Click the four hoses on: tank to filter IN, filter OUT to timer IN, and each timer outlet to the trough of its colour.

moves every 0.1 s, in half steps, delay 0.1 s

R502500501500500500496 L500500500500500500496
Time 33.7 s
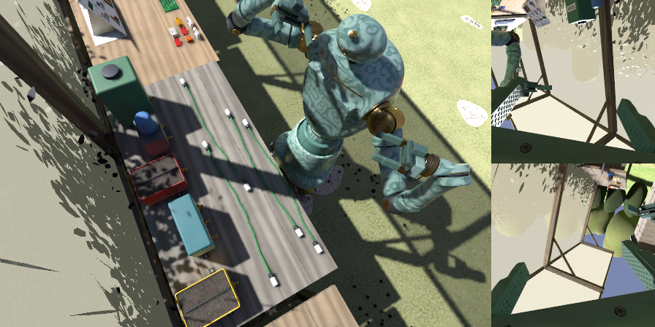C568 R544643411509507401589544511110e500694490 L606669337411506546456462419110e656737309

R497506501503500503500 L497504501496500499500
R494514500506498506497 L491510501492502497497
R487528500511496510500 L482522503485506493500
R479544499518494515497 L472534501476508490497
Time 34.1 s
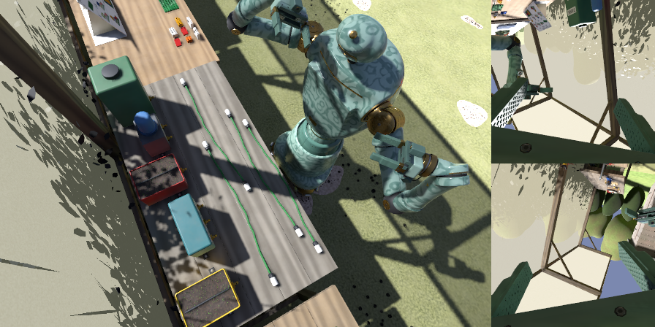C568 R543646411510512401587547514103e500695491 L604671337412511547453459422103e657737309

R473558499525492519500 L464544501470510488500
R470562501527492522496 L462546500467510487496
R470564501528492524500 L460548499467512485500
R470564501528490524497 L460548499467512485497
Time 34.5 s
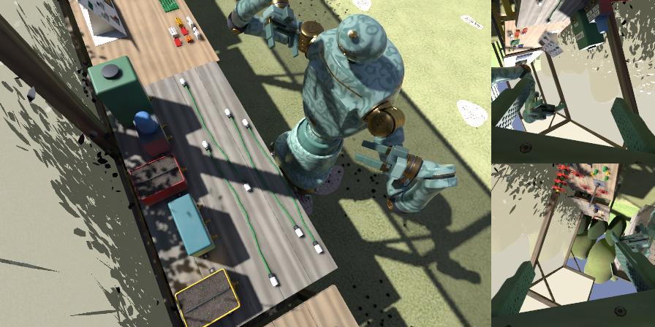C568 R537659411512531406578556528096e501698496 L596680337418530549443448436096e661733309

R468564502528490524500 L460550499467510485500
R468564502528492522496 L462550500465510486496
R468564502528492524500 L463548498465510486500
R470562502528492524497 L463548498467510487497
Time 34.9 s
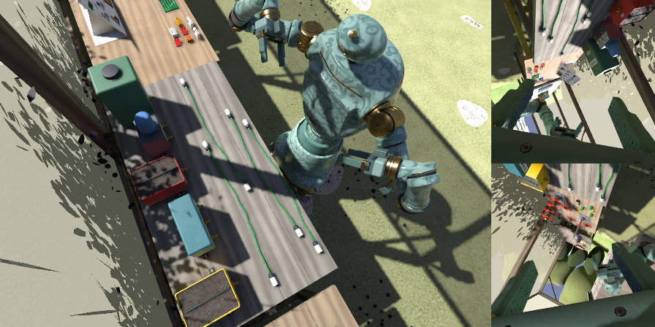C568 R530672411511551415566561545089e501698500 L588691337426550545433441455089e666725307

R468564502528492524500 L461548497467510487500
R467562504528492522496 L461546497467510487496
R469556504525492521500 L465540497468510487500
R475546504521494518500 L474534496474508489500
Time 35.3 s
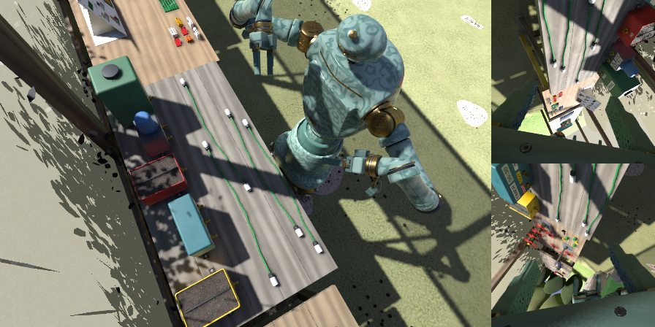C568 R524685411507567426552560560082e502696502 L579701336435567537424440475082e671709305

R478540503518496516500 L479528495478506490500
R478542501520494517497 L475528494477506492497
R472550503523494520500 L465534497472508489500
R465558503527492522496 L460542495470510488496
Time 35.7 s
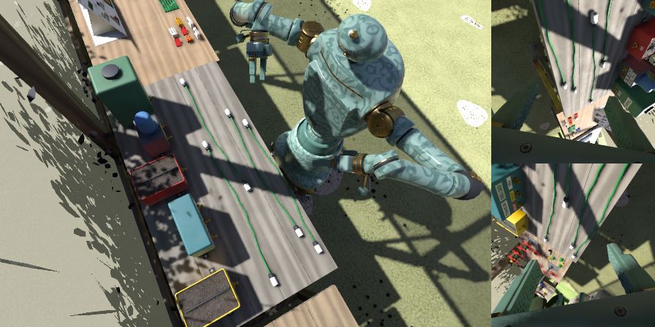C568 R519695411500578437542557571079e502695502 L574707335442577527419443489079e676678312

R463560502527492522500 L460544495468512487500
R467558504526492523497 L461542496466512489497
R466558506528492524500 L461540496466512489500
R465560505528492524496 L459542497467510487496
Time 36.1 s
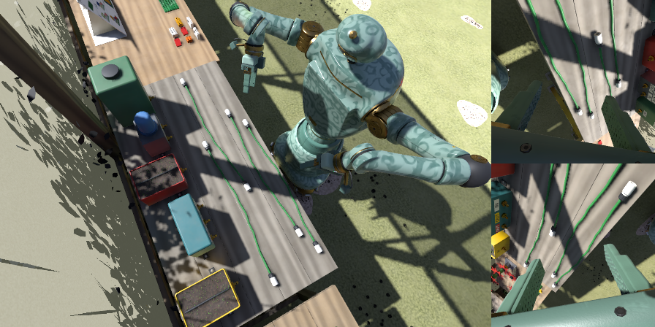C568 R512706412492587451530549582072e502693501 L566716334451586514414450507072e666663315

R465558503528492524500 L458542494467510487500
R465556503528492524497 L460540495467512487497e406454521
R465556505528492524500 L460540495466512489500e408476511
R465556505526492523496 L458540494466512489496e407490507
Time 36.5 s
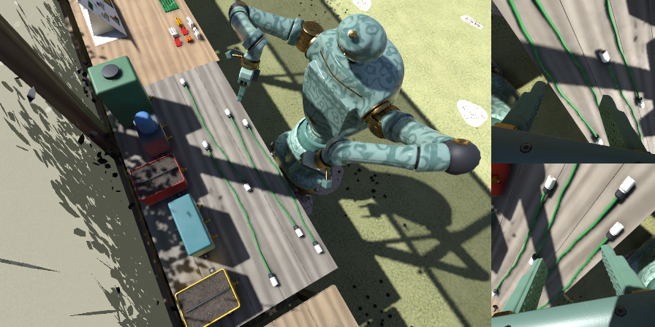C568 R503720413477593470516534593065e501690497 L557726332462592493410465526065e643649320

R465556505526490523500 L458540494467512487500e404498508
R465556503528490524497 L458538494467510487497e406506509
R465556503528492524500 L460538495466510489500e410524499
R465552503526492523500 L460538493466512489500e416552480
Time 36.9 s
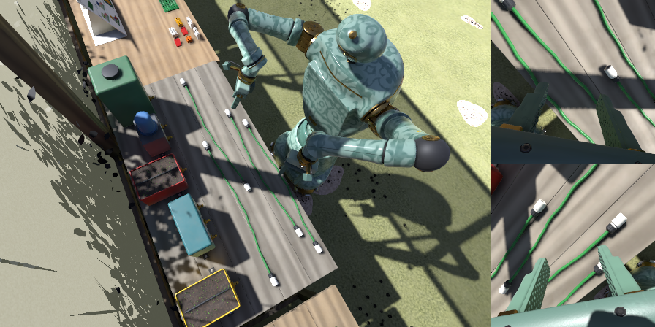C568 R496732413463592486505517598058e500689491 L548735331471592473410483540058e623650321

R467550504525492521500 L462536494468512487500e420580467
R472542503521494518500 L466530495474510489500e435584468
R480530502516496514500 L476520496481506494500e454568478
R489516501509496510497 L486512497486504497497e475544485
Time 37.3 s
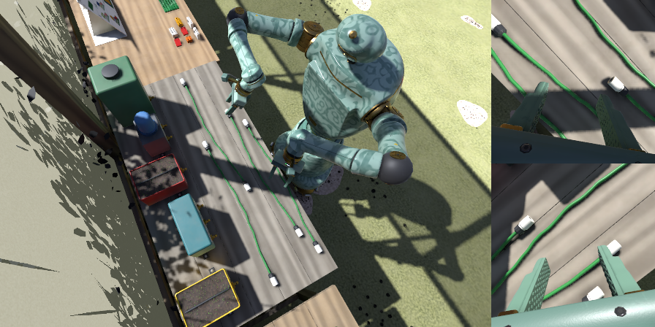C568 R490741414451587498499502600058e500689485 L541741329476588458412499548058e610665315

R497506501504498506497 L496504501494502500497e489520494
Le499506497
hold
hold
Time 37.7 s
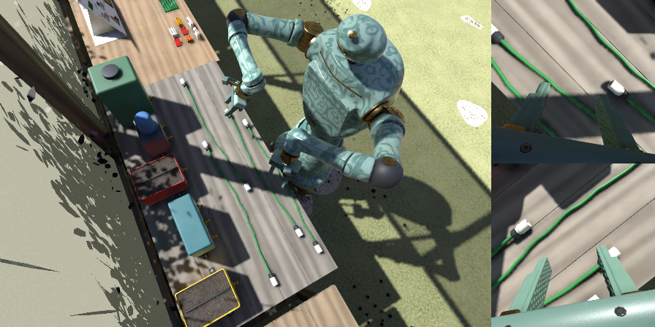C568 R489742414449586499498500600055e500689484 L540742329476587456412500548055e608668314

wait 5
L502498501
hold
hold
hold
B501499500
B502496499
B505491499
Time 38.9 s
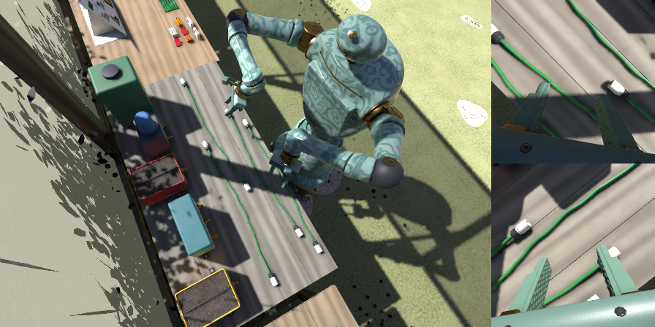C568 R489742414449586499498500600055e499689485 L540742329476587456412500548055e608668314

B508485498
B512480497
B515476496
B517472495
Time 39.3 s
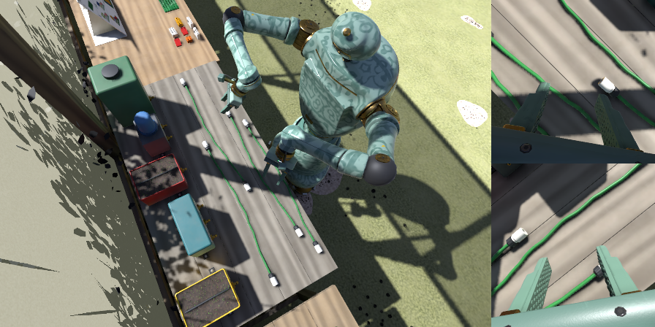C568 R482742419449586500499500600055e492689490 L533742334475587456413500549055e599668318

B519468495
B520465495
R499500502 B522462494
B523460494
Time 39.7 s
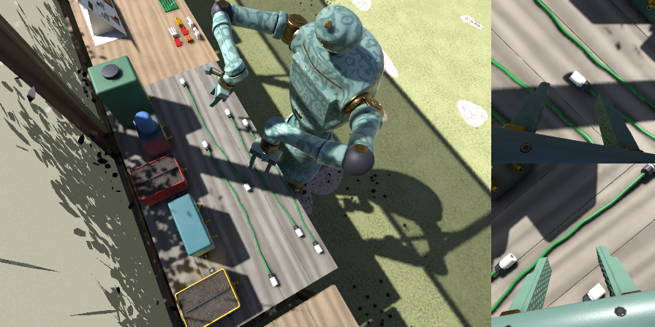C568 R468742428449586500500500600055e478689500 L517742342475587457414500550055e582668327

B523459494
B523459494
B524459493
B524460493
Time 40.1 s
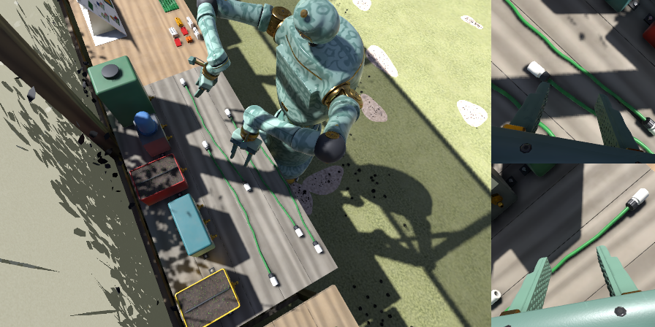C568 R450742441449586501502500600055e462689513 L499742354474587457414500552055e563668337

B522462494
B521464495
B519467495
B518470495
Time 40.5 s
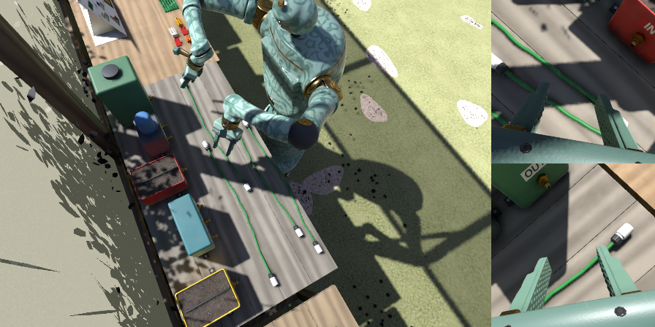C568 R435742453449586502504500600055e448689524 L481742365473587458415500553055e546668347

B515474496
B512479497
B509484497
R504496499500500500500 B507489498
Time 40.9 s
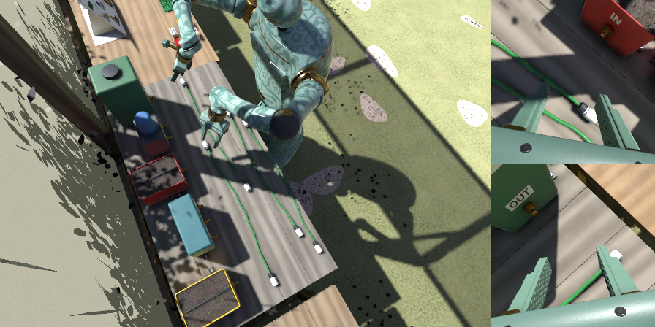C568 R424742460450586503505500600055e440689531 L470742372473587458416500554055e536668353

R503498499
hold
hold
hold
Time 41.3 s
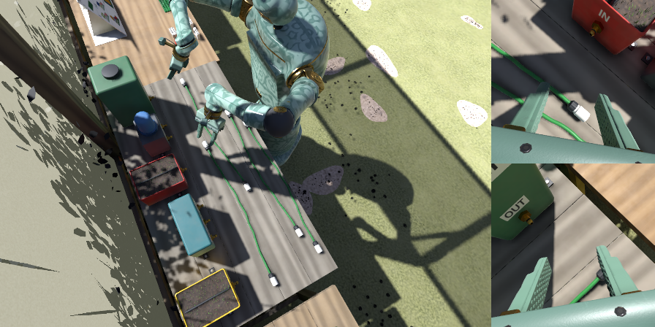C568 R422742462450586503505500600055e438689531 L468742374473587458416500554055e534668354

hold
hold
hold
L503500499
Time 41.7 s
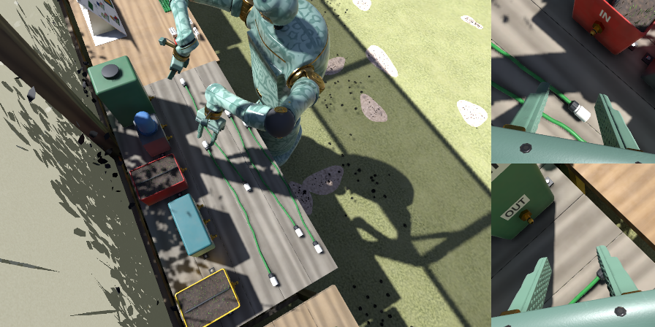C568 R422742462450586503505500600055e438689531 L468742374473587458416500554055e534668353

R501502503500504500500 L508502494500494500500
R503508503500510500500e500492494 L515506488500488500500
R507514504500518500500e500486487 L527512477500480500500
R510516508500526500500 L538518468500472500500
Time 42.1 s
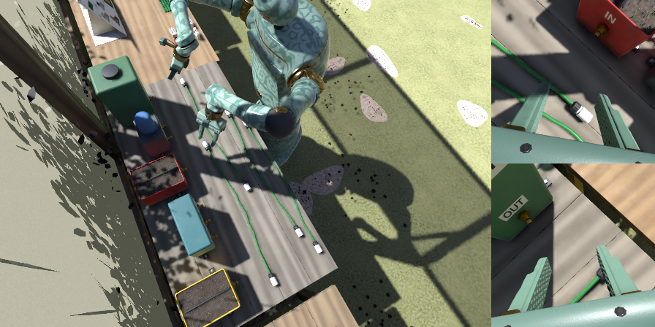C568 R423743462450586504508500600055e438688531 L469743372474587457414500551055e535668353

R512520508500530500500e499492478 L546520463500466500500
R511520510500532500500e499492477 L549518462500464500500
R511516510500532500500e499496478 L549516462500464500500
R513514511498532499500e499504478 L549514462500464500500
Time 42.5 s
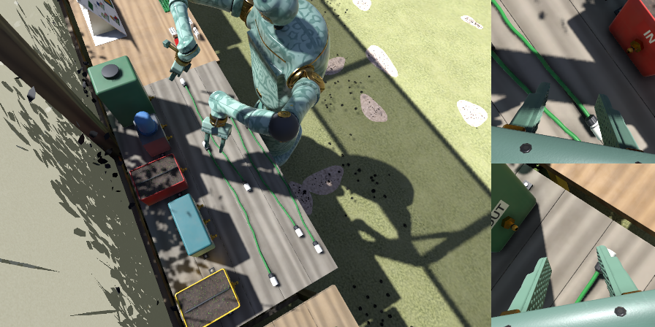C568 R425747464452586515531500595055e438686525 L479747364486587452404500528055e539671350

R513512511498532499500 L549512462500464500500
R511510510501532498500 L549512462500464500500
R511510510501532498500 L549512462500462500500
R514512509500532500500 L549510462500462500500e526512485
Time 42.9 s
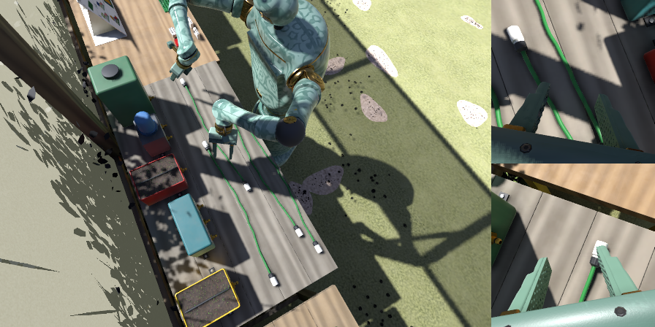C568 R427750466457587524549500587055e438687522 L488750357497587451400499505055e543672347

R514512509500532500500e501496484 L548510463501464498500e528516484
R514512509500530500500e501496485 L548512463501464498500e528516484
R512518508498532499500 L548520463500464500500e528518484
R512528508498532499500 L548526463500464500500e526522485
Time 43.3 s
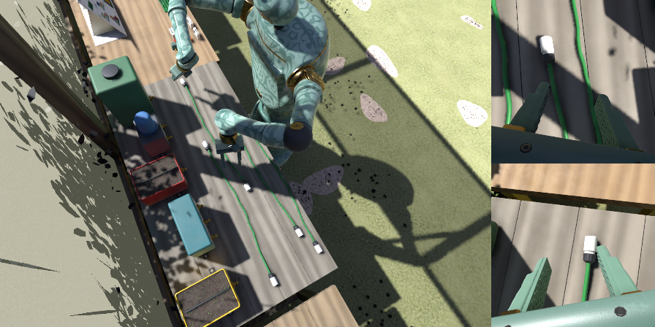C568 R430753468464587535570500572055e438688518 L499753348512587453403500476055e551676343

R512540508500530500500 L547536465498466499500e524526485
R512546508501528498500 L542542468498468499500e520530485
R509540505500522500500 L531536477500476500500
R507526504500514500500e499514496 L522526486500484500500
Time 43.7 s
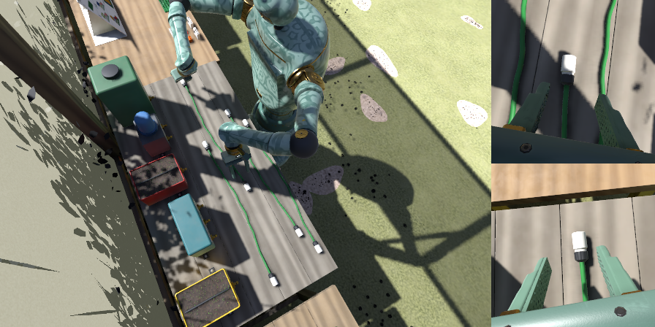C568 R432761469473587541583500555055e437695516 L508761341523587457412500453055e555681340

R505512504500506500500e501502498 L513512494500492500500
hold
hold
hold
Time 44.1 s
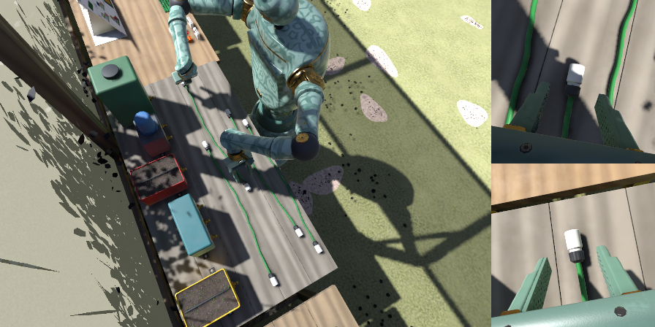C568 R432764470475587542586500552055e437695516 L510763340525587458414500449055e556682340

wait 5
L503496497
L507492492498498499500
R502498501 L511490487497494501500
L515486482497492501500
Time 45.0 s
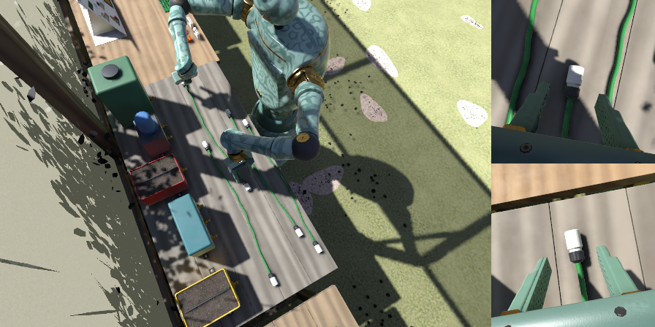C568 R432763470475587542586500552055e437695516 L510762339526587458415500448055e557682340

L519482475496490501500
L525476470495490503500e529482501
L530474468495488503500e535480501
L535472465495486503500e537484502
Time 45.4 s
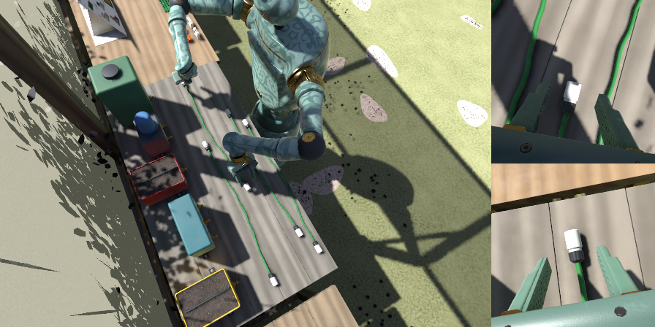C568 R432763470475587542586500552055e437695516 L515758333527586457419497442055e564679340

L539472465495482503500e544484502
L546474465497480503500e546490503
L549474468499480504500e552494503
L550476470501480504500e556496504
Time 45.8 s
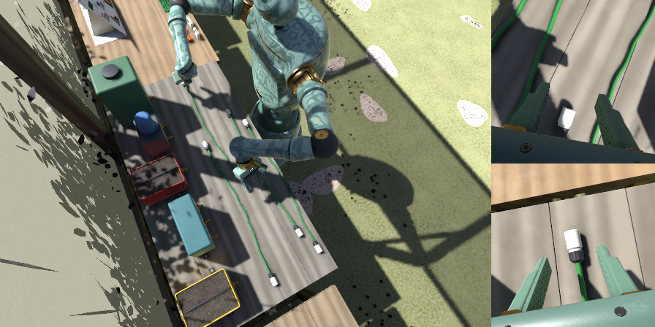C568 R433763470475587542586500552055e437695516 L523753326531586459427494432055e574677340

L553480474500478506500e557498506
L554486478503478505500e557504506
L554492482504480506500e557510506
L553498488506480506500e557518506
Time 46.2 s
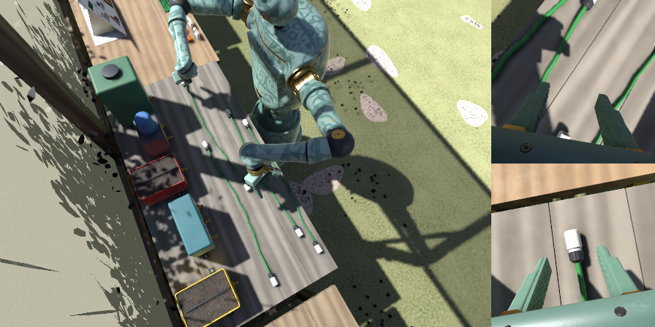C568 R433763470475587542586500552055e437696516 L533750321532588464437492423055e583677341

L549504493506480506500e551522506
L542510499511482506500e549530506
L535516508513486506500e545538505
L528524516515488507500e537540504
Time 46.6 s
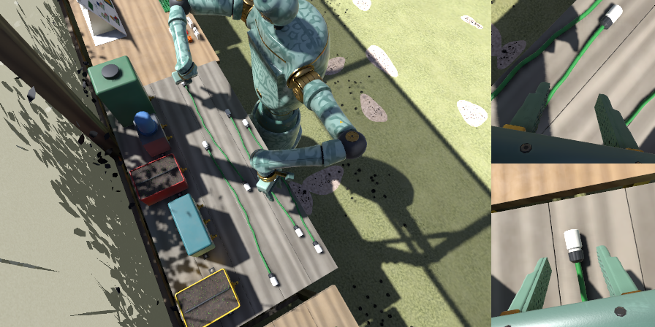C568 R433763470475587542586500552055e437695516 L543751320531592476449495414055e597684343

L516528520515492507500e531546502
L504530527516494508500e517548499
L492528531516498508500e513554498
L482530536518502508500e502556494
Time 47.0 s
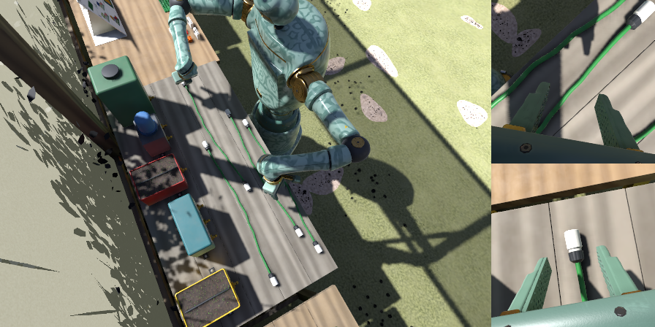C568 R433763470475587542586500552055e437695516 L546756324527595486454501411055e601691343

L468526538516506508500e489554494
L461522540516508508500
L454518544515512507500e472544489
L446508541513516506500e464536488
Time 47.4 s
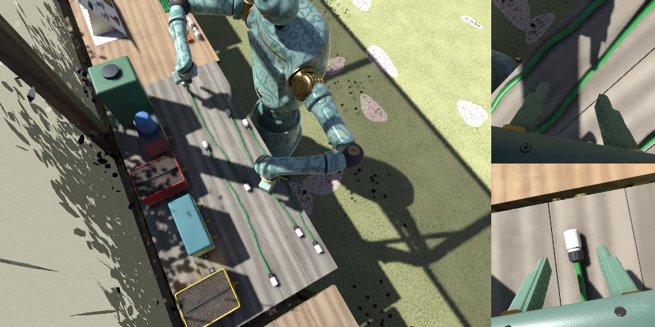C568 R433763470475587542586500552055e437695516 L539762332521598499450510414055e598704341

L444502540509518505500e454528487
L443496538507520504500e448518487
L444490536505520504500e445510488
L445482532502522501500e443498487
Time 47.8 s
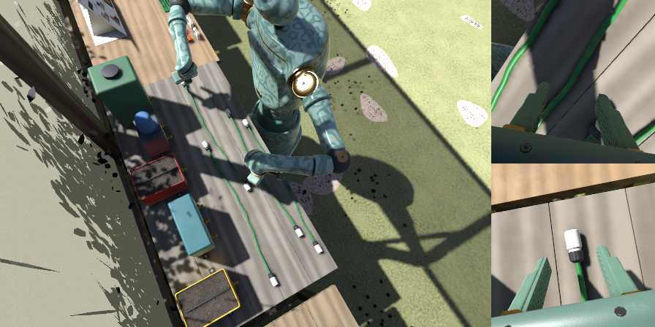C568 R433763470475587542586500552055e437695516 L527763340518598502438513423055e588709338

L451476528498522499500e442490489
L454472525494522500500e448484491
L458468520492520499500e449478494
L463464515491520497500e449468495
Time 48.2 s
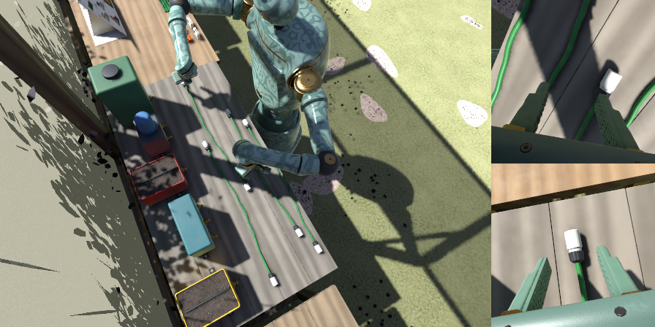C568 R433763470475587542586500552055e437695516 L518759345519598498428512432055e579707337

L468462508489518496500e450462498
L473462504487516496500e460460499
L478460501484514497500e463456502
L484458499482512496500e469452504
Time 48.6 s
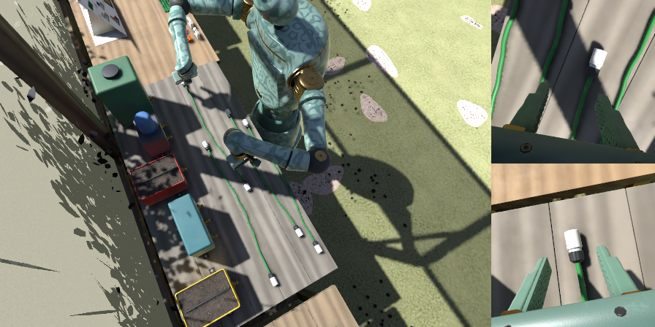C568 R433763470475587542586500552055e437695516 L510750347521597486419509442055e568697336

L487458496483510494500e473452506
L490460492483508494500e477456507
L494462492485506495500e483456507
L497462491484504497500e488458511
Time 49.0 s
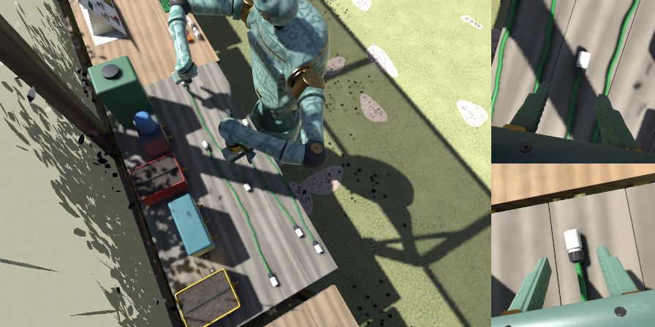C568 R433763470475587542586500552055e437695516 L507742346523593472416505447055e563688338

L499464489486502497500e492458510
L499468489487502496500
L501472492489502496500
L503478492491502497500
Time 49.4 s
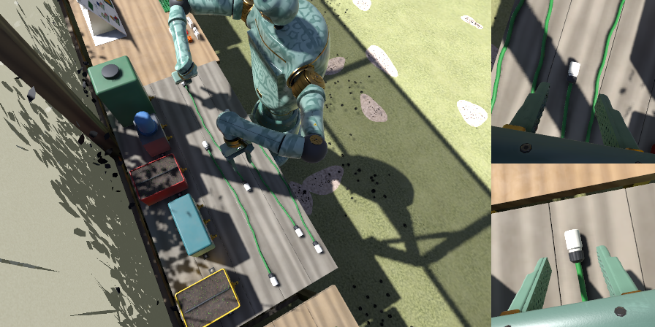C568 R433763470475587542586500552055e437695516 L507735344525590463415502448055e561681340

L504482495492500499500
L501484496494500500500e500480506
L501490498
L501494498
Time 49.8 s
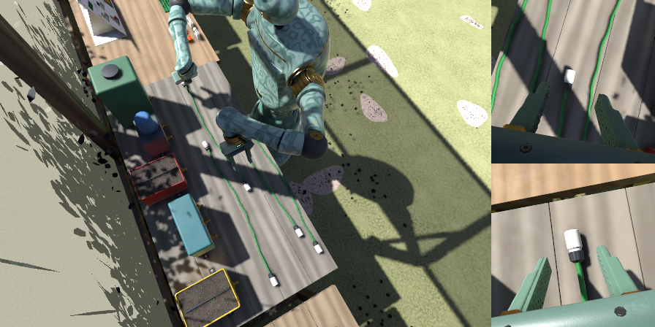C568 R433763470475587542586500552055e437695516 L507732343525587459414500448055e561678340

hold
hold
hold
L502502501
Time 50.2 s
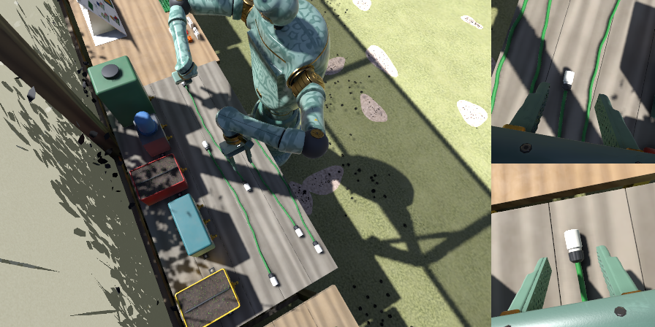C568 R433763470475587542586500552055e437695516 L507731343525587458414500448055e561677341

L502512501
L503526499
L504548495
L506566494
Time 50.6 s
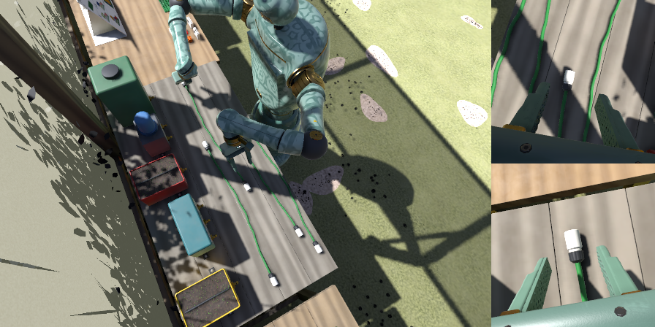C568 R433763470475587542586500552055e437695516 L508737342525587458414500448055e561680340

L506580494
L506582494
L506582494
L506576494
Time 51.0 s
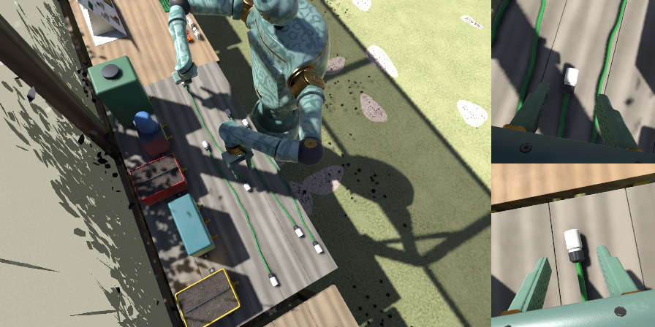C568 R433763470475587542586500552055e437695516 L509754340526587458415500448055e560689338

L506558496
L503538497
L503518499
hold
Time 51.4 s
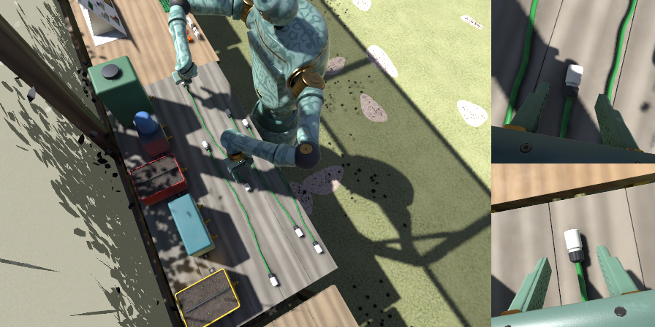C568 R433763470475587542586500552055e437695516 L509763339525587458415500448055e560694337

hold
hold
R497510509500500500486 L504508493500500500486
R492520516500500500483 L510518484500500500483
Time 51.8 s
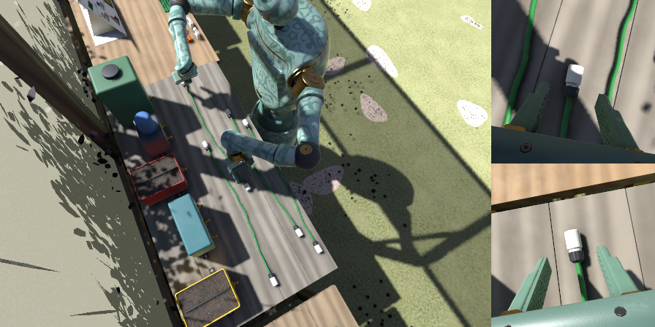C568 R432764470475587542586500552049e437696516 L510764339525587458415500448041e560694337

R490532524 L515530480
R490538524 L516534478500502500500
R492540518 L512536483
R494534511 L506532489
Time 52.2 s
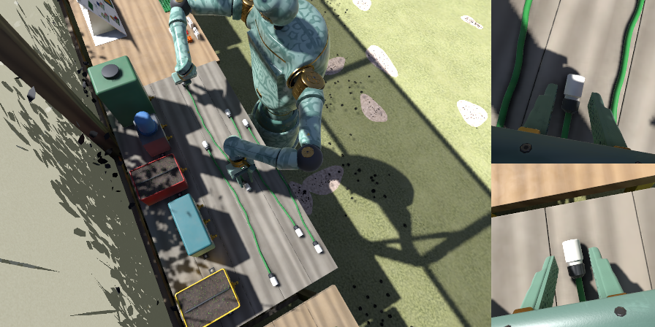C568 R430772475475587542586499552038e437700520 L512771335525587458414500449038e563697337

R498526506 L503526497
R499518504 L503518499
hold
R502502501 L502502501
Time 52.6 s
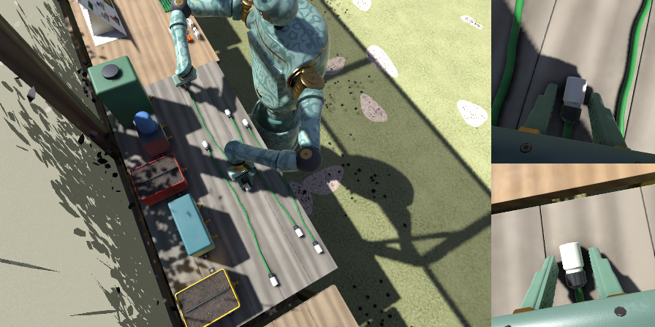C568 R430776475475587542586500552038e437703520 L513775334525587458414500449038e563699336

hold
R502498501498502499462 L502500501500500500462
R500498500
R500500500500500500500
hold
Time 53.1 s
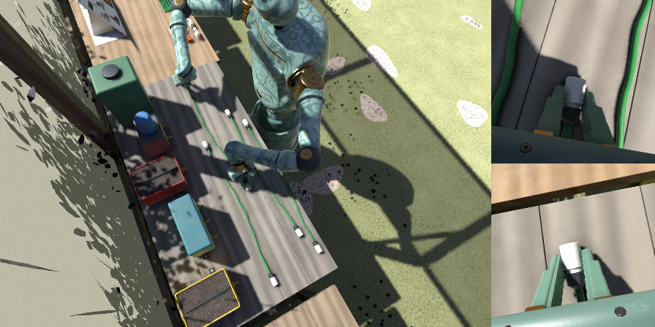C568 R430776475476587542586500551021e437703520 L513775334525587458414500449021e563699336

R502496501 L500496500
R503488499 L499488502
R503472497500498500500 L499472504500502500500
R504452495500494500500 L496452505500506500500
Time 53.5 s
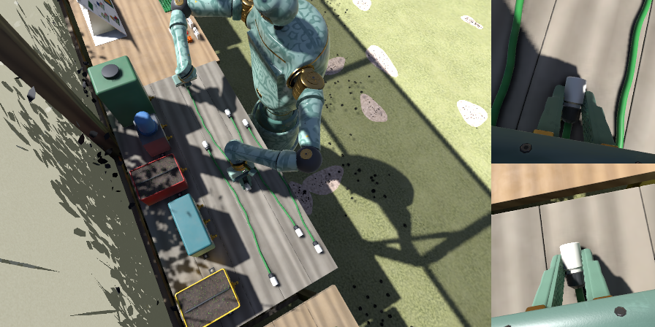C568 R430775475475587542586500551021e437702520 L513774334525587458414500449021e563699336

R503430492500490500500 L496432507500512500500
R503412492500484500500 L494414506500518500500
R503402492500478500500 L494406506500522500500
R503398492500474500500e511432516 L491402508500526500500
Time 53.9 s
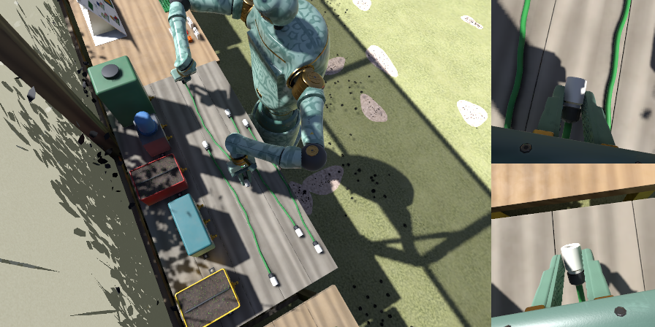C568 R430759474471587539581500559022e438689522 L511759335520587456409500458021e567691337

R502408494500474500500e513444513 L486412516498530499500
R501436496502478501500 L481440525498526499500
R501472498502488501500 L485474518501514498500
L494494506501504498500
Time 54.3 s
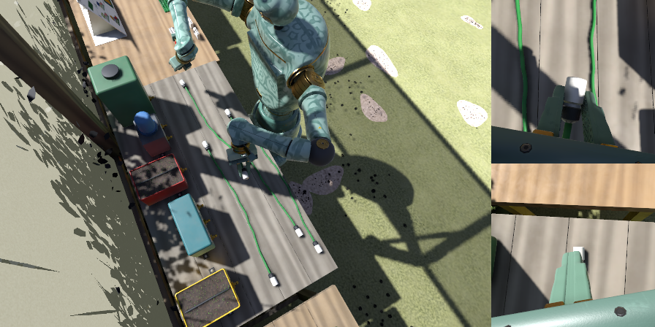C568 R431743472465587534569500572000e440680524 L509743339512587452403500476021e568685338

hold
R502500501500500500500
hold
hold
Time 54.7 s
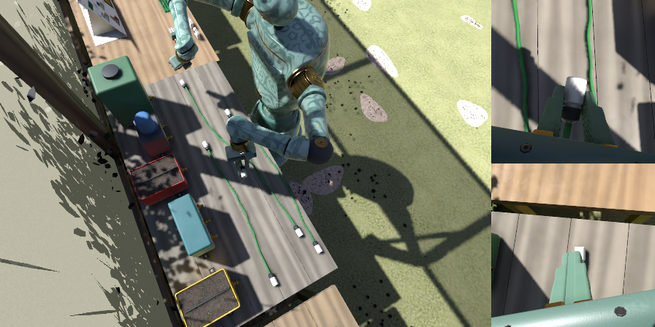C568 R430743472465587534569500572000e440680524 L508743339512587452403500476021e568685338

R500500500500500500536
R503508497500506500500
R505520491500512500540
R505536485500520500522
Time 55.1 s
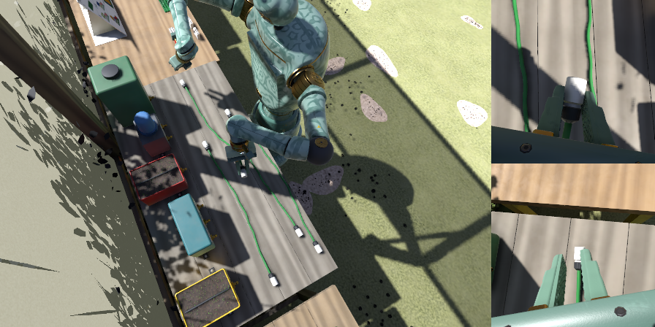C568 R431744472465587534570500571034e439681523 L508743339512587452403500476021e568685338

R507552479500526500500
R507568479500528500500
R508572482499524502500
R506560489499516502500
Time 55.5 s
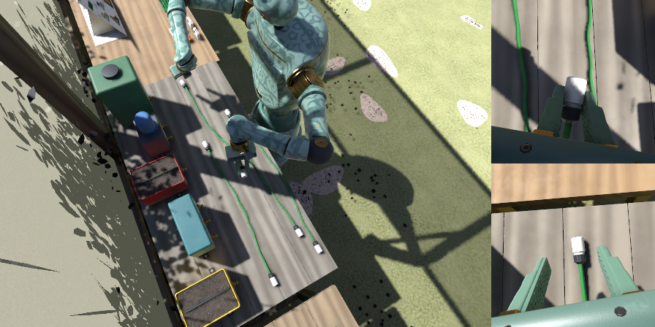C568 R432756468473587541582499557056e438691514 L508743339512587452403500476021e568685338

R504544495
R501524498500502500500
hold
hold
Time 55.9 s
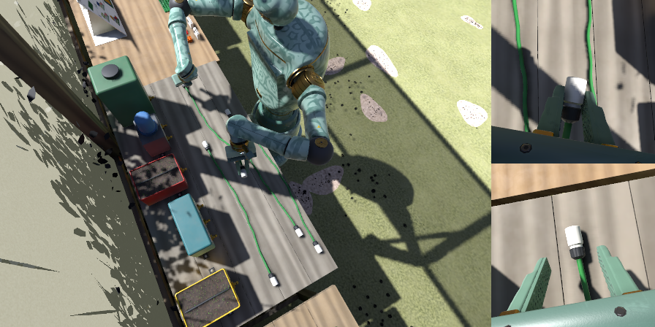C568 R433764467474587542585500552056e437695512 L508743339512587452403500476021e568685338

R502498501
R501500503498500499485
R497506509
R493516521500500500496
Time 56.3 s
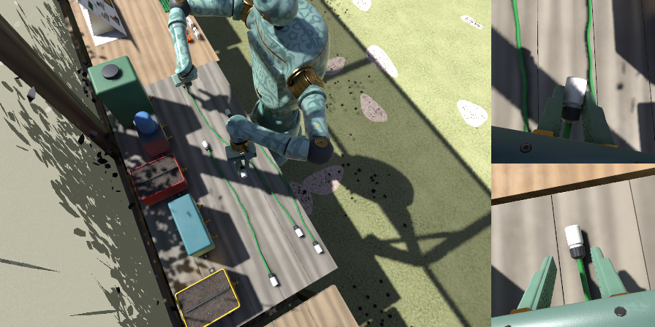C568 R432764467474587542585500552041e437695512 L508743339512587452403500476021e568685338

R490528528500498500500
R489536532
R492538525e497530522
R496534513
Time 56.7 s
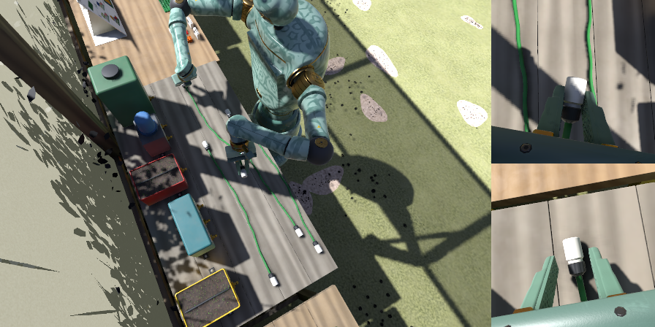C568 R430771472474587542585500553037e437698517 L508743339512587452403500476021e568685338

R496526505
R497518503
hold
R502502501
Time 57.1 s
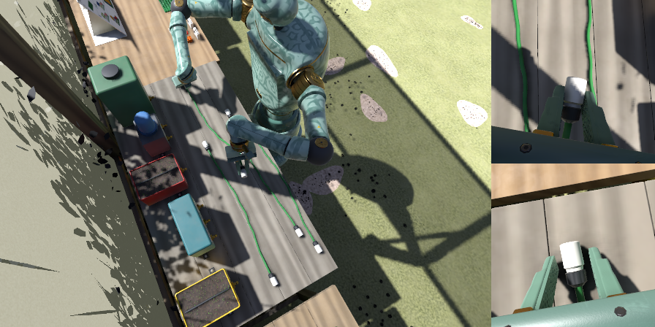C568 R430776473474587542585500553037e436703518 L508743339512587452403500476021e568685338

hold
R502498501500500500462
hold
hold
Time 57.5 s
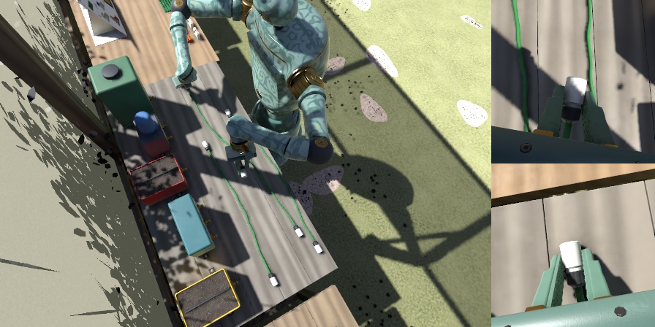C568 R430776473474587542585500553022e436703518 L508743339512587452403500476021e568685338

hold
R500494500
R501488498
R503470497500498500500
R504448493500494500500
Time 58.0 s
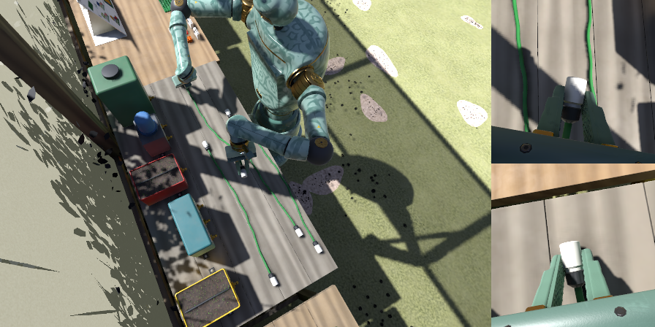C568 R430773473474587541584500553022e436701518 L508743339512587452403500476021e568685338

R504424493500488500500
R504404493500482500500
R503394492500476500500 L499498504500502500500
R503398492502472501500e513434513 L495496509500504500500
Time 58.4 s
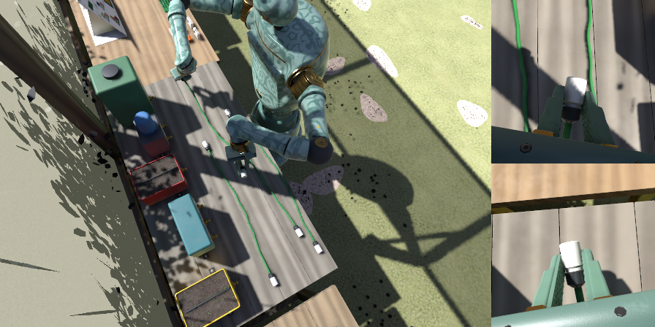C568 R430755471469587537577500564022e438688520 L508743339512587452403500476021e568685338

R503414492502470501500 L486494523500510500500
R502436494500468500500 L471492541500520500500
R501460498500468500500 L459490560500530500500
R499478497500466500500 L451488572502536501500
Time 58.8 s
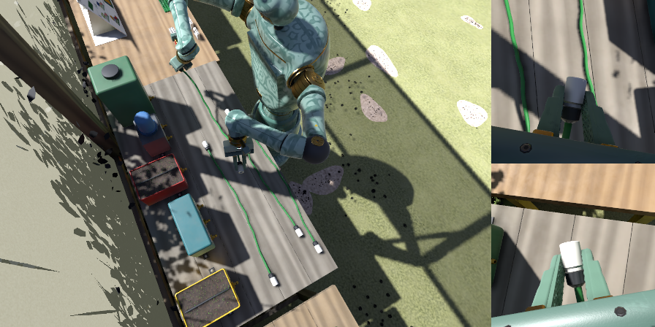C568 R431741470461587530561500579022e440679524 L502742347506587451401501489021e562683339

R499486497500464500500 L447486577502538501500
R501488496500464500500 L445486581502540501500
R501488498500464500500 L445486581499540502500
R501488498500464500500 L445486583501540503500
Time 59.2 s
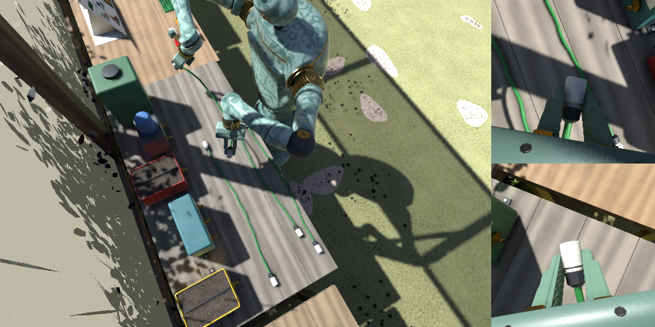C568 R430738469455587519538500592022e441677529 L491739363492587451402500517021e549679343

R501488498500464500500 L444486580502540501500
R501486496500464500500 L444486580500540500500
R501486496500464500500 L445486583500540500500
R501488498500464500500 L447486583502540501500
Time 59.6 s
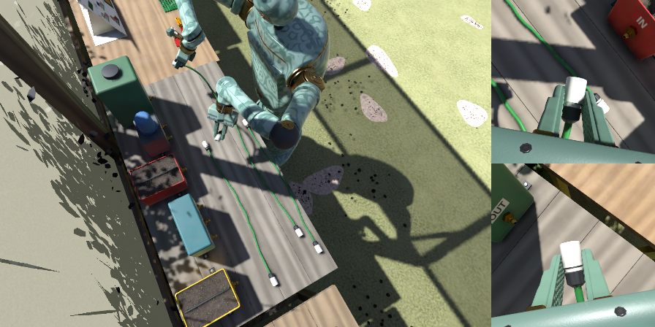C568 R430736469452587508516500599022e442676533 L481737378480587454409500541021e539676347

R503488497500466500500 L448486580502538501500
R503488497500468500500 L449486576502538501500e453498533
R503490499500472500500 L455488565501532503500e459504528
R503494499500480500500 L470492547499522502500
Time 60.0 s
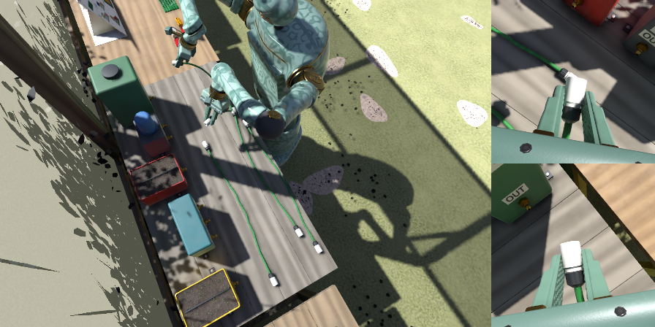C568 R431734468451587495490500599022e443677541 L469734396468587463425500566021e526675356

R503494499500488500500 L482494528500514500500
hold
L499498502
hold
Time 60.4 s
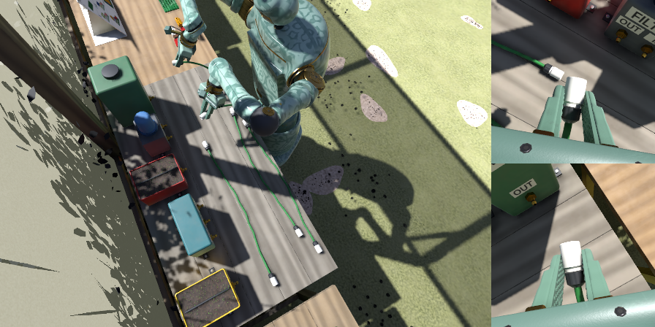C568 R431733468452587493484500599022e444677542 L466733399465587465429500571021e523675358

hold
hold
hold
hold
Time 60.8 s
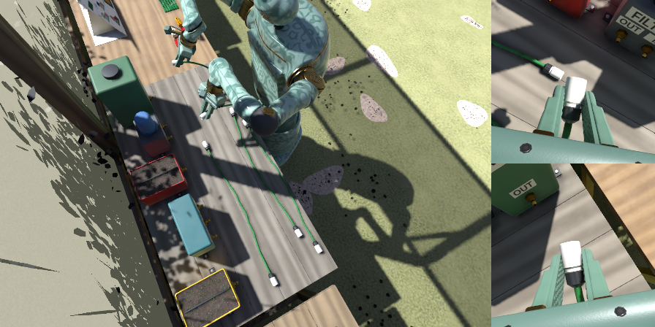C568 R431733468451587493484500599022e444677542 L466733399465587465429500571021e523675358

hold
hold
hold
hold
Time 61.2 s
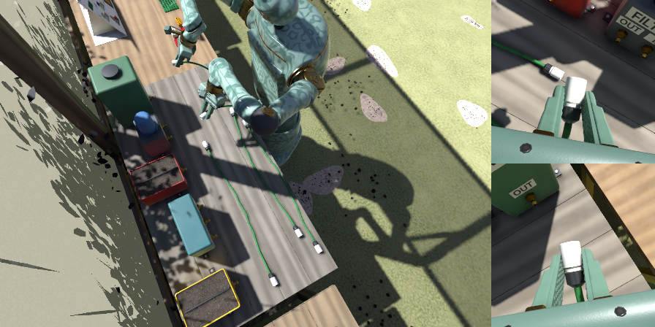C568 R431733468451587493484500599022e444677542 L466733399465587465429500571021e523675358

hold
hold
hold
hold
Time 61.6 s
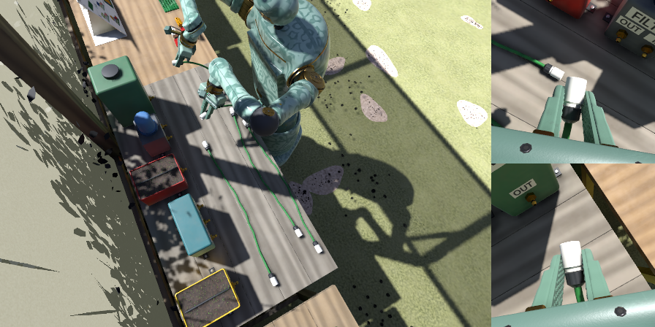C568 R431733468451587493484500599022e444677542 L466733399465587465429500571021e523675358

hold
hold
hold
hold
R496510494500496500500 L490510505500502500500
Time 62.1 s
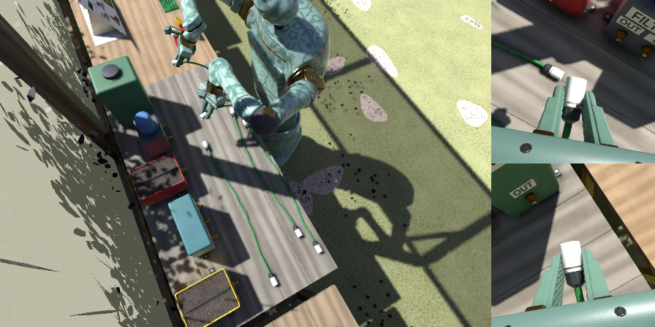C568 R431733468451587493484500599022e444677542 L466733399465587465429500571021e523675358

R490522486500492500500 L475522511500506500500
R479542476500488500500 L455542521500512500500
R469558466500484500500 L440556528500516500500
R465570461500482500500e480552477 L430566533500518500500
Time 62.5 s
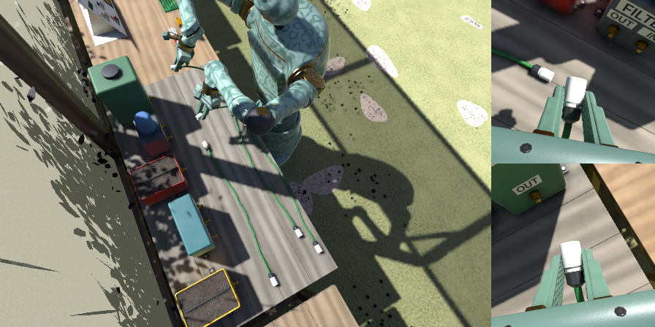C568 R427741463452587489477499597022e441681539 L458741403463587467434501575021e517680361

R463572460498480499500 L425568536502520501500
R463574458498480499500 L423572535502522501500
R463570458500480500500 L425568536501522503500
R467568461499480502500 L432566534501520503500
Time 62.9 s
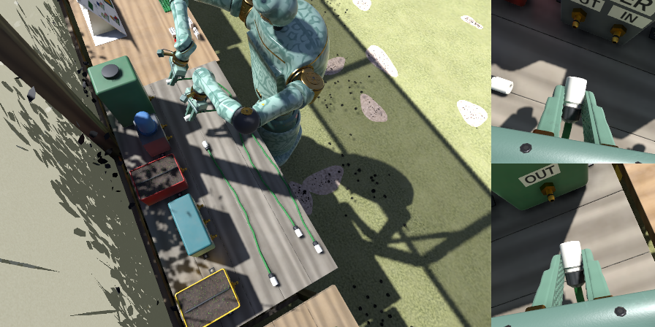C568 R419757454455588483464499593022e438692534 L442756410460587473446501584021e507691369

R470560465499482502500 L437560532501516503500
R477544475498488499500 L453544522500512500500
R487526483500492500500 L470528515500508500500
R494512492 L487512508
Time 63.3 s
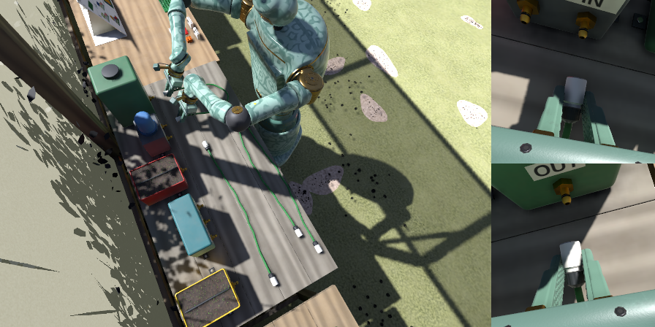C568 R414766449457588478455500589022e437698530 L431766414457588477453500588021e502699375

R501504498500498500500 L497502503499502502500
hold
L502498501
R500498500 L501498498
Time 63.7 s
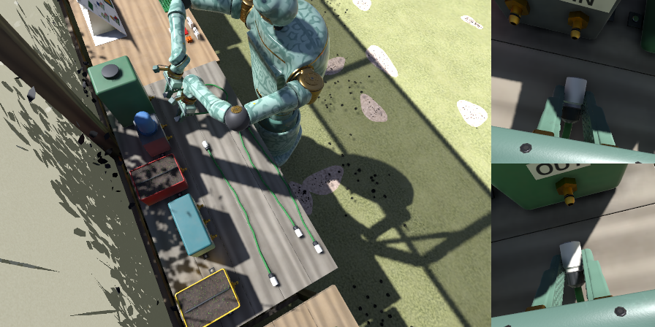C568 R414767448457588478454500589022e437699530 L431766415456587477454500589021e502699376

R492496499 L494498492
R482496498499498502500 L488496485500502500500
R471494499 L480494477
R465494497500498500500 L474492470500504500500
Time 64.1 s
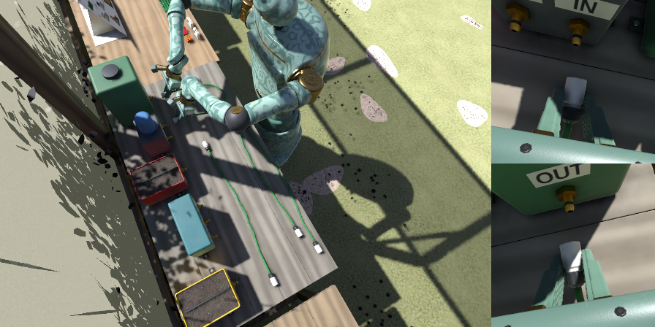C568 R410767448457587477453500588022e437699530 L428766412456587478455500589021e502699375

R466494495500498500500 L472492471
R473498491 L475496479
R476498490 L477498486
R479498489499500502500 L479498489499500502500
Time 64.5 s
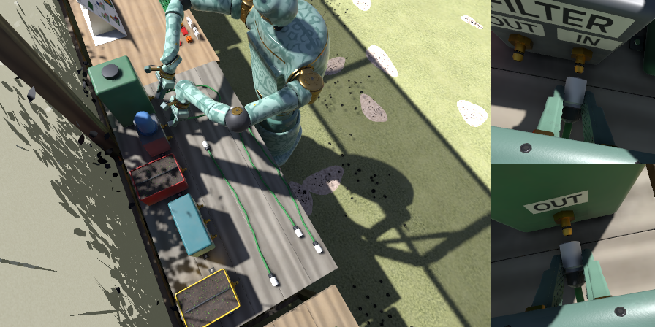C568 R405766447457587477453500588022e437699529 L424765407456587478456500590021e502700375

R482498490 L482498492
R487498494 L487498494
hold
hold
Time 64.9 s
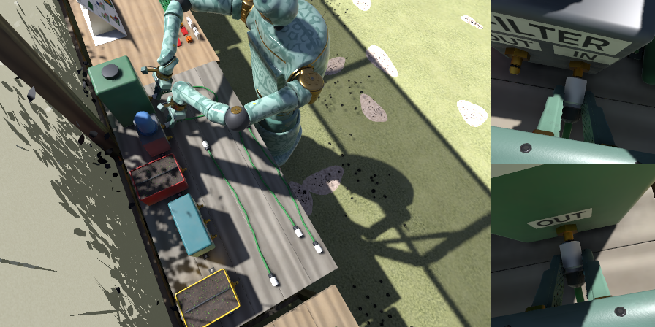C568 R402766445457587477453500588022e437699527 L421765406456587479456500590021e502701376

L494498498
hold
hold
R489498494 L491498495
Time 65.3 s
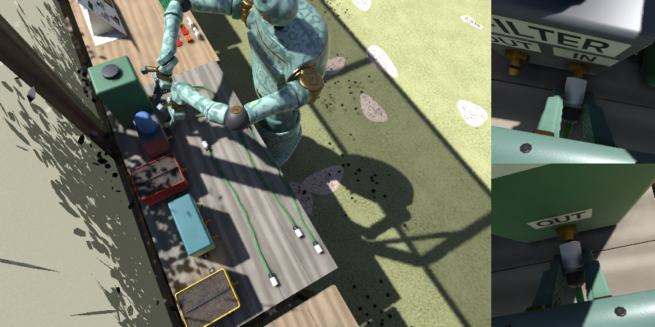C568 R402766445457587477453500588022e437699527 L420765406456587478456500590021e502701376

R482500492 L485498493
R477498488499500504500 L479498489499500504500
R477498488 L475498487
R469498485496500505500 L470498484498500506500
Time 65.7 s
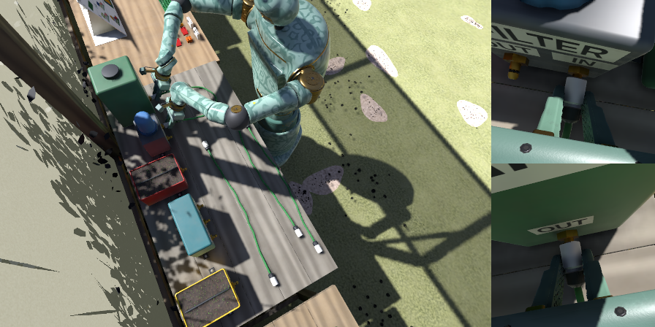C568 R400766444457588478453499588022e437700525 L419765405457587478456500590021e501702377

R467498485 L467498485
R473498487 L471498486
R475498487 L473498487
R482498492 L480498489e504506495
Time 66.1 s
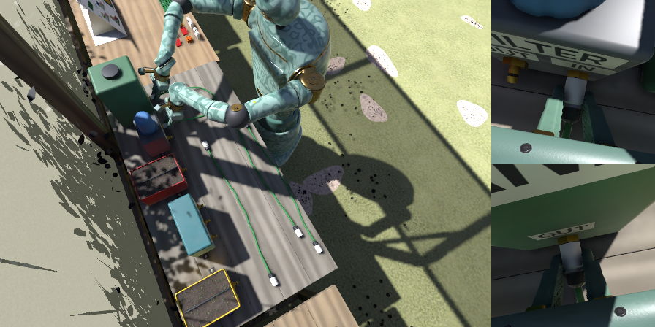C568 R399766444457588478453500588022e437700524 L418765405457588478455500589021e501702378

R491498497497498503500 L489498494498502506500
R500498500 L498500499499502504500
R507498504499498502500 L506500502499502502500
R507498504 L506500502
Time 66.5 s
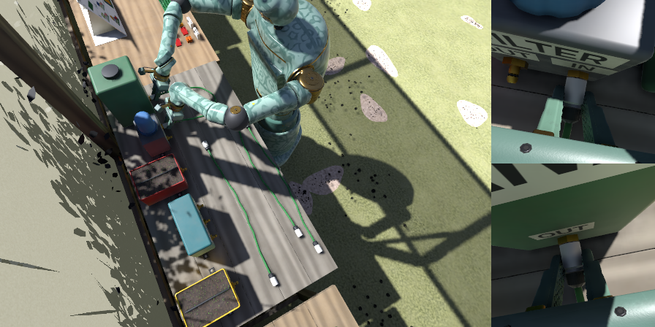C568 R399766444457587477453500588022e436699525 L419765405456587478456500590021e501702377

hold
hold
R508498503500500500518 L504500501500500500519
hold
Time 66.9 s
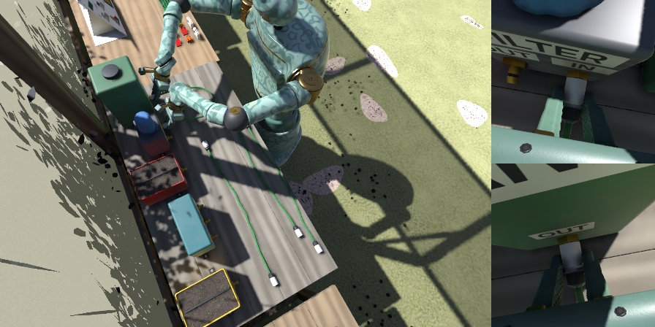C568 R399766444457587477452500588022e436699526 L419765405456587478456500590036e501702377

hold
R501498503
R501496503 L504492501
R507486504 L509482505
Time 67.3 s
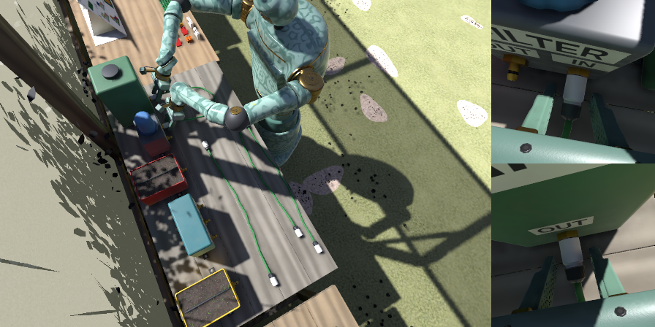C568 R400766444457587477452500588040e437699526 L419765405456587478456500590040e502702376

R518468508 L519468506
R527452513500504500503 L530456504500496500500
R530448518500508500506 L545450492500492500505
R531454521500516500500 L558456473500484500500
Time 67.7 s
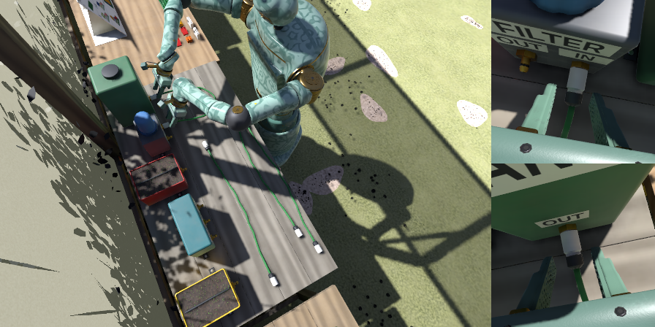C568 R405758447456587478455500589046e437694529 L425757406456587477454500589042e504695373

R530464523500522500503 L568466455500478500506
R530470523500526500500 L575472441500472500500
R528474524499528502503 L577476433500470500503
R528474524499530502500 L577478433498470499500e551480449
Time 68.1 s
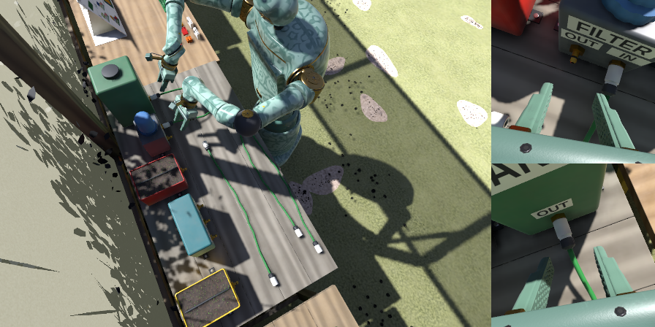C568 R410752451453587484468500595052e438690531 L438751396460587471441500581051e510690365

R530476525500530500503 L579478434498470499503
R530474525502528501500 L579476434500470500500
R530476525502528501500 L577478435500470500500
R528476522500526500500 L574478436498472499500
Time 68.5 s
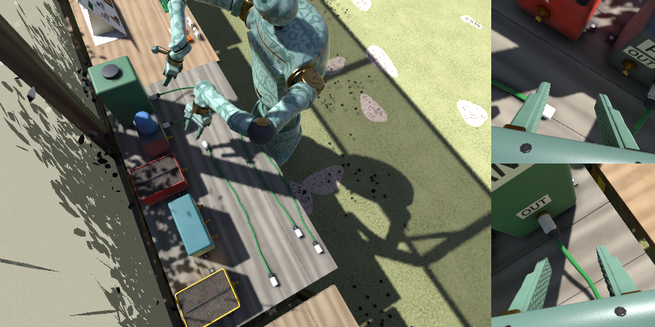C568 R416746457450586496492500600055e439684530 L456746381467586462424499565054e525684353

R523480518500522500500 L562482447498476499500
R518486515500516500500 L546486463501482498500
R511492510500510500500 L527492477501488498500
L512496489
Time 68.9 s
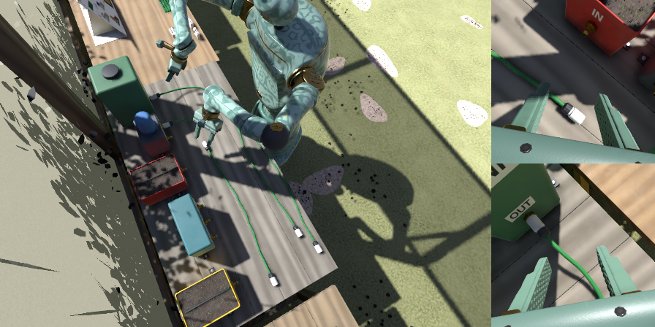C568 R420743460449586502504500600055e440681530 L465743373472587458416499555054e533682348

hold
hold
hold
B500502500
B499508500
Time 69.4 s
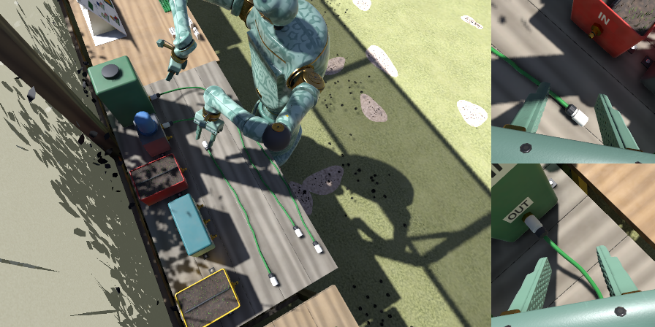C568 R420743460450586502504500600055e440681530 L466743373473586458416500554054e534682348

B499517500
B498526501
B497535501
B496542501
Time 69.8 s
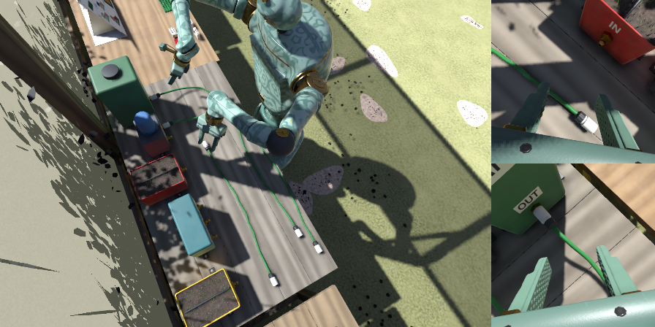C568 R425744452450586502504500600055e445681521 L471743364473586458416500554054e539682340

B496549500
B496554501
B495558501
B495560501
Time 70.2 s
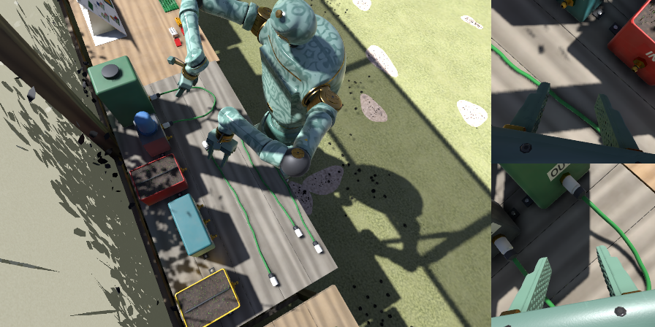C568 R437743433450586502504500600055e456681502 L483743345473587458415500553054e551682321

B495561501
B495562501
B495560501
B495557501
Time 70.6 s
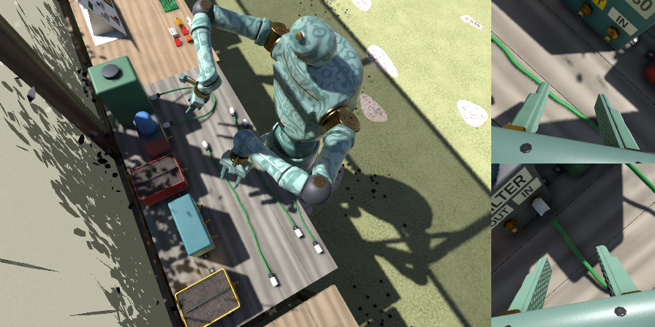C568 R451743411449586502504500600055e470681480 L497743323473587458415500553054e565682299

B496553501
B496547501
B497540501
B497532501
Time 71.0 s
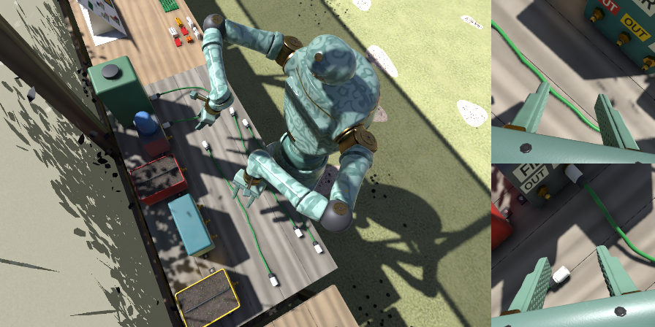C568 R462743393449586502503500600055e480681463 L508743306473587458415500553054e576682282

B498524501
B499515500
hold
hold
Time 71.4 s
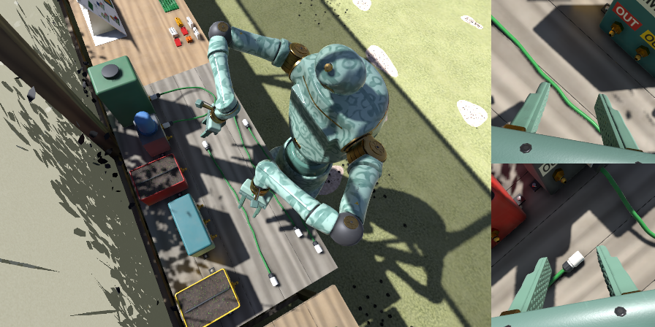C568 R465743387449586502503500600055e484681457 L512743300473587458415500553054e580682276

hold
hold
hold
R501502498500506500500 L506502489500494500500
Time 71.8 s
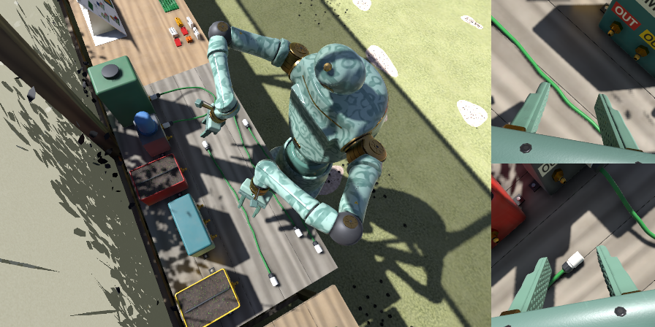C568 R465743387449586502503500600055e484681457 L512743300473587458415500553054e580682277

R501508498500512500500 L510506476500488500500
R502514494500522500500 L519514456500478500500
R503518491500530500500 L526520441498470499500
R502520488500536500500 L532522430498464499500
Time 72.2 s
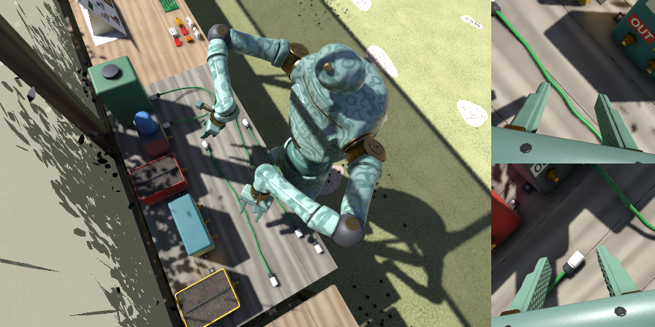C568 R465746386450586509518500598055e483682451 L515746292480586454408500540054e583683275

R502520488500538500500 L532518429498462499500
R504516489500538500500 L533514427497462501500
R506512489499538502500 L534512425497462501500
R506510489499540502500 L534512425498462499500
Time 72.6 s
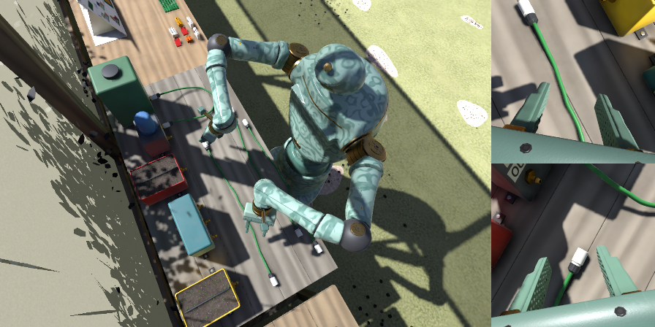C568 R466750384454586522544500590055e483684441 L522749277493586449401500514054e588685272

R504510489500540500500 L533512427498462499500
R504510489500538500500 L532510429498462499500
R504510489500538500500 L532510429497462501500
R506516489500538500500 L532516429498462499500
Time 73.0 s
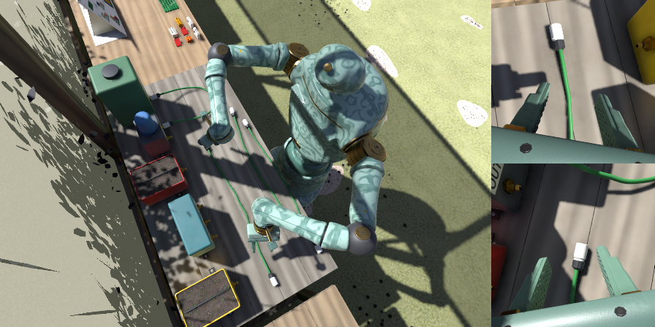C568 R466752382461586533565500576055e484685435 L527752263506586449401500490054e591687270

R506524489500538500500 L532524429498462499500
R506540489500536500500 L531534432497464501500
R504550489500534500500 L529544438497466501500
R505544491500526500500e503544473 L522540453498474499500
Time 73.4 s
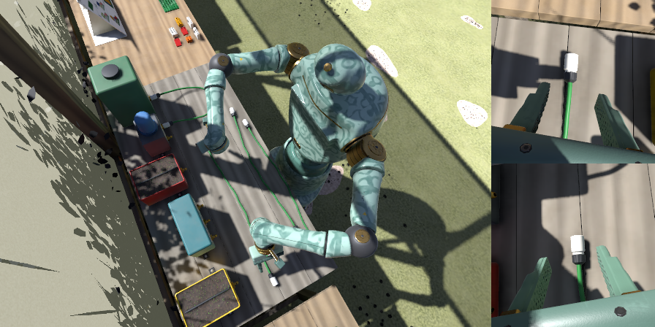C568 R467758379472586543583500556055e485690427 L534758249519585451407500464054e593690269

R504530495499518502500 L515528469498484499500
R503516499 L507512485497492501500
hold
L502498501500500500500
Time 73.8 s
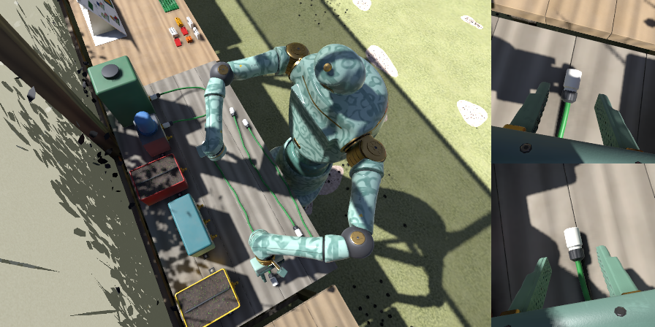C568 R468764378476586545589500546055e486697423 L537763243524585453412500453054e592695269

hold
hold
R497508509500500500486 L504508495500500500486
R492518518500500500483 L508518488500500500484
R489528528 L512528483
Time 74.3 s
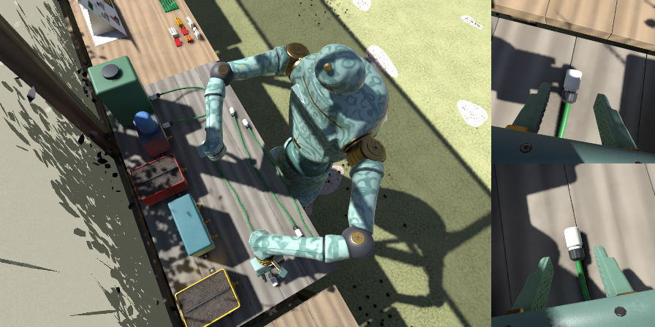C568 R467765379476586545588500547037e485698424 L537764242525585453412500453038e593696268

R488534530500498500500 L510534482500502500500
R493536521 L508534488
R496534511 L504532493
R498526506 L504524495
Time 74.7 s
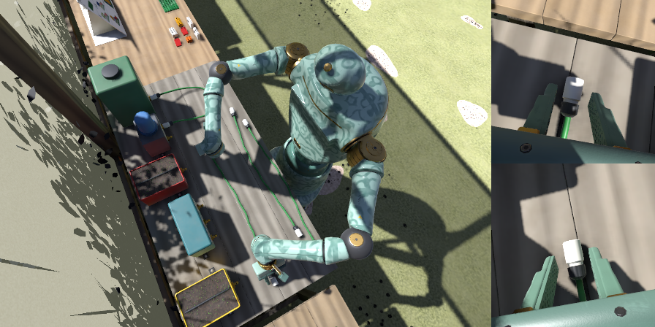C568 R465772384476586545588500547038e484702427 L539771239525585453411500454038e593699268

R499518504 L503518497
L502508501
R502502501
hold
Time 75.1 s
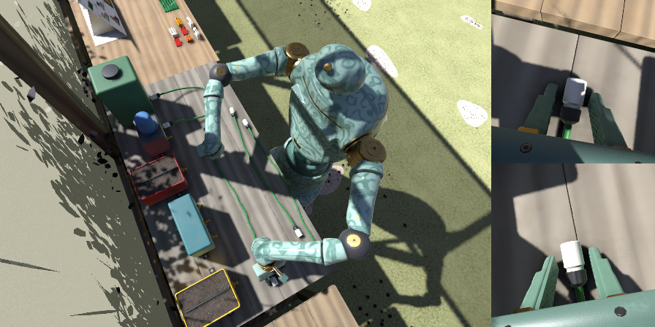C568 R465776384476586545588500547038e484704427 L539775238524585453411500454038e593701268

R502500501500500500462 L500500500500500500462
hold
hold
hold
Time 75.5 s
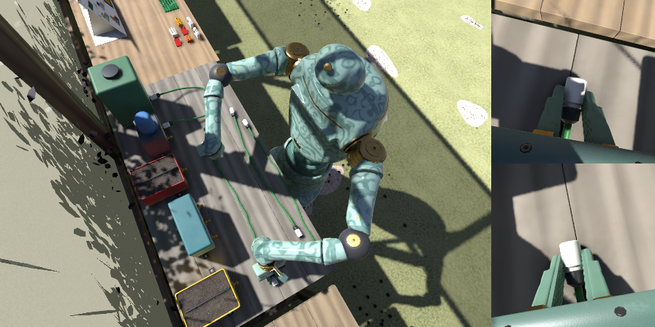C568 R465776384476586545588500547021e484704427 L539775238524585453411500454021e593701268

R500496500 L502498501
R500490500 L501492503
R503480499 L499480504
R504458495500496500500 L498458506500504500500
R503436492500490500500 L496438507502510501500
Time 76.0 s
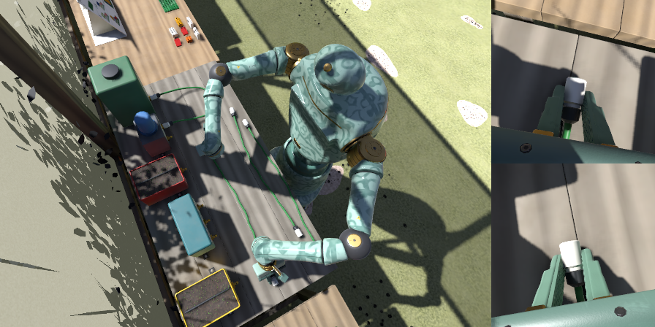C568 R465773384475586545588500548021e484701427 L539772239524585453411500454021e594699268

R504414493500484500500 L496416507502516501500
R503400492500478500500e503434516 L494402506500522500500
R502396494501474498500e506432519 L492398510500526500500
R501400498501472498500e508434520 L489404520500530500500
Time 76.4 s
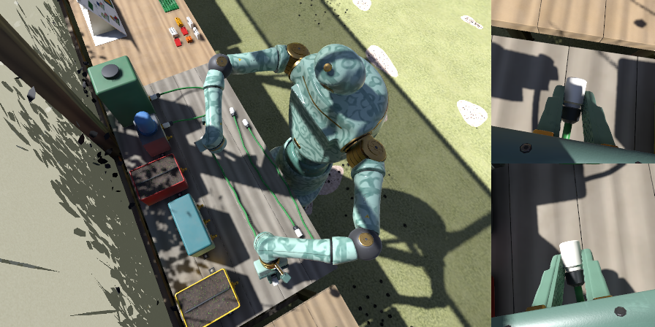C568 R465755382470586541581500559021e485688430 L538755240517585451406500467021e599689268

R500422506500468500500 L482426540501532498500
R501448517500466500500 L477450562501534498500
R497470527500464500500 L469470580503536499500
R496482530500462500500 L465482592502538501500e488492504
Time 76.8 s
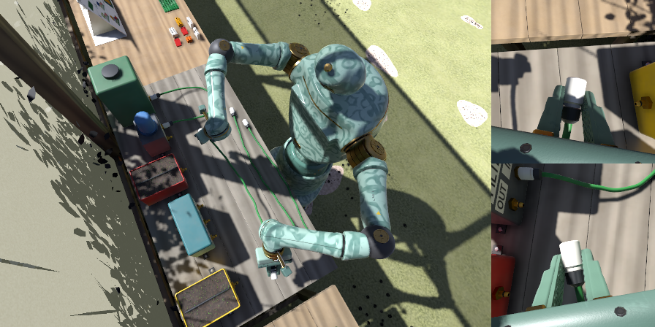C568 R465741384461586533565500576021e485679438 L534741250506585448401500490021e601683269

R497488533501462498500 L465488598502540501500e482498504
R497488533501462498500 L464488600502540501500e476490509
R497486533500462500500 L464488600502538501500e471486511
R497488533500462500500 L464488602503538499500
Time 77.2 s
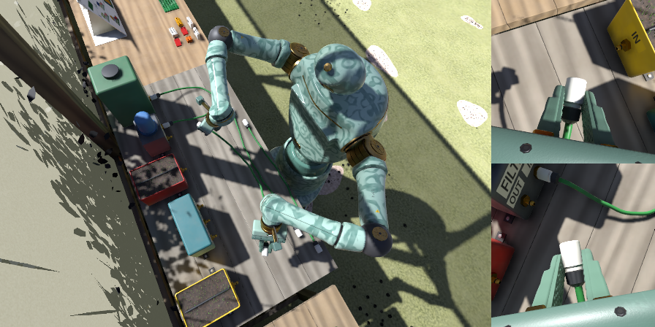C568 R464738390454586521542500591021e485677452 L526738270491586449402500518021e596681270

R497488533500462500500 L464490600503540499500
R498486531501462498500 L463488599502540501500
R500486532501462498500 L466488601502540501500
R500488532500462500500 L466488601503538499500
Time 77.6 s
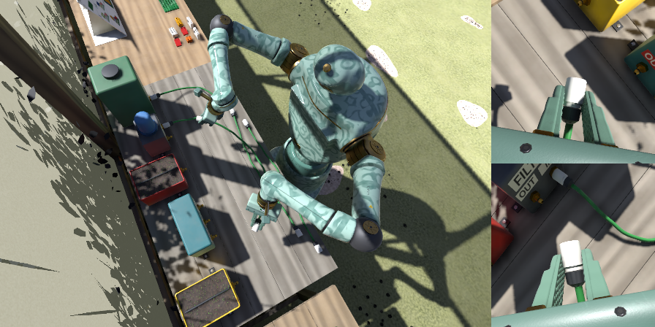C568 R464736397451587508515499599021e487677466 L518736290478586454411501545021e588678274

R500488532500464500500 L468490597503538499500
R499490529500468500500 L468490588502536501500
R501492522500474500500 L477492568502526501500
R501494515500482500500 L485494546502518501500
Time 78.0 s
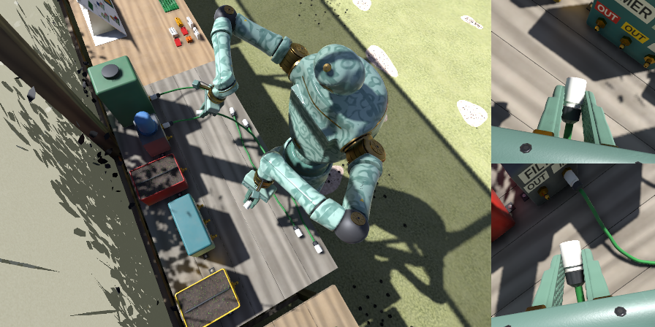C568 R463734403450587495490500599021e490679479 L512734309467586462425501566021e579676279

L492496523
hold
R500498500500500500500
hold
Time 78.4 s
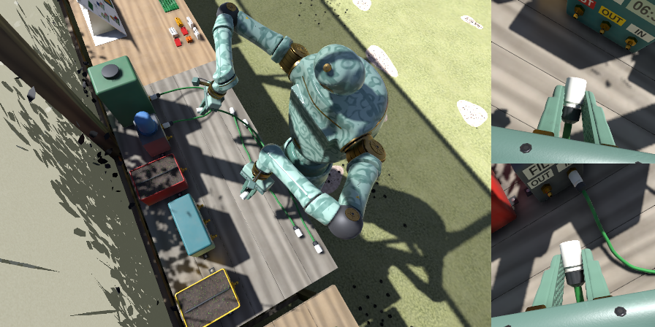C568 R463733404451587492484500599021e491680481 L510733314465587464429500570021e577676280

hold
hold
R495510496500496500500 L493510502500504500500
R485522493500494500500 L480522504500508500500
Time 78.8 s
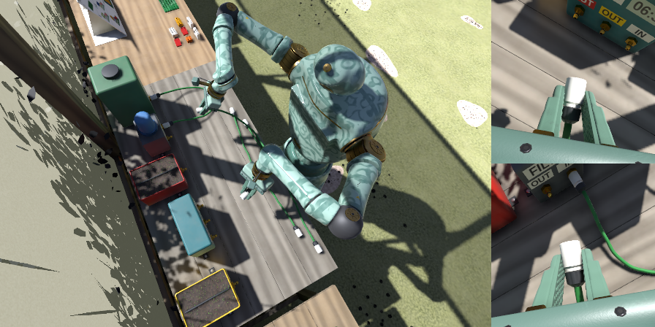C568 R463733404451587492484500599021e491680481 L510733314465587464429500570021e577676280

R472542489500488500500 L462542506499512502500
R463558483500484500500 L448556510499516502500
R456568479500482500500 L439568511499518502500
R454572478500480500500 L435572512499520504500e459560514
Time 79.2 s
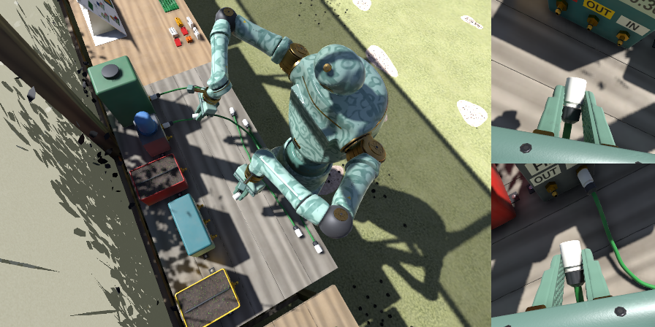C568 R456745401452587487474499596021e488686479 L499745315461586468437500578021e570683282

R453574478499480502500 L434572514499520504500
R454572478497480501500 L436570514499520504500
R458568482497480501500 L439568511499520504500
R460560482499482502500 L444562509499518504500
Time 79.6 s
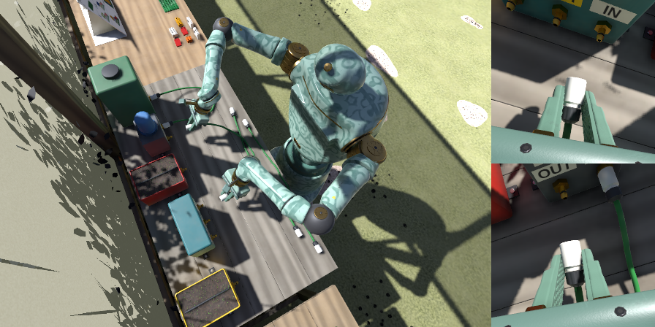C568 R446760396455587480460500592021e486694476 L486760318455585473448500585021e563695286

R471544486499486502500 L461544508499514502500
R484528492 L477526507499510502500
R492512497500496500500 L489512503
hold
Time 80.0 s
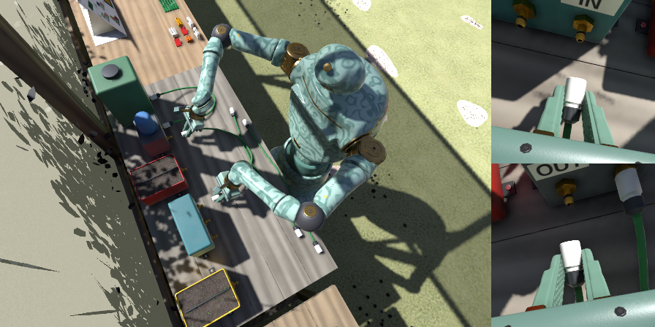C568 R442767394456587477454500589021e485698474 L480767319452585476454500589021e560700288

hold
hold
R492496499 L496494494
R482496498 L485492487
R470496496500498500500 L475490479501498498500
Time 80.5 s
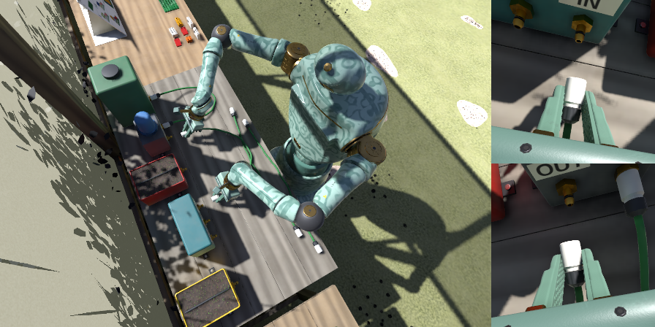C568 R440767394456587477454500589021e484698473 L479766318452584476454500589021e560700288

R464494494499496502500 L472492476
R466496493 L473492478
R473498491 L476496484
R476498490 L477498488
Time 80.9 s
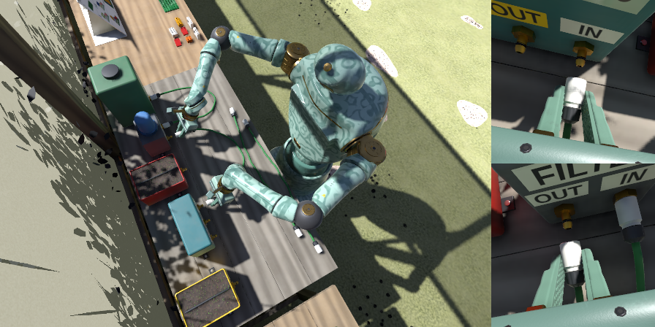C568 R434766393456586476452500588021e484699470 L473765313453585476454500589021e558700290

R478498490 L479498489499500502500
R484498490 L484498492
R490498492 L488498492
R491498495 L491500495
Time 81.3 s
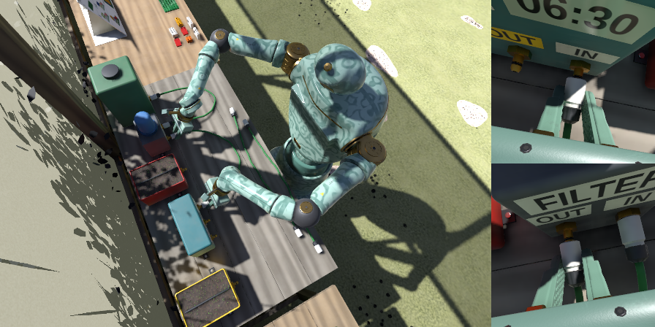C568 R430766391456587477453500588021e483699467 L470765311453585476454500589021e557701291

hold
hold
hold
R490498492 L491500495
R482498490 L486500491
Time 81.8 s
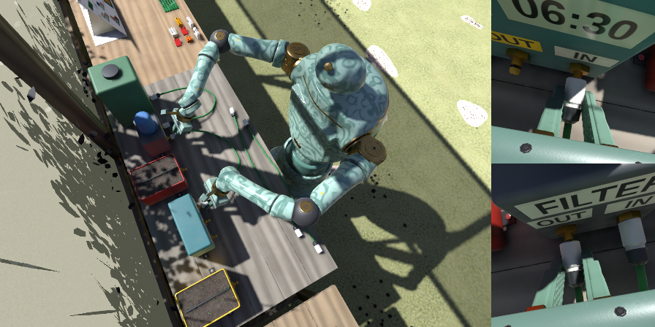C568 R430766391456587477453500588021e483699466 L469765311453585476454500589021e557701292

R479498487497500503500 L479500487499500502500
R475498485 L475500485499500504500
R470498484 L470500484
R467498480498498506500 L466500482
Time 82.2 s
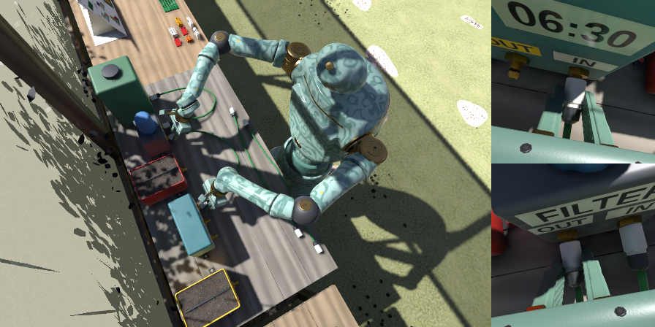C568 R428766390456587477453500588021e482700465 L468765311454585476453500589021e556702292

L472500484496500505500
L473500485
R482498490 L480500489498500506500
R492498493499498504500 L489500494
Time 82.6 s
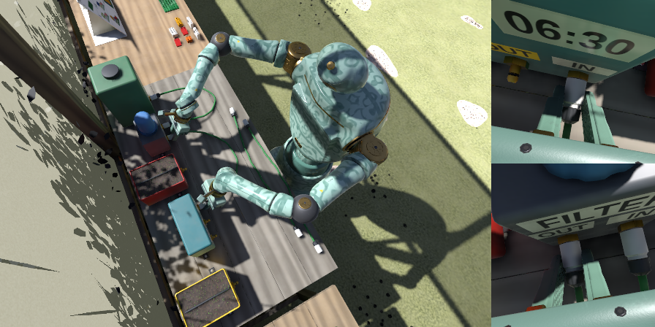C568 R427766390457587477453500588021e482700464 L467765310454585476453500589021e555702293

R499500497 L499500497499500504500
R506500500 L506500500499500502500
R506500500499498502500 L506500502
R506498500
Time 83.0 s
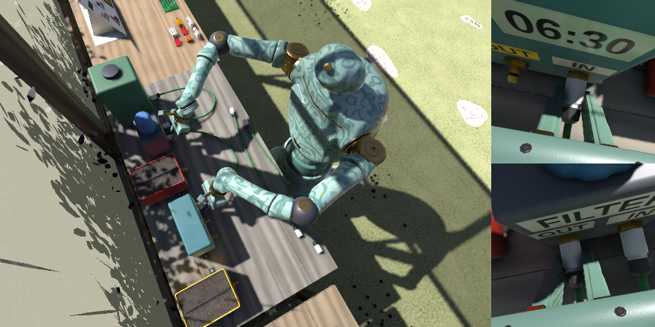C568 R427766390456586477453500588021e482699465 L467765310453585476454500589021e556701292

hold
L506500500
hold
R506498500500500500519 L506500502500498500519
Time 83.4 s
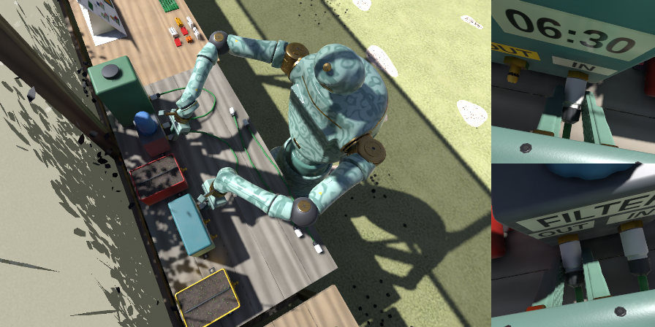C568 R427766390456586477453499588021e482699465 L467765310453585476454500589021e556701292

hold
L504498501500500500500
hold
R502498501 L502498501
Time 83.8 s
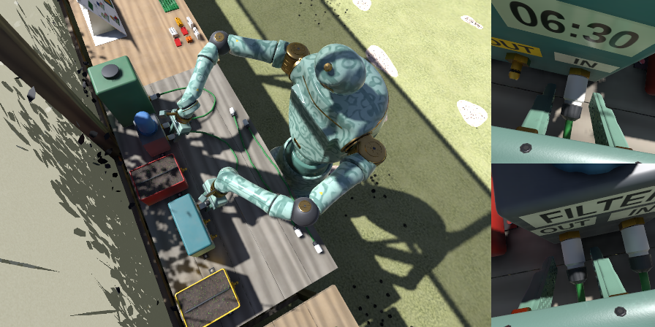C568 R428766390456586477453499588040e483699466 L468765310453585475453500588040e556701292

R508488503 L507488504
R515474507 L516474508
R527458515498504499500 L529460508500496500500
R535450520498510499500 L542450506500492500500
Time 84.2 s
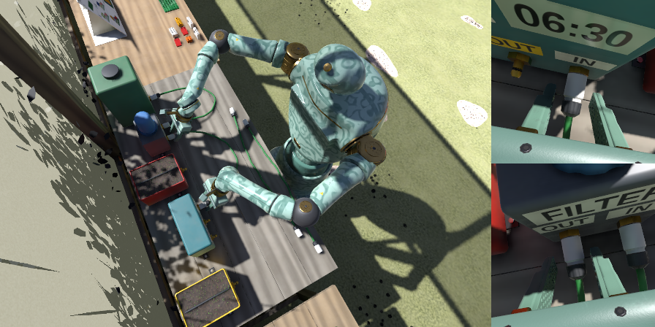C568 R430763391456586477453500588040e483697469 L470762311453585475453500588040e558698290

R541452522500520500500 L555454499500482500500
R547462524501528498500 L563464489502474501500
R549470525501534498500 L567476482503468499500e527480477
R548476527501538498500 L570480479503464499500
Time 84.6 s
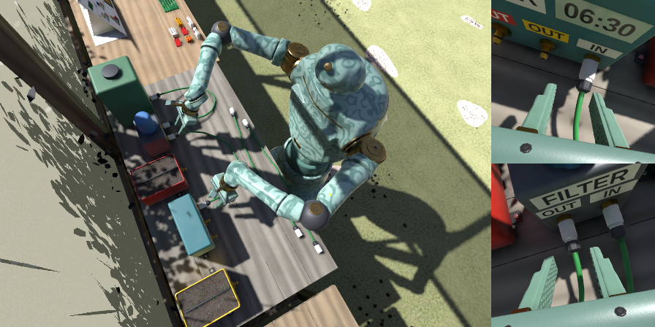C568 R437755395453586482464500593040e485693472 L480754311456585471444499583040e562692287

R547480529499540497500 L573482478503464499500
R547484529499542497504 L573484478501464498504
R550490527501542498500 L573490478501464498500
R551496525501540498500 L572498480503462499500
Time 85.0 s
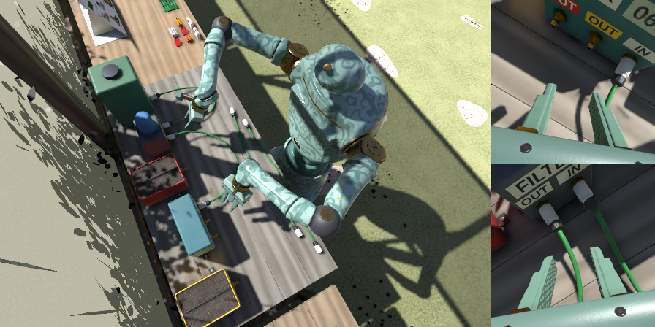C568 R448750401451587496495501600044e486688473 L496750306466586461423499564044e569687282

R550502527501540498500 L573502478503462499500
R550504527501540498504 L572504480501464498504
R552506528499540497500 L574504481501464498500
R552504526499540497500 L574504481503464499500
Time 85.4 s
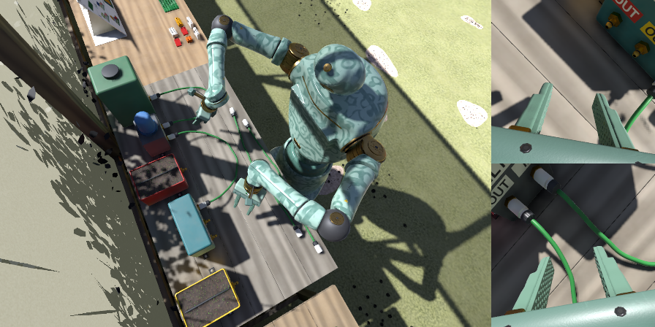C568 R458751407453588510523501597048e486686472 L511751302477586455409498542048e575685278

R552504526501540498500 L574504481503462499500
R551504525501540498505 L574506481503462499505
R551506525501540498500 L574506481501464498500
R552506526501538498500 L573504482501464498500
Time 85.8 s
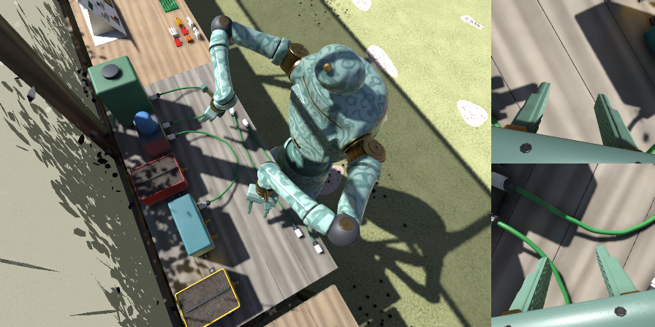C568 R467751412457588521547501588053e485685470 L524752299488587452402498520053e580685275

R552504526499538497500 L571504482503464499500
R552506526499540497503 L573506482503464499503
R552508526501540498500 L573508482501464498500
R552514526501540498500 L571510482501464498500
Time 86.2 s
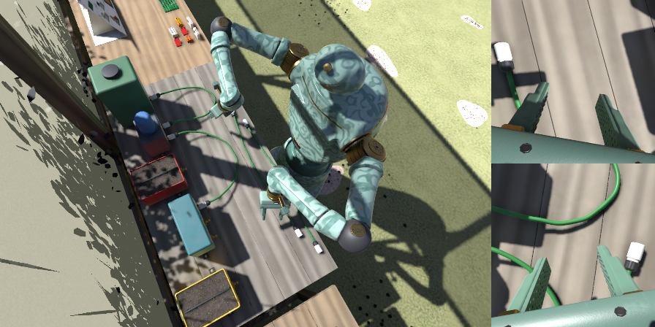C568 R479753418467589533572501569056e485687469 L541753295502588452400498492056e590686271

R552522526499540497500 L571518484503464499500
R553530524499538497500 L573526484503464499500
R551536523501538498500 L570534486501466498500
R547538522501536498500 L564534486501468498500
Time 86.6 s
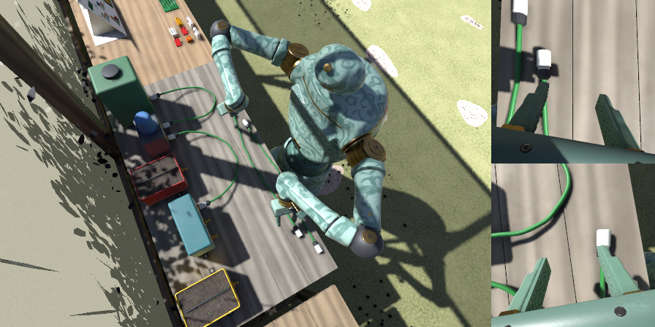C568 R490758423478589540589500546056e484693469 L556758291515589456406499467056e600691267

R537530517500526500500 L549526491501476498500
R526520511500518500500 L534516494501484498500
L518508497500492500500
R504504501
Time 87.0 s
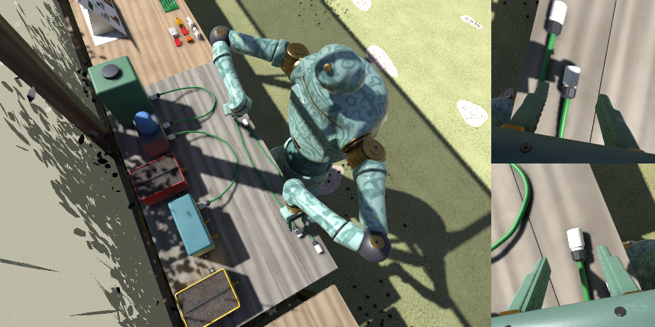C568 R497763426486589544595500530056e483697469 L565763289522589459412500452056e605694266

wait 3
L500498500
hold
L498498499
hold
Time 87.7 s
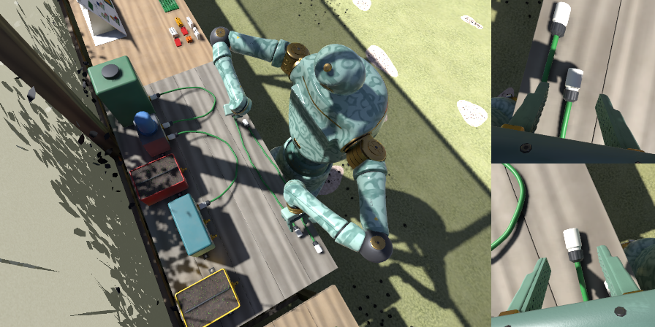C568 R497764426486589544595500530056e483697469 L565763289522589459412500452056e605694266

hold
hold
R499508510500500500483 L504510493500500500483
R496520518500500500482 L508522488500500500482
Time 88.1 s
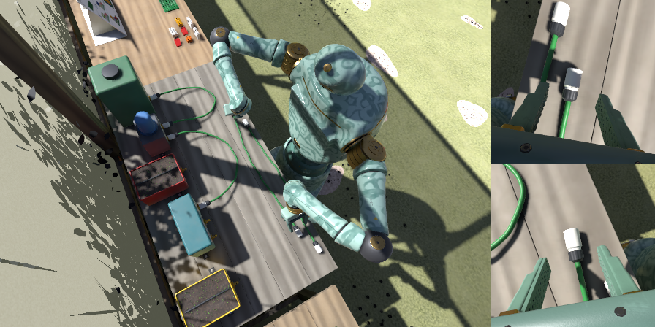C568 R497764426486589544595500530051e483698470 L564763289522589459412500452056e605694266

R494530523 L510532482e518526496
R494536523 L508538482e518528496
R498536518500498500500e506526519 L507538485e509522497
R499532510 L504532493
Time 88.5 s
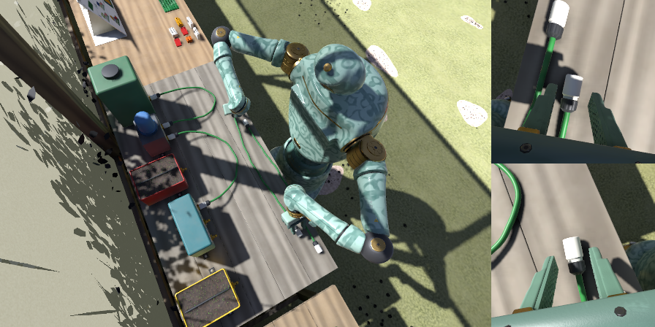C568 R496770431486589544595500530038e485702474 L566770285522589459412500452038e608699265

R498526506 L503524497
R499516504 L503518499
R501508503
hold
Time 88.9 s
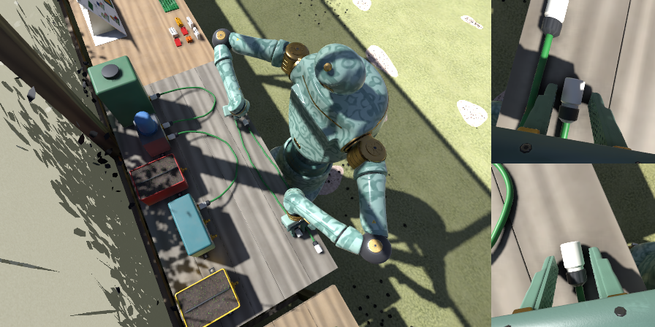C568 R495775432486589544595500531038e485704474 L567775284522588459412500452038e608701265

hold
R500500500500500500462 L500500500502500501462
hold
L500500500500500500500
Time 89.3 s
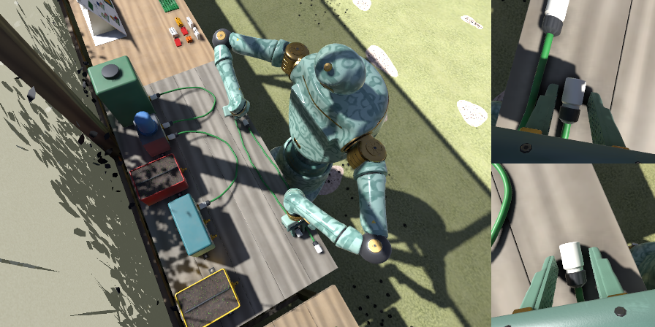C568 R495776432486589544595500531022e485705474 L567775284522589460412500452022e608701265

hold
R502498501 L502498501
R503490499 L501492503
R503480497 L499480504
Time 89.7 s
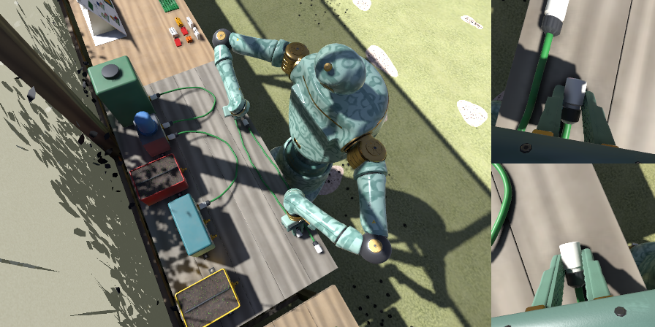C568 R495775432486589544595500531022e485704474 L567775284522589459412500452022e608701265

R502460494500496500500 L496460505500504500500
R503438492500490500500 L496438505500510500500
R503414492500482500500 L496416505500516500500
R503400492500474500500 L496402507498522499500
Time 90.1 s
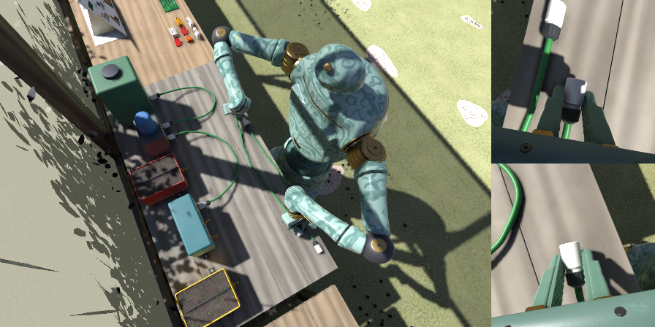C568 R496766430484589543594500535022e485696474 L566765285520589459410500456022e610695265

R499396489502470501500 L492400506498528499500
R497404484501468503500 L485406506498530499500
R492424472501466503500 L475426504498530499500
R488448460502464501500 L466450508498532499500
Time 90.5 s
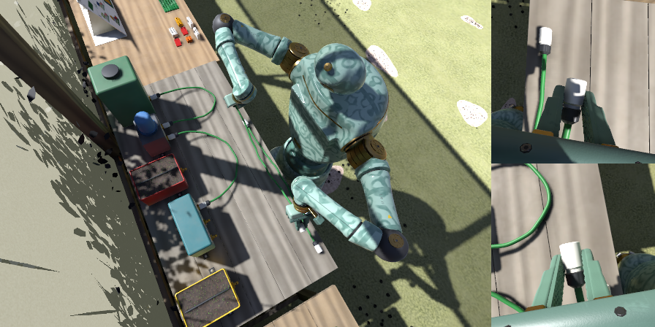C568 R495745428474589538583501555022e487682474 L564745287511588455403499475022e613685267

R481470449502462501500 L455472508498534499500
R477484442501462503500 L449484506500536500500
R477488437499460502500 L447488508499536502500
R479490438499460502500 L447490508499534502500
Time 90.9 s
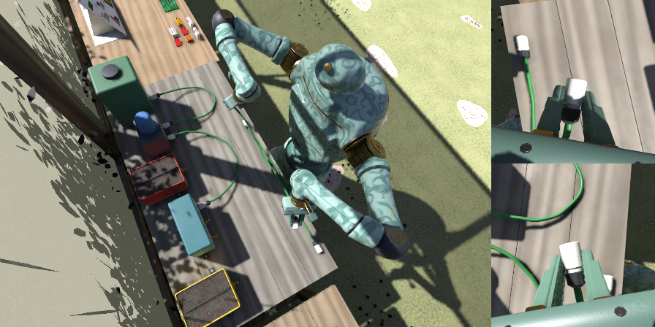C568 R491740417464588531566500575022e487677465 L554740288500588453400500499022e608681268

R479490438499460502500 L446490509499534502500
R479490438499462502500 L448490510500534500500
R479488438499462502500 L448488510500536500500
R479488438499460502500e498498474 L448488510499536502500
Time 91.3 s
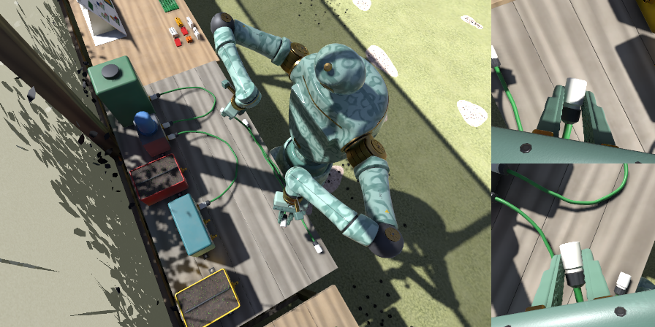C568 R487738404456588520542501591022e486675458 L543738290488588453403500524022e604680269

R479488438501460503500e496504475 L448490510499536502500
R480488439501462503500e498500474 L449490508497534501500
R481490437500462500500 L448490510497536501500
R481488437500462500500 L448488510499536502500
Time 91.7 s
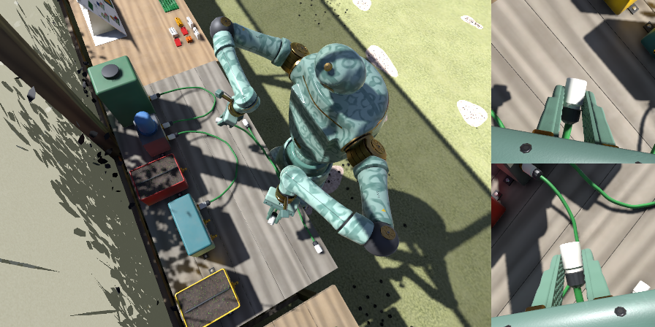C568 R483736391451587508515500599022e486674453 L532736291477587457412500548022e600679270

R482488441499462502500 L452488511500534500500
R484488446499464502500 L454490510500530500500
R489492458499474502500 L466492508499524502500
R492496472499482502500 L477494505499516502500
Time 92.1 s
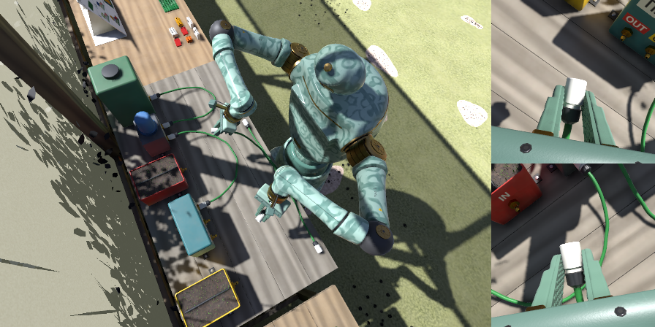C568 R479734380450587496492500600022e486675450 L523734293468587462424500565022e598679270

R498496487 L491496503
L497498501500502500500
hold
hold
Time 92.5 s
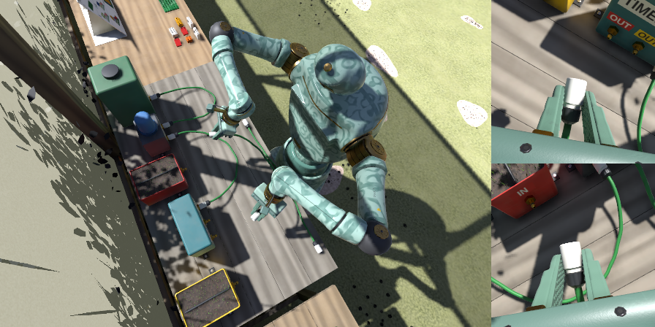C568 R478733376450586492484500599022e486675449 L520733294465587465429500570022e597680270

hold
hold
L501500503
R500500500 L503500503
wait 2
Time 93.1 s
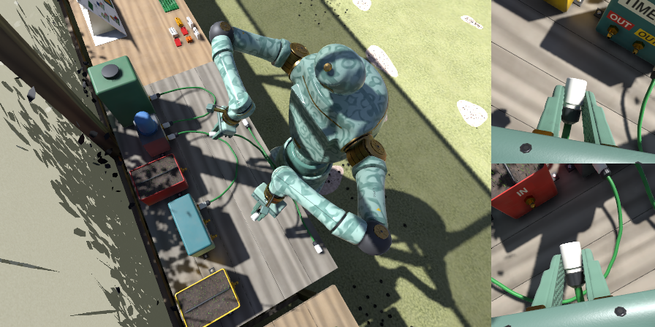C568 R478733376450586492484500599022e486675449 L520733294465587465429500570022e597680270

hold
R496510494501496498500 L492508497500504500500
R490522486501494498500 L482522496501506498500
R479542474501488498500 L468540494501512498500
R472556463501484498500 L459554490503516499500
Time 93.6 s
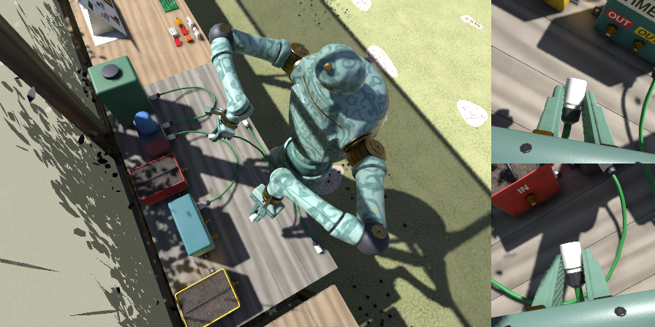C568 R476738373452587491480499598022e485678447 L516738293464587466432500574022e595682270

R466566457499482497500 L451564488503518499500
R465570454499480496500 L447568489503520499500
R465570454501480496500 L446568490503520499500
R465570454501480498500 L449568489503520499500
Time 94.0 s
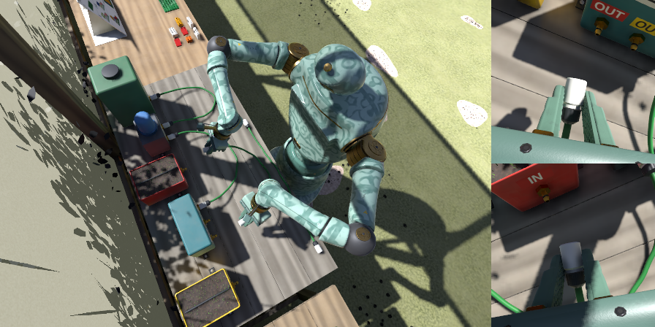C568 R469752364456589485467499594022e483688442 L506752291462588473443500582022e589690270

R468566456499480497500 L451564490501520498500
R472560463499482497500 L455556489501518498500
R479544474501488498500 L466540493502512501500
R487528483500492500500 L480526496502508501500
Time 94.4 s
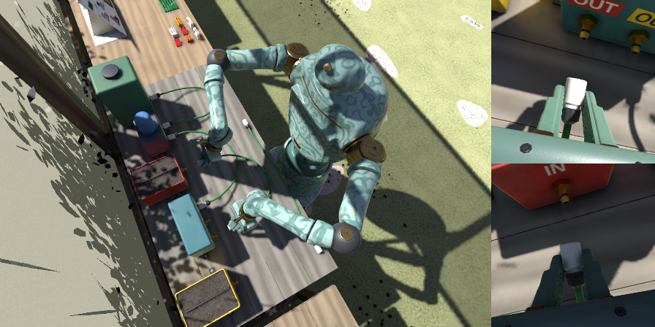C568 R463765356460590481456500590022e482697436 L496764288460589479453500588022e583697272

L492512499
hold
R500498500
hold
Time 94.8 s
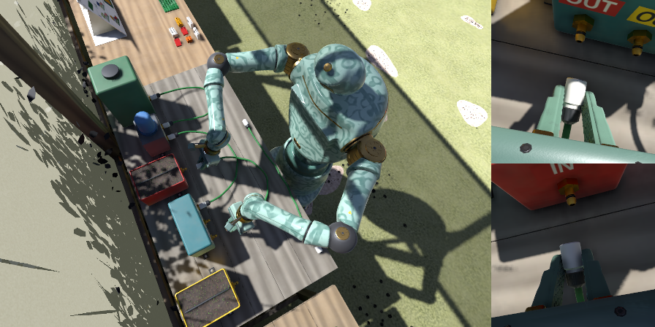C568 R462766355460589480455500589022e482698436 L495765288460589480454500589022e582698272

hold
R491498501500498500500 L494496494499500502500
R480498502 L485496487
R466500499500498500500e499512504 L475496479499502502500
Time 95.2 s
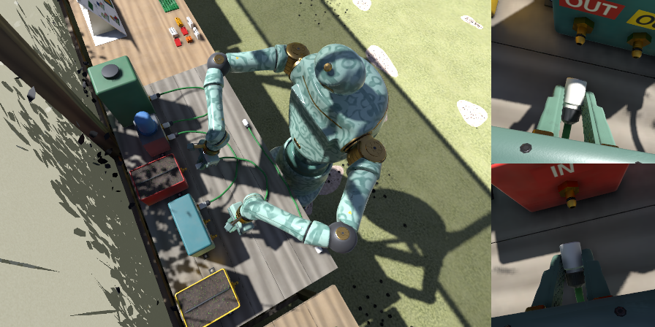C568 R460766355460589479454500589022e482698436 L494765287459589479454500589022e582698272

R461500497500498500500 L470498475499500504500
R465500497 L472498478
R473496493499498502500 L474498483
R476496490 L477496488
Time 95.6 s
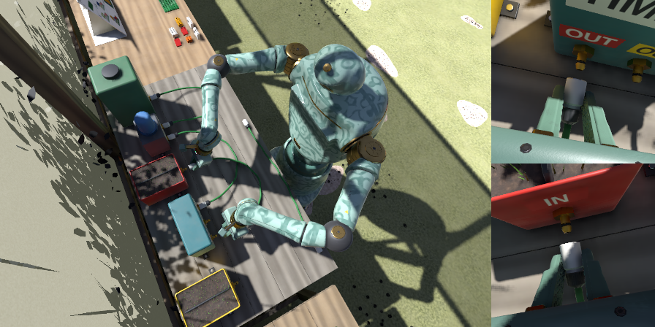C568 R453766353460589479453500588022e482700435 L488765282458588479454499589022e579699274

R479498489 L479498489497500501500
R484500490 L484498490
R489498494 L487498494
R491498495 L491498495499500502500
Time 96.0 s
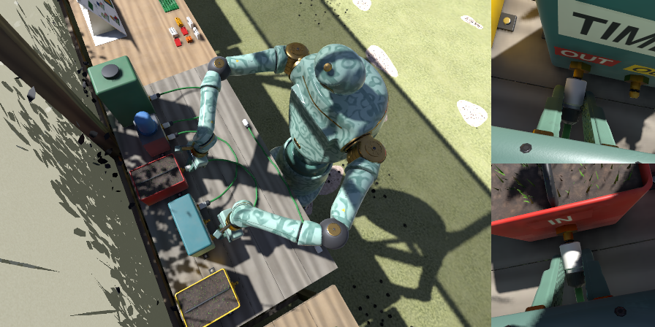C568 R450766352461589479452500588022e483701433 L485765281458588479454500589022e576700275

hold
hold
hold
R491500495 L491500495
R484500490 L486500491
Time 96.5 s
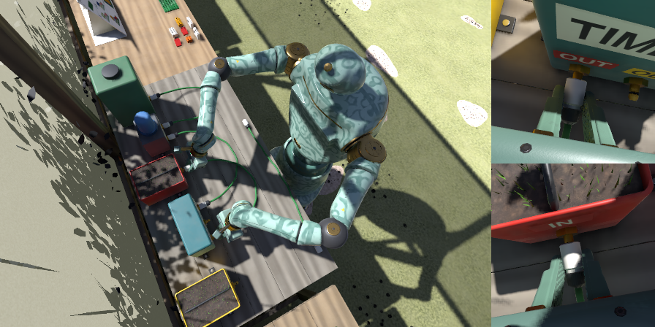C568 R449766351461590479453499588022e483701432 L484765281457588479455500589022e576700276

R479500487497500503500 L480500489
R475500485 L475500485499500504500
R470500484 L470500484
R466500482 L470500484
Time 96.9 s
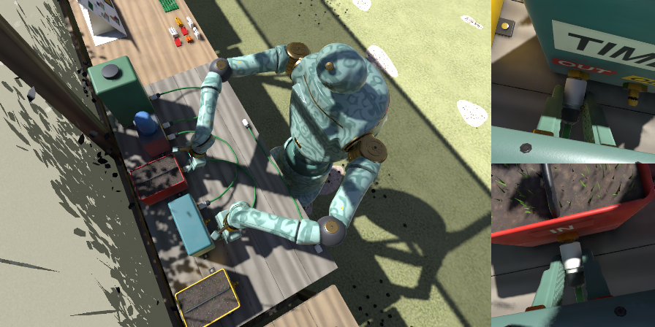C568 R448766351461590480453500588022e483702430 L483765280458588479454499589022e574701277

R470500484 L472500484
hold
R481500487 L481502487
R490500492 L490502492
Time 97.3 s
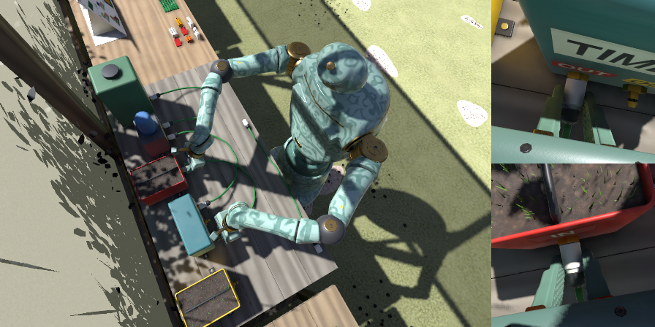C568 R447766350461590480453500588022e484702430 L483765280459589479454499589022e574701277

R499500497499498504500 L499502497496502505500
R506500502 L504502501499502502500
R506500502499500502500 L506502502
hold
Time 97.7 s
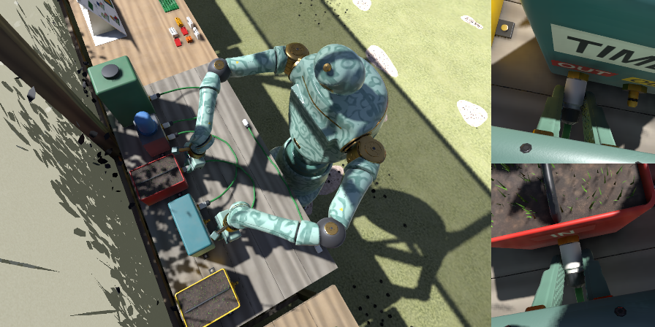C568 R447766351460589479453500588022e483701432 L483765280457588479455499589022e575700276

hold
R506500500500500500518 L504502501500500500518
hold
hold
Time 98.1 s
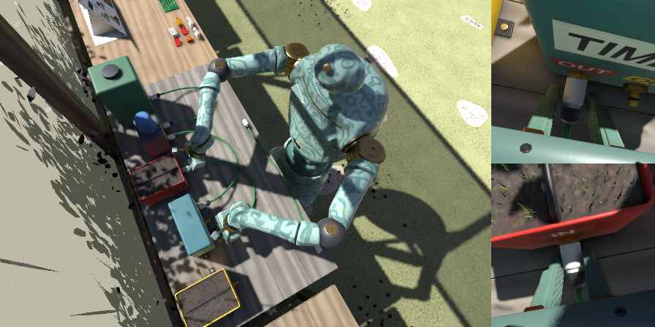C568 R448767350460589479453500588040e483701431 L483765280457588479455499589040e575700276

R501498503
R501498503 L502496501
R505488504 L508486503
R513474506 L515474505
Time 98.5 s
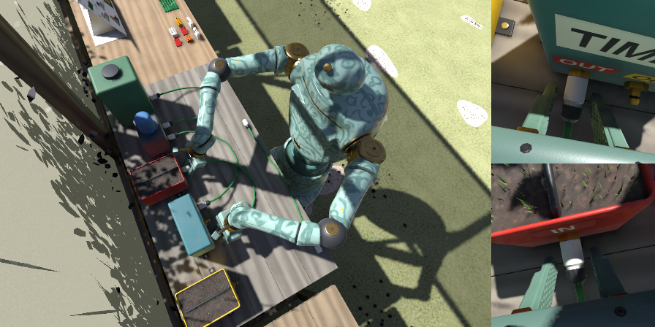C568 R448766351460589479453500588040e483701432 L484764280457588479455499589040e576700275

R523456514500504500500 L527458509500496500500
R533448522500508500500 L539450509500490500500
R542452531500518500500 L556454504500482500500
R548460539500526500500 L568464499501474498500
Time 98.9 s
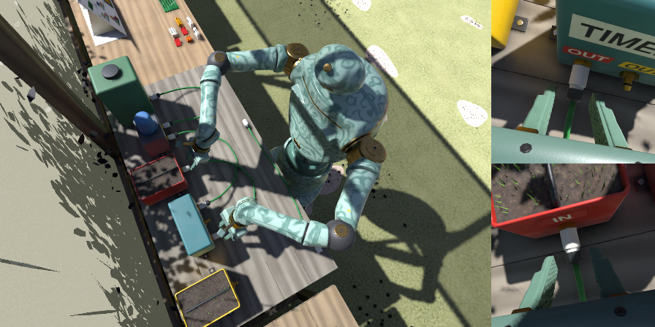C568 R455757355459589481458500591040e483694436 L491755282458588476449499586040e582694273

R551468544500534500500 L576474494501466498500
R552476547500536500503 L578478493500462500503
R552480547500538500500 L583484492500462500500
R553486549501538498500e502486507 L584488490501462498500
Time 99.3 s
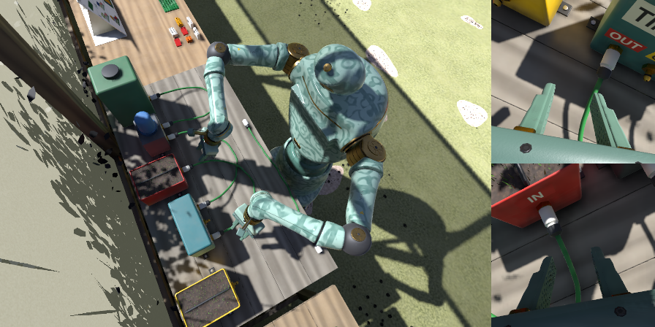C568 R465751365455589492482500598043e483687440 L507751280465588467429499571043e591690269

R553492549501540498500 L584494490501460498500
R554500548501540498505 L581500491501460498505
R556502548500540500500 L583504492501460498500
R557506549500538500500 L583506492501460498500
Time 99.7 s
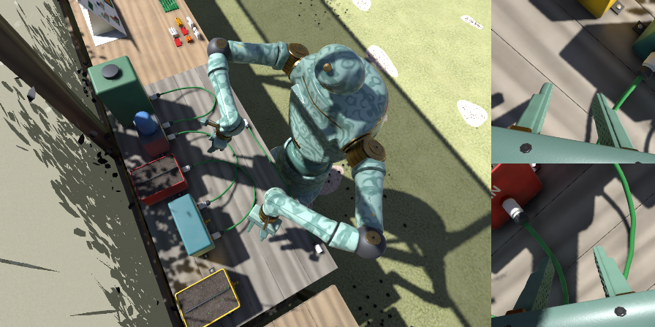C568 R476750375455589504510500600048e483685441 L524750279476588459413499549048e600689267

R556506548500538500500 L585506493499460497500
R553506549503540499505 L585506493499460497505
R555506550503540499500 L585504493500460500500
R556506548500538500500 L585506493500460500500
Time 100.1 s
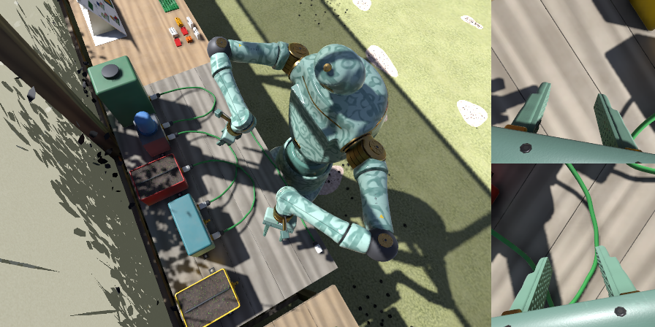C568 R485751383457589515533500594053e483684441 L539752277487588455403499526053e606689266

R558506547500538500500 L584506494501460498500
R557506549501540498503 L584506494501460498503
R557508549501540498500e496522501 L582506494501462498500
R556510546500538500500e496528499 L584510494501462498500
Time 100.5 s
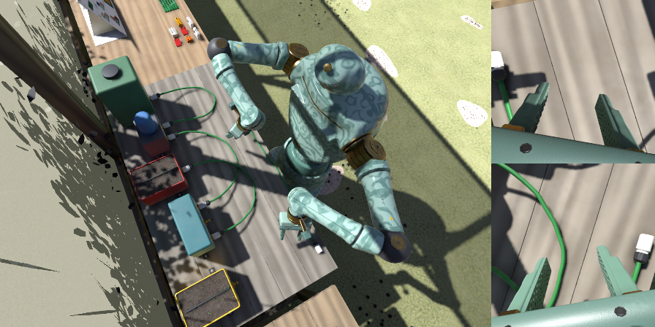C568 R498753395464589527560500580056e483686441 L558753276501589454400499496056e619691266

R556520546500538500500e494536500 L586518495501460498500
R556530546501538498500 L583526496498460499500
R554540546503538499500 L579534497499462497500
R549540542502534501500e496538499 L573536497501466498500
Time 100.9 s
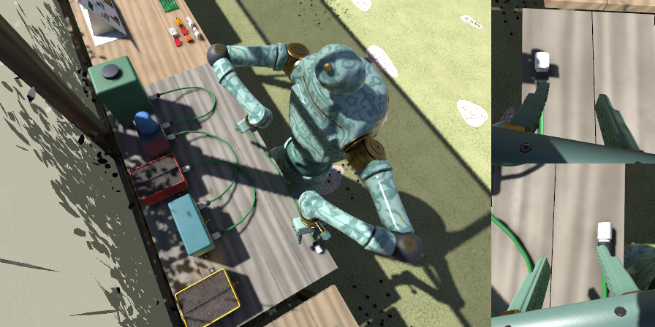C568 R509759404472589536579500561056e482695441 L575758275514588456405500468056e630696266

R540532532500526500500e497528501 L556530498500474500500
R529520520500518500500 L539520498500482500500
R513510511 L519508500
hold
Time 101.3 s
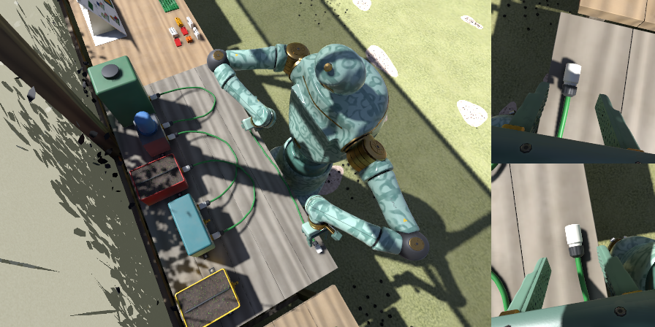C568 R515764409477589540587500549056e481700441 L584763274521589459411500455056e637700268

hold
hold
R497510509500502500485 L504510493502498501485
R492520518500502500482 L509520486504498501482
R487530527500504500500 L511530479506498502500
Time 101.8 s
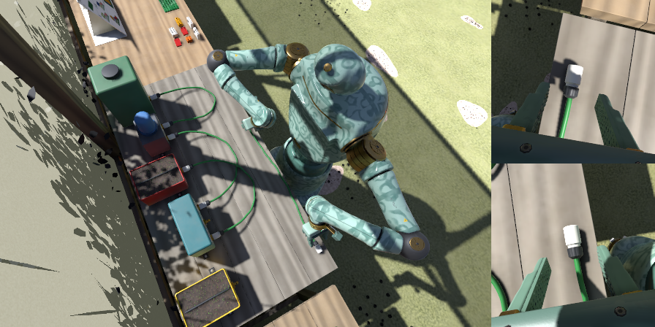C568 R515765410478589540588500548039e481701443 L584764273521589459411500455038e639701268

R486536529 L512536477507500504500
R490538522 L510538482
R494534511 L507534492
R498526506 L503526497
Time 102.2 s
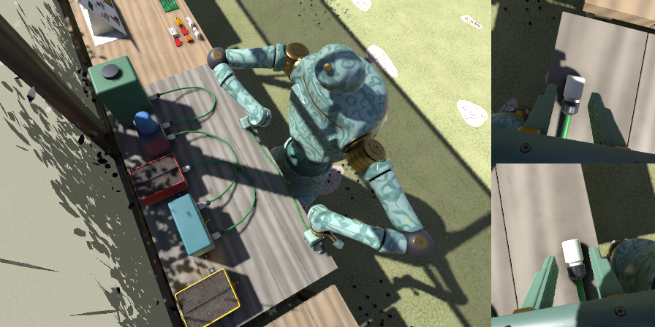C568 R513772415478589540588500547038e481705448 L586772269519591463411500454038e643704270

R499518504 L501518498
L500510500
R500502500
hold
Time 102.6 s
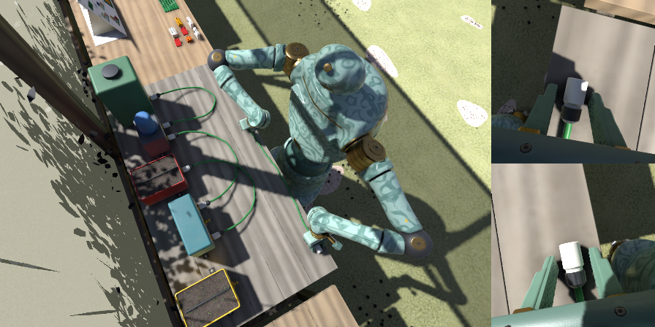C568 R512776416478589540588500547038e481706448 L586775269519591463411500454038e642704269

R500500500500500500462 L500500500500500500462
hold
hold
hold
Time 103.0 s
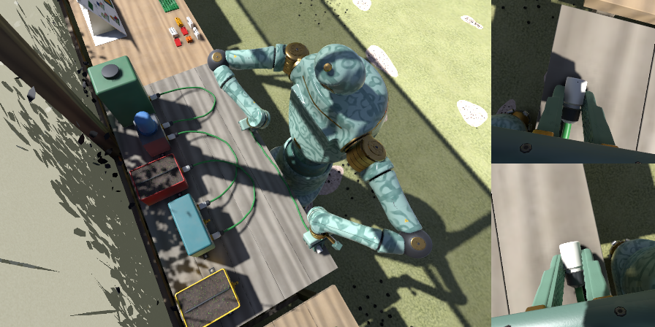C568 R512776416478589540588500547021e481706448 L586775269519591462411500455021e642704269

R502498501 L502498501
R503492499 L501492503
R503480497 L499480504
R502458494500496500500 L496460505500504500500
R502436494500492500500 L496438505500510500500
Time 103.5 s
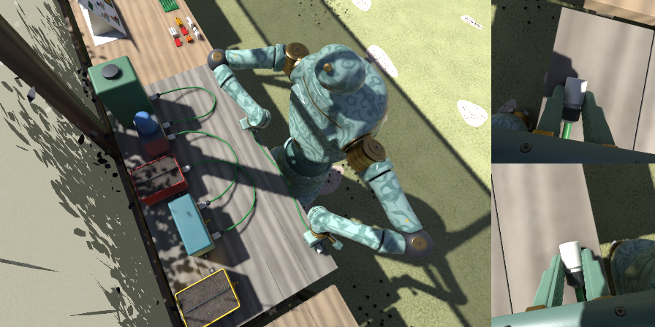C568 R512771415478589540588500548021e481703447 L586771270519591462410500455021e643704270

R503416492500484500500 L496418505500516500500
R503402492500476500500e507430498 L494402506498522499500
R501396492502472501500 L492398506498528499500
R497398491502470501500 L487402508496530501500
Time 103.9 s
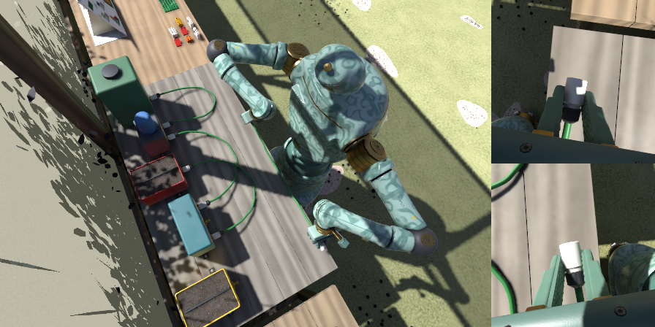C568 R513755413473589536581501559021e481693447 L585755271513591460406499467021e647703271

R488416485502468501500 L472418516496532501500
R475436479502466501500 L451438526498534499500
R461462472501464503500 L431462536498536499500
R454480468501462503500 L416478542497538501500
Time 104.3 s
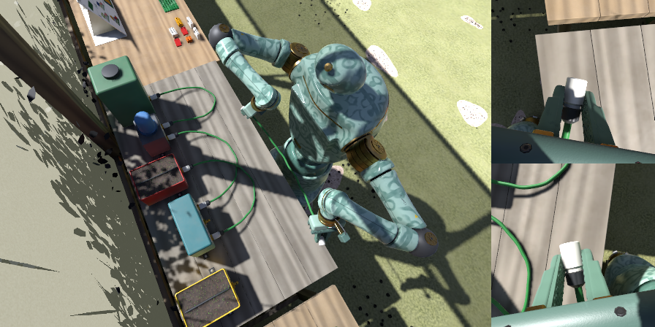C568 R509739410464589530565500576021e485678449 L578740275503590456401499490021e643699270

R450488466499462502500 L413488547497540501500
R451488464499462502500 L412488549497540501500
R451486464499460502500 L411490550499540502500
R453488465499460502500e502498520 L410490548499538502500
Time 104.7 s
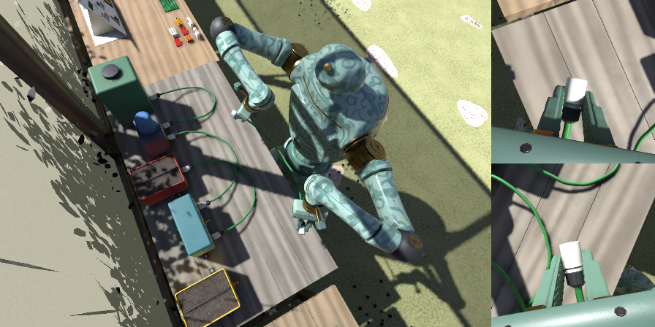C568 R498736401456588518538500592021e487672453 L557736285489589455402499521021e621689266

R453488465499460502500 L410488548499540502500
R455488466499462502500 L412488549497540501500
R455486466501462503500 L411490550497540501500
R455488466501462503500 L409490550497538501500
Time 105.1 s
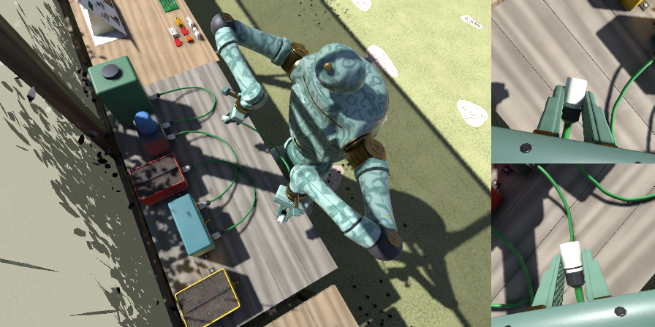C568 R488734394452588505511500599021e487672457 L539734295477588458412500547021e603685268

R453488465499460502500 L409488550499540504500
R455488466499462502500 L412488549499540504500
R456486466499464502500 L416488548499538502500
R462488468499466502500 L421490545497534501500
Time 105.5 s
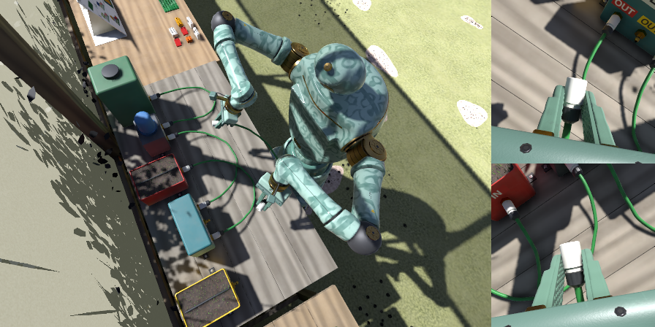C568 R478732386451587492484500599021e487673460 L521732305466587465428500569021e589683272

R470492475499472502500 L440492535499526502500
R480494485499482502500 L458494524499518502500
R492496493499492502500 L482496511499510502500
hold
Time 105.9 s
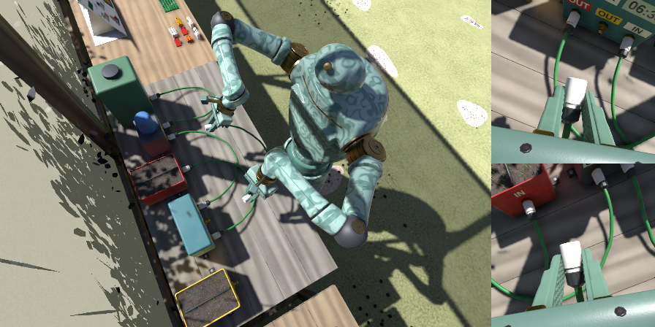C568 R473731383452587485470500595021e487674462 L511731311461587469439500579021e583683275

R502498501 L500500500
hold
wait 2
B501503500
B502513500
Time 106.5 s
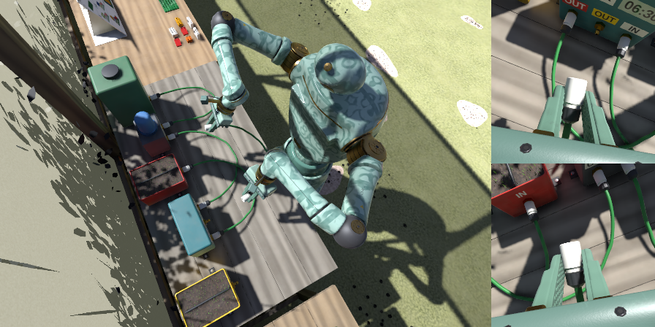C568 R474731383452586485470500595021e487674461 L511731311460587469439500579021e583683274

B505528499
B507543498
B509553498
B510559499
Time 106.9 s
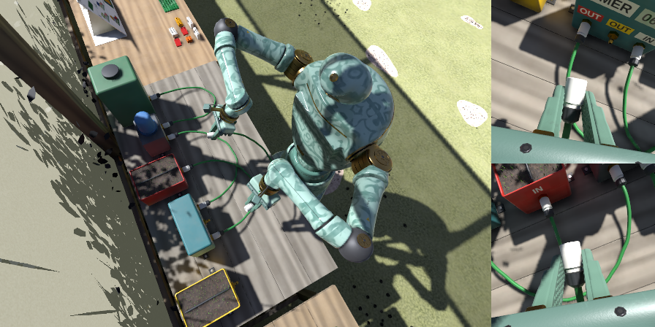C568 R479731368452586485470500595021e492674447 L516731296460587469439500579021e587683259

B511561499
B510558498
B509551498
B507540499
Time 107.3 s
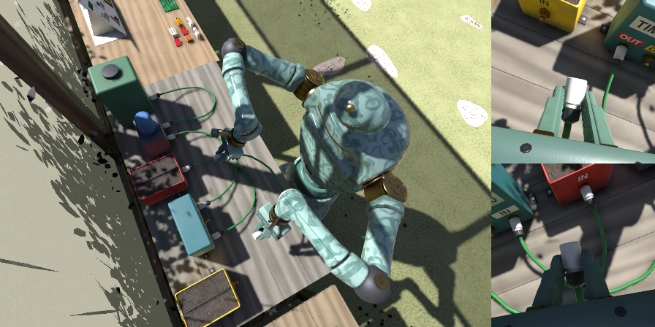C568 R486731345452586486471499596021e500674424 L523731272460587470439500580021e594683236

B505526500
B502512500
hold
hold
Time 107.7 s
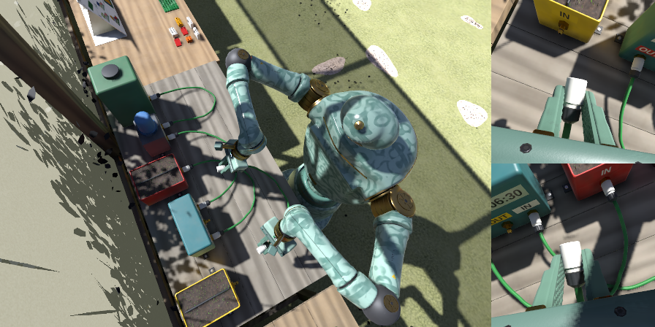C568 R488731338452586486471500596021e502674417 L525731266460587470440500580021e596683230

hold
hold
hold
hold
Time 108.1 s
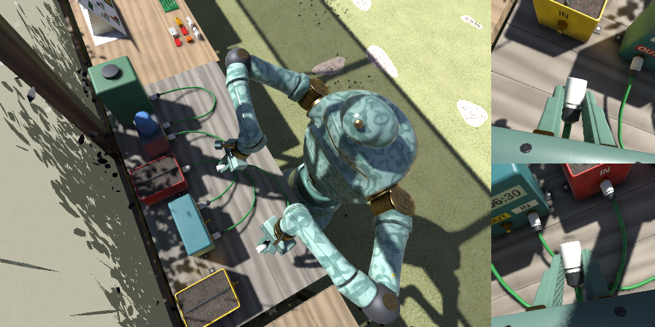C568 R488731339452586486471500596021e502674418 L525731266460587470440500580021e596683230

hold
hold
R501508490500498500500 L499508496500502500500
R503520478 L497518491501504498500
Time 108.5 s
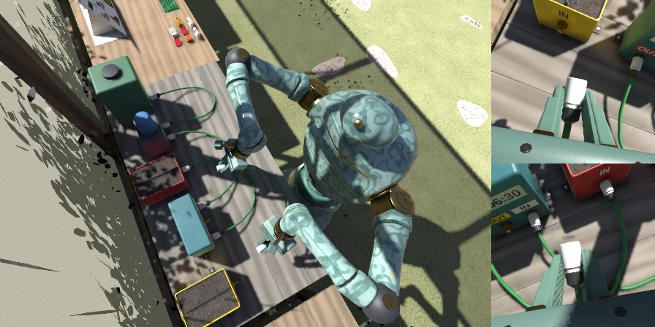C568 R488731339452586485471500596021e502674418 L525731266460587470440500580021e596683230

R505536460501496498500 L494536479501504498500
R506550443501492496500 L491550472503506497500
R506560432501490496500 L490558467503508497500
R507562429501490498500 L489560465503510497500
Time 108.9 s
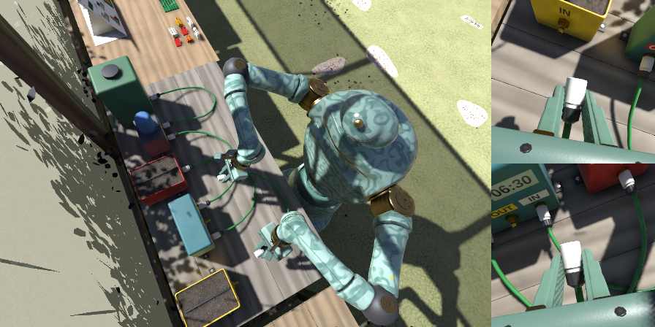C568 R489741328455588484466499594021e499679406 L523741261461588473443500582021e598689227

R507562429501490498500 L488560466501510496500
R509564429499490497500 L490560467501510496500
R507564429499490497500 L490562467503510497500
R506562430499490497500 L489560465503508497500
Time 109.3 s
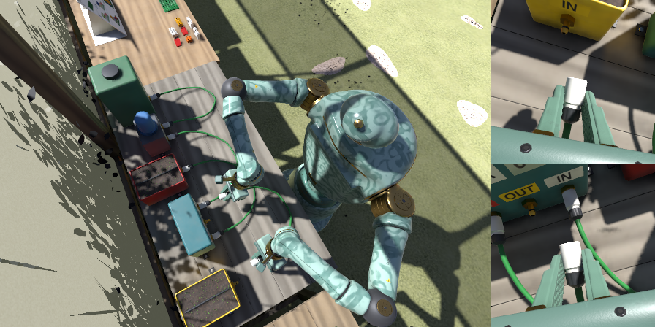C568 R490754313457589482460499592021e498687391 L520754254461589477449500586021e601697225

R507558435501492496500 L488554466503508497500
R505552441501492496500 L489548471501508496500
R502538456 L492536480501506498500
R501522473498496499500 L496522488
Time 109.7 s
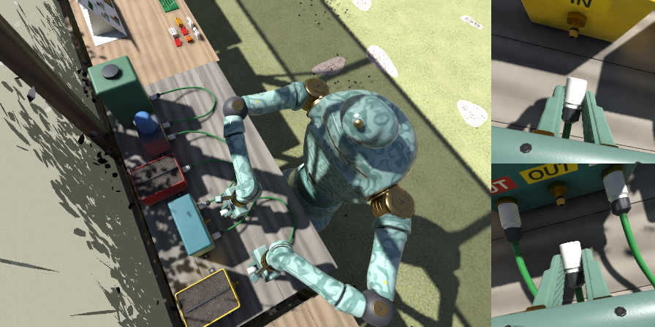C568 R491765301460590481455499589021e500695380 L517764247463591480454500589021e602702225

R500508487 L499508496
hold
L500498500
hold
hold
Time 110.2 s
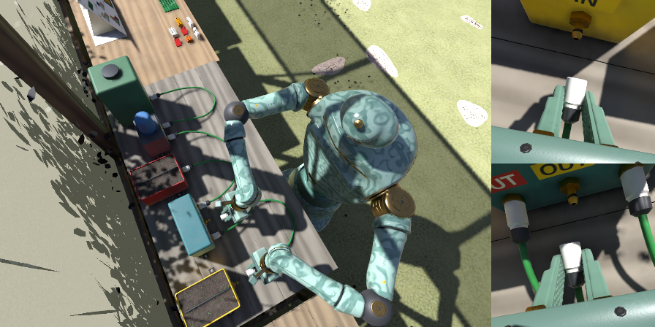C568 R491766299461590480455500589021e501697379 L517765246462591480454500589021e602703225

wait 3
L499498502
hold
hold
L502498501
R496498501 L499498497
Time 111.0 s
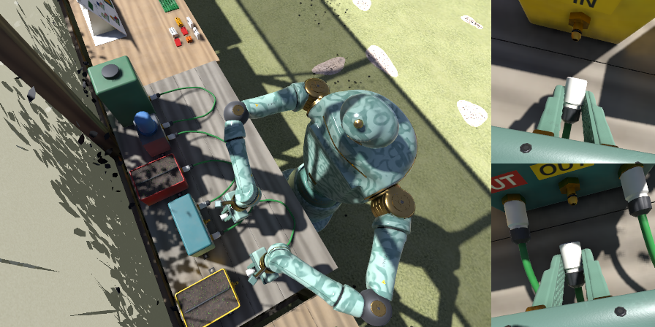C568 R491766299461590480455500589021e501696379 L517765247462591480454500589021e601703225

R485500501500498500500 L491498489500502500500
R472500501 L484498480
R461500502499496502500 L475498473
R460498499 L473498474
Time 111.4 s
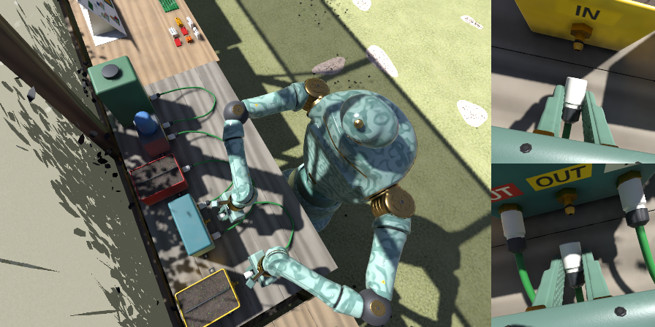C568 R486767299461589479453500588021e500697380 L514765243462591481455500589021e600703225

R467498497 L473498478
R475498492 L478498484
R479498489 L479498489
R480498489499500502500 L480498489
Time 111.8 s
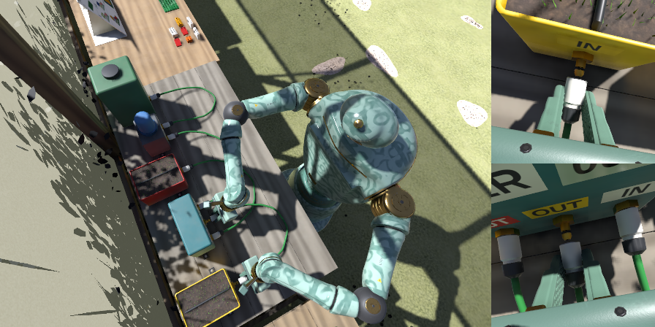C568 R480767297460589479453500588021e500698379 L509765239462591481455500589021e597704227

R484498492 L484498492
R489500496 L489498494
hold
hold
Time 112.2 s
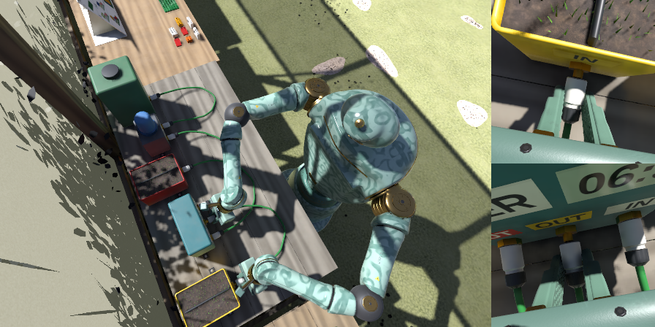C568 R478766296460589479452500588021e501699378 L507765238463591481455500589021e596704227

hold
hold
R489500494 L491498495
R482500490499500502500 L486498491
R477500488 L480498489
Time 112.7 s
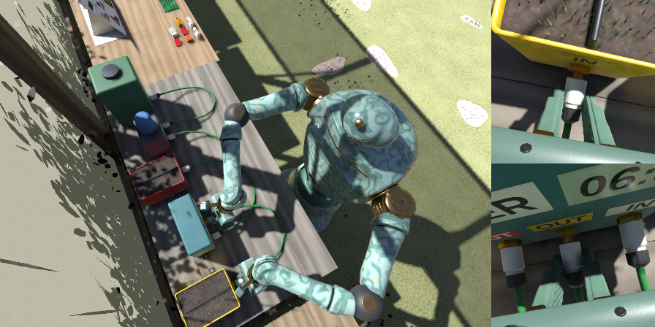C568 R478766296460589479453500588021e501699377 L506765238463591481455500589021e595704228

R473500487499500504500 L475498485497500503500
R468500483 L470498484496502505500
R464500482 L467498480
L470498484497500508500
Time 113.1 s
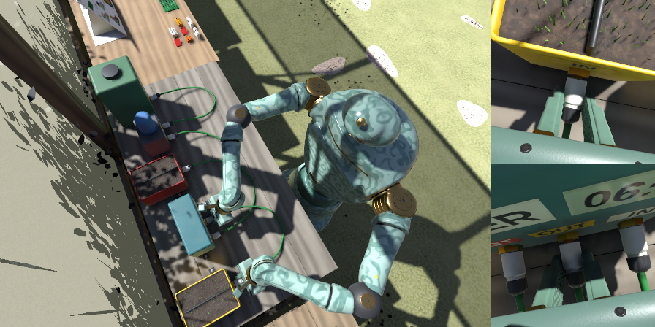C568 R476766295461590480453499588021e502699375 L505765237464591482455500589021e593704229

L473498485
R480500489 L482498490
R489500494 L492498493498502506500
R498500499497498503500 L499498497499502504500
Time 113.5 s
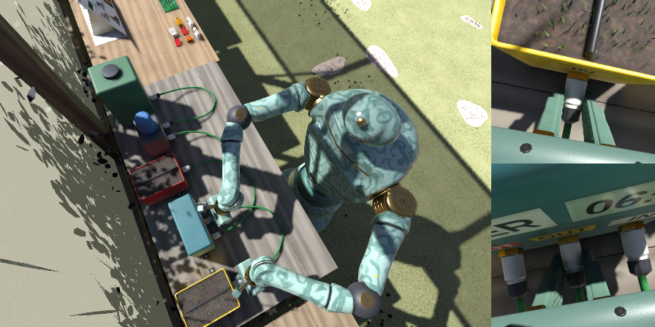C568 R476766295461590480453499588021e502699376 L505765237463591481455500589021e594704228

R504500501e496504513 L506498502499502502500
R506500502 L506498502
L506498502
R504500501500500500500
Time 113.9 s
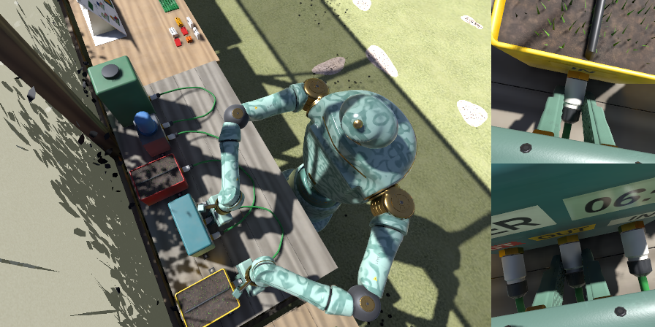C568 R476766295460589479452500588021e501699377 L505765237463591482455500589021e595704228

hold
hold
R506500502500500500519 L506498502500500500519
hold
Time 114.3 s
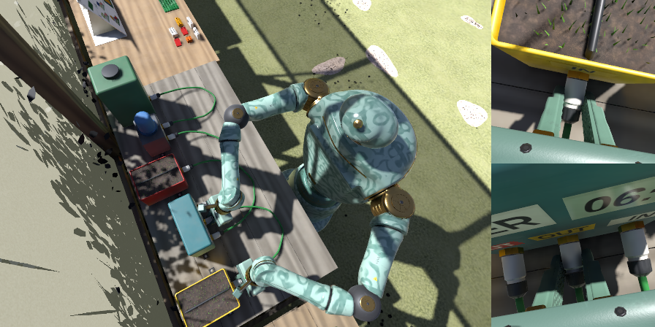C568 R476767295460589479453500588026e501699377 L505765237462591482455500589022e595704228

L506498502
R499498502
R499496502 L502498501
R505488504 L506488502
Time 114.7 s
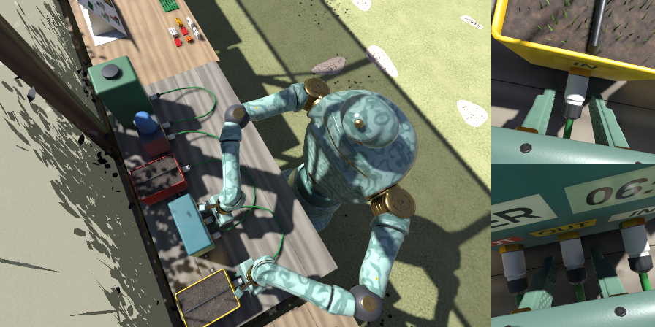C568 R477767295460589479452500588040e501699377 L506765238462591482455500589040e595704228

R513476506500500500504 L511476506500500500504
R523456512 L521456511
R534440518500500500507 L530440516500500500508
R547432522 L545430523
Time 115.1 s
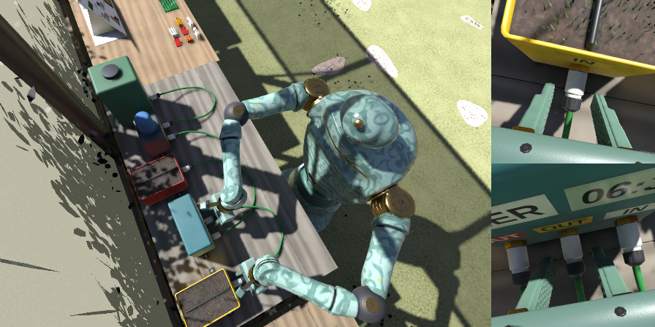C568 R480760297460589479452500588051e500693380 L509759239462591482455500589050e599699226

R556430527500500500506 L556430527500500500507
R563430532 L563432532
R567432533501500498503 L565432532501500498503
R567434533 L565432532
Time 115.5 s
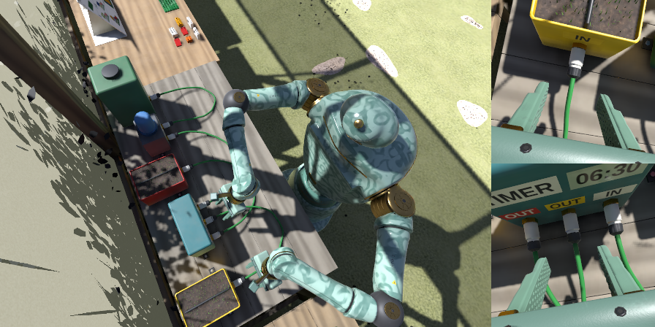C568 R491746303460589478452500588060e501682386 L520745245462591482456500590060e608692223

R562438529 L559438530
R547454522 L547454524
R533468515e504484508 L532468517
R516486510 L516486510
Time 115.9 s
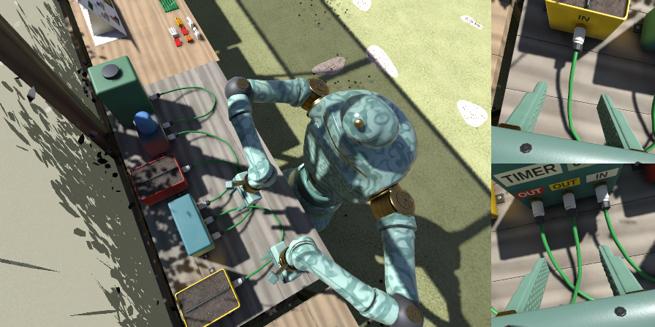C568 R502735308460589478452500588060e502675389 L531733250462591482456500590060e614687223

R505494504
L500498500
hold
hold
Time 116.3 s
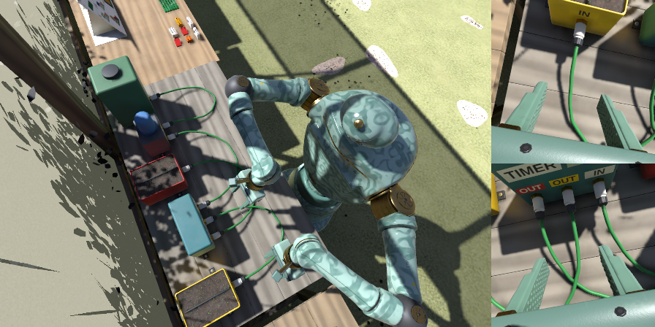C568 R503734309460589479452500588060e502675389 L532732251463591482456500590060e614687223

hold
hold
hold
R502500501
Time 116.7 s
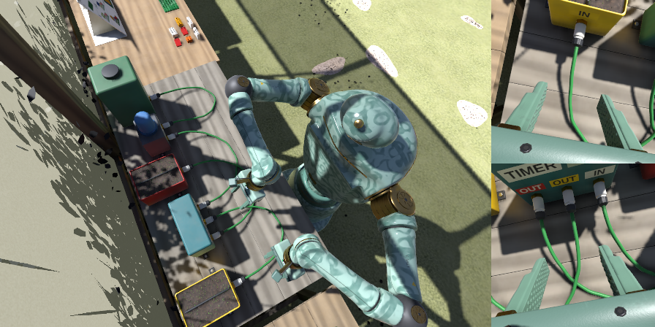C568 R503734309460589479452500588060e502675389 L532732251463591482456500590060e614687223

hold
hold
hold
hold
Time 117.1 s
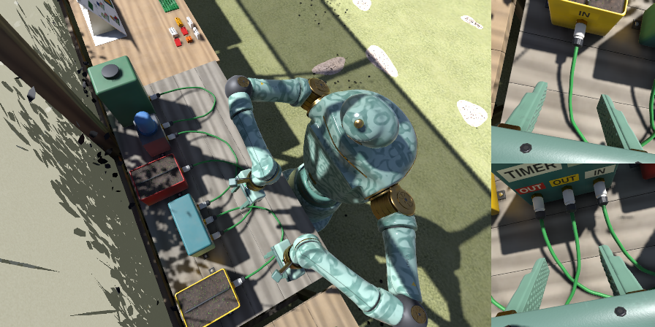C568 R504734309460589479452500588060e502675389 L532732251463591482456500590060e614687223

done
